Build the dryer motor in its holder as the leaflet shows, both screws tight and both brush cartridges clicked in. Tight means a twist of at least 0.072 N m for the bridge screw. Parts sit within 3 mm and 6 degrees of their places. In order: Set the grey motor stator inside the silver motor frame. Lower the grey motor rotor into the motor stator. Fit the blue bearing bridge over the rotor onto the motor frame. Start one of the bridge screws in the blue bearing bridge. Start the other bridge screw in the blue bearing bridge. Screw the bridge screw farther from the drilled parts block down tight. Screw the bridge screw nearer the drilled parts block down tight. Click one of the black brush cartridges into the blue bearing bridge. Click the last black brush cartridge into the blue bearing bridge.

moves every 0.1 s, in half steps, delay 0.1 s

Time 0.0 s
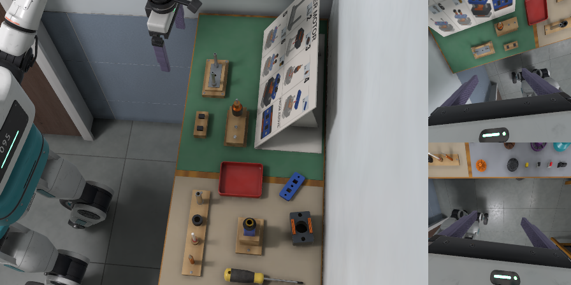C564 R396803287500600500474500403128e322742280 L452802469500600500474500403128e387742507

hold
B503500495
B511500482
B521499465
R503502497 L504502495 B530499450
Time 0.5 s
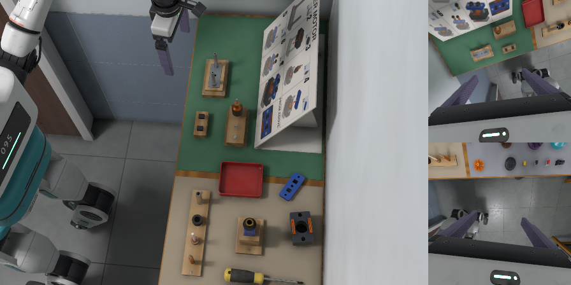C564 R395803283501600499471500404128e321742279 L457801463500600500471500404128e392742505

R501502496 B536498440
L503500497 B539498435
R498500499 B538498436
B534498442
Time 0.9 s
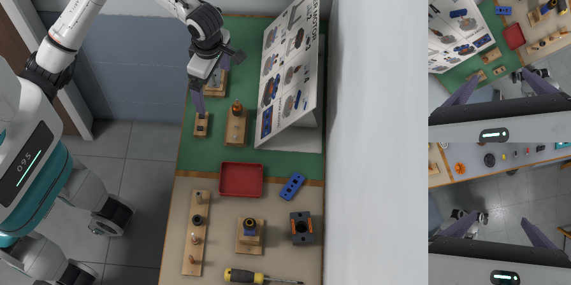C564 R386803266500600500454500411128e313742276 L481802431500600500454500411128e422741486

B528498453
R499500502 B519499468
L497500503 B508500485
R502498504 L498500506
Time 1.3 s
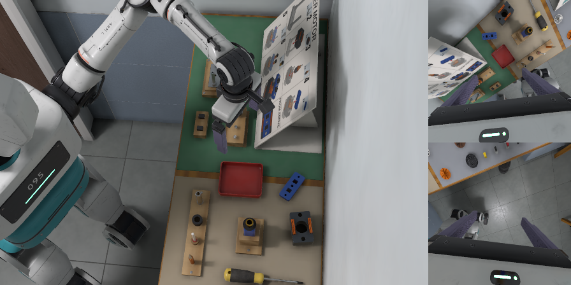C564 R379803255500600500443500418128e306742275 L494802407499600501443500418128e446741465

L498498506
hold
hold
hold
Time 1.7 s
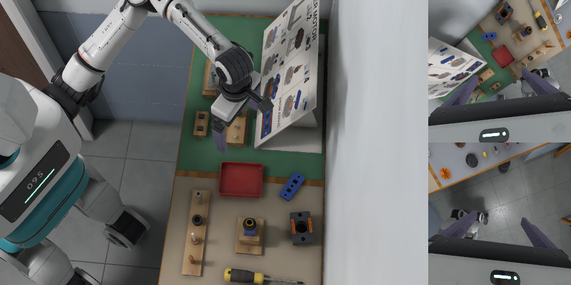C564 R379803256500600500443500418128e306742275 L493802408500600500443500418128e446742465

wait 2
L500500503
L501498508500498500500
L500498518501494498500
L501498527501490498500
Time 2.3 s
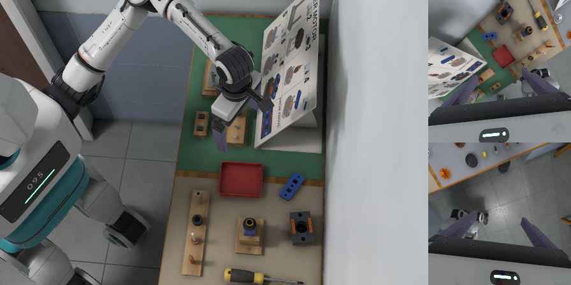C564 R379803256500600500443500418128e306742275 L493802408500600500443500418128e446742466

L501496537501486498500
L500498547503482497500e480504530
L498498556501480496500e475504536
L494500560500478497500e475512542
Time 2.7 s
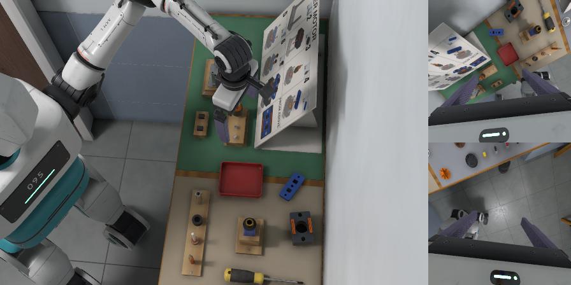C564 R379803256500600500443500418128e306742275 L494801416502600501452502412128e443743471

L492506563501476498500e477518543
L490512565501474498500e479522545
L487516562500474500500e477528546
L483520558499474502500e477534546
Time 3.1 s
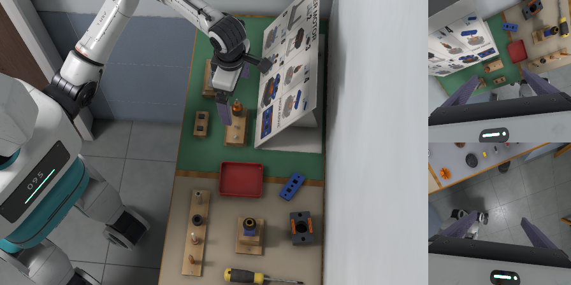C564 R379803256500600500443500418128e306742275 L492802430503600501469502405128e437747482

L479526553499474502500
L477532543499476502500
L477538533497478503500
L476540522499480504500e493550528
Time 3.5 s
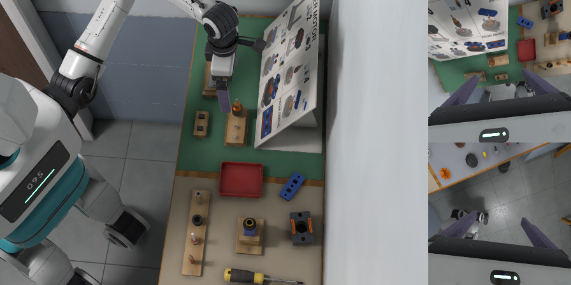C564 R379803256500600500443500418128e306742275 L487808442503600500488500401128e433757492

L477540512499482504500e499556523
L479540501499486502500e503558518
L481538489499490502500e508556512
L481536479500492500500e513554506
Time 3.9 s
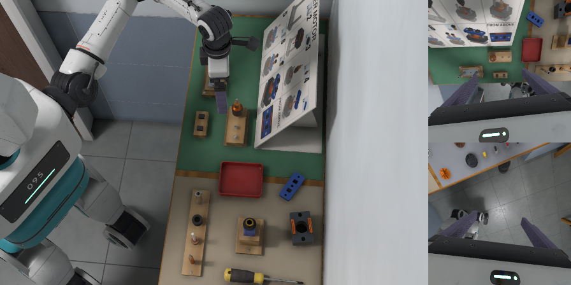C564 R379803256500600500443500418128e306742275 L483817444501600498502498400128e432769498

L485532472498492499500e518552500
L488524467500494497500e526554493
L489518463501498496500e531546487
L492514460501500493500e531534484
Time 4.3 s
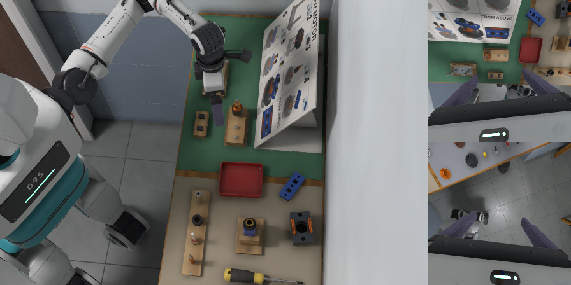C564 R379803256500600499443500418128e306742275 L479824439502600498508497400128e436781498

L495508459502500491500
L494504461502502491500
L495500462502502491500e527516481
Re500494500 L497496466501500490500e522506480
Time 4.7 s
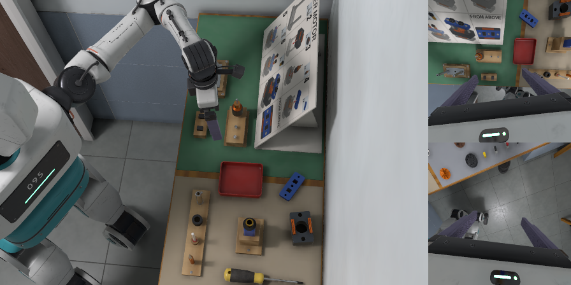C564 R379803256500600499443500418128e306742275 L478826430509600499507499400128e443788493

L499496470501502490500e520504483
Re502500501 L498494475501502490500e520504483
Re503500503 L499494479502502491500e516500484
L498494483501502493500e516498487
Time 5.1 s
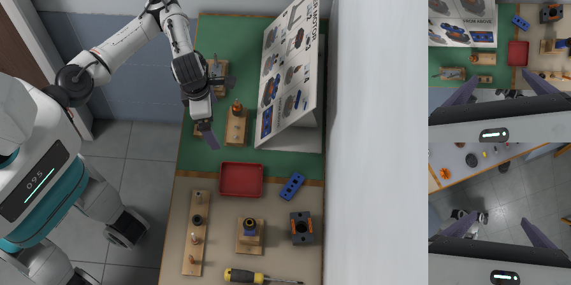C564 R379803256500600499443500418128e306741275 L477825423516599500506499400128e447789489

L500496487501500496500e511500493
L501498493500500497500
hold
hold
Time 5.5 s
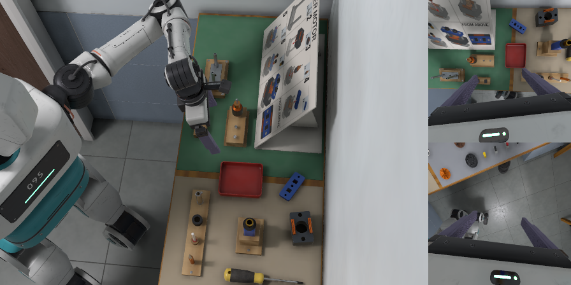C564 R379803256500600499443500418128e306741275 L477824420520598501506500400128e450789486

L503500497500500500480
L521502478
L541504456
L560506438e550504437
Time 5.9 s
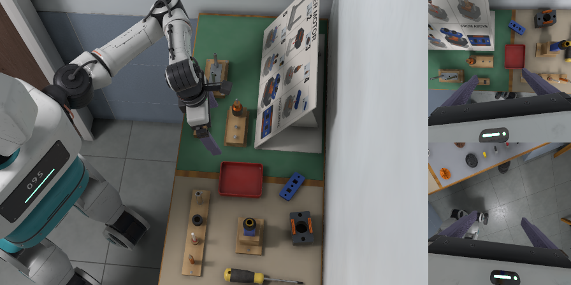C564 R379803256500600499443500418128e306741275 L479824418521598501506500400128e452790484

Re500502500 L570506425e548488430
L575506422e545480428
Re500496500 L575506422e538484423
Re500506497 L575506422e534492419
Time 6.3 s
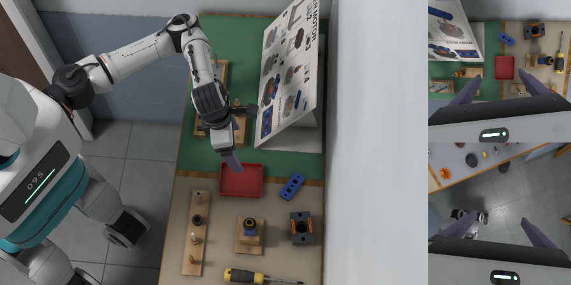C564 R379803256500600499443500418128e306741275 L494825403520598501506500400108e462789469

L577506421e529494415
L577506421500500497500
L577506421
L577508421
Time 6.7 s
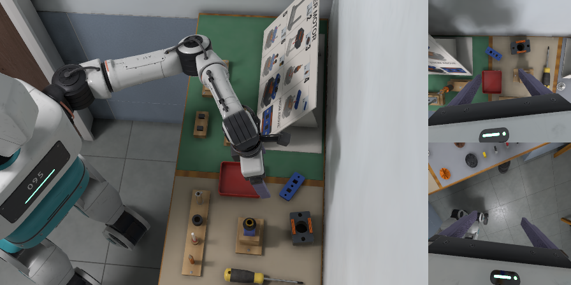C564 R379803256500600499443500418128e306742275 L510827386520598502506501400108e469787449

L575512422
L571528427
L564550436
L543578458
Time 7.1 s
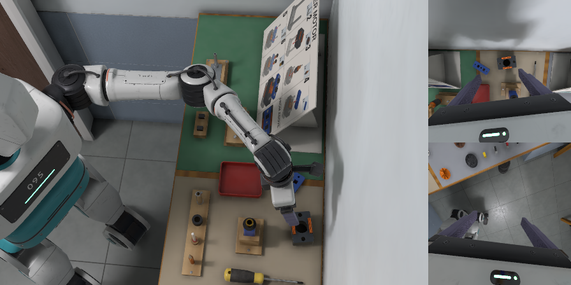C564 R379803256500600499443500418128e306742275 L526830369519598502506501400108e470785426

L524596478
L511592493
L504574498
L501540498
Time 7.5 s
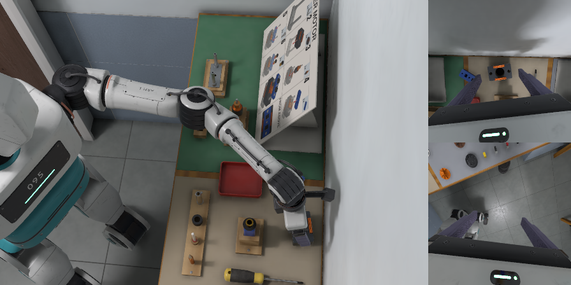C564 R379803256500600499443500418128e306742275 L532849363520598502506501400108e469793417

L500512500
hold
hold
L500514500500500500496
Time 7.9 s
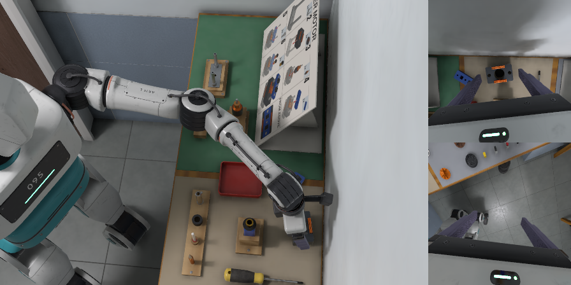C564 R379803256500600499443500418128e306742275 L532854363521598501506500400108e469795418

L502528501
L500532503
L499526502
L499522502
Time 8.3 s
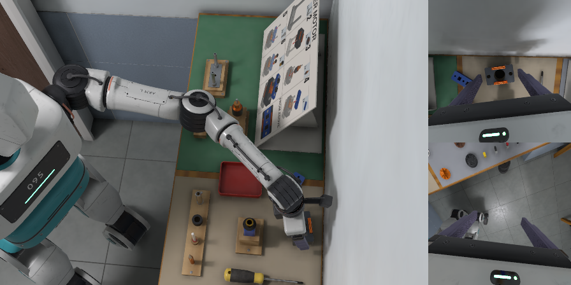C564 R379803256500600500443500418128e306742275 L533859363521598502506500400104e469798418

L500518500
L502510501
hold
L500500500
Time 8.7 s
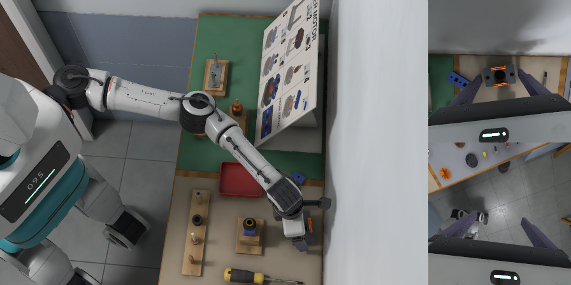C564 R379803256500600500443500418128e306742275 L532863363521598501506500400104e469800419

L500500500500500500460
L500500500500500500460
L500500500500500500460
hold
L500500500500500500460
L500500500500500500460
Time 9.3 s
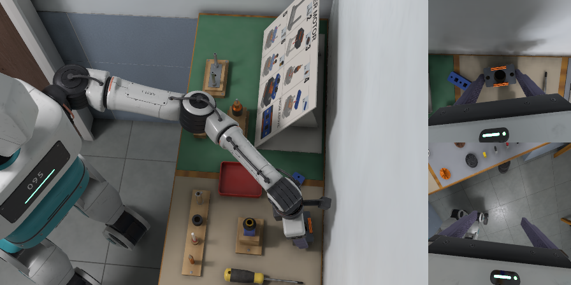C564 R379803256500600499443500418128e306742275 L532863363521598501506500400083e469800419

L500500500500500500490
L500500500500500500490
L500500500500500500490
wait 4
L500476500
L500448500
L501416498498502499500
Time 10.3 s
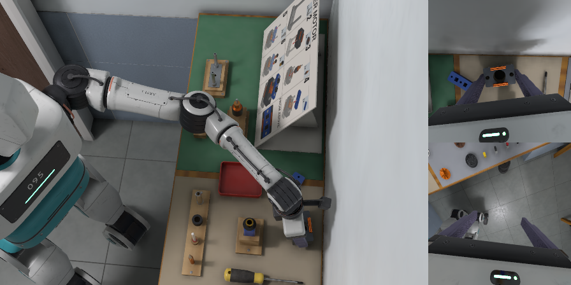C564 R379803256500600499443500418128e306742275 L532862364520598502506500400084e469799419

L498398499498504499500e505452497
L498390499500504500500e501444496
L496392505501504498500e499444494
L487402525501504498500e504456524
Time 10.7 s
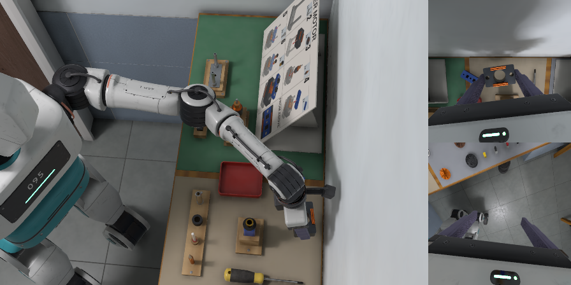C564 R379803256500600499443500418128e306742275 L532842363520598501504500400084e469789418

L477416549500504500500e507470558
L469446575
L461474590500502500500
L458492598500504500500
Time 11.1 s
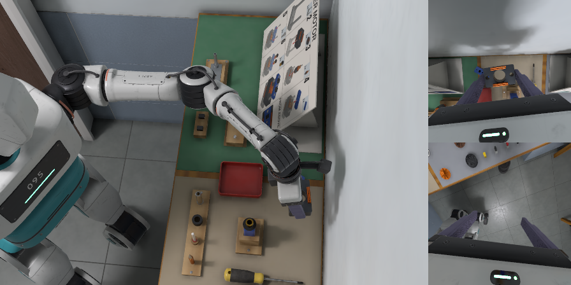C564 R379803256500600500443500418128e306742275 L528825373521598500501500400084e471783430

L455496598
L455498598500504503500
L455498598
L455498598502504501500
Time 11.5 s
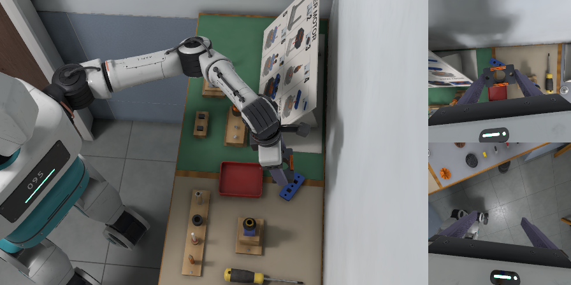C564 R379803256500600500443500418128e306742275 L519824394521598499498500400084e468787454

L455498598e453500597
L455498598500502500500e448496597
L455498598500504500500
L455498598
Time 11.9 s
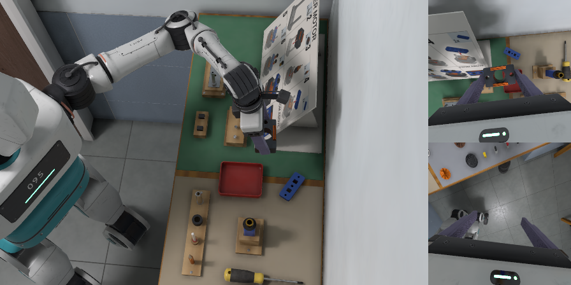C564 R379803256500600500443500418128e306742275 L509824416521598499495500400084e459788475

L455498598502502501500
L458496598502504501500
L458496598500504500500
L456496596500502500500
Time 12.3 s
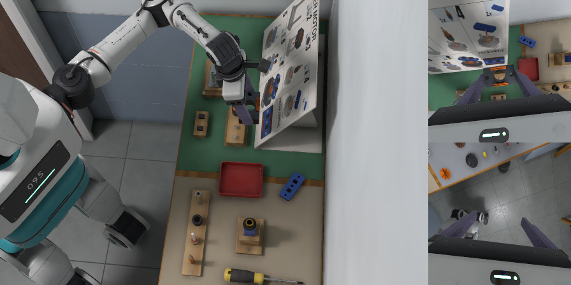C564 R379803256500600500443500418128e306742275 L499824437521598499492500400084e443787493

L453496597502502501500e408494554
L456496596502504501500e412502544
L458496595500504500500
L458502595
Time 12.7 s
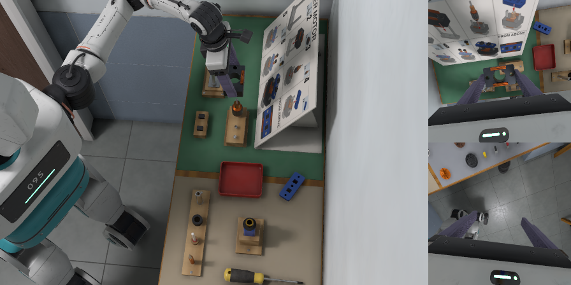C564 R379803256500600500443500418128e306742275 L490824459521598498490500401084e422785505

L459510590
L468526570
L480536543
L492524519
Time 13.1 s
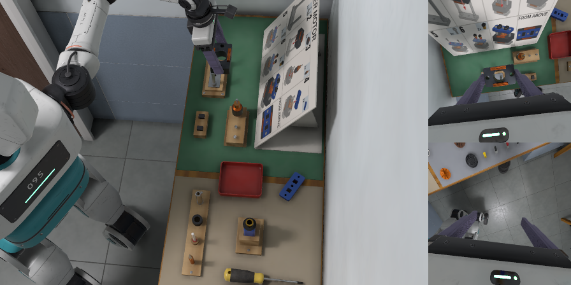C564 R379803256500600499443500418128e306742275 L481828478521598497489499401084e403785510

hold
L498496499
hold
L497498503
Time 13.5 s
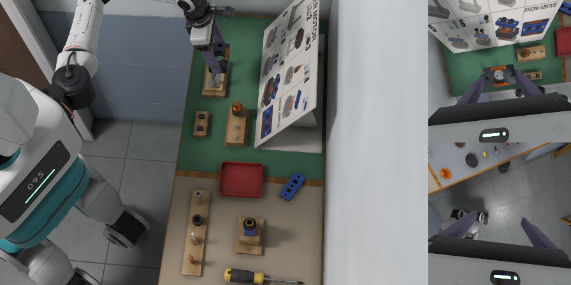C564 R379803256500600499443500418128e306742275 L480831480521598498489500401084e400786510

L487508515e483510502
L475520526
L475532524
L483538517
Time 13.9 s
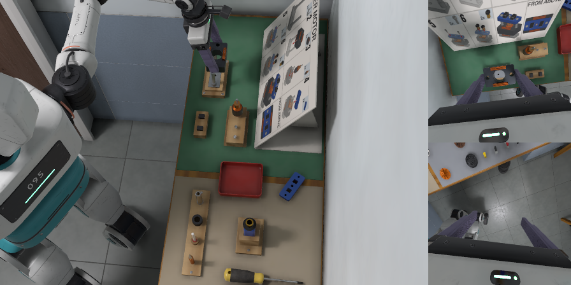C564 R379803256500600499443500418128e306742275 L478834483521598497489500401084e396787511

L492530509
L496518502
L498512499
L498514499
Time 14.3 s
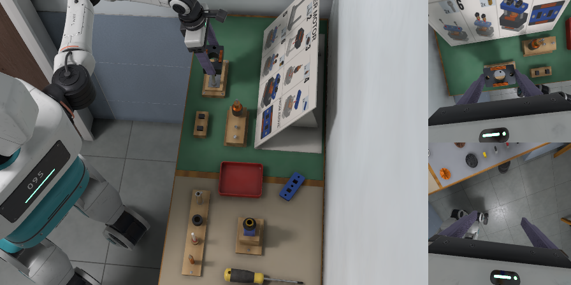C564 R379803256500600499443500418128e306742275 L475842485521598497489500401084e391788511

L500524500
L500534500
L498536499e496508502
L498532499e496508502
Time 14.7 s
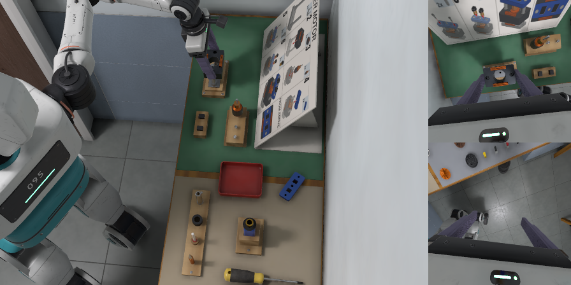C564 R379803256500600499443500418128e306742275 L476848485521598498489500401084e390788511

L498526499e497506500
L499520502
L499510502
L500500500
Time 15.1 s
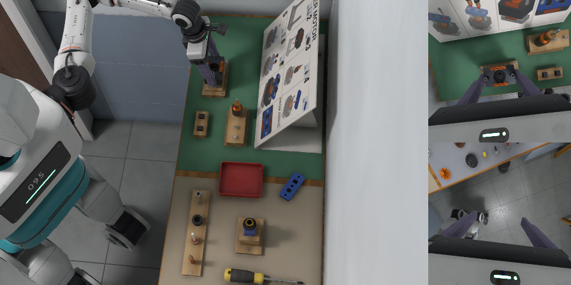C564 R379803256500600499443500418128e306743275 L475855485521598498489500401084e390790511

hold
hold
L498502499500500500512
hold
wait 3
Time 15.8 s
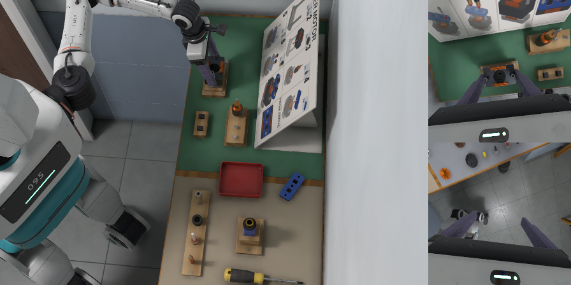C564 R379803256500600499443500418128e306743275 L475855485521598498489500401084e390789511

hold
L502486501
L502460501
L496442502503500513500
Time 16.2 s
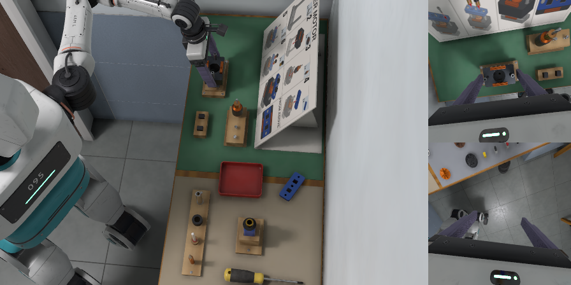C564 R379803256500600499443500418128e306743275 L475854485521598498489500401096e390789511

L490436502505498535500
L497436485505500538460
L515438457502500520460
L532452433501500506460
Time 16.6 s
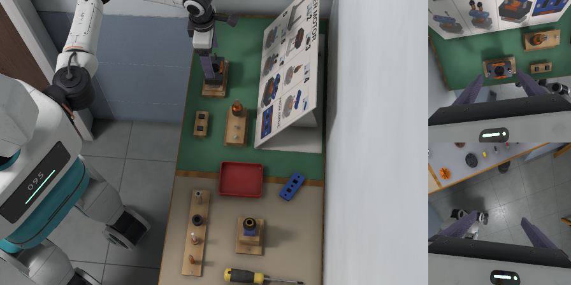C564 R379803256500600499443500418128e306743275 L475841484503600500489500401096e403784510

L543476414e582494480
L549494403500500500463
L552502403
L546508413
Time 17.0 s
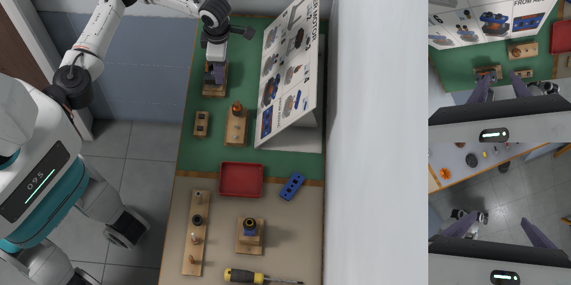C564 R379803256500600499443500418128e306742275 L483834467500600500489500401056e421783505

L536516429
L523516454
L511508481
hold
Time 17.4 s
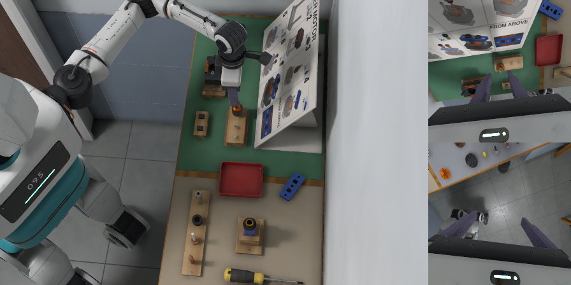C564 R379803256500600499443500418128e306742275 L491837451500600501489501401046e435786498

hold
hold
hold
hold
L500514500500500500486
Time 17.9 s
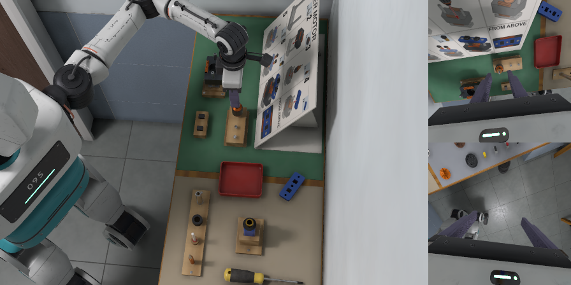C564 R379803256500600499443500418128e306742275 L492837451500600500489500401046e436786498

L502530501
L502538501
L502538501
L500536500
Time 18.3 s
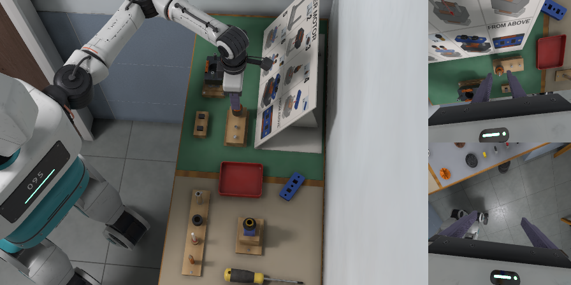C564 R379803256500600499443500418128e306742275 L492842451500600500489500401032e435786499

L500530500
L500518500
hold
hold
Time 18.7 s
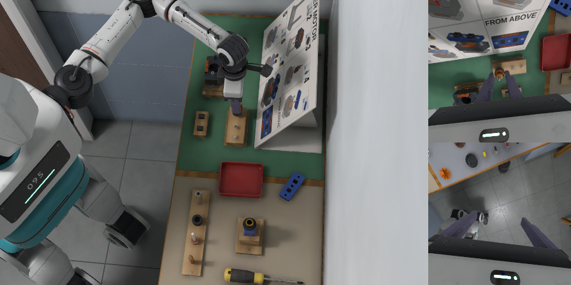C564 R379803256500600499443500418128e306742275 L492849451500600500489500401032e434786499

L500498500500500500468
hold
hold
hold
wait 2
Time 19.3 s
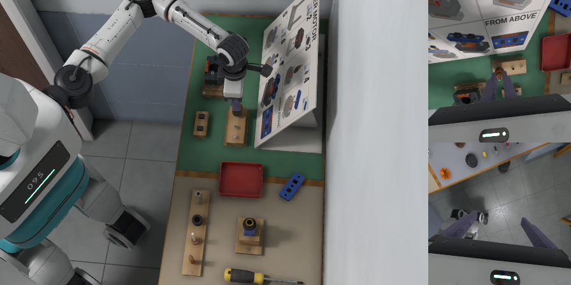C564 R379803256500600499443500418128e306742275 L492849451500600500489500401017e434786499

hold
hold
L500478500
L500452500
L500430500
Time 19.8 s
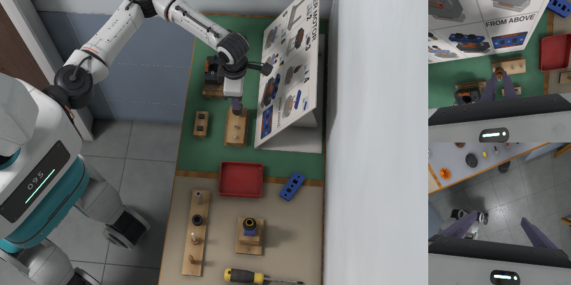C564 R379803256500600499443500418128e306742275 L492845451500600500489500401017e434786499

L499418504
L492414516
L482420534
L473442558
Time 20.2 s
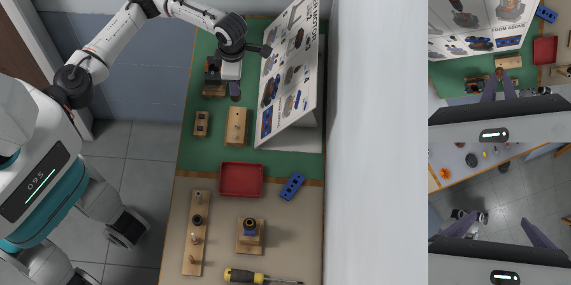C564 R379803256500600499443500418128e306742275 L491828453500600500489500401017e436786498

L464466574
L459486583
L458498585e418472533
L459510583e406454528
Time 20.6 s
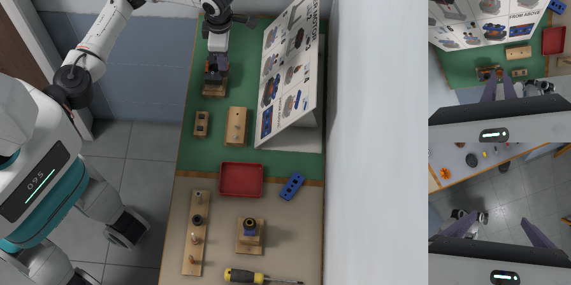C564 R379803256500600499443500418128e306742275 L483822470500600500489500401017e425783504

L462520577e413444516
L474532556e438466508
L486538533e465490505
L495526512
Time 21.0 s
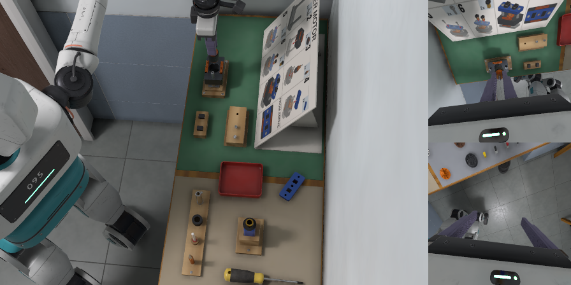C564 R379803256500600500443500418128e306742275 L476827484500600500489500401017e407774508

L499508502
hold
hold
L500518500
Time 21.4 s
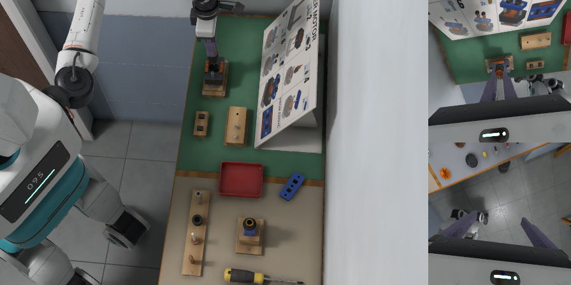C564 R379803256500600499443500418128e306742275 L475830485500600500489500401017e405774509

L500536500
L500542500
L500540500500500500500
L500530500
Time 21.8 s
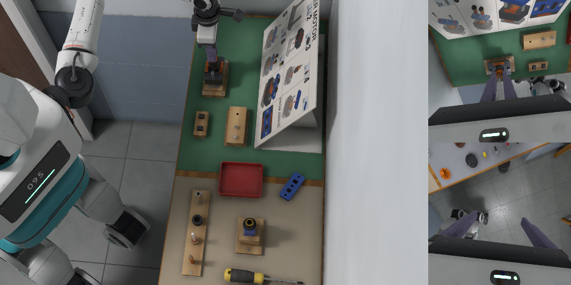C564 R379803256500600499443500418128e306742275 L475838485500600500489500401017e404774509

L500520500
L500516500
L500516500
L498516499
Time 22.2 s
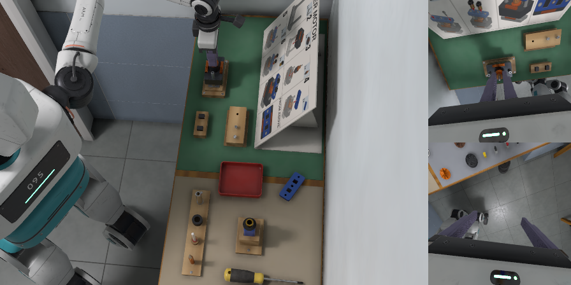C564 R379803256500600499443500418128e306742275 L475843485500600500489500401017e404775509

L500516500
L499514502
L500514500
L500512500
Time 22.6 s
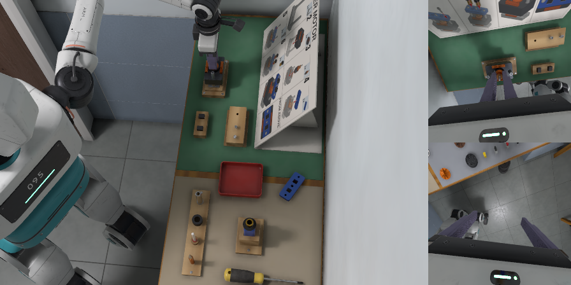C564 R379803256500600499443500418128e306742275 L475847485500600500489500401017e404775509

L500510500
L500506500
hold
hold
L500502500500500500510
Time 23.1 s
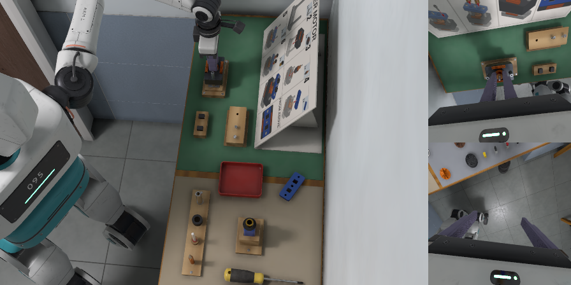C564 R379803256500600499443500418128e306742275 L475849485500600500489500401017e404775509

hold
hold
hold
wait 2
L498490499
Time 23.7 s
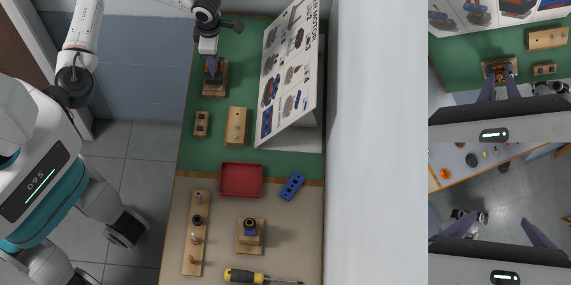C564 R379803256500600499443500418128e306742275 L475849485500600500489500401027e404775509

L500472500
L500458500
L500452500
L506444487500504500540e514504499
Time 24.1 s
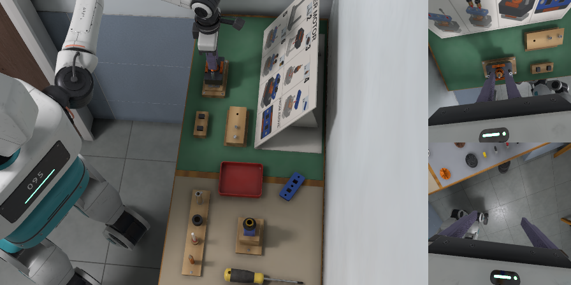C564 R379803256500600499443500418128e306742275 L475843485500600500489500401027e404774509

L515434463499510502540e535508495
L528442432499514502540e561510489
L538470401502516501540e586520481
L545490384502516501540
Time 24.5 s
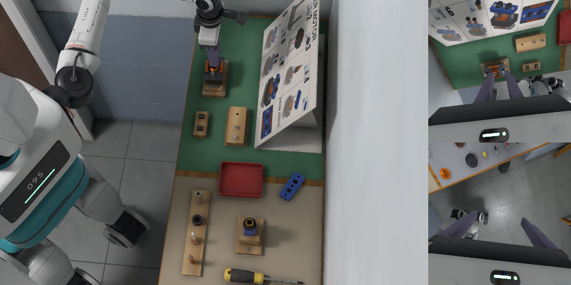C564 R379803256500600499443500418128e306742275 L479830477500600500483500401044e411775508

L549500379500516500540
L549502379498516499524
L547500381498516499500
L547500381500516500500
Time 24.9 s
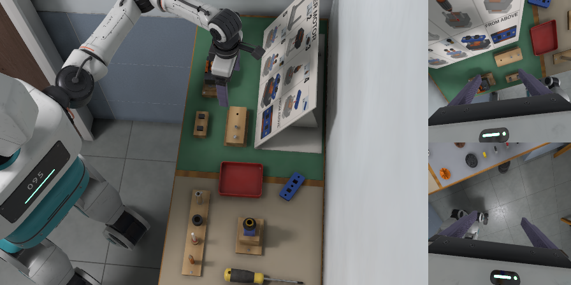C564 R379803256500600499443500418128e306742275 L489829451500600500471500404108e435784498

L547502381500516500500e598542404
L549502379498516499500e581520403
L547500381498516499500e570508397
L549500382498516499500e559490398
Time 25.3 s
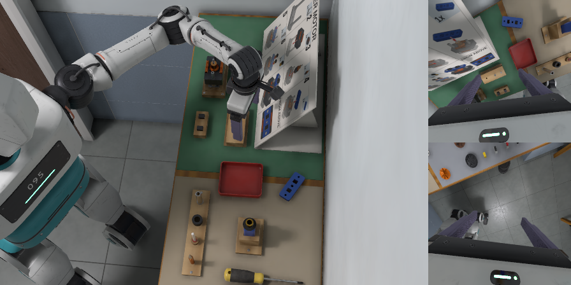C564 R379803256500600499443500418128e306742275 L500829425499600500460500408108e457793478

L555502384498516499500e548466402
Re502500501 L569502401500514497500e537458403
L589504431500514497500e527466402
L593524457498516499500
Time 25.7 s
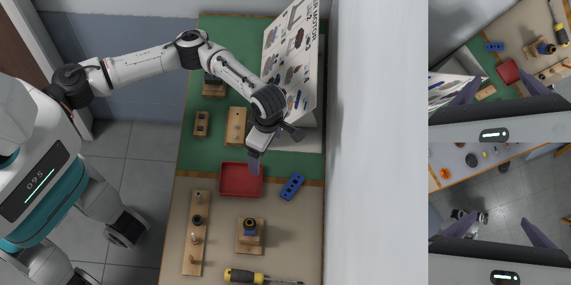C564 R379803256500600499443500418128e306742275 L512829401499600501449500414108e468787455

L576566477497516497500
L552604494498512496500
L527624502500506497500
L509620502
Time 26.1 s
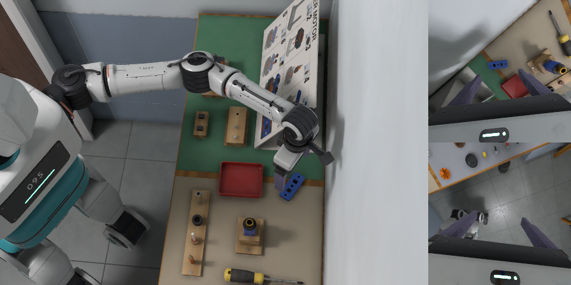C564 R379803256500600499443500418128e306742275 L528842394499600500441500420108e471789440

L502594501
L500562503
L500530503
hold
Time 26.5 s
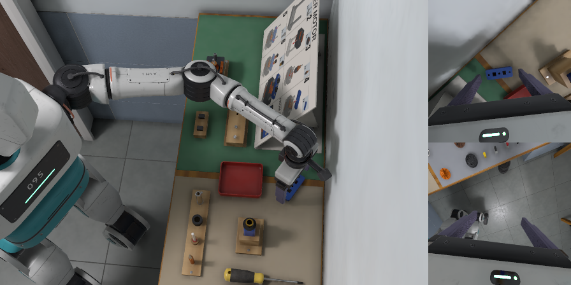C564 R379803256500600499443500418128e306742275 L529862394499600500440500420108e470798440

hold
hold
hold
L500516500500500500496
L500528500500500500460
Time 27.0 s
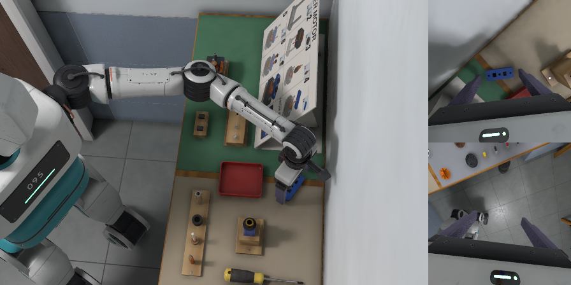C564 R379803256500600500443500418128e306742275 L529863395500600500440500420108e470799441

L500522500500500500460
L500508500498500499460
L500500500498500499460
L500500500500500500490
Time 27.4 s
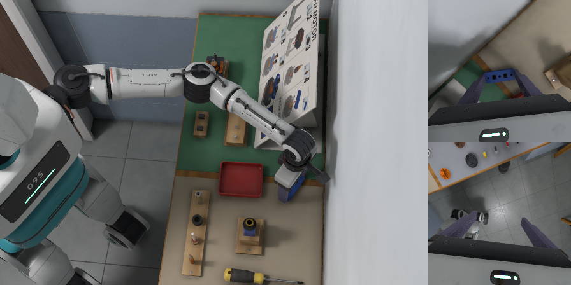C564 R379803256500600500443500418128e306742275 L529867395500600500440500420083e470801441

L500500500500500500490
L500500500500500500490
hold
hold
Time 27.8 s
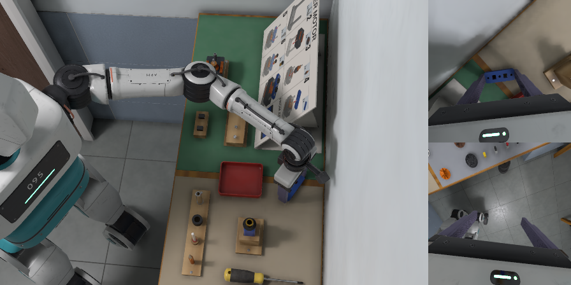C564 R379803256500600499443500418128e306742275 L529867395500600500440500420083e470801441

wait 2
L500480500
L500456500e504476501
L500426500500492500500e504464501
L499402502500486500500e505458497
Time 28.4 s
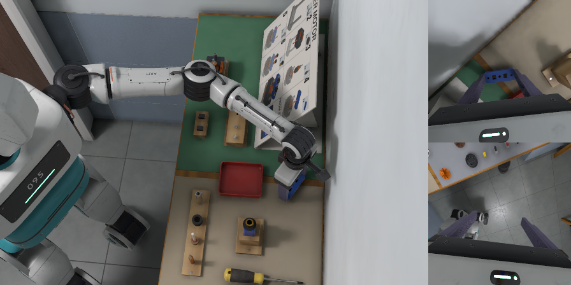C564 R379803256500600499443500418128e306742275 L529863395500600500440500420083e470798441

L496380502500484500500e504450495
Re502500501 L486376504500482500500e501446498
L453398513502482501500e495462535
L420428530502482501500e488484571
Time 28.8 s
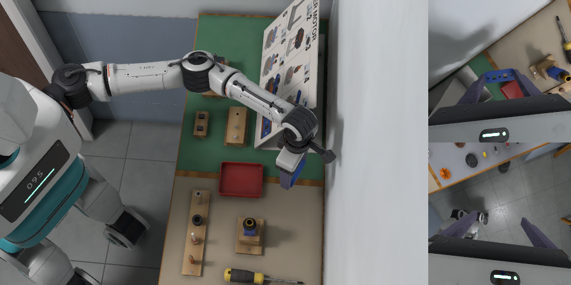C564 R379803256500600500443500418128e306741275 L527838395501600500450500413083e470788442

L410462561499484502500e474494606
L415490590497484503500e461502621
L428502612499482504500e449506621
L442504623499482504500
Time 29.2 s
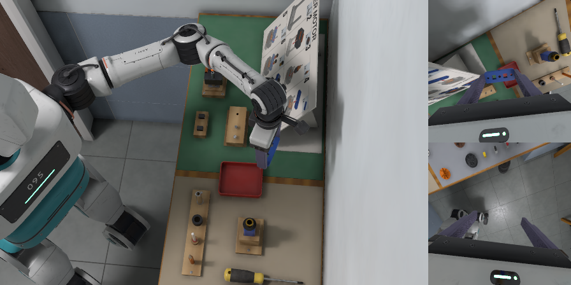C564 R379803256500600500443500418128e306742275 L510828407502600500462500408083e465786463

L450502625500484503500
L452502627500484503500
L452502627500482503500
L452502627502482501500
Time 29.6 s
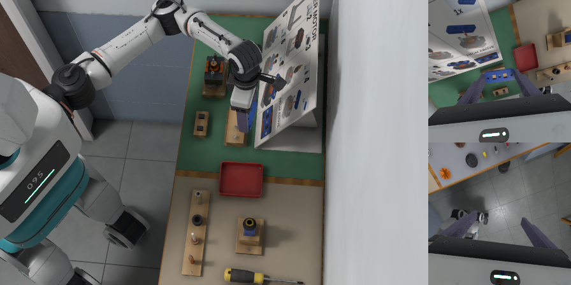C564 R379803256500600500443500418128e306741275 L498828435501600499474500403083e449787487

L452502627502484501500
L453500625502484501500
L456500625502490501500
L456504619e407484537
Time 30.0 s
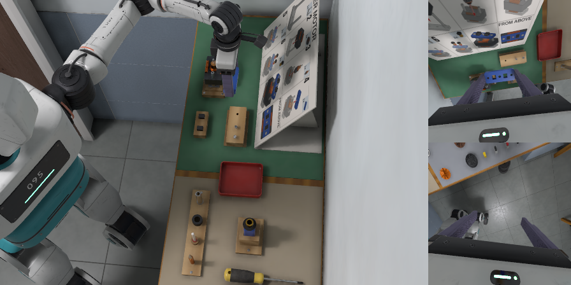C564 R379803256500600500443500418128e306741275 L488829463501600499487499401083e428786502

L465512596e423470524
L476516566e444472514
L487512534
hold
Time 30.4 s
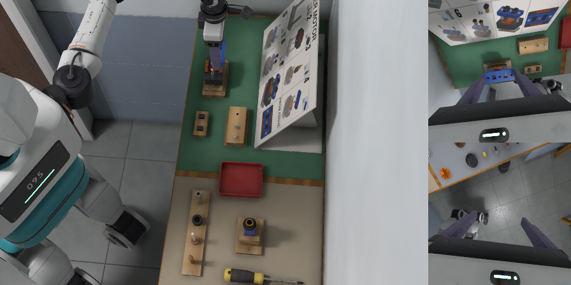C564 R379803256500600499443500418128e306741275 L480831484500600499488500401083e411781508

hold
L501500498
L500502500
L490512502
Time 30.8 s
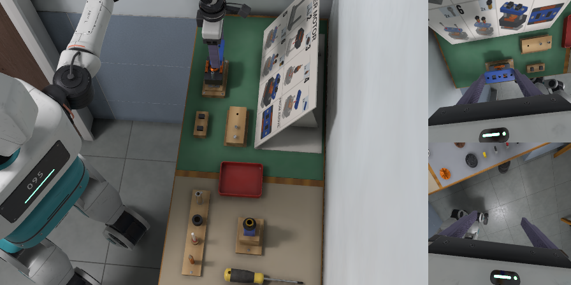C564 R379803256500600499443500418128e306741275 L479832485500600500488500401083e410781509

L479522503
L482526503
L489528501
L497524500
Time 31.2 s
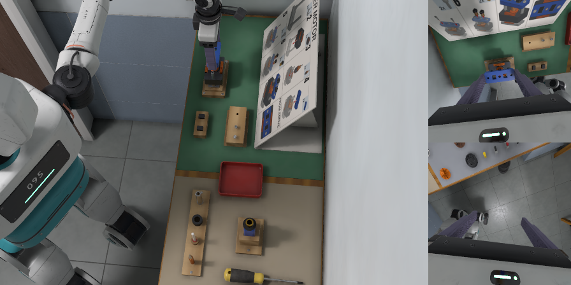C564 R379803256500600499443500418128e306741275 L476836485500600500489500401083e406781509

L499518502
L500514500
L500514500
L500514500
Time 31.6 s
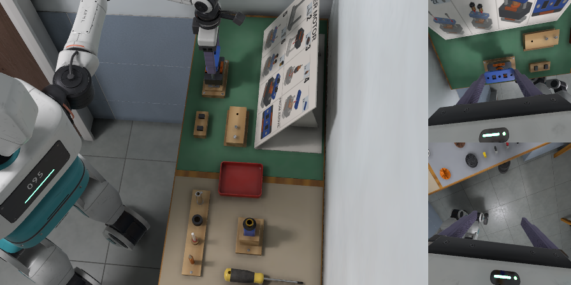C564 R379803256500600499443500418128e306741275 L476840486500600500489500401083e405781510

L500512500
L501510498
L501510498
L500510500
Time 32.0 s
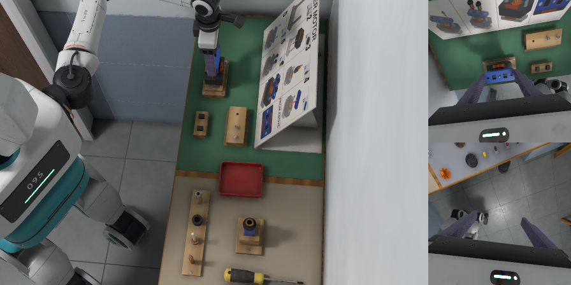C564 R379803256500600499443500418128e306741275 L476843485500600500489500401083e405781510

L500508500
L500504500
hold
hold
L500504500500500500511
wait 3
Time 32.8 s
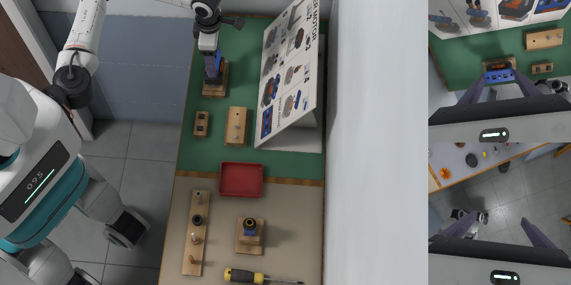C564 R379803256500600500443500418128e306741275 L476844485500600500489500401083e405780510

hold
hold
L500488500
L500468500
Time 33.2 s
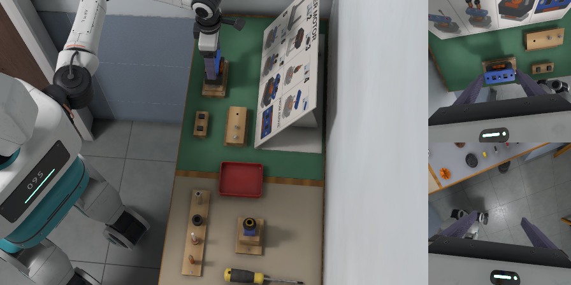C564 R379803256500600500443500418128e306741275 L476845485500600500489500401094e405781510

L505460481500484500460
L516466446500454500460
L525478420500436500460e560508487
L530490408499432502500
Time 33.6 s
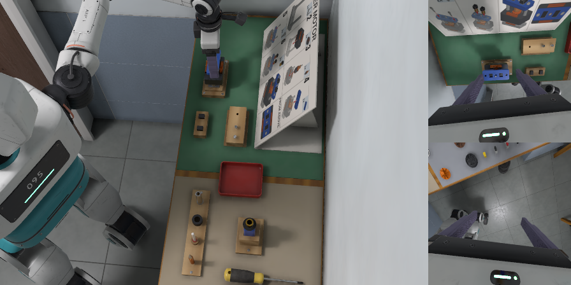C564 R379803256500600499443500418128e306741275 L477838480501600500505500400094e408780509

L531496403499430502500
L531500401498430499460
L529508402498430499468
L530520405498430499500
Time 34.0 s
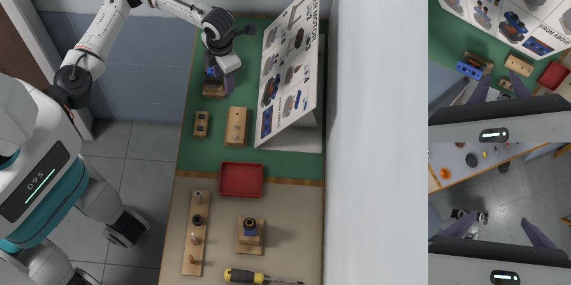C564 R379803256500600499443500418128e306742275 L484836459500600501554501416054e425783504

L527542418498444499500
L518566437
L511578462500494500500
L506572484
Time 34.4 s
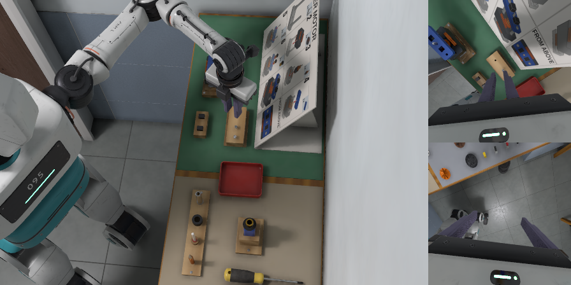C564 R379803256500600499443500418128e306742275 L490845441500600501582500442022e439787496

L503550497498500499500
L500522500
hold
hold
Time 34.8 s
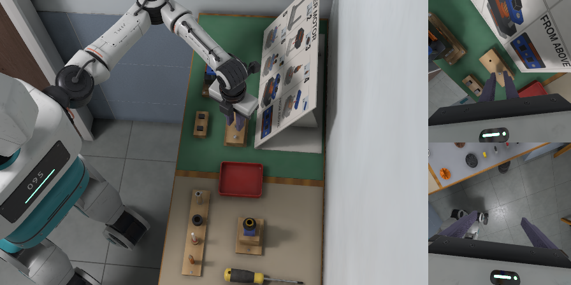C564 R379803256500600499443500418128e306742275 L490857439500600500582500443022e440788495

hold
hold
L502506501500500500496
L503514503
L502514501
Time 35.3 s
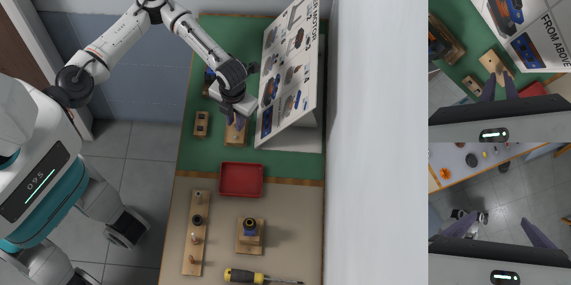C564 R379803256500600500443500418128e306742275 L490857439500600500582500443022e440788495

L502510501
L502506501
hold
hold
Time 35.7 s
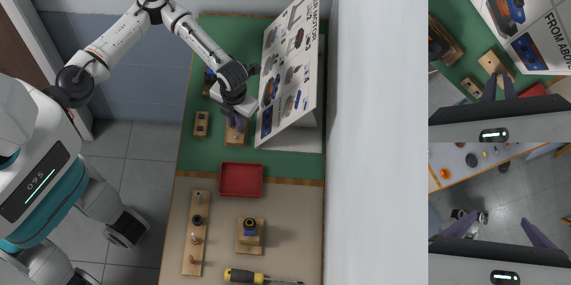C564 R379803256500600499443500418128e306742275 L491859439500600500582500443018e440788495

L500500500500500500482
hold
hold
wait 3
L500488500
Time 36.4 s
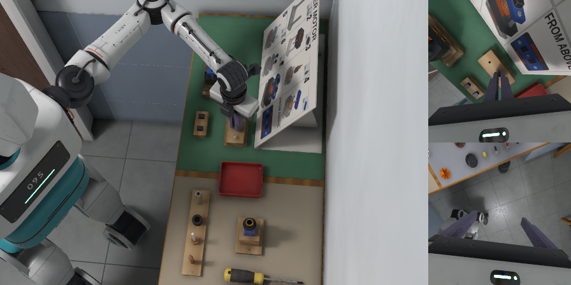C564 R379803256500600499443500418128e306742275 L491859439500600500582500443007e440788495

L500472500500496500500
L500448500500474500500
L499426502499448502500
L494414513499438502500
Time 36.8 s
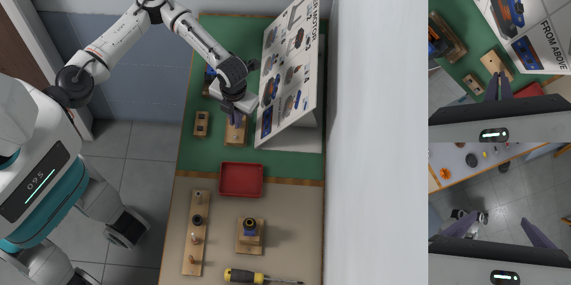C564 R379803256500600499443500418128e306742275 L491853439500600500586500450007e440788495

L488416529500436500500
L476436553500436500500
L467460574500438500500e444484536
L464482584500438500500
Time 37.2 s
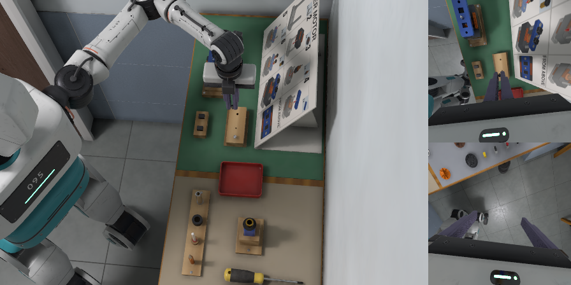C564 R379803256500600500443500418128e306742275 L488836446500600500600500496007e436785498

L464496587500442503500
L463502589500464503500
L464502587
L468506572
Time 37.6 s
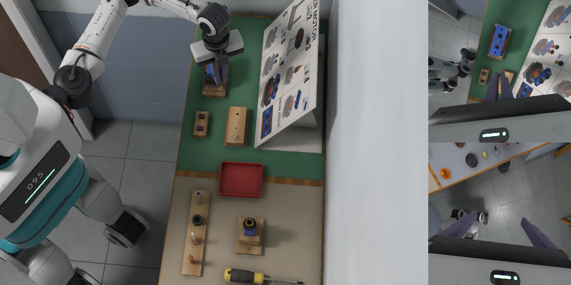C564 R379803256500600500443500418128e306742275 L480834465500600499594500535007e419781506

L478510555
L490508528e476506506
L498504509e492508504
hold
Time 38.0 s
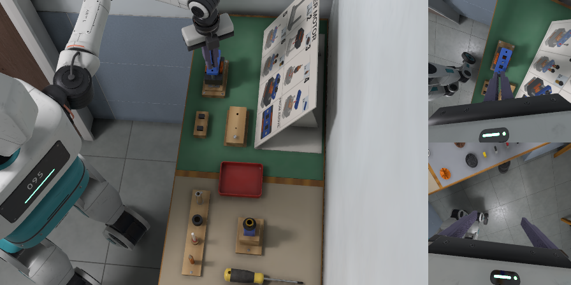C564 R379803256500600500443500418128e306741275 L475835477500600499594500535007e408780509

L500500500
L500500500
L500508500
L500516500
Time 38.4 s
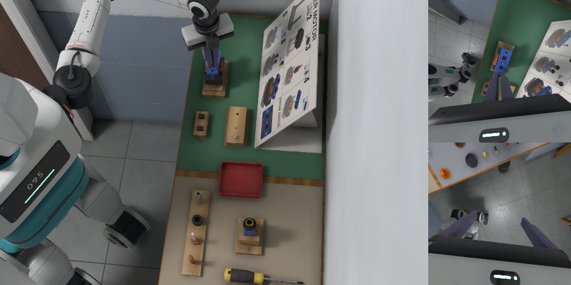C564 R379803256500600500443500418128e306741275 L475836477500600500594500535007e408780509

L500516500
L500514500
L500512500
L500512500
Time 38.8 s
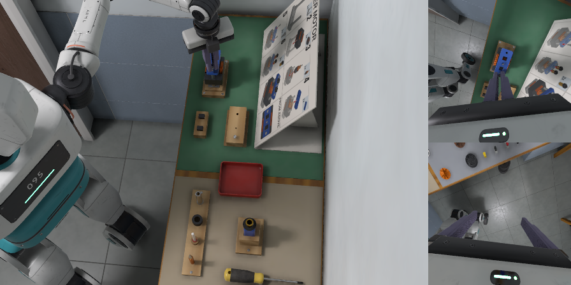C564 R379803256500600499443500418128e306741275 L475839477500600500594500535007e407780509

L500512500
L500510500
hold
hold
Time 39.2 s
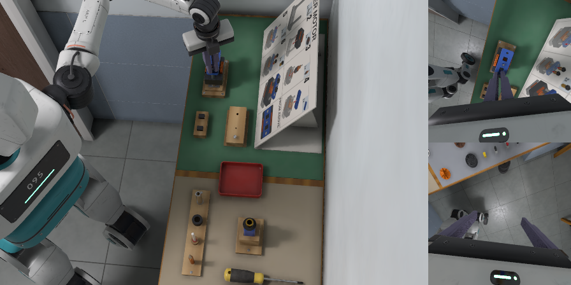C564 R379803256500600499443500418128e306741275 L475841477500600500594500535007e407780509

hold
L500500500501548498500
L500500500501598498500
L500500500500614500500e503508500
L500500500500616500500
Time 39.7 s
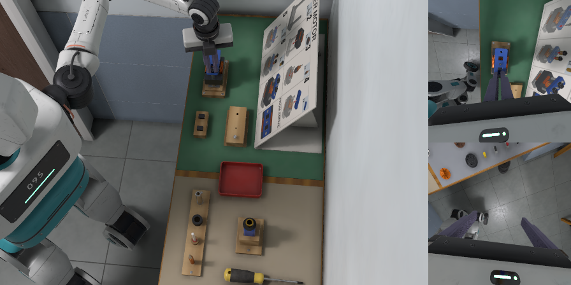C564 R379803256500600499443500418128e306741275 L475841477500600500600500499007e407780509

L500500500500616500500
L500500500502616501500e506508499
L500500500502616501500
L500500500500616500500
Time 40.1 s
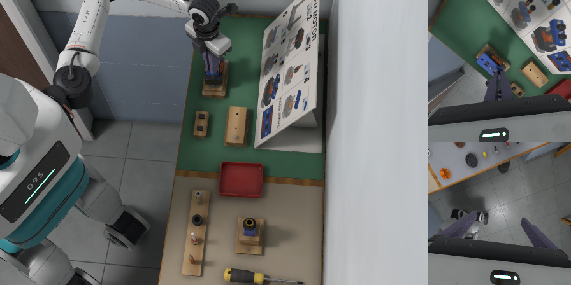C564 R379803256500600499443500418128e306742275 L475841477500600500563500422007e407782509

L500500500500616500500e499508502
L500500500500618500500
L500500500502618501500
L499500502501616498500e500506500
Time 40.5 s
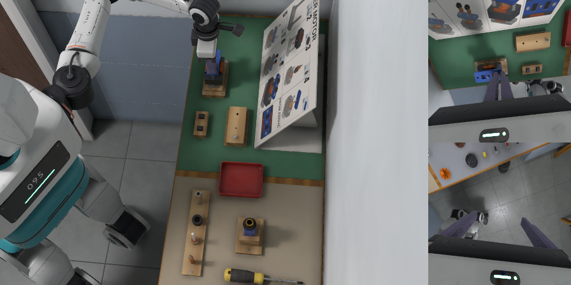C564 R379803256500600499443500418128e306742275 L475841477500600499479499402007e407783509

L499500502500616500500
L499500502500616500500
L499500502501616498500e500506500
L499500502501616498500
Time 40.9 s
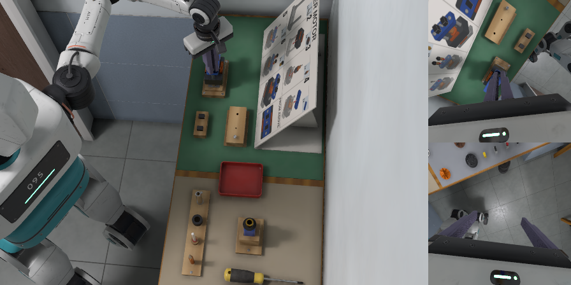C564 R379803256500600499443500418128e306742275 L475841477500600499411500454007e407784509

L502500501502616501500
L502500501502616501500e506506499
L502500501501616498500
L502500501501616498500
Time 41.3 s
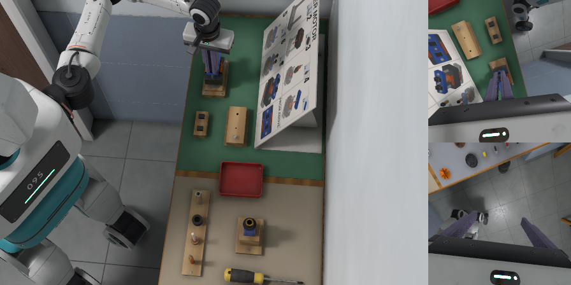C564 R379803256500600500443500418128e306742275 L475841477499600500408499540007e408785509

L502500501500616500500e503506500
L502500501500616500500
L502500501500616500500
L500500500500608500510e500502500
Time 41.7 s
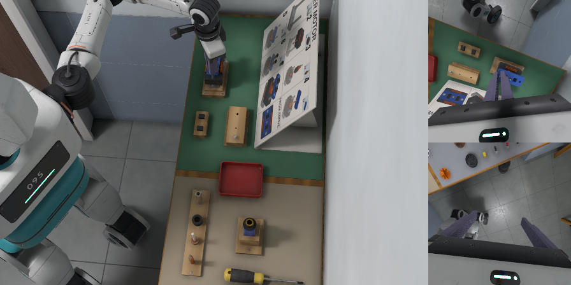C564 R379803256500600499443500418128e306741275 L475841477500600500473500596007e408786509

L500500500500568500508
L500500500500524500500
hold
L500500500
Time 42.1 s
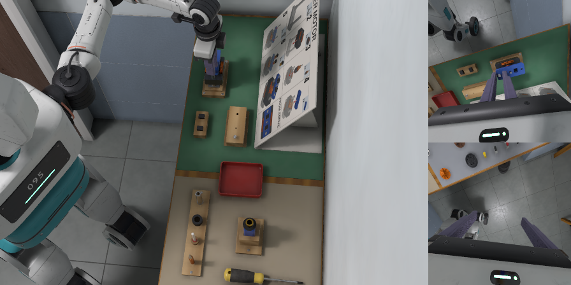C564 R379803256500600499443500418128e306742275 L475841477500600500525500597017e408786509

hold
hold
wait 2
L500488500
L501478496500494500507
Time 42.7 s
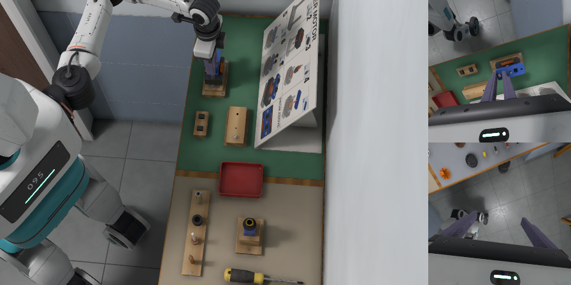C564 R379803256500600499443500418128e306742275 L475841477500600500524500597015e408786509

L506478477500464500500
L514482455500430500500
L520490439500414500500e550500487
L522496430500412500500e555504484
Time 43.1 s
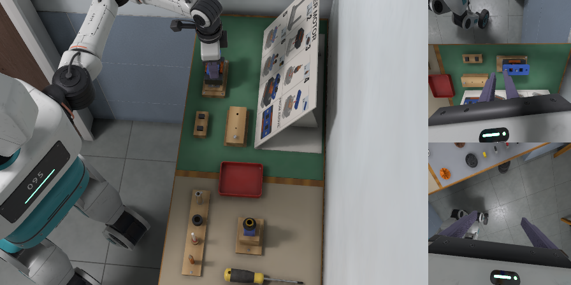C564 R379803256500600499443500418128e306742275 L477837470500600500489500599022e412785508

L525498427500410500500e563504477
L525500427500410500500
L525500427498412499500
L523500425498412499500
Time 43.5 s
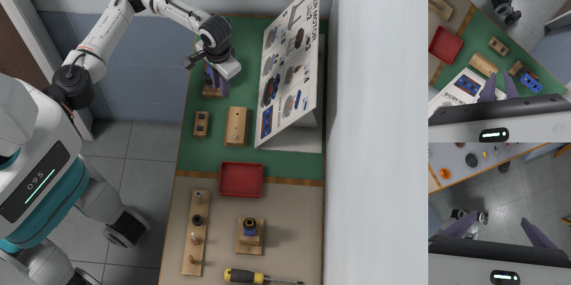C564 R379803256500600499443500418128e306742275 L482836454500600500429499570022e426786504

L522506427500410500500
L522516430500410500500
L521532437500410500500
L518546447498412499500
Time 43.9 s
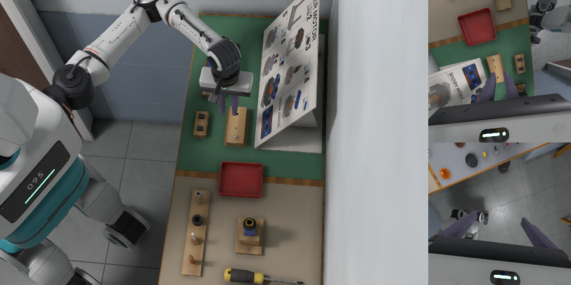C564 R379803256500600499443500418128e306742275 L487839439500600501401500510022e439787496

L511560462498412499500
L506566477498410499500
L503558490500410500500
L501544498500418500500
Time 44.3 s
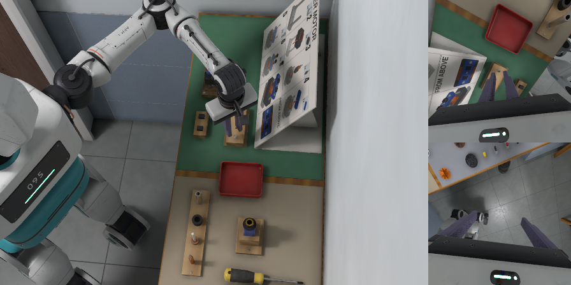C564 R379803256500600499443500418128e306742275 L489852431500600500416500446022e445789491

L500524500498450499500
L500506500498482499500
hold
hold
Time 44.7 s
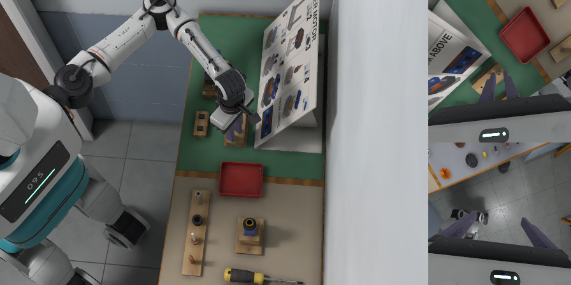C564 R379803256500600499443500418128e306742275 L489856431500600500437500422022e445790491

L502508501500502500496
L502514501
L502514501
L502512501
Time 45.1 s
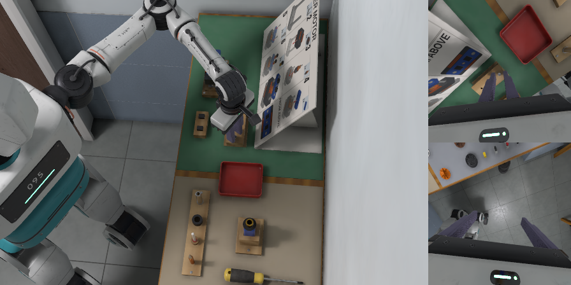C564 R379803256500600499443500418128e306742275 L490858431500600500437500423020e445790491

hold
hold
L501500498500500500482
hold
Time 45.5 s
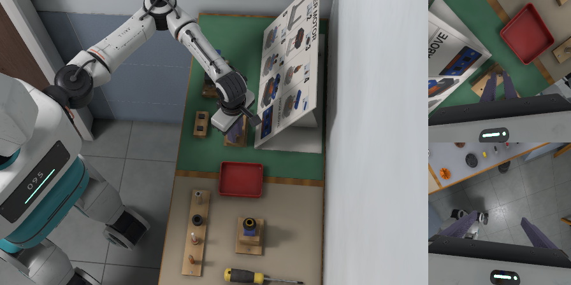C564 R379803256500600499443500418128e306742275 L490860431500600500437500423009e445790491

hold
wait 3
L500488500
L500472500500494500500
L500446500500460500500
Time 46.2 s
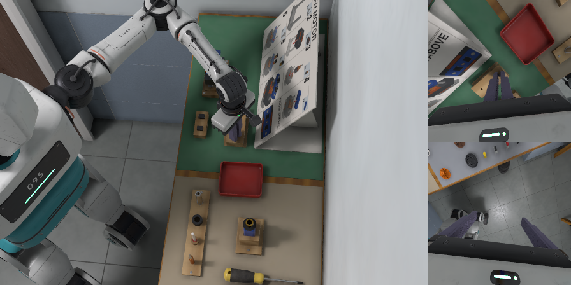C564 R379803256500600499443500418128e306742275 L490859431500600500437500423007e445790491

L497424503500426500500
L496414515500410500500
L493416533500408500500
L489438561499408502500
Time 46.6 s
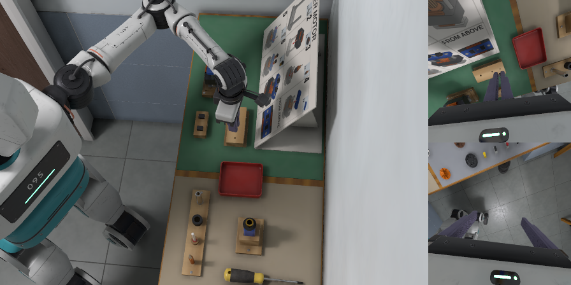C564 R379803256500600500443500418128e306742275 L490843433501600500479500402007e444789492

L483462582499408502500
Re500500500 L480484593500406500500e439494543
L479496594502408501500
L480500596502408501500
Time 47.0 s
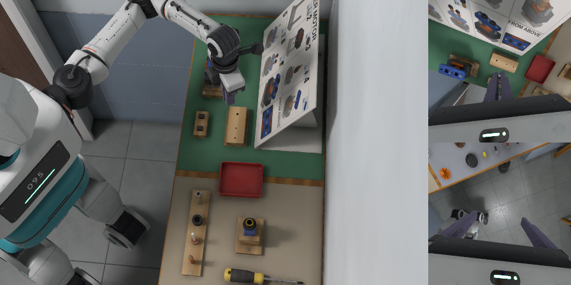C564 R379803256500600500443500418128e306742275 L486834449500600500548499412007e434786499

L480502596500408500500
L480500596500408500500e433498527
L479500597500408500500e435492522
L480502596500408500500e440478515
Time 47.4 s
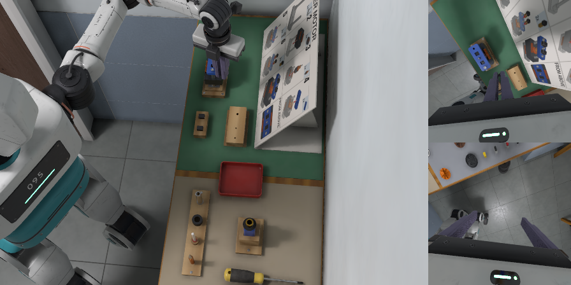C564 R379803256500600500443500418128e306742275 L482834470500600499593500464007e418785507

L480502593502408501500
L484506578502410501500
L488510558501416498500
L494508532501448498500
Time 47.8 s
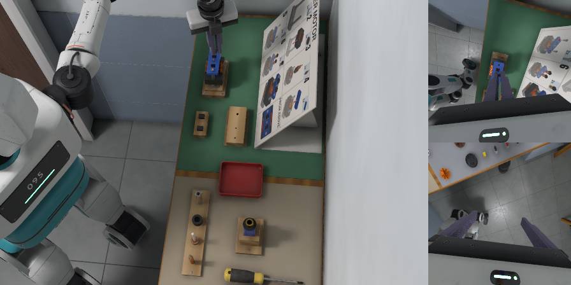C564 R379803256500600500443500418128e306742275 L477835490500600499594501533007e406782509

L497502510500482500500
hold
hold
L500510497
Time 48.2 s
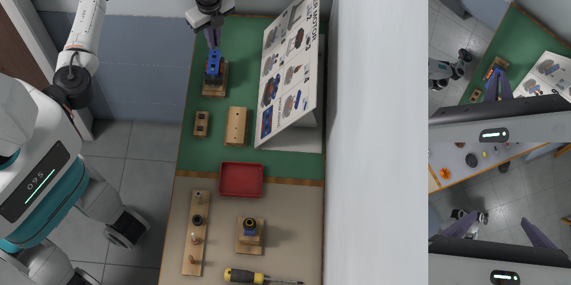C564 R379803256500600499443500418128e306742275 L476835494500600500584500555007e404781510

L500518497
L500518500
L500514500
L500512500
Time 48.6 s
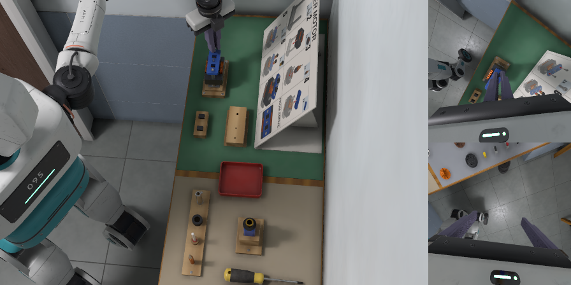C564 R379803256500600499443500418128e306742275 L476838494500600500584500554007e404781510

L500512500
L500510500e503506500
L501508498e499508502
L501506498
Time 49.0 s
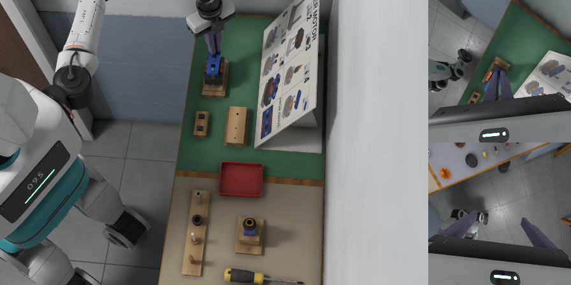C564 R379803256500600500443500418128e306742275 L476841494500600500584500554007e403781510

hold
hold
L501502498500500500500
L501502498500508500500
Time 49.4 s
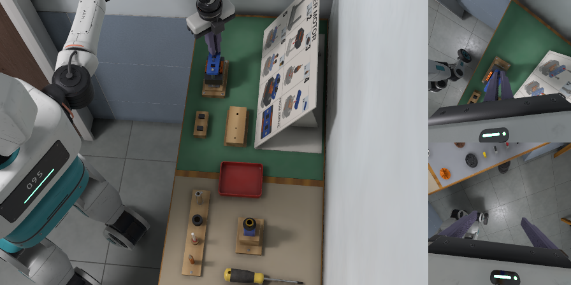C564 R379803256500600500443500418128e306741275 L476841494500600500584500554007e403782510

L501502498500550500500
L501502498500594500500
L501502498500612500500e503508500
L501502498500616500500
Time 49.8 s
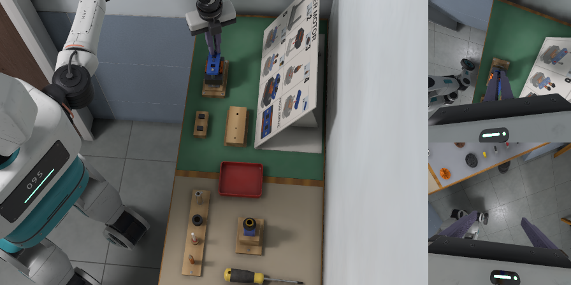C564 R379803256500600500443500418128e306741275 L476841494500600500598500521007e404782510

L501502498500618500500
L501502498500618500500e503506500
L501502498500618500500
L501502498500618500500
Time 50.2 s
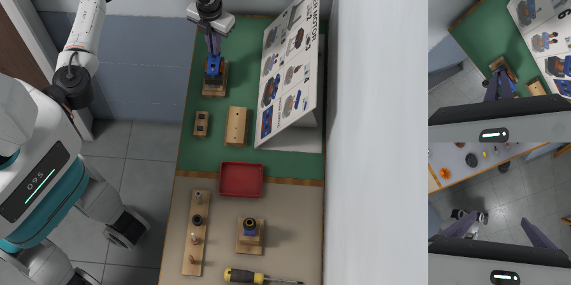C564 R379803256500600499443500418128e306742275 L476841494500600500578500438007e404783510

L501502498500618500500e503502500
L501502498500616500500
L501502498500616500500e506508499
L501502498500616500500
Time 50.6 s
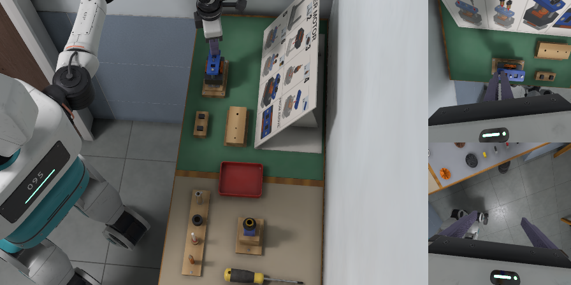C564 R379803256500600499443500418128e306742275 L476841494500600500501500400007e404784510

L501502498500616500500
L501502498500618500500
L501502498500618500500e503504500
L501502498500616500500
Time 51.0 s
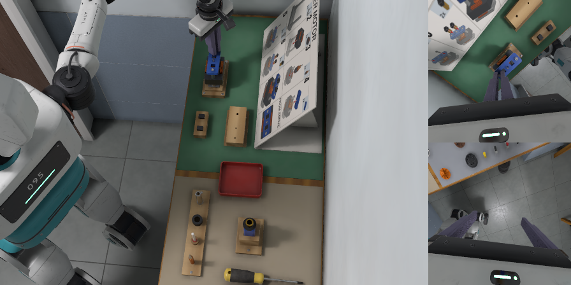C564 R379803256500600500443500418128e306742275 L476842494500600500423500436007e404784510

L501502498500616500500e499510502
L501502498500616500500
L501502498500616500500
L501502498500616500500
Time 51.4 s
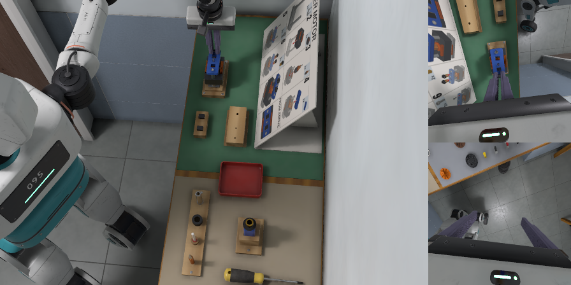C564 R379803256500600499443500418128e306741275 L476842494499600500402499519007e404786510

L501500498500616500500e503506500
L501500498500618500500
L501500498500618500500
L500500500500608500510e500502500
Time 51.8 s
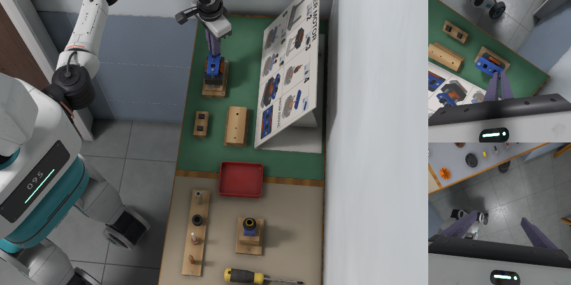C564 R379803256500600500443500418128e306742275 L476842494500600501453499588007e405786510

L500500500498566499508
L501500498498524499500
L501500498500504500500
hold
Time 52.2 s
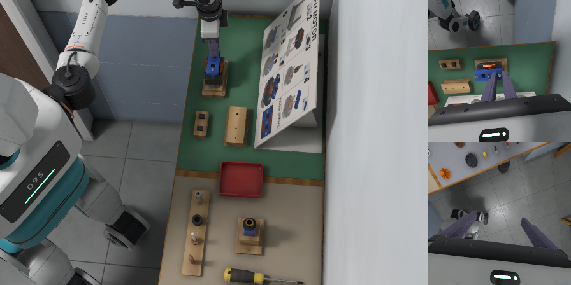C564 R379803256500600499443500418128e306742275 L477842493500600500504500600015e404787510

hold
hold
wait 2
L500500500500452500500
L500500500500402500500e503500500
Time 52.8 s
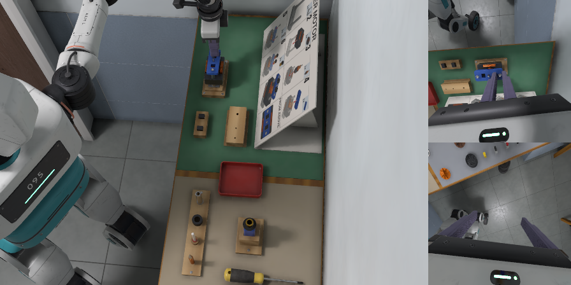C564 R379803256500600499443500418128e306742275 L477842493500600500504500600015e404786510

L500500500500386500500
L500500500500386500500
L499500502500386500500e500500500
L499500502498386499500
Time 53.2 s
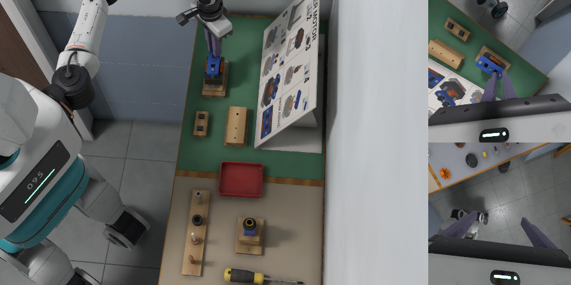C564 R379803256500600499443500418128e306741275 L477842493500600500431500573015e404786510

L500502500498386499500
L500500500500386500500e500498500
L500500500500386500500
L501500498500386500500
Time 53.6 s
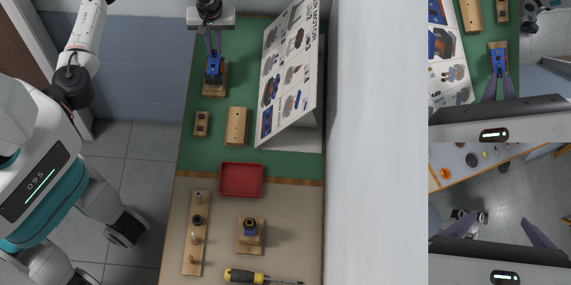C564 R379803256500600499443500418128e306742275 L477842494500600500400500494015e404785510

L498500499499386502500e503500500
L500500500499386502500
L500500500500386500500
L500500500500386500500
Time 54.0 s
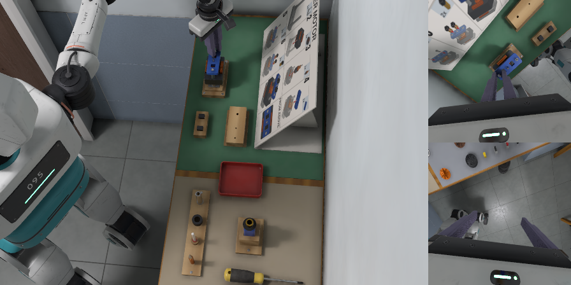C564 R379803256500600499443500418128e306741275 L477842494500600500440500420015e404785510

L500500500500386500500e500500500
L500500500500386500500
L501500498500386500500
L500500500500386500500e500498500
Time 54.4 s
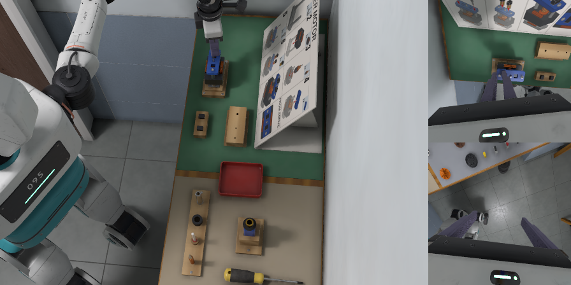C564 R379803256500600500443500418128e306742275 L477842493500600500523500403015e404784510

L500500500500386500500
L500500500498386499500
L500500500498386499500e497498500
L500500500500386500500
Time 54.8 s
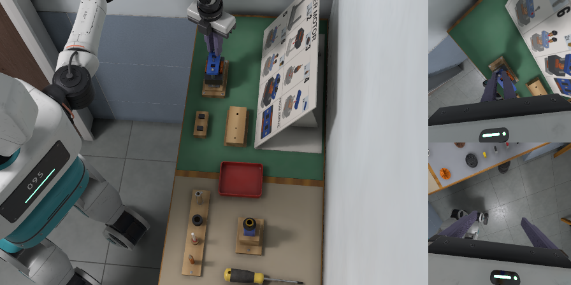C564 R379803256500600499443500418128e306741275 L477842493500600500589500454015e404783510

L500500500500384500500
L500500500500392500485e500498500
L500500500500434500500
L500500500500478500500
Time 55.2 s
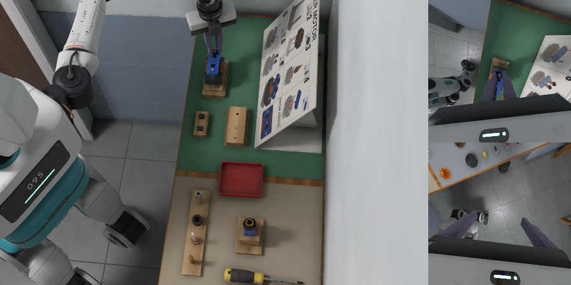C564 R379803256500600499443500418128e306741275 L477842493500600500593500537015e404782510

L500500500
hold
hold
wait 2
L500500500500548500500
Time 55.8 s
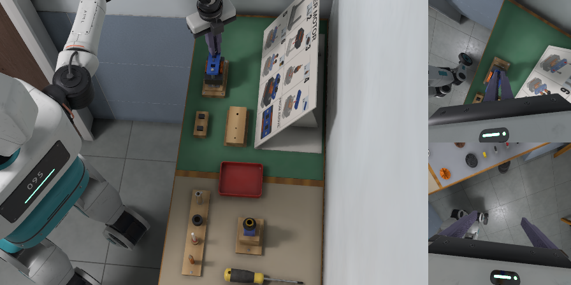C564 R379803256500600499443500418128e306741275 L477842493500600500589500546007e404782510

L500500500500596500500
L500500500500612500500e503506500
L500500500500614500500
L500500500500616500500
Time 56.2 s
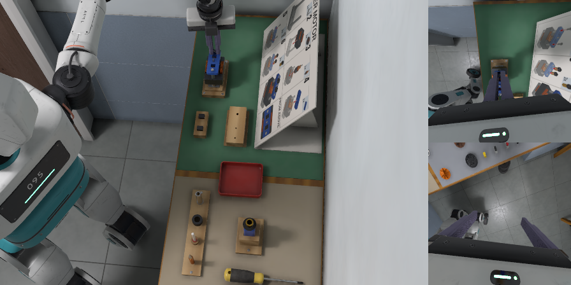C564 R379803256500600500443500418128e306742275 L476842493500600500600500491007e404782510

L500500500500614500500e503506500
L500500500500614500500
L500500500500614500500
L501500498500614500500e499506502
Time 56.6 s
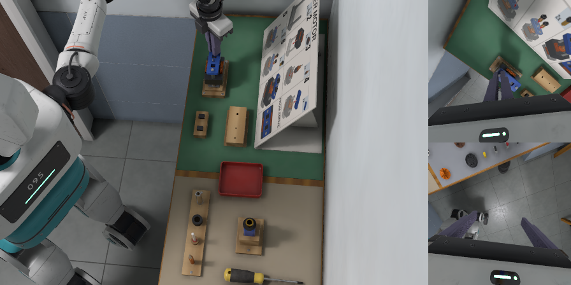C564 R379803256500600499443500418128e306742275 L476842494500600500557500418007e404784510

L501500498500614500500
L501500498500614500500
L501500498500614500500e500506500
L501500498500616500500
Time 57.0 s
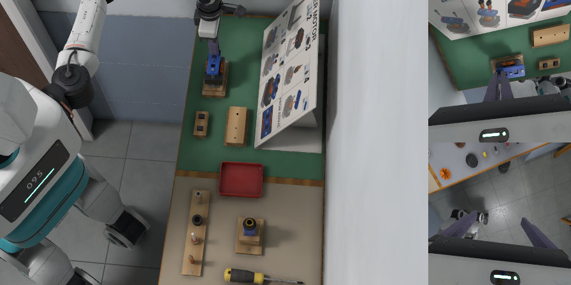C564 R379803256500600499443500418128e306741275 L476842494500600500474500403007e404784510

L501500498500616500500
L501502498500614500500e503506500
L501502498500614500500
L500502497500614500500
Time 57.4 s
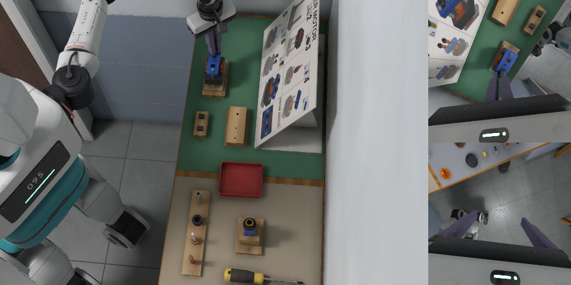C564 R379803256500600499443500418128e306742275 L477842494500600500409500458007e404785510

L500502497500614500500
L498502499500616500500e496506502
L498502499500616500500
L498502499500614500500
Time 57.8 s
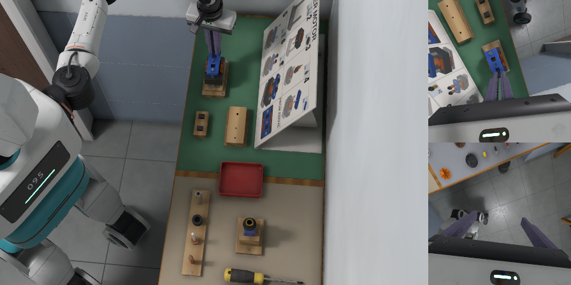C564 R379803256500600499443500418128e306741275 L477842494500600500410500543007e404786510

L498502499499614502500e500506500
L498502499499614502500
L498502499500606500510
L498502499500566500508
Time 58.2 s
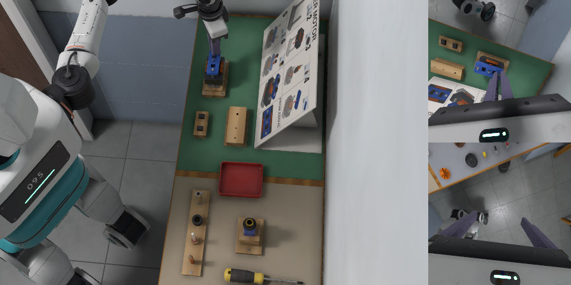C564 R379803256500600500443500418128e306742275 L477842494500600500474500597007e404786510

hold
hold
L500500500500500500500
hold
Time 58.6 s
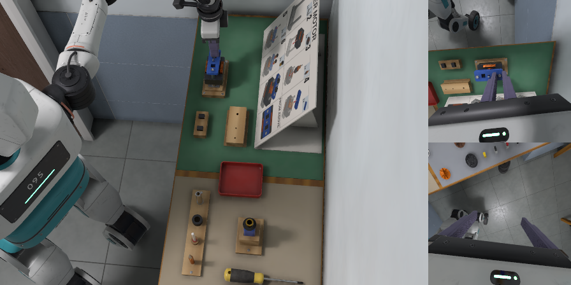C564 R379803256500600499443500418128e306742275 L477842493500600500503500600015e404786510

hold
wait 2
L499500502500452500500e503506500
L500500500500404500500
L500500500500388500500
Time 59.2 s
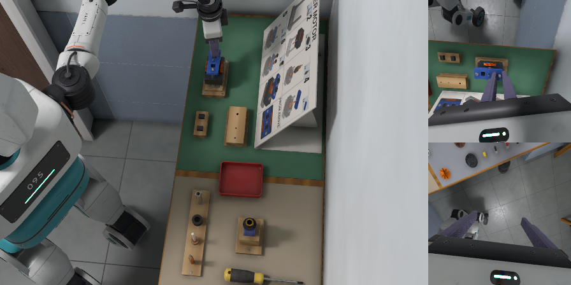C564 R379803256500600500443500418128e306742275 L476842493500600500479500598015e404786510

L500498500500386500500e503498500
L500498500500384500500
L500500500500386500500
L500500500500386500500e500500500
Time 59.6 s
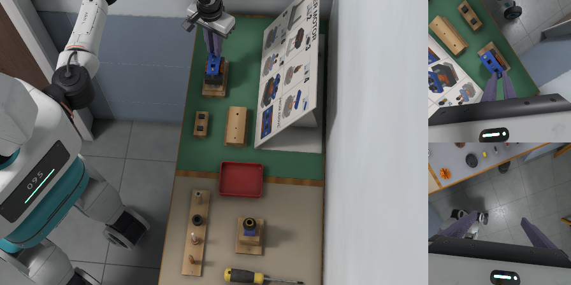C564 R379803256500600499443500418128e306741275 L477842493500600500412500547015e404786510

L500500500498386499500
L500500500498386499500
L500500500500386500500e500498500
L500500500500386500500
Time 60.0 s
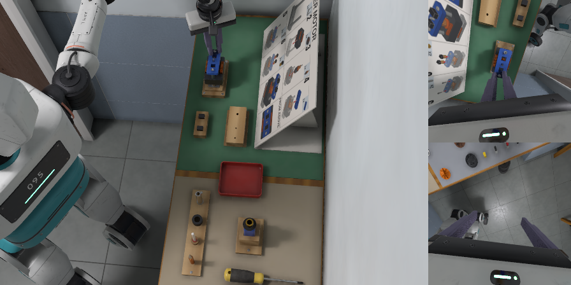C564 R379803256500600499443500418128e306742275 L476842494500600500407500463015e404785510

L500500500499386502500
L500500500499386502500e500496500
L501500498500386500500
L500500500500386500500e500500500
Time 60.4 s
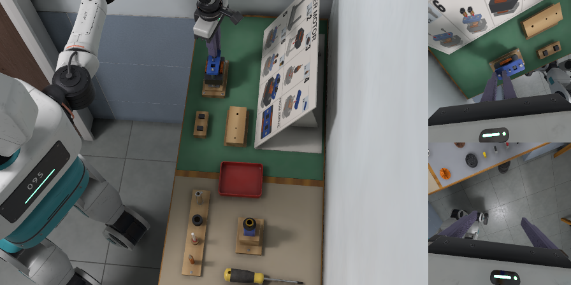C564 R379803256500600499443500418128e306742275 L477842493500600500469500405015e404784510

L500500500500386500500
L500500500500386500500
L500500500500386500500e500500500
L500500500500386500500
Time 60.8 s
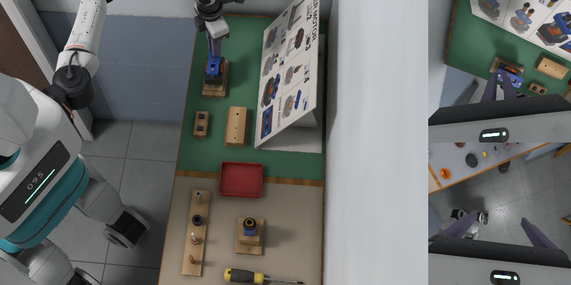C564 R379803256500600499443500418128e306742275 L477842493500600500552500415015e404783510

L500500500500386500500
L500500500500386500500e497494500
L500500500498384499500
L500500500498386499500e497498500
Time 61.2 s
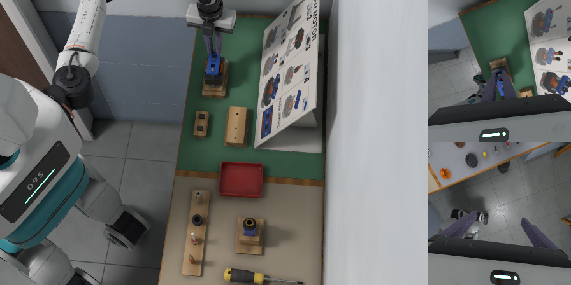C564 R379803256500600499443500418128e306742275 L477842493500600500599500485015e404783510

L500498500500394500484
L500500500500434500500
L500500500500478500500
hold
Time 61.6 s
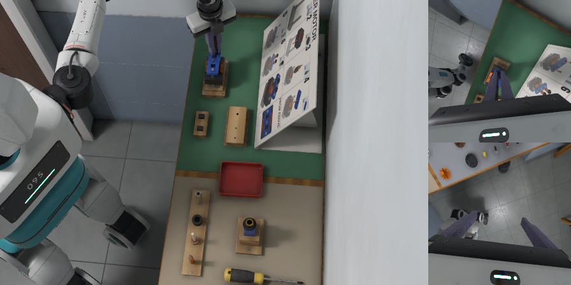C564 R379803256500600499443500418128e306742275 L477842493500600500589500545007e404782510

L500500500500500500500
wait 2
L500500500500548500500e499510502
L500500500500596500500
L500500500500614500500
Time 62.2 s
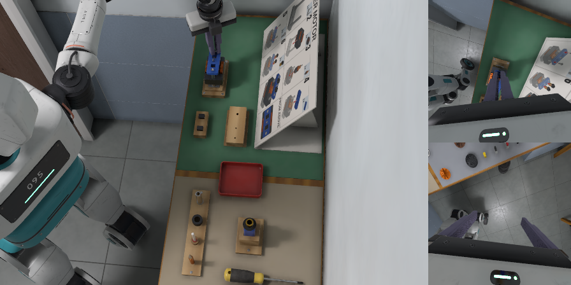C564 R379803256500600499443500418128e306741275 L477842493500600500598500522007e404782510

L500500500500614500500
L500500500500614500500e503508500
L500500500501614498500
L500500500501614498500
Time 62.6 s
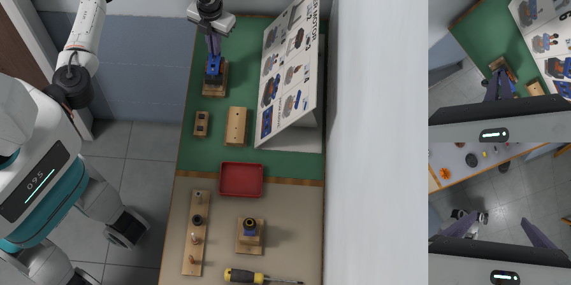C564 R379803256500600500443500418128e306741275 L477842493500600500580500440007e404783510

L500500500500614500500e503504500
L500500500502614501500
L500500500502614501500
L500500500500614500500e503504500
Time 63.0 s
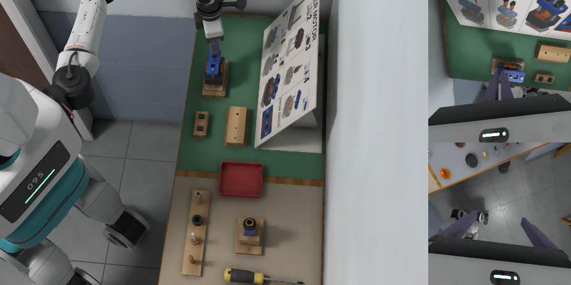C564 R379803256500600499443500418128e306742275 L477842494500600500506500400007e404784510

L501500498500614500500
L501500498500614500500
L501500498500614500500e499510502
L500500500500614500500
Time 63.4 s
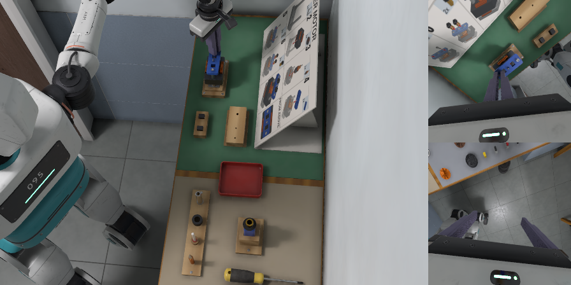C564 R379803256500600499443500418128e306742275 L477842494500600500428500431007e404784510

L500500500500616500500
L498500499500614500500
L498500499500614500500e500506500
L498500499500614500500
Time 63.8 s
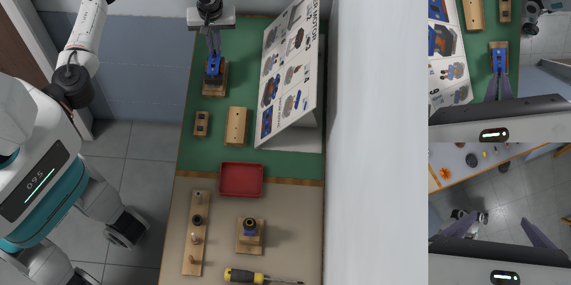C564 R379803256500600499443500418128e306741275 L477842494500600500401500511007e404785510

L498500499500614500500
L498500499500614500500e503504500
L498500499500614500500
L500500500500614500500
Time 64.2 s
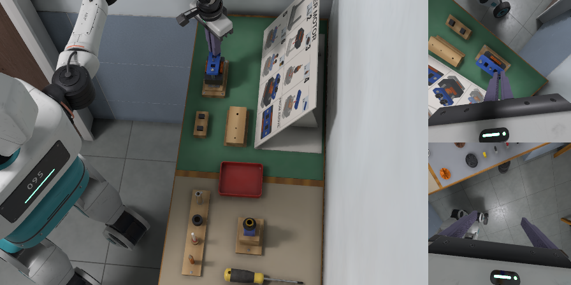C564 R379803256500600499443500418128e306741275 L477842494500600500444500583007e404786510

L500500500502606501510e503504500
L500500500502566501508
L500500500500524500500
hold
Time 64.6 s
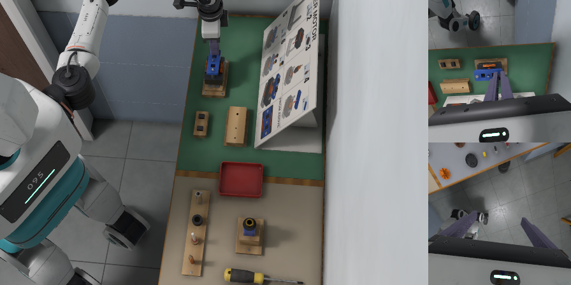C564 R379803256500600499443500418128e306742275 L477842494500600501503499600007e404787510

hold
hold
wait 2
L500500500500452500500
L500500500500404500500
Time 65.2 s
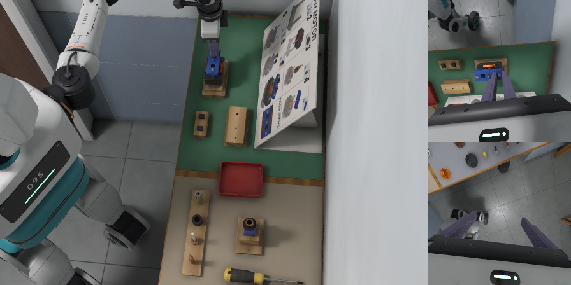C564 R379803256500600499443500418128e306742275 L477842494500600500504500600015e404787510

L500500500500386500500e503500500
L500500500500386500500
L500500500498386499500
L500498500498386499500e497498500
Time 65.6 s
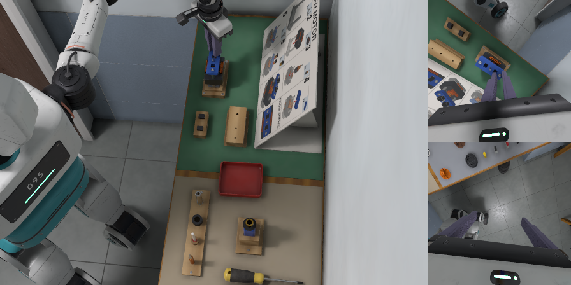C564 R379803256500600499443500418128e306741275 L477842493500600500431500573015e404786510

L498498499500386500500
L500500500500386500500e503502500
L500502500500386500500
L500502500500386500500
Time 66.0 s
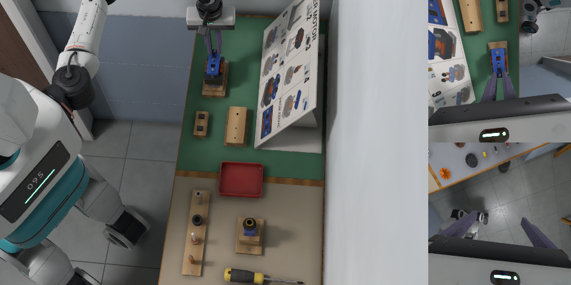C564 R379803256500600500443500418128e306742275 L477842494500600500400500494015e404786510

L500500500500386500500
L500498500498386499500e500500500
L500500500498386499500
L500500500499386502500
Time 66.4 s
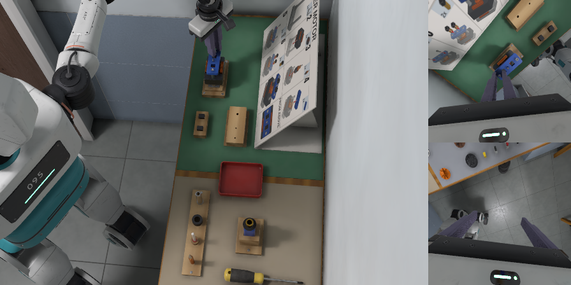C564 R379803256500600500443500418128e306741275 L477842494501600500440500420015e404785510

L500500500499386502500e500498500
L500500500500386500500
L500500500500386500500
L500500500500386500500e500498500
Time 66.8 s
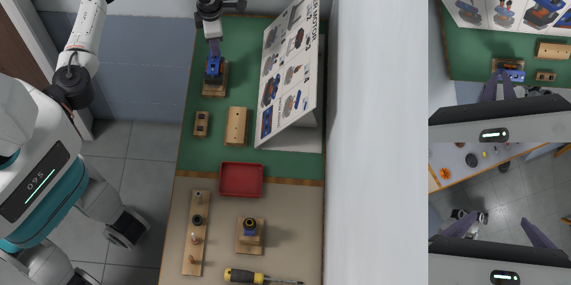C564 R379803256500600500443500418128e306742275 L477842494500600500522500403015e404784510

L500500500500386500500
L500500500500386500500
L500500500500386500500e500498500
L500500500498386499500
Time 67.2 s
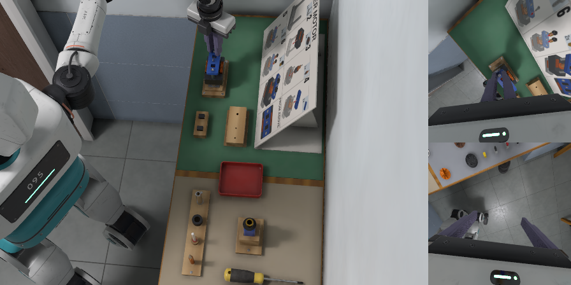C564 R379803256500600499443500418128e306741275 L477842494500600500589500454015e404783510

L500500500498386499500
L500500500500394500485e500500500
L501500498500434500500
hold
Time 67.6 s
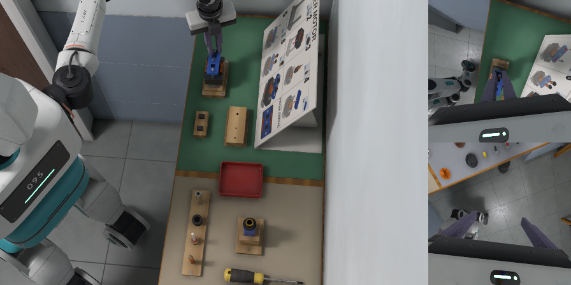C564 R379803256500600499443500418128e306741275 L477842494500600500593500536015e404782510

hold
L500500500500500500500
hold
hold
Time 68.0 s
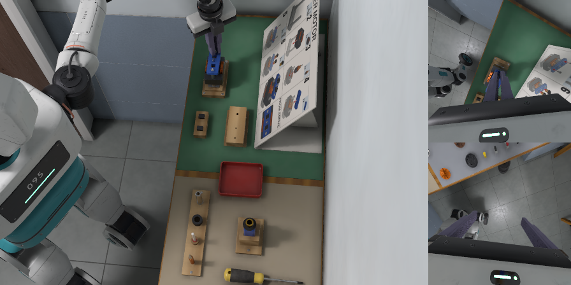C564 R379803256500600499443500418128e306741275 L477842493500600500589500545007e404782510

hold
L500500500500548500500
L500500500500596500500
L500500500500612500500
L500500500500614500500e503508500
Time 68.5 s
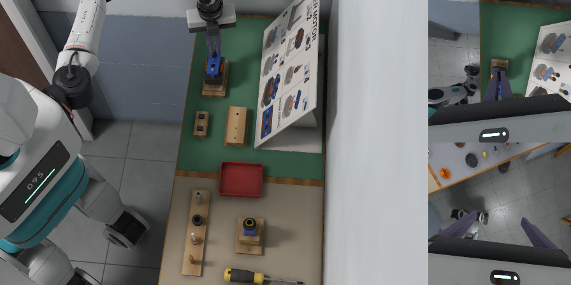C564 R379803256500600499443500418128e306741275 L477842493500600500600500501007e404782510

L500500500500614500500
L500500500500614500500
L500500500500614500500e499508502
L500500500501614498500
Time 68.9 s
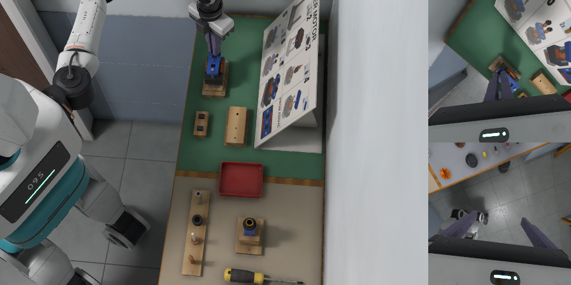C564 R379803256500600499443500418128e306742275 L477842493500600500565500424007e404783510

L500500500500614500500
L500500500500614500500
L501500498500614500500e503506500
L501500498500614500500
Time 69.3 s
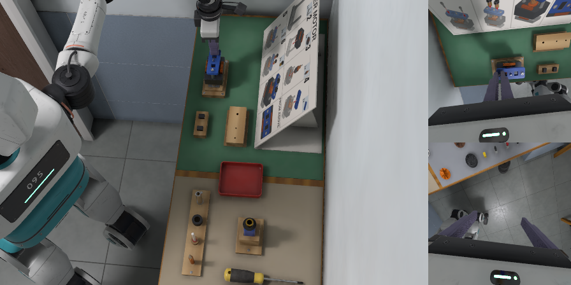C564 R379803256500600500443500418128e306741275 L476842494500600500484500401007e404784510

L501500498500614500500
L501500498500614500500e503506500
L501500498500616500500
L501500498500616500500
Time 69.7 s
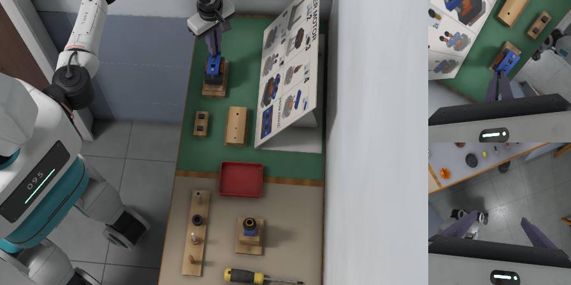C564 R379803256500600499443500418128e306742275 L477842494500600500414500449007e404785510

L500500497500614500500e500502500
L500500497500614500500
L500498497500614500500e496508502
L498498499498614499500
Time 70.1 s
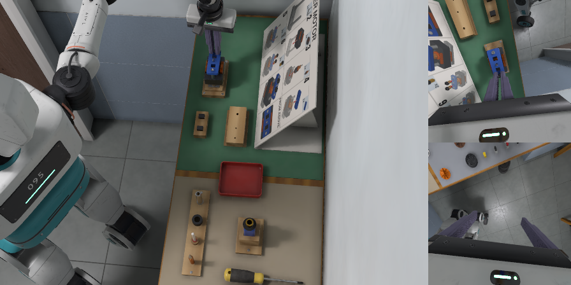C564 R379803256500600499443500418128e306742275 L477842494500600500405500533007e404785510

L498500499500614500500
L498498499500614500500e503506500
L498498499499614502500
L500498500500606500510
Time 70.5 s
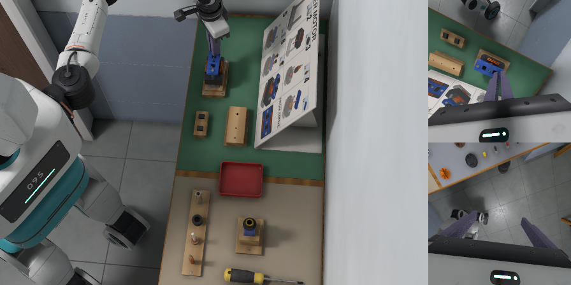C564 R379803256500600500443500418128e306741275 L477842493500600500464500593007e404786510

L500498500500566500508
L500498500500522500500
hold
L500498500500500500500
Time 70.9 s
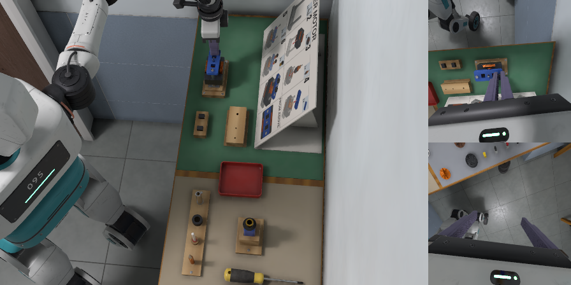C564 R379803256500600499443500418128e306741275 L477842493500600500504500600007e404786510

hold
hold
hold
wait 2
L500500500500452500500e503504500
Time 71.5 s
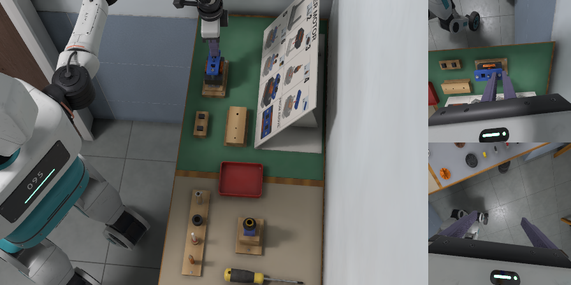C564 R379803256500600499443500418128e306741275 L477842493500600500503500600015e404786510

L500502500500404500500
L500502500500388500500
L500500500500386500500e500500500
L500500500500386500500
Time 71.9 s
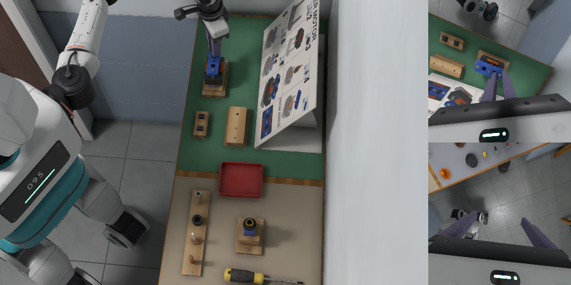C564 R379803256500600499443500418128e306741275 L477842493500600500449500586015e404786510

L500500500500386500500
L499500502500386500500e500498500
L498500499500386500500
L498502499500386500500
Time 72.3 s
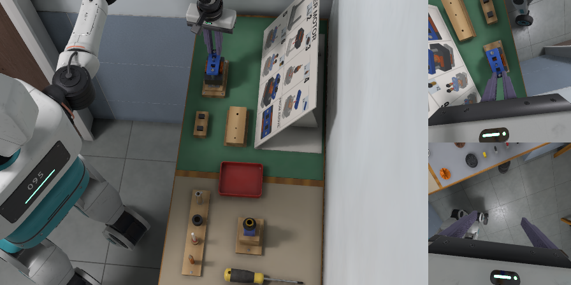C564 R379803256500600499443500418128e306742275 L477842494500600500401500516015e404786510

L500500500500386500500e500500500
L500500500500386500500
L500500500500386500500
L500500500500386500500e503498500
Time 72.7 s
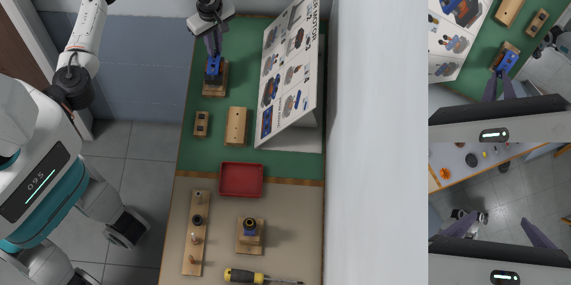C564 R379803256500600500443500418128e306742275 L476842493500600500424500435015e404785510

L500500500500388500500
L500502500500388500500
L500502500500386500500e497496500
L500500500498386499500
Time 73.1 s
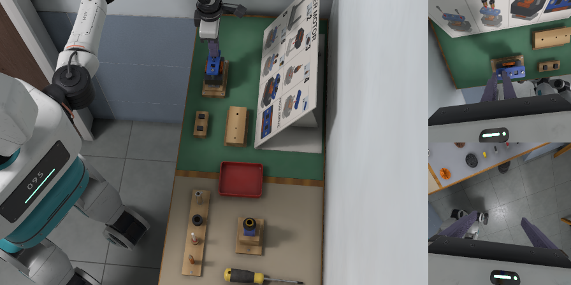C564 R379803256500600499443500418128e306741275 L476842494500600500500500400015e404784510

L500500500498386499500e497498500
L499500502500386500500
L500500500500386500500e500498500
L500500500500386500500
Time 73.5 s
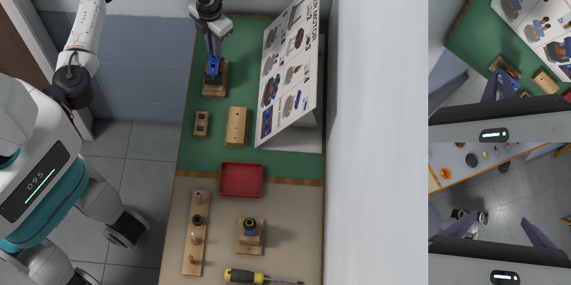C564 R379803256500600499443500418128e306742275 L476842494500600500576500435015e403783510

L500500500500386500500
L500500500500386500500e500498500
L500500500498394499485
L500502500498434499500
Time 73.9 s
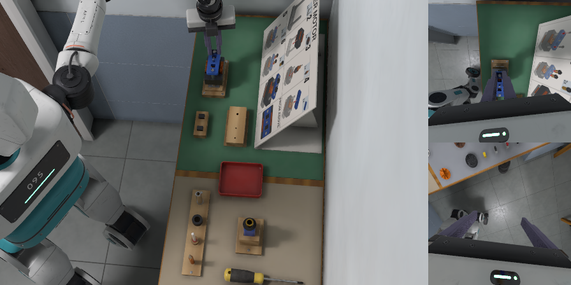C564 R379803256500600499443500418128e306741275 L476842494500600501599500516015e404782510

L500500500
hold
hold
L500500500500500500500
hold
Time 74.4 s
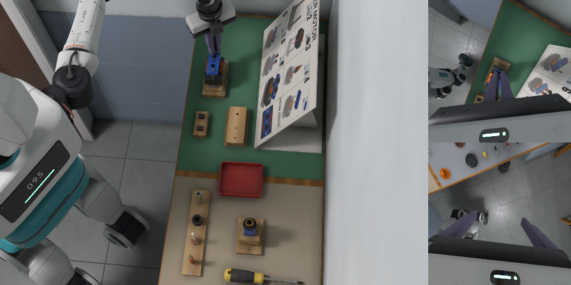C564 R379803256500600499443500418128e306741275 L476842494500600500590500544007e403782510

hold
L500500500500548500500
L500500500500596500500e503506500
L500500500500612500500
L500500500502614501500
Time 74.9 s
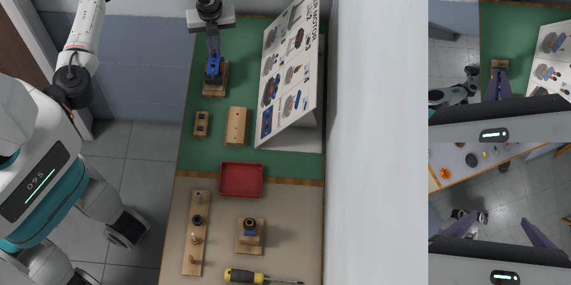C564 R379803256500600500443500418128e306742275 L476842494500600500600500499007e403782510

L498500499502614501500e499508502
L498500499500614500500
L500500500500614500500
L500500500502612501500e503506500
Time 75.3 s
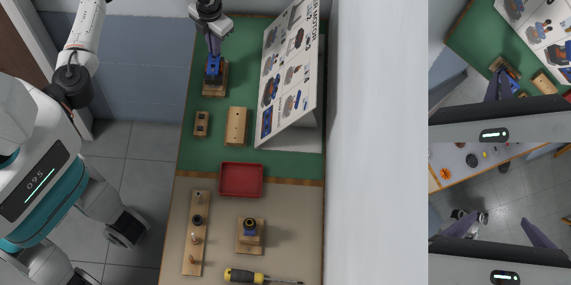C564 R379803256500600499443500418128e306741275 L476842494501600500564500423007e403784510

L500500500502612501500
L500500500500614500500
L499500502500614500500e500504500
L499500502502614501500
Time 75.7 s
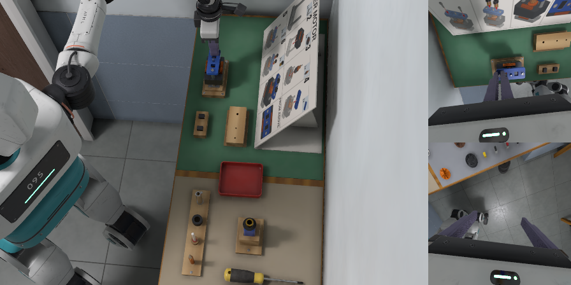C564 R379803256500600499443500418128e306741275 L476842493500600500483500401007e403784510

L499500502502614501500
L499500502500612500500e503504500
L499500502500612500500
L499500502501614498500
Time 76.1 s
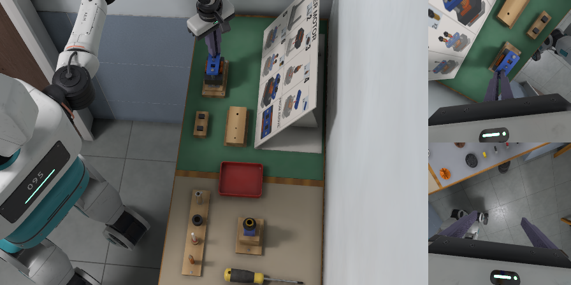C564 R379803256500600499443500418128e306742275 L476842493500600499414500448007e404785510

L499500502501614498500e503506500
L499500502502614501500
L502500501502614501500
L499500502500614500500e503504500
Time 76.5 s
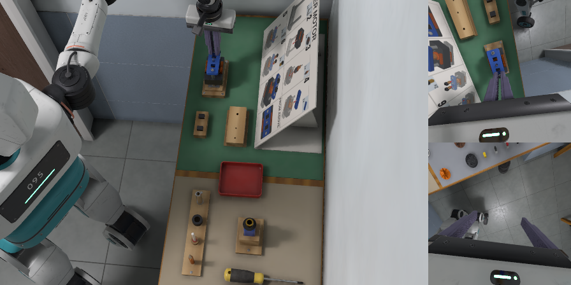C564 R379803256500600499443500418128e306741275 L476842493500600500405500532007e404786510

L499500502501614498500
L500500500501614498500
L500500500500614500500e503504500
L500500500499606502510
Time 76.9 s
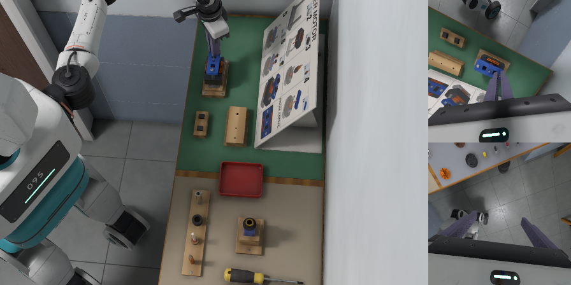C564 R379803256500600500443500418128e306741275 L476842493500600500463500593007e404786510

L500500500500566500508
L500500500500524500500
hold
hold
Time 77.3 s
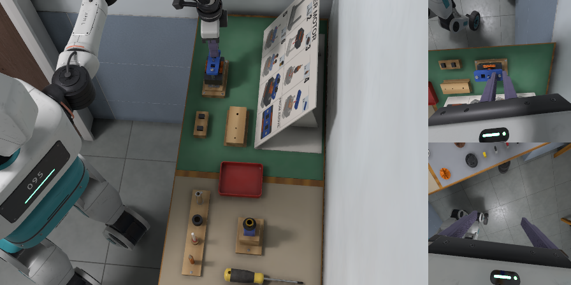C564 R379803256500600500443500418128e306742275 L476842494500600500502500600016e404786510

hold
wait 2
L500494500500454500500
L500488500501408498500e500500500
L500484500501392498500e503504500
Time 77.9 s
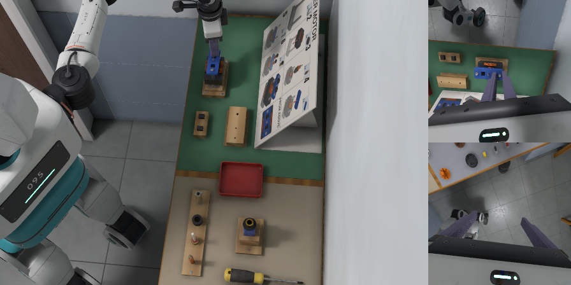C564 R379803256500600499443500418128e306742275 L476841494500600500478500598015e404786510

L500484500500392500500
L499490494499392502500
L499494489500390500500
L500496482500390500500e503498500
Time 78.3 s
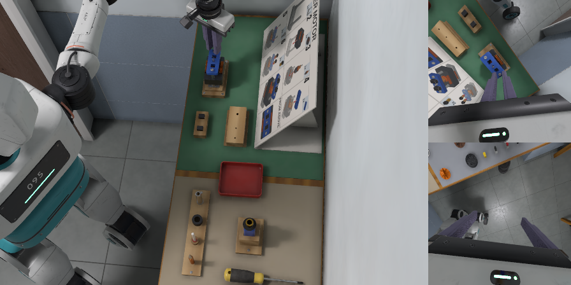C564 R379803256500600499443500418128e306741275 L476839493500600500414500550015e404786510

L496498476500392500500e503502500
L496500471500392500500e503500500
L497500469500390500500e506500499
L497500469500390500500
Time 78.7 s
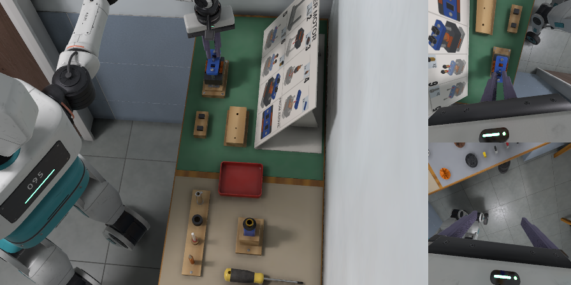C564 R379803256500600500443500418128e306742275 L476838487500600500405500470015e405785510

L497502469498392499500
L497500469498392499500
L496500471499390502500e513498497
L498502477499390502500e510498498
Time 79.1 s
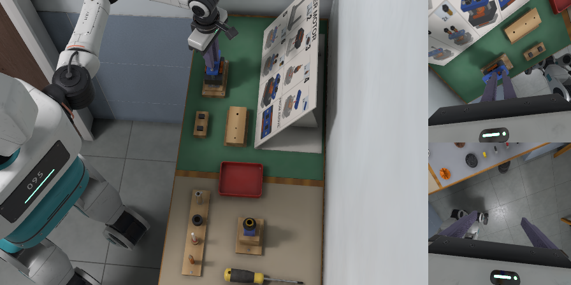C564 R379803256500600499443500418128e306741275 L475838480500600501458501409015e406784510

L498504483498390499500e500498500
L498504490498390499500e497498500
L500504497500392500500e500496500
L500506500499392502500
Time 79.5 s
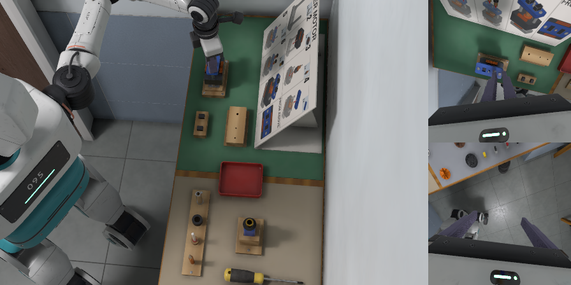C564 R379803256500600499443500418128e306742275 L474839477500600500539500408015e407783509

L500506500498390499500
L500506500498390499500e497498500
L500506500500392500500
L500506500500392500500
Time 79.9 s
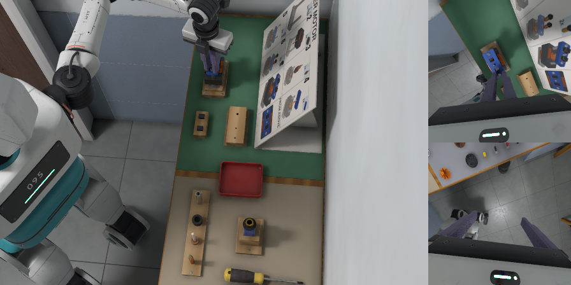C564 R379803256500600499443500418128e306741275 L475840477500600500594500466015e407782509

L500506500500398500485
L500504500498438499500e497502500
L500502500498478499500
hold
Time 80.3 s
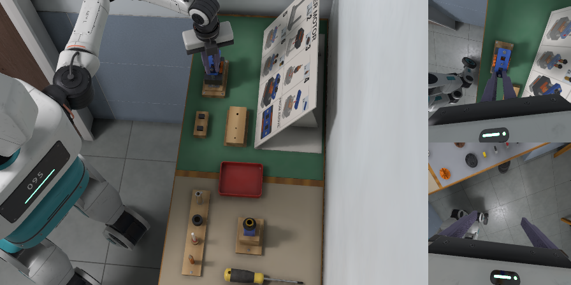C564 R379803256500600500443500418128e306742275 L475842477500600500597500524010e407781509

hold
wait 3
L500500500502550501500
L500500500502598501500
L500500500500612500500e503506500
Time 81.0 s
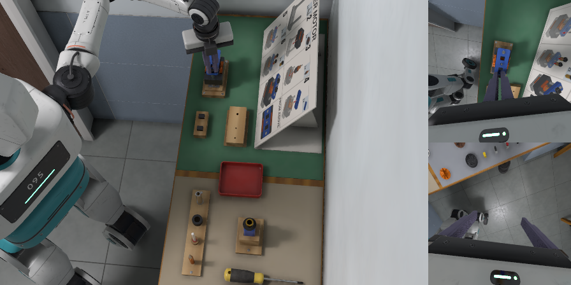C564 R379803256500600499443500418128e306742275 L475842477500600500600500510007e407781509

L500500500500612500500
L500500500500614500500
L500500500500614500500e503508500
L500500500502614501500
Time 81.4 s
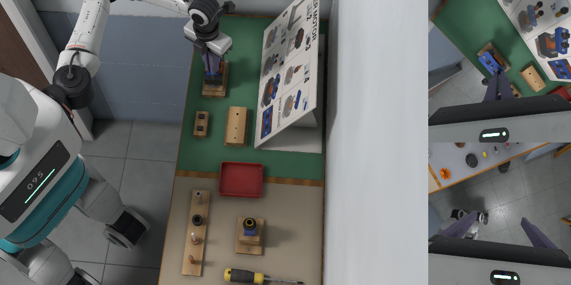C564 R379803256500600499443500418128e306741275 L475842477500600500572500431007e407782509

L500500500502614501500
L500500500500614500500e500504500
L500500500500614500500
L500500500500614500500e503506500
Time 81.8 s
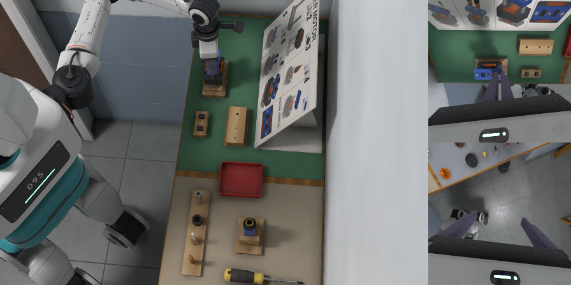C564 R379803256500600500443500418128e306742275 L475842477500600500494500400007e407783509

L500500500500614500500
L500500500500614500500e499508502
L500500500500614500500
L500500500500614500500
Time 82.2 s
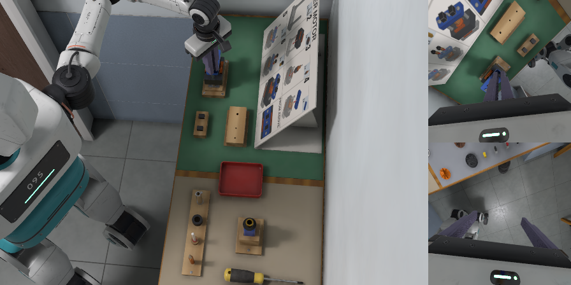C564 R379803256500600499443500418128e306741275 L475842477500600500420500440007e408785509

L500500500500614500500e503506500
L500500500500614500500
L500500500501614498500
L500500500501614498500e500506500
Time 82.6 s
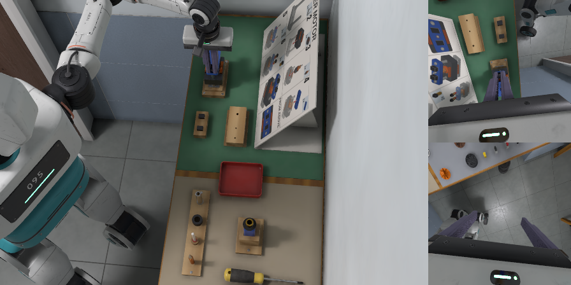C564 R379803256500600499443500418128e306741275 L475842477500600500403500522007e408786509

L500500500500614500500
L500500500500614500500
L500500500500614500500e500502500
L500500500500616500500
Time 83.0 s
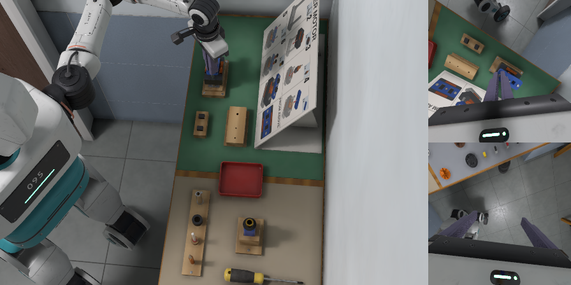C564 R379803256500600500443500418128e306741275 L475842477500600500454500589007e408786509

L500500500500608500510e503508500
L500500500500566500508
L500500500500522500500
hold
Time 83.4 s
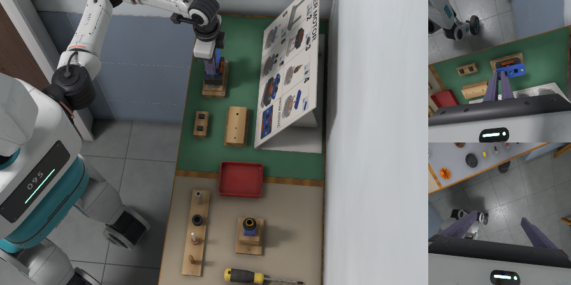C564 R379803256500600499443500418128e306741275 L475842477500600500524500597017e408787509

hold
hold
hold
hold
L500500500500452500500
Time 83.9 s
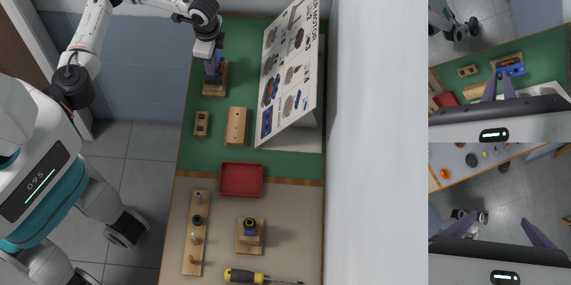C564 R379803256500600499443500418128e306741275 L474842477500600500526500597015e408787509

L500500500500404500500
L500500500500388500500e500496500
L500500500500386500500
L502500501500384500500e500498500
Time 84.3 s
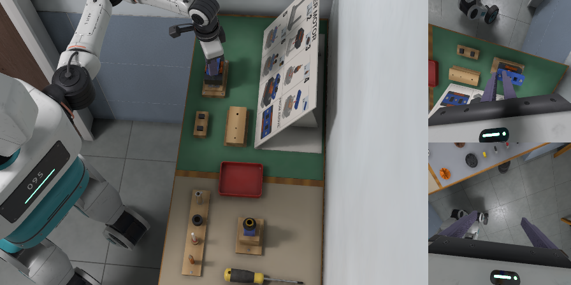C564 R379803256500600500443500418128e306742275 L474842477500600500459500591015e408786509

L500500500500386500500
L500500500500386500500e503500500
L500500500500386500500
L500500500500386500500
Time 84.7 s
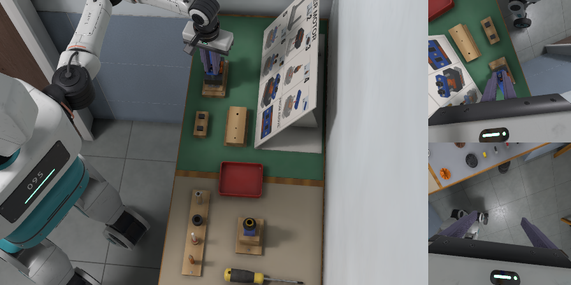C564 R379803256500600499443500418128e306741275 L475842477500600500404500527015e408786509

L499500502500386500500e500500500
L500500500500386500500
L500500500500386500500
L500500500500386500500
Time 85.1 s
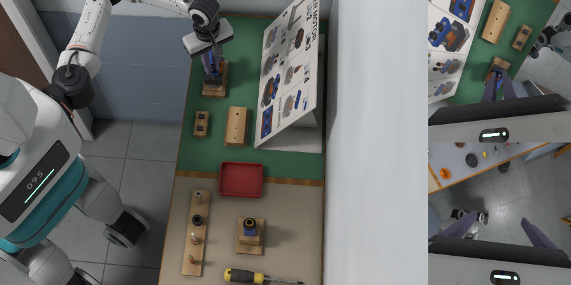C564 R379803256500600499443500418128e306741275 L475842477500600500417500444015e408785509

L500500500498386499500e497500500
L500500500498386499500
L500500500500386500500
L500500500500386500500e500498500
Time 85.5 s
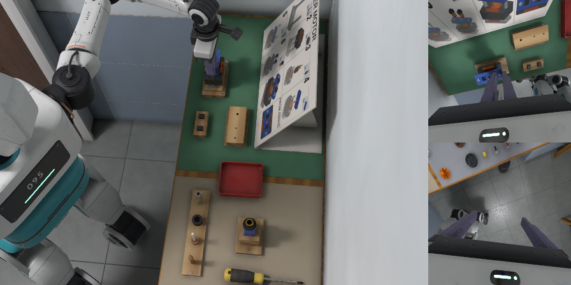C564 R379803256500600499443500418128e306741275 L475842477500600500489500401015e407784509

L498500499499386502500
L500500500499386502500
L500500500500386500500e500496500
L500500500501386498500
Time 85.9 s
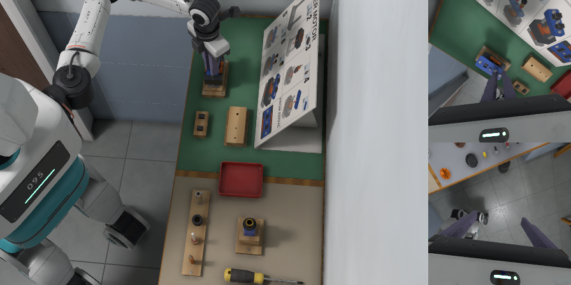C564 R379803256500600499443500418128e306742275 L475842477499600500569500428015e407783509

L500500500498384499500
L500500500498384499500e497498500
L500500500500394500484
L501500498500436500500
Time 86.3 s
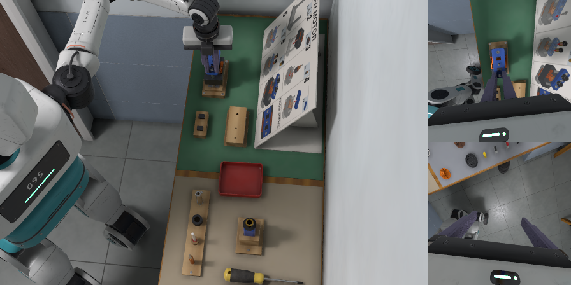C564 R379803256500600499443500418128e306741275 L474842477500600500600500506015e407782509

L501500498500478500500
L500500500
hold
hold
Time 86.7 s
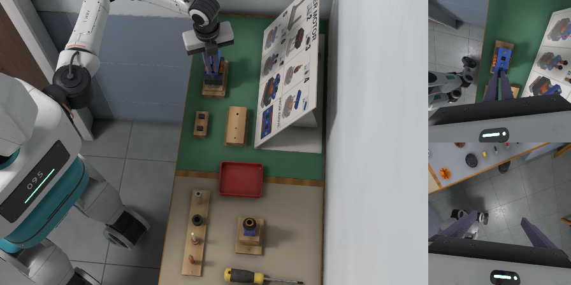C564 R379803256500600499443500418128e306741275 L475842477500600500597500525007e407781509

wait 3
L500500500500548500500
L500500500500596500500e500504500
L500500500500612500500
L500500500500614500500e503508500
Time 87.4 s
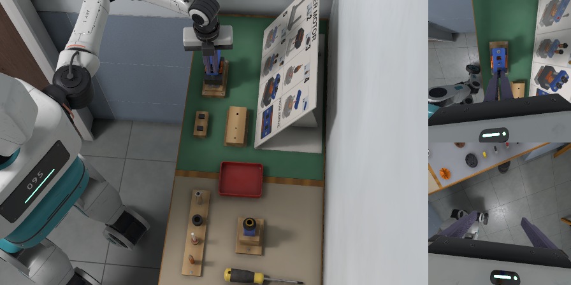C564 R379803256500600500443500418128e306741275 L475842477500600500599500489007e407782509

L500500500500614500500
L500500500500614500500
L502500501500614500500e499508502
L502500501500614500500
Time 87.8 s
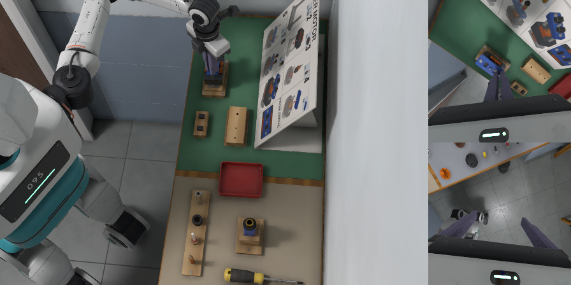C564 R379803256500600499443500418128e306742275 L474842477500600500556500417007e407782509

L500500500501614498500
L500502500501614498500e500504500
L500502500500614500500
L500502500502614501500e506508499
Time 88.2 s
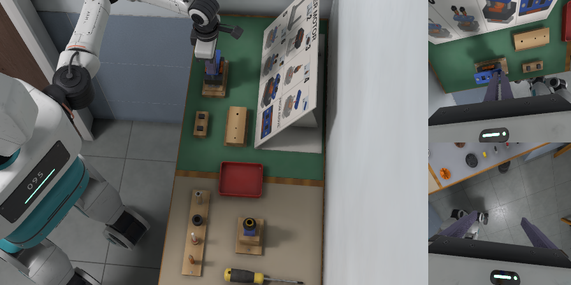C564 R379803256500600499443500418128e306742275 L475842477500600500473500404007e407784509

L500502500502614501500
L500502500500614500500
L500502500500614500500e500504500
L500502500500614500500
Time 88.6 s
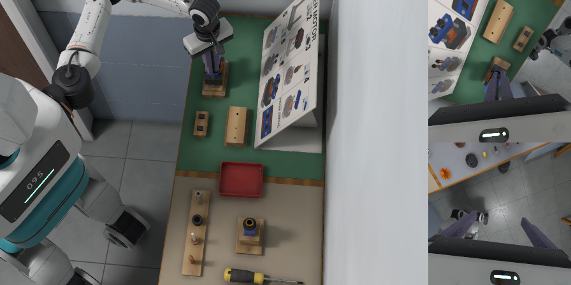C564 R379803256500600499443500418128e306741275 L475842477500600500409500458007e408785509

L500502500500614500500
L500502500500614500500e500504500
L500502500500614500500
L500502500500616500500e499510502
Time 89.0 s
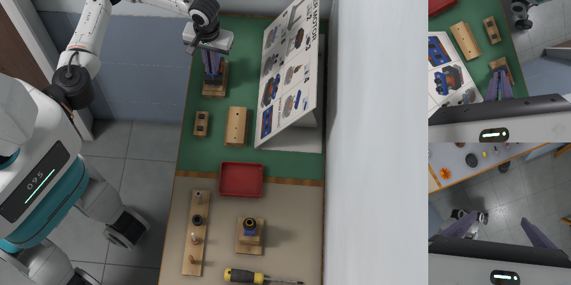C564 R379803256500600500443500418128e306742275 L475842477500600500410500543007e408785509

L500502500500616500500
L500502500500614500500
L500502500500614500500e500504500
L500502500500606500510
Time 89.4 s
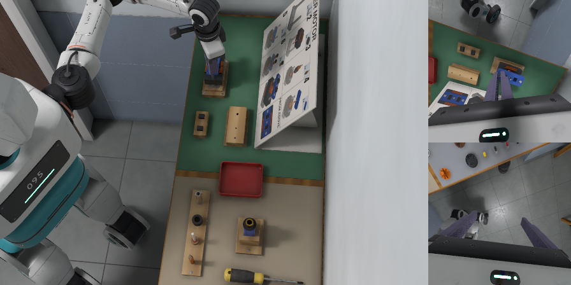C564 R379803256500600499443500418128e306741275 L475842477500600500475500597007e408786509

L500502500500566500508
hold
hold
hold
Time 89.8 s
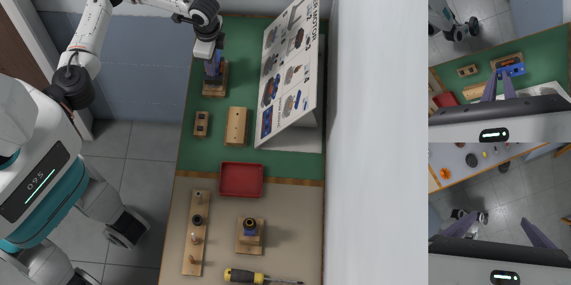C564 R379803256500600499443500418128e306742275 L475842477500600500526500597017e408787509

L500498500500500500500
hold
L500500500
hold
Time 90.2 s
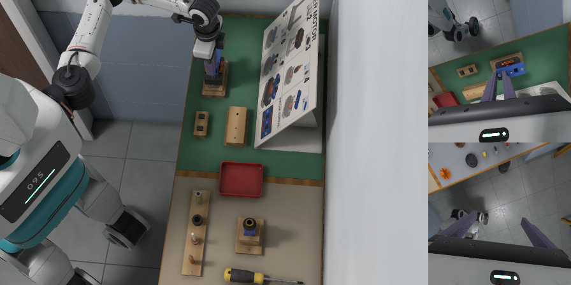C564 R379803256500600499443500418128e306742275 L475842477500600500526500597015e408787509

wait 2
L500500500500452500500
L500500500500404500500e500498500
L500500500500388500500
L500500500500386500500e499502502
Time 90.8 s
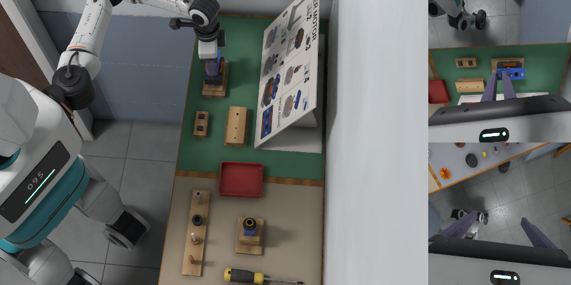C564 R379803256500600499443500418128e306742275 L475842477500600500490500600015e408786509

L499500502500384500500
L500500500500386500500
L500500500500386500500e500500500
L500500500500386500500
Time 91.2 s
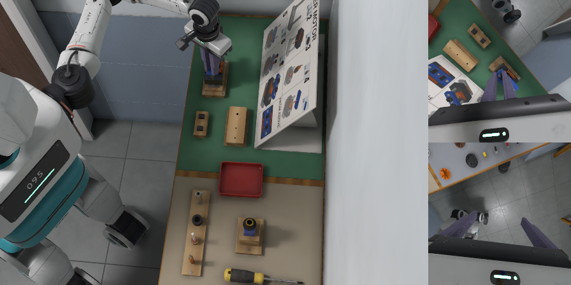C564 R379803256500600499443500418128e306741275 L474842477500600500418500557015e407785509

L500500500500386500500
L500500500500386500500
L500500500500386500500e500498500
L500500500500386500500
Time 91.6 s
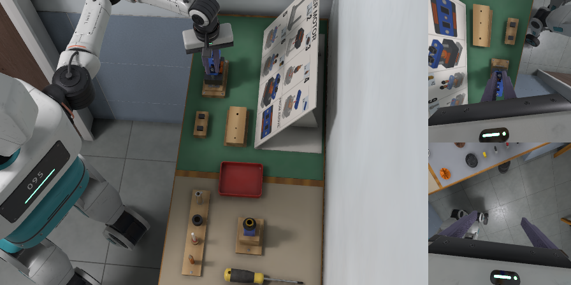C564 R379803256500600499443500418128e306742275 L475842477500600500404500473015e407784509

L500500500500386500500e500498500
L500500500498386499500
L500500500498386499500e500502500
L500500500499386502500
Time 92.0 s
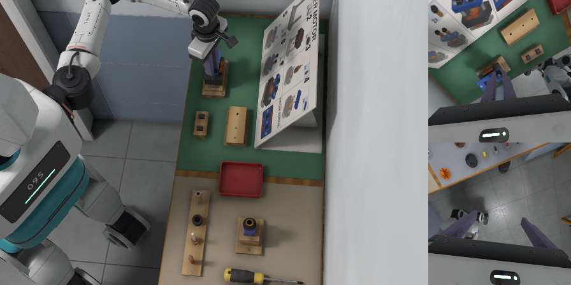C564 R379803256500600499443500418128e306742275 L475842477500600500458500409015e407784509

L500500500499386502500
L500500500500386500500
L500500500500386500500e500498500
L500500500500386500500
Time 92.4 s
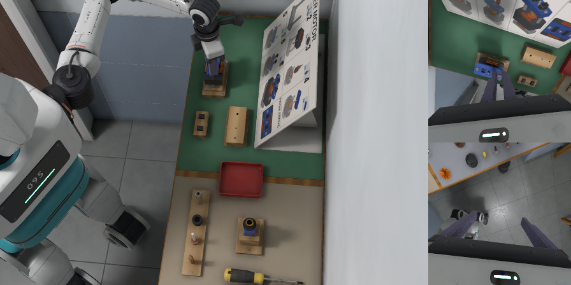C564 R379803256500600499443500418128e306741275 L475842477500600500542500409015e407783509

L500500500500386500500
L500500500500386500500e497496500
L500500500498386499500
L500500500498394499485
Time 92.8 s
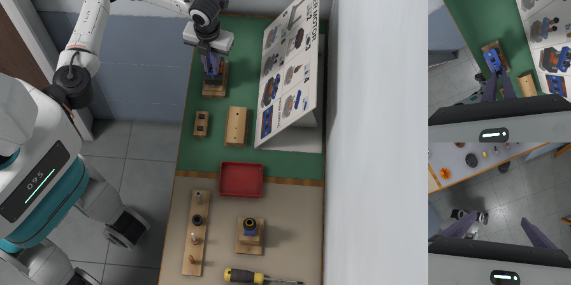C564 R379803256500600500443500418128e306742275 L475842477500600500597500474015e407782509

L500500500500434500500e500498500
L501500498500476500500
hold
L500500500
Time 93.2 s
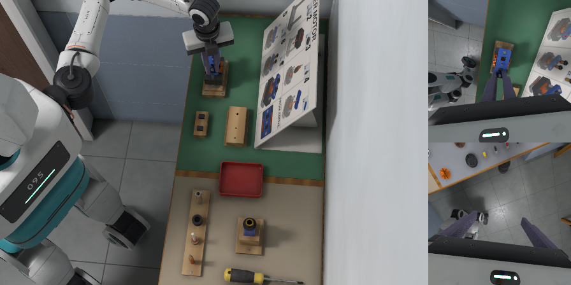C564 R379803256500600499443500418128e306742275 L475842477500600500597500525008e407781509

hold
hold
hold
L500500500500550500500
L500500500500598500500e503504500
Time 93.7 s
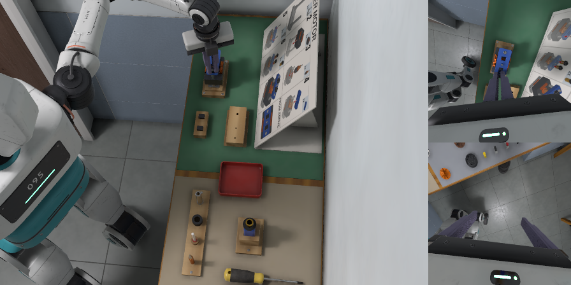C564 R379803256500600499443500418128e306742275 L475842477500600500597500525007e407781509

L500500500500612500500
L500500500500614500500e499508502
L500500500500614500500
L500502500500614500500
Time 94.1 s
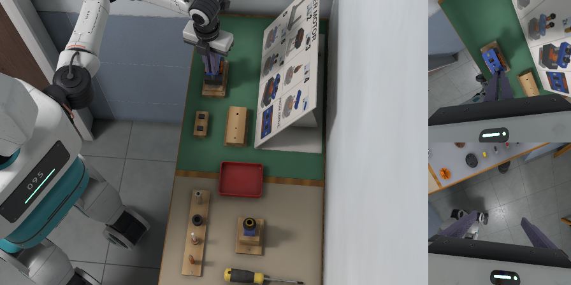C564 R379803256500600499443500418128e306742275 L475842477500600499585500448007e407782509

L500502500501614498500e500504500
L500502500501614498500
L500502500502614501500e502510501
L499502502502614501500
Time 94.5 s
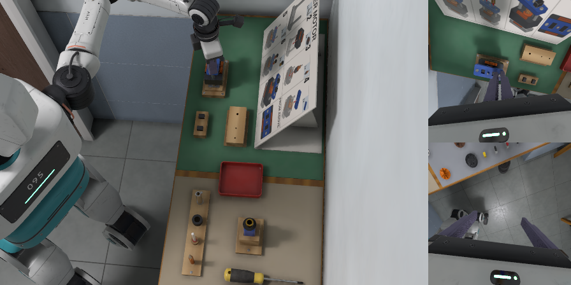C564 R379803256500600500443500418128e306742275 L475842477500600500516500401007e407783509

L499502502500614500500
L499502502500614500500e500504500
L499502502502614501500
L499502502502614501500
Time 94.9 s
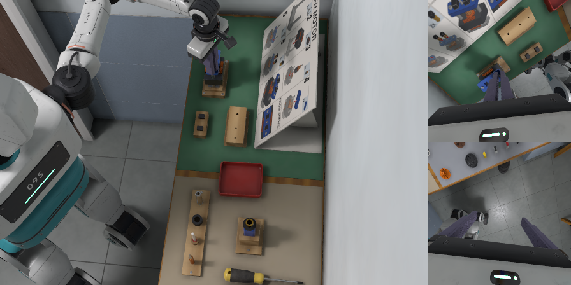C564 R379803256500600500443500418128e306742275 L475842477500600500435500424007e407784509

L499502502500614500500e500504500
L499502502500614500500
L499502502500614500500e503508500
L500502500501614498500
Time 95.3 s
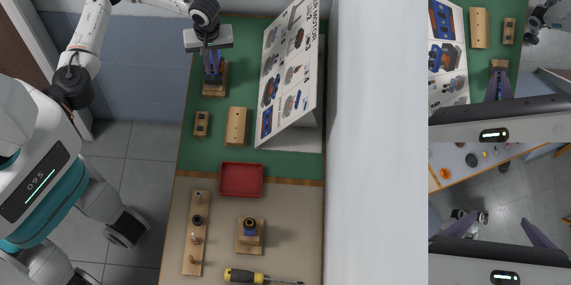C564 R379803256500600500443500418128e306742275 L475842477500600500400500501007e408785509

L500502500501614498500
L499502502500614500500e500506500
L500502500500614500500
L500502500502614501500
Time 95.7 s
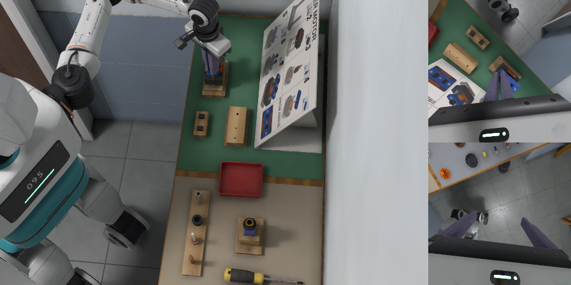C564 R379803256500600500443500418128e306741275 L475842477500600500436500577007e407786509

L500502500500614500500e503506500
L500502500500606500510
L500502500500566500508
L500502500500524500500
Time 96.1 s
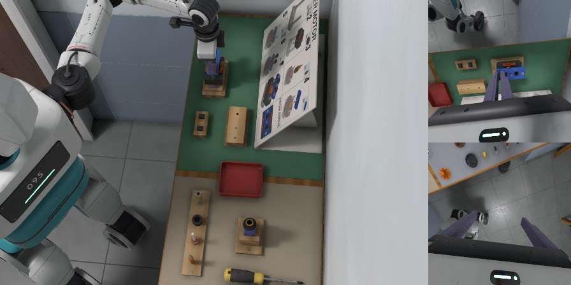C564 R379803256500600500443500418128e306741275 L475842477500600500515500599007e408787509

hold
hold
hold
hold
hold
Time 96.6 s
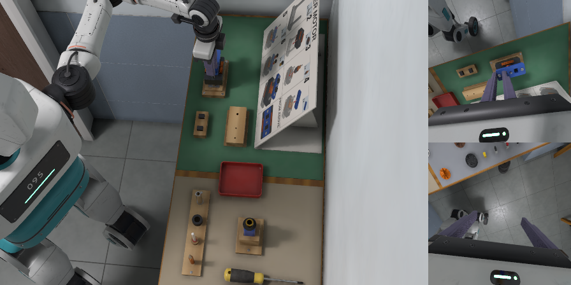C564 R379803256500600499443500418128e306741275 L474842477500600500526500597015e408787509

L500500500500452500500
L500500500500404500500
L500500500500386500500e500498500
L502500501500386500500
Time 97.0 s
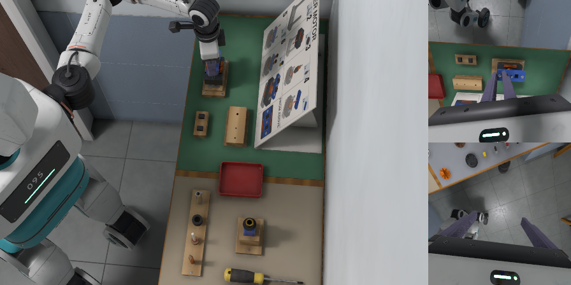C564 R379803256500600499443500418128e306741275 L474842477500600500480500598015e408786509

L502500501500386500500e503500500
L500500500500386500500
L500500500500386500500
L500500500500386500500e500500500
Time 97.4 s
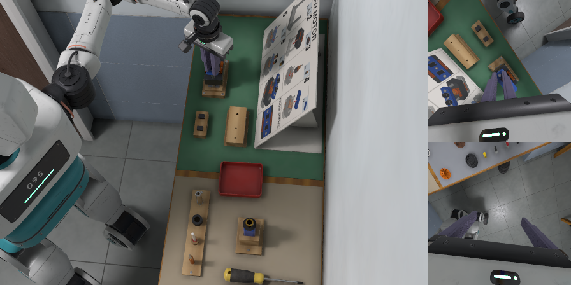C564 R379803256500600499443500418128e306741275 L475843477500600500412500548015e408786509

L500500500500386500500
L500500500500386500500
L500500500500386500500e496500502
L500500500500386500500
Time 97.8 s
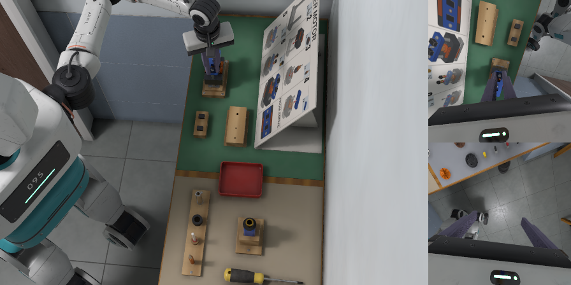C564 R379803256500600499443500418128e306742275 L475842477500600500407500463015e408785509

L500500500500386500500
L500500500500386500500
L498500499500386500500e500498500
L498500499500386500500
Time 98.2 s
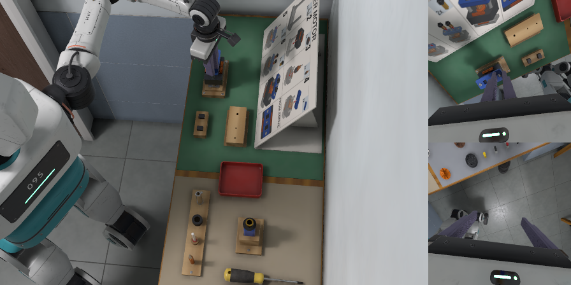C564 R379803256500600499443500418128e306742275 L475842477500600500468500405015e407784509

L500500500500388500500
L500500500498388499500e497500500
L500500500498386499500
L500500500500386500500
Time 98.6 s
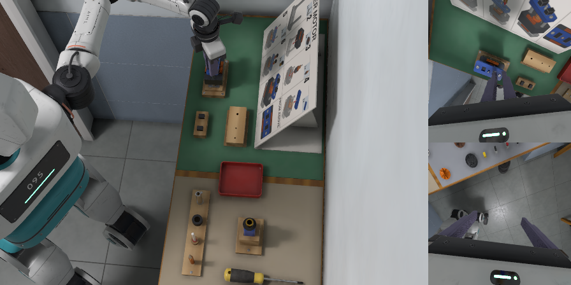C564 R379803256500600500443500418128e306741275 L475842477500600500551500414015e407783509

L500500500500386500500e504496498
L500500500500386500500
L500500500498386499500
L500500500498394499485e497498500
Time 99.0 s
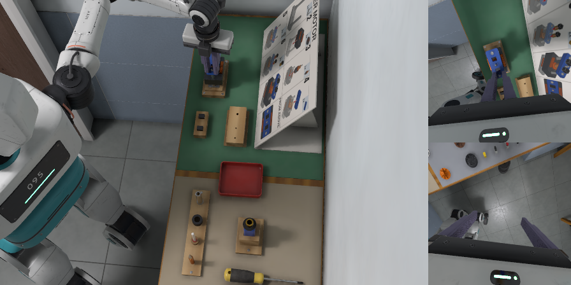C564 R379803256500600499443500418128e306742275 L474842477500600500599500483015e407782509

L500500500500434500500
hold
hold
L500500500500500500500
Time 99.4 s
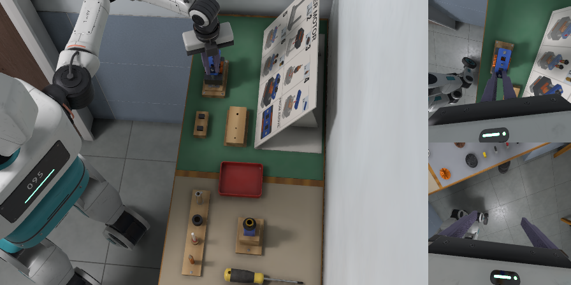C564 R379803256500600499443500418128e306741275 L475843477500600500597500523015e407782509

hold
hold
hold
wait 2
L500500500500548500500
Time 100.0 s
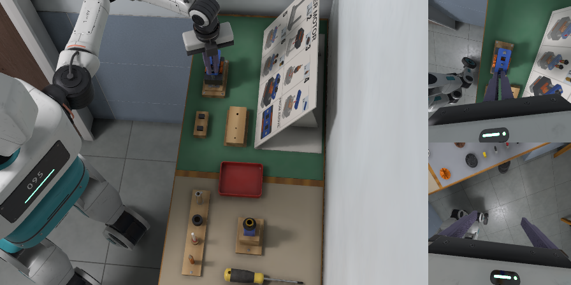C564 R379803256500600499443500418128e306741275 L475843477500600500597500523008e407782509

L500500500500596500500
L500500500500612500500e503510500
L500500500500614500500
L500500500500614500500
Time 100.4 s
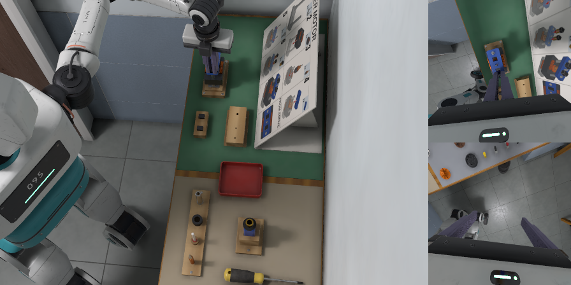C564 R379803256500600500443500418128e306742275 L475843477500600500594500467008e407782509

L500500500500614500500
L500500500500614500500e499510502
L500500500500614500500
L500500500500612500500
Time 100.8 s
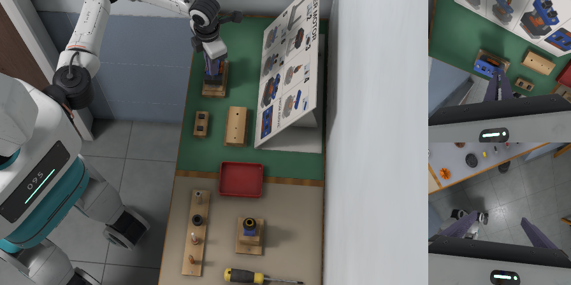C564 R379803256500600500443500418128e306742275 L475843477500600500536500407008e407783509

L500500500500612500500
L499500502500614500500e503508500
L499500502500614500500
L499500502500614500500
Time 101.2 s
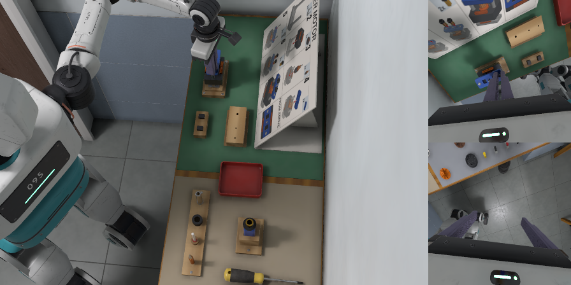C564 R379803256500600499443500418128e306741275 L475843477500600500453500412008e407784509

L500500500500614500500e500502500
L500500500500614500500
L499500502500614500500e500506500
L500500503500614500500
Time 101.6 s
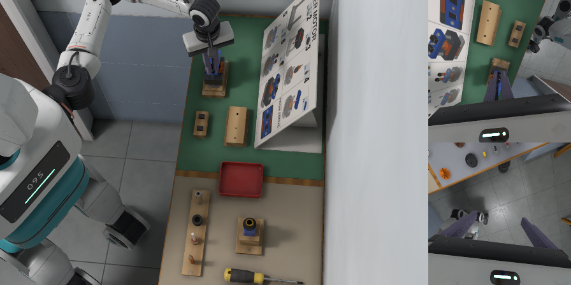C564 R379803256500600500443500418128e306742275 L475843477500600500402500479008e408785509

L502500501500614500500
L502500501501614498500e503506500
L502500501501614498500
L502500501500614500500
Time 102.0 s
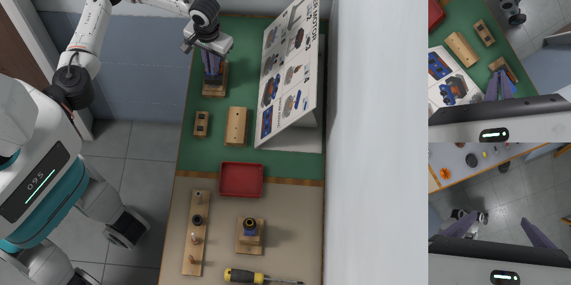C564 R379803256500600499443500418128e306742275 L474843477500600500421500561007e408786509

L500500500500614500500e500504500
L500500500500614500500
L500500500500606500510
L500500500500566500508e499506502
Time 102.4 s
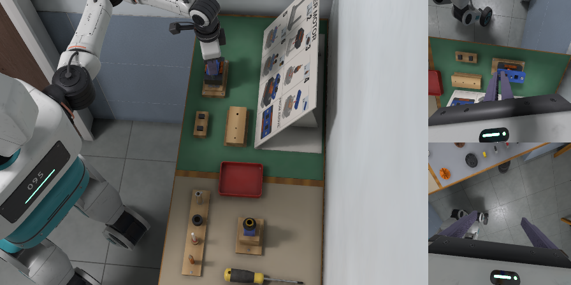C564 R379803256500600500443500418128e306742275 L475843477500600500495500600008e408786509

L499500502500524500500
hold
hold
hold
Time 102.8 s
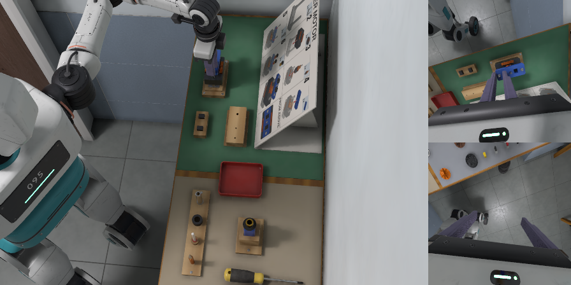C564 R379803256500600499443500418128e306741275 L475843477500600500524500597016e408787509

hold
hold
L501486498
L499474494500494500516
L490472471500462500500
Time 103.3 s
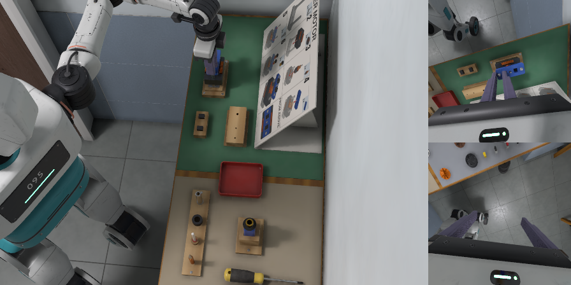C564 R379803256500600499443500418128e306741275 L475840477500600500524500597016e408787509

L481478445500428500500
L475488427500414500500e514478496
L471500419500410500500e521480494
L471520419500410500500e525496495
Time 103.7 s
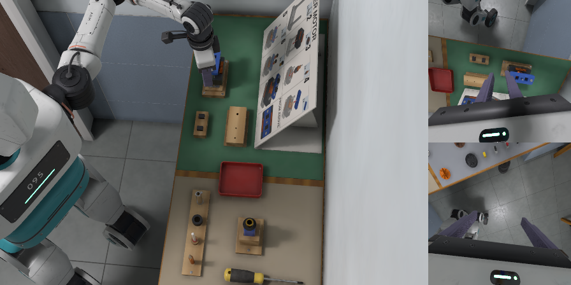C564 R379803256500600499443500418128e306742275 L470837465500600501471500596032e411784509

L475540427497410500500
L483562449497410500500
L490576471499410502500
L495572488499410502500
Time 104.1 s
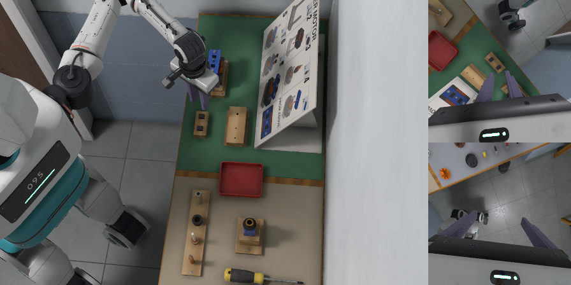C564 R379803256500600499443500418128e306741275 L465847451500600501417500556032e416783507

L498556496498416499500
L500530500498448499500e500506500
L500510503500482500500e500506500
L502500501
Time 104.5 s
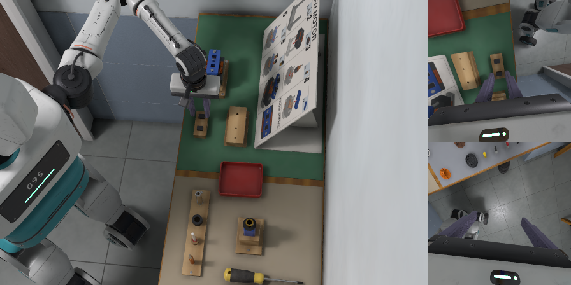C564 R379803256500600499443500418128e306741275 L465857450500600500401500511032e417782507

hold
L500500500500500500496
L502510501
L502520501
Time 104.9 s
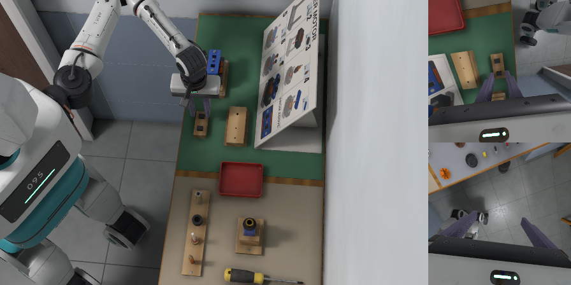C564 R379803256500600499443500418128e306742275 L465858450500600500401500510032e417782507

L502522501
L502518501
hold
hold
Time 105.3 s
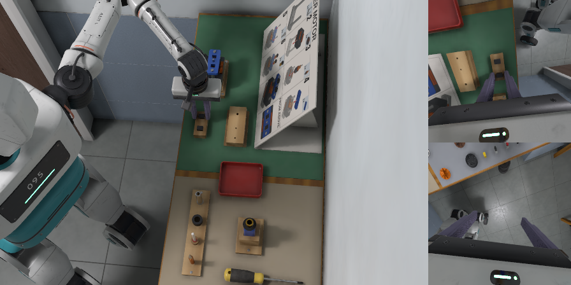C564 R379803256500600499443500418128e306742275 L465862450499600500401499510028e418782507

L500500500
L500500500498500499472
hold
hold
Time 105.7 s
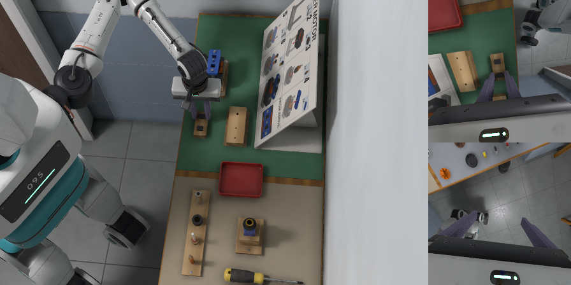C564 R379803256500600499443500418128e306741275 L465862450500600500401500510028e417782507

hold
hold
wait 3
L500480500
L500456500
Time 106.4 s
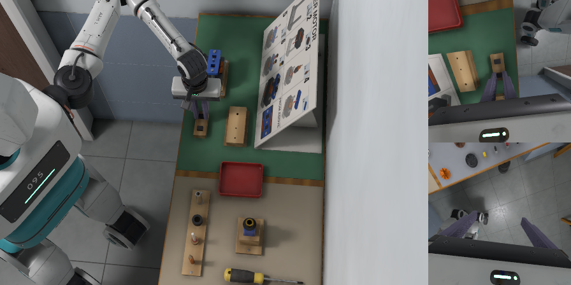C564 R379803256500600499443500418128e306742275 L465862450500600500401500511017e417782507

L500434500
L502420501
L502412510e499510502
L505412522e499512502
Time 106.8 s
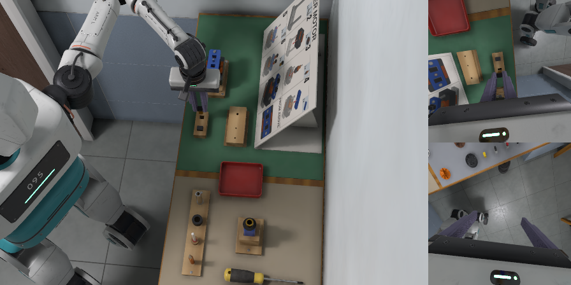C564 R379803256500600499443500418128e306741275 L466848451501600500401501511017e416782507

L513428547
L520450573
L524474590e462482508
L526492594e464480506
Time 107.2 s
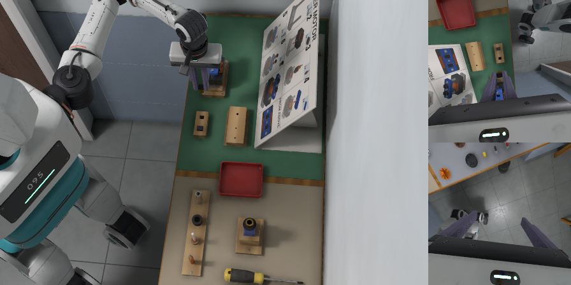C564 R379803256500600500443500418128e306742275 L468833461500600499401500511017e412783508

L526500594
L527502593
L522504580
L517506561
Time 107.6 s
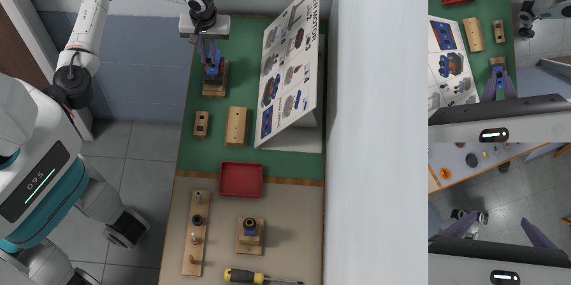C564 R379803256500600500443500418128e306742275 L474832481500600499401500511017e406780509

L509504533
hold
hold
hold
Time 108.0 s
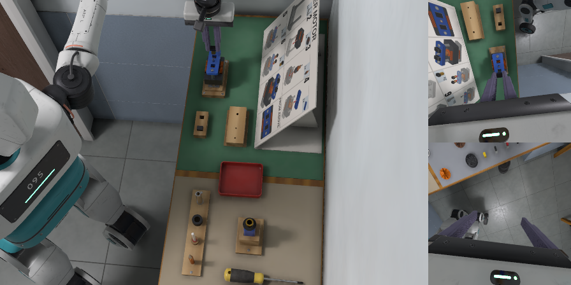C564 R379803256500600500443500418128e306742275 L476832490500600499401500511017e405780509

L501512498500502500500
L500526497502504501500
L498526499
L500520500
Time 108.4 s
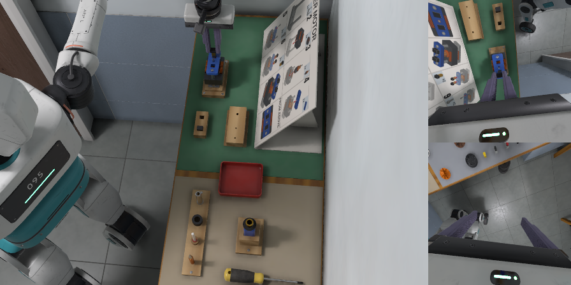C564 R379803256500600499443500418128e306741275 L476835489500600500401500512017e405780509

L500520500
L500526500
L500528500
hold
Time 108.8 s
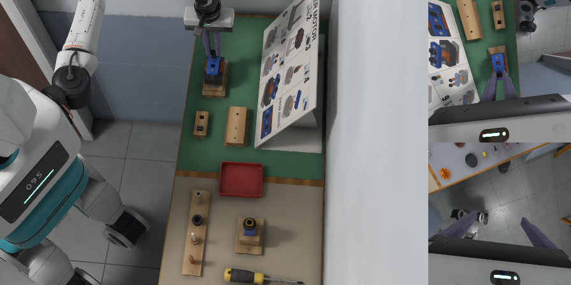C564 R378803255500600500443500418128e306741275 L476837489501600501401501512017e404780510

hold
L500520500
L500512500
L500502500
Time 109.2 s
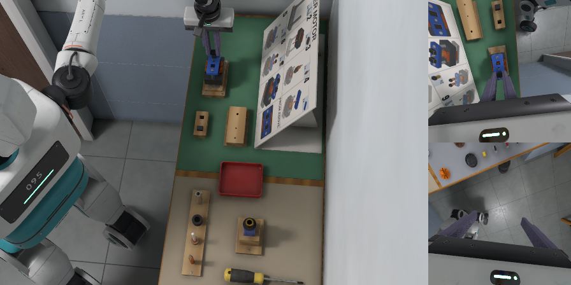C564 R378803255500600500443500418128e306742275 L476837489501600501401501512017e404780510

L500494500500500500500
L500492500
L500494503500500497500
hold
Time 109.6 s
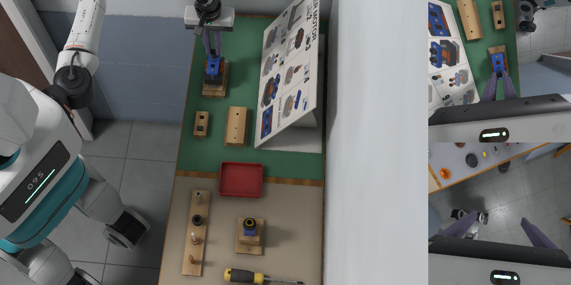C564 R379803256500600499443500418128e306742275 L476836489500600500401500512017e404780509

L502500501501500498500
L500500500
hold
hold
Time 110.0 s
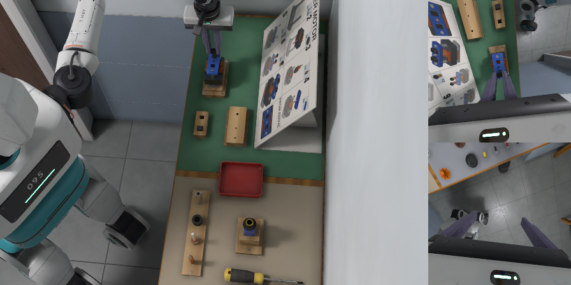C564 R379803256500600499443500418128e306741275 L476836490502600501401502512017e403779510

hold
L500506500e499510502
L498514499
L500520500
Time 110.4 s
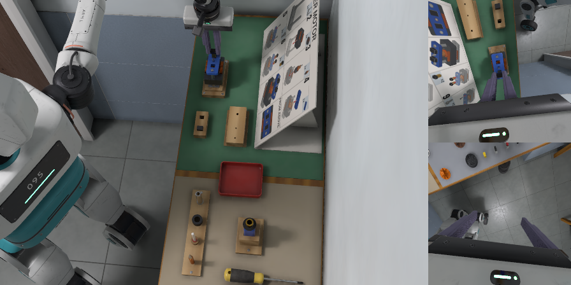C564 R379803256500600499443500418128e306741275 L476837490502600501401502512017e403780510

L499522502
L499516502
hold
L500500500
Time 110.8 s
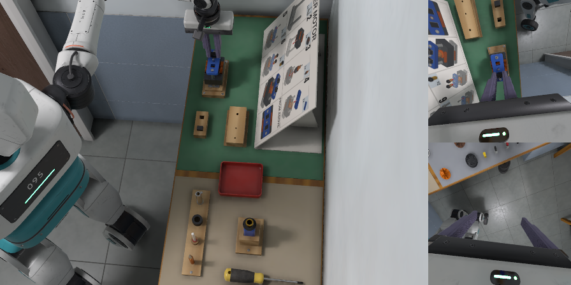C564 R379803256500600499443500418128e306741275 L476841490502600501401502512017e403781510

hold
L500500500
L500508500
L500516500
L500518500
L500524500
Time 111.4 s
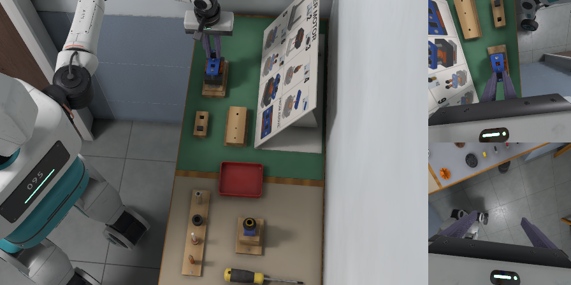C564 R379803256500600500443500418128e306741275 L476841490502600501401502512017e403781510

L500530500
L499534502
L499534502
hold
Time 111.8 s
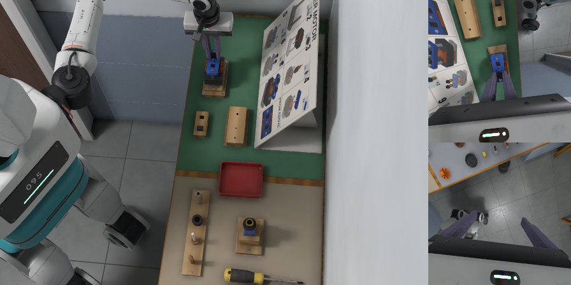C564 R378803255500600500443500418128e306741275 L476842490503600501401503512017e403780510

hold
hold
L499522502
L499512502
L499504502
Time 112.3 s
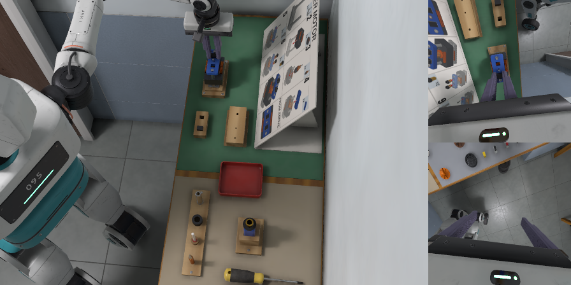C564 R378804255500600500443500418128e306742275 L476842490503600501401502512017e403781510

L499496502
L499494502
hold
hold
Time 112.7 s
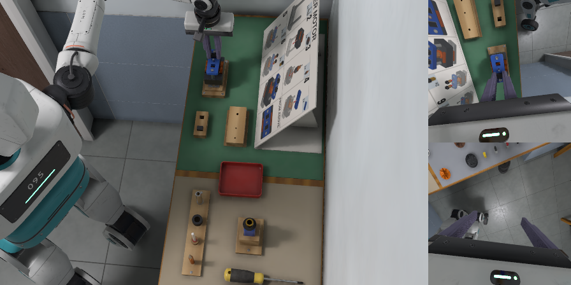C564 R379803256500600499443500418128e306742275 L476842490502600501401502512017e403780510

hold
L498496499500500500511
L498498499
hold
L500496500
L500484500
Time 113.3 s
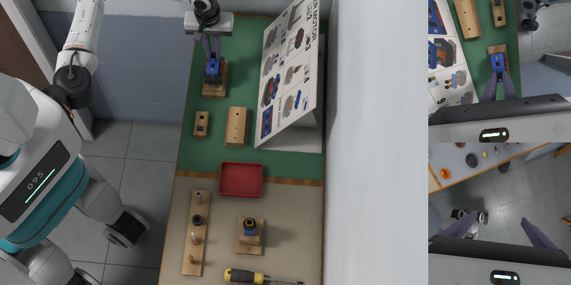C564 R379803256500600499443500418128e306741275 L476842490502600501401502512018e402780510

L498476493499502502504
L490476458499500502500
L482482422
L477490403e524506496
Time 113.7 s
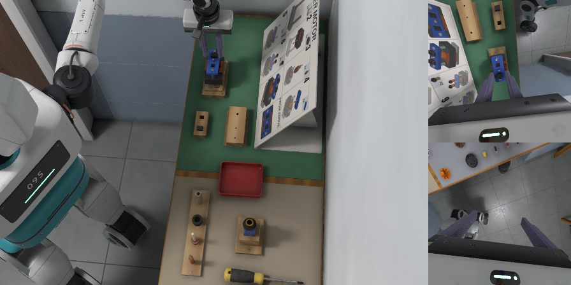C564 R379803256500600499443500418128e306741275 L475838486501600500401501512032e404780510

L475498396e532512496
L475500393499498502500
L473502395
L475512396
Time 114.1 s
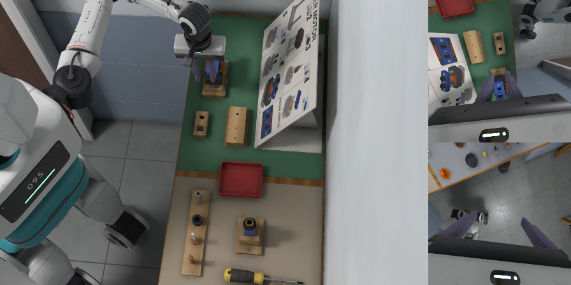C564 R379803256500600499443500418128e306742275 L470836464501600501401501512032e410781509

L477526403497500503500
L482556425
L488580449
L493582474
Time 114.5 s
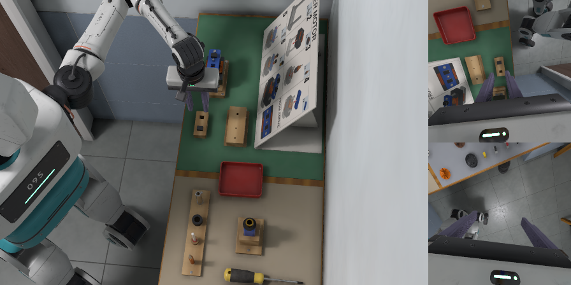C564 R379803256500600499443500418128e306742275 L465843443500600501401500511032e423782505

L498570493
L500540500
L500512500
hold
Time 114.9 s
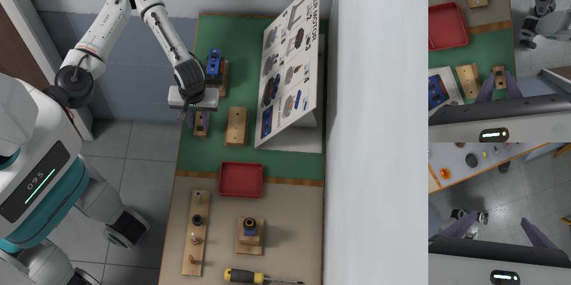C564 R379803256500600499443500418128e306742275 L464857440500600501401499511032e425782504

hold
L502510501500500500496
L502522501
L503524500
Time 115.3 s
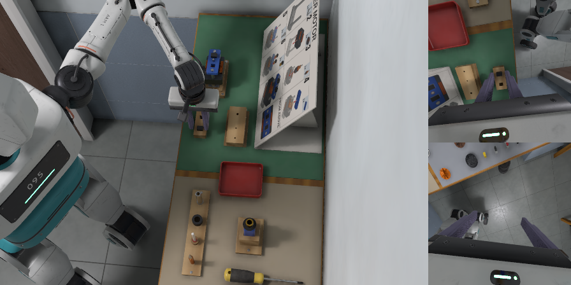C564 R379803256500600499443500418128e306742275 L464859440500600500401500511032e425782504

L503518500
L502510501
hold
L500500500
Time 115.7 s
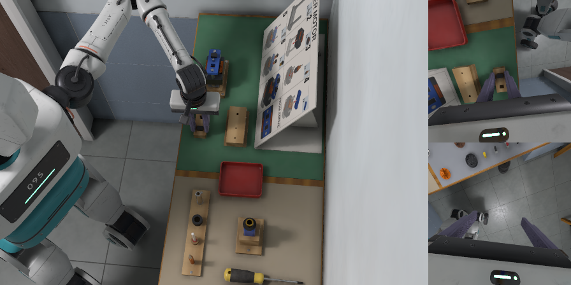C564 R379803256500600499443500418128e306742275 L464862440500600500401500511028e426782503

L500500500500500500472
hold
hold
hold
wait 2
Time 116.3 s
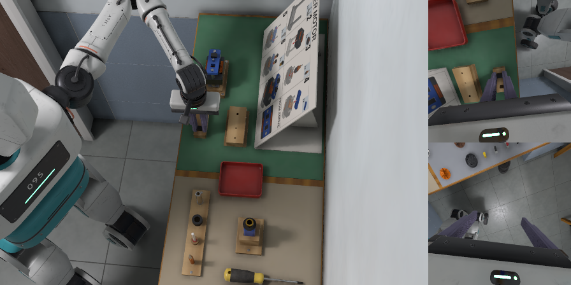C564 R379803256500600499443500418128e306742275 L464862440500600500401500511017e426782503

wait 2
L500480500
L500456500e493508505
L500432500
L500418500500500500500
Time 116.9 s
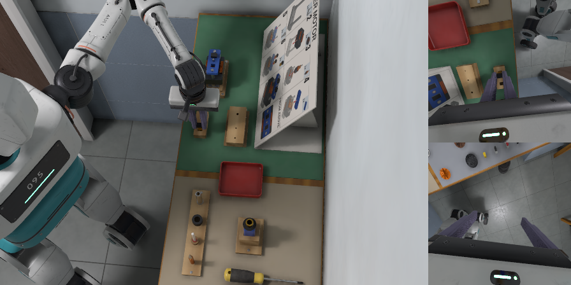C564 R379803256500600499443500418128e306741275 L464855440500600500401500511017e425783504

L501410511
L508410528
L515430554
L520454579
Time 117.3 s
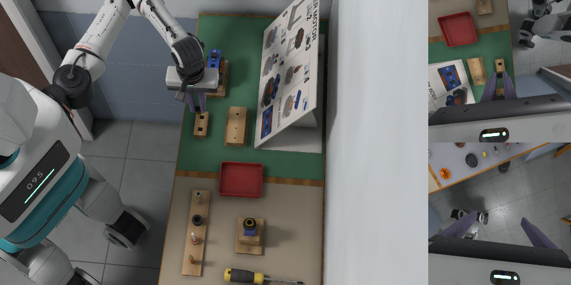C564 R379803256500600500443500418128e306741275 L466836444500600500401500511017e423783504

L524476593
L525492599
L525502599e457498511
L524502596e468502507
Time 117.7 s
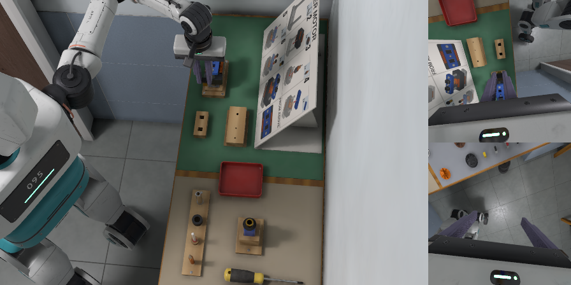C564 R379803256500600500443500418128e306741275 L471832465499600499401500511017e413781508

L522504583e475498505
L517504564e485498503
L509504536
hold
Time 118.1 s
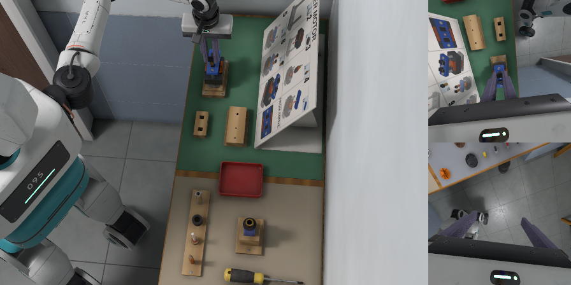C564 R379803256500600499443500418128e306742275 L475833481500600499401500511017e407781509

hold
hold
L500512500
L500524500
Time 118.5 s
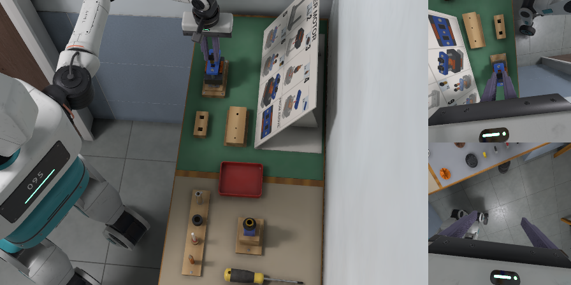C564 R379803256500600499443500418128e306742275 L475833481500600500401500511017e407781509

L500524500
L500520500
L500520500
L500522500
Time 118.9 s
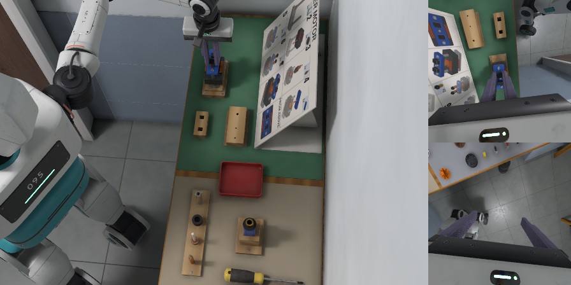C564 R379803256500600499443500418128e306742275 L475838482500600500401500511017e406781509

L500516500
hold
hold
hold
L500506500
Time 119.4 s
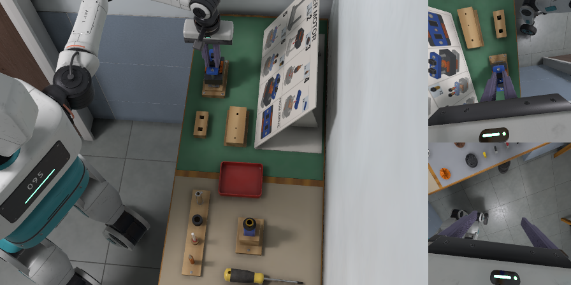C564 R379803256500600499443500418128e306742275 L475841482500600500401500511017e406781509

L500514500
L500518500
L500524500
L500530500
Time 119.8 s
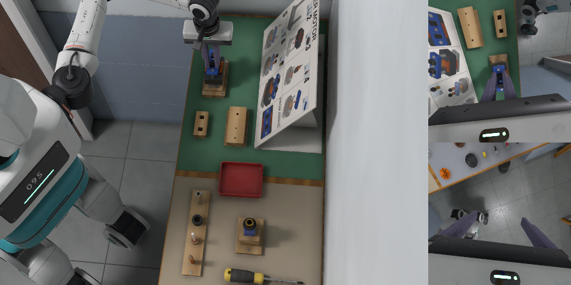C564 R378803255500600500443500418128e306741275 L475841482501600500401501511017e405781509

L500536500
hold
hold
hold
L500522500
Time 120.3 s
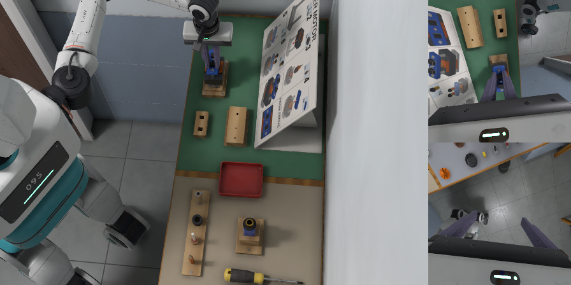C564 R378803255500600500443500418128e306742275 L475842482501600500401501511017e405781509

L500514500
L500504500
L500496500
L500494500
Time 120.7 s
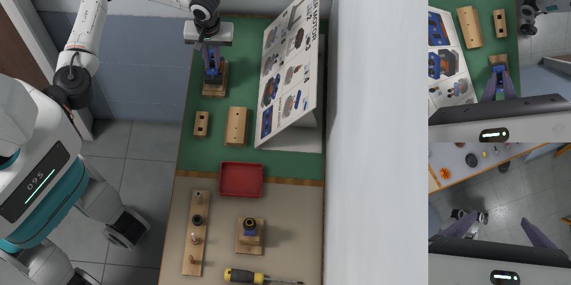C564 R379803256500600499443500418128e306742275 L475842482500600500401500511017e405781509

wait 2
L498496499500502500511
L498498499
L500498500500500500500
L500496500
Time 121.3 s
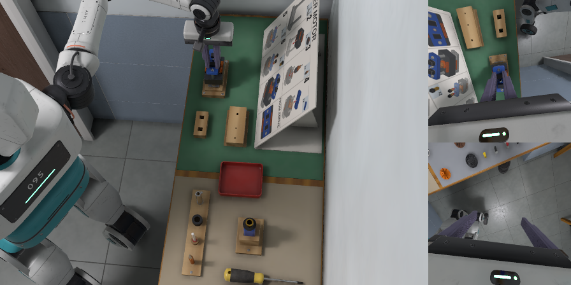C564 R379803256500600499443500418128e306742275 L475842482500600500401500512017e405781509

L498486499
L498472499500500500540e506508499
L497448500500500500540
L494430498500500500540e504488498
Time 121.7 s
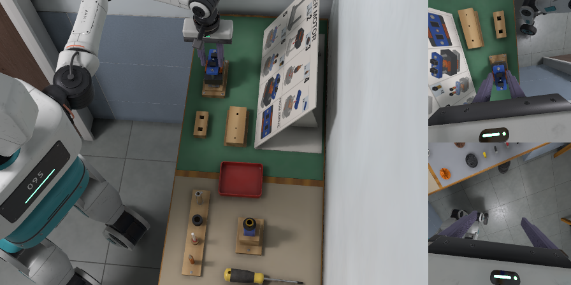C564 R379803256500600499443500418128e306742275 L475839481500600500401500511049e406781509

L481428489500500500522e498468496
L463436479e480456496
L446456471e461452496
L436474465e447452495
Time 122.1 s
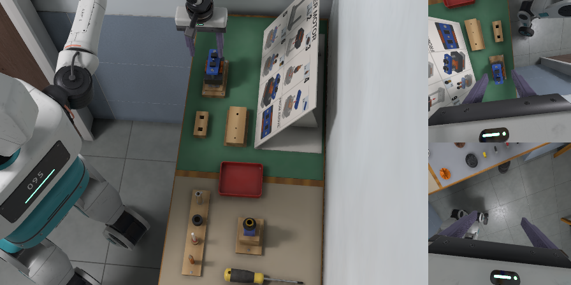C564 R379803256500600499443500418128e306742275 L471823479501600500401501511071e404776509

L437488463e447456492
L447498469e458476494
L470502483
L489502494499500502500
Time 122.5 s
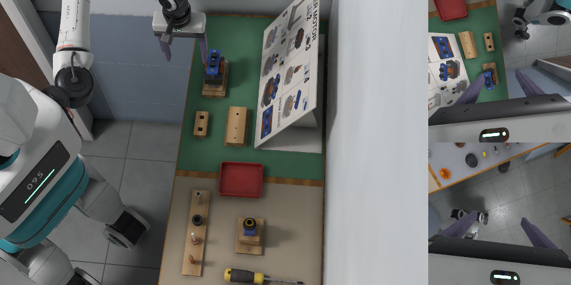C564 R379803256500600499443500418128e306741275 L457820472501600501401501511090e393767508

hold
hold
hold
hold
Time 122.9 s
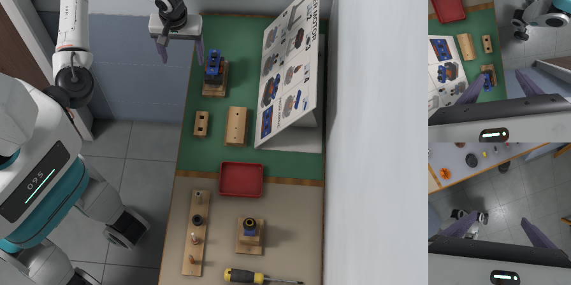C564 R379803256500600499443500418128e306742275 L456820471500600500401500511090e392767508

hold
hold
hold
hold
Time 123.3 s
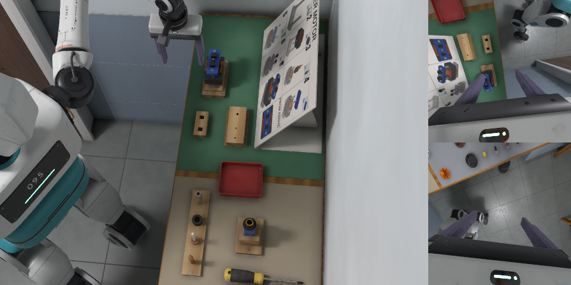C564 R379803256500600499443500418128e306742275 L456820471500600500401500511090e392767508

hold
hold
hold
hold
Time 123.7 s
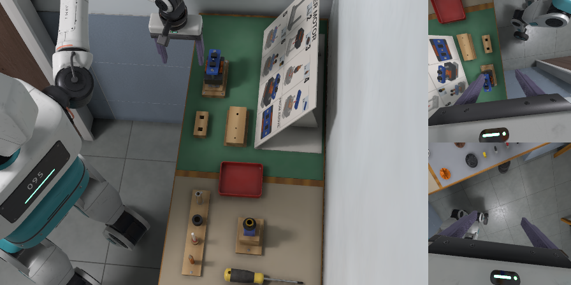C564 R379803256500600499443500418128e306742275 L456820471500600500401500511090e392767508

done
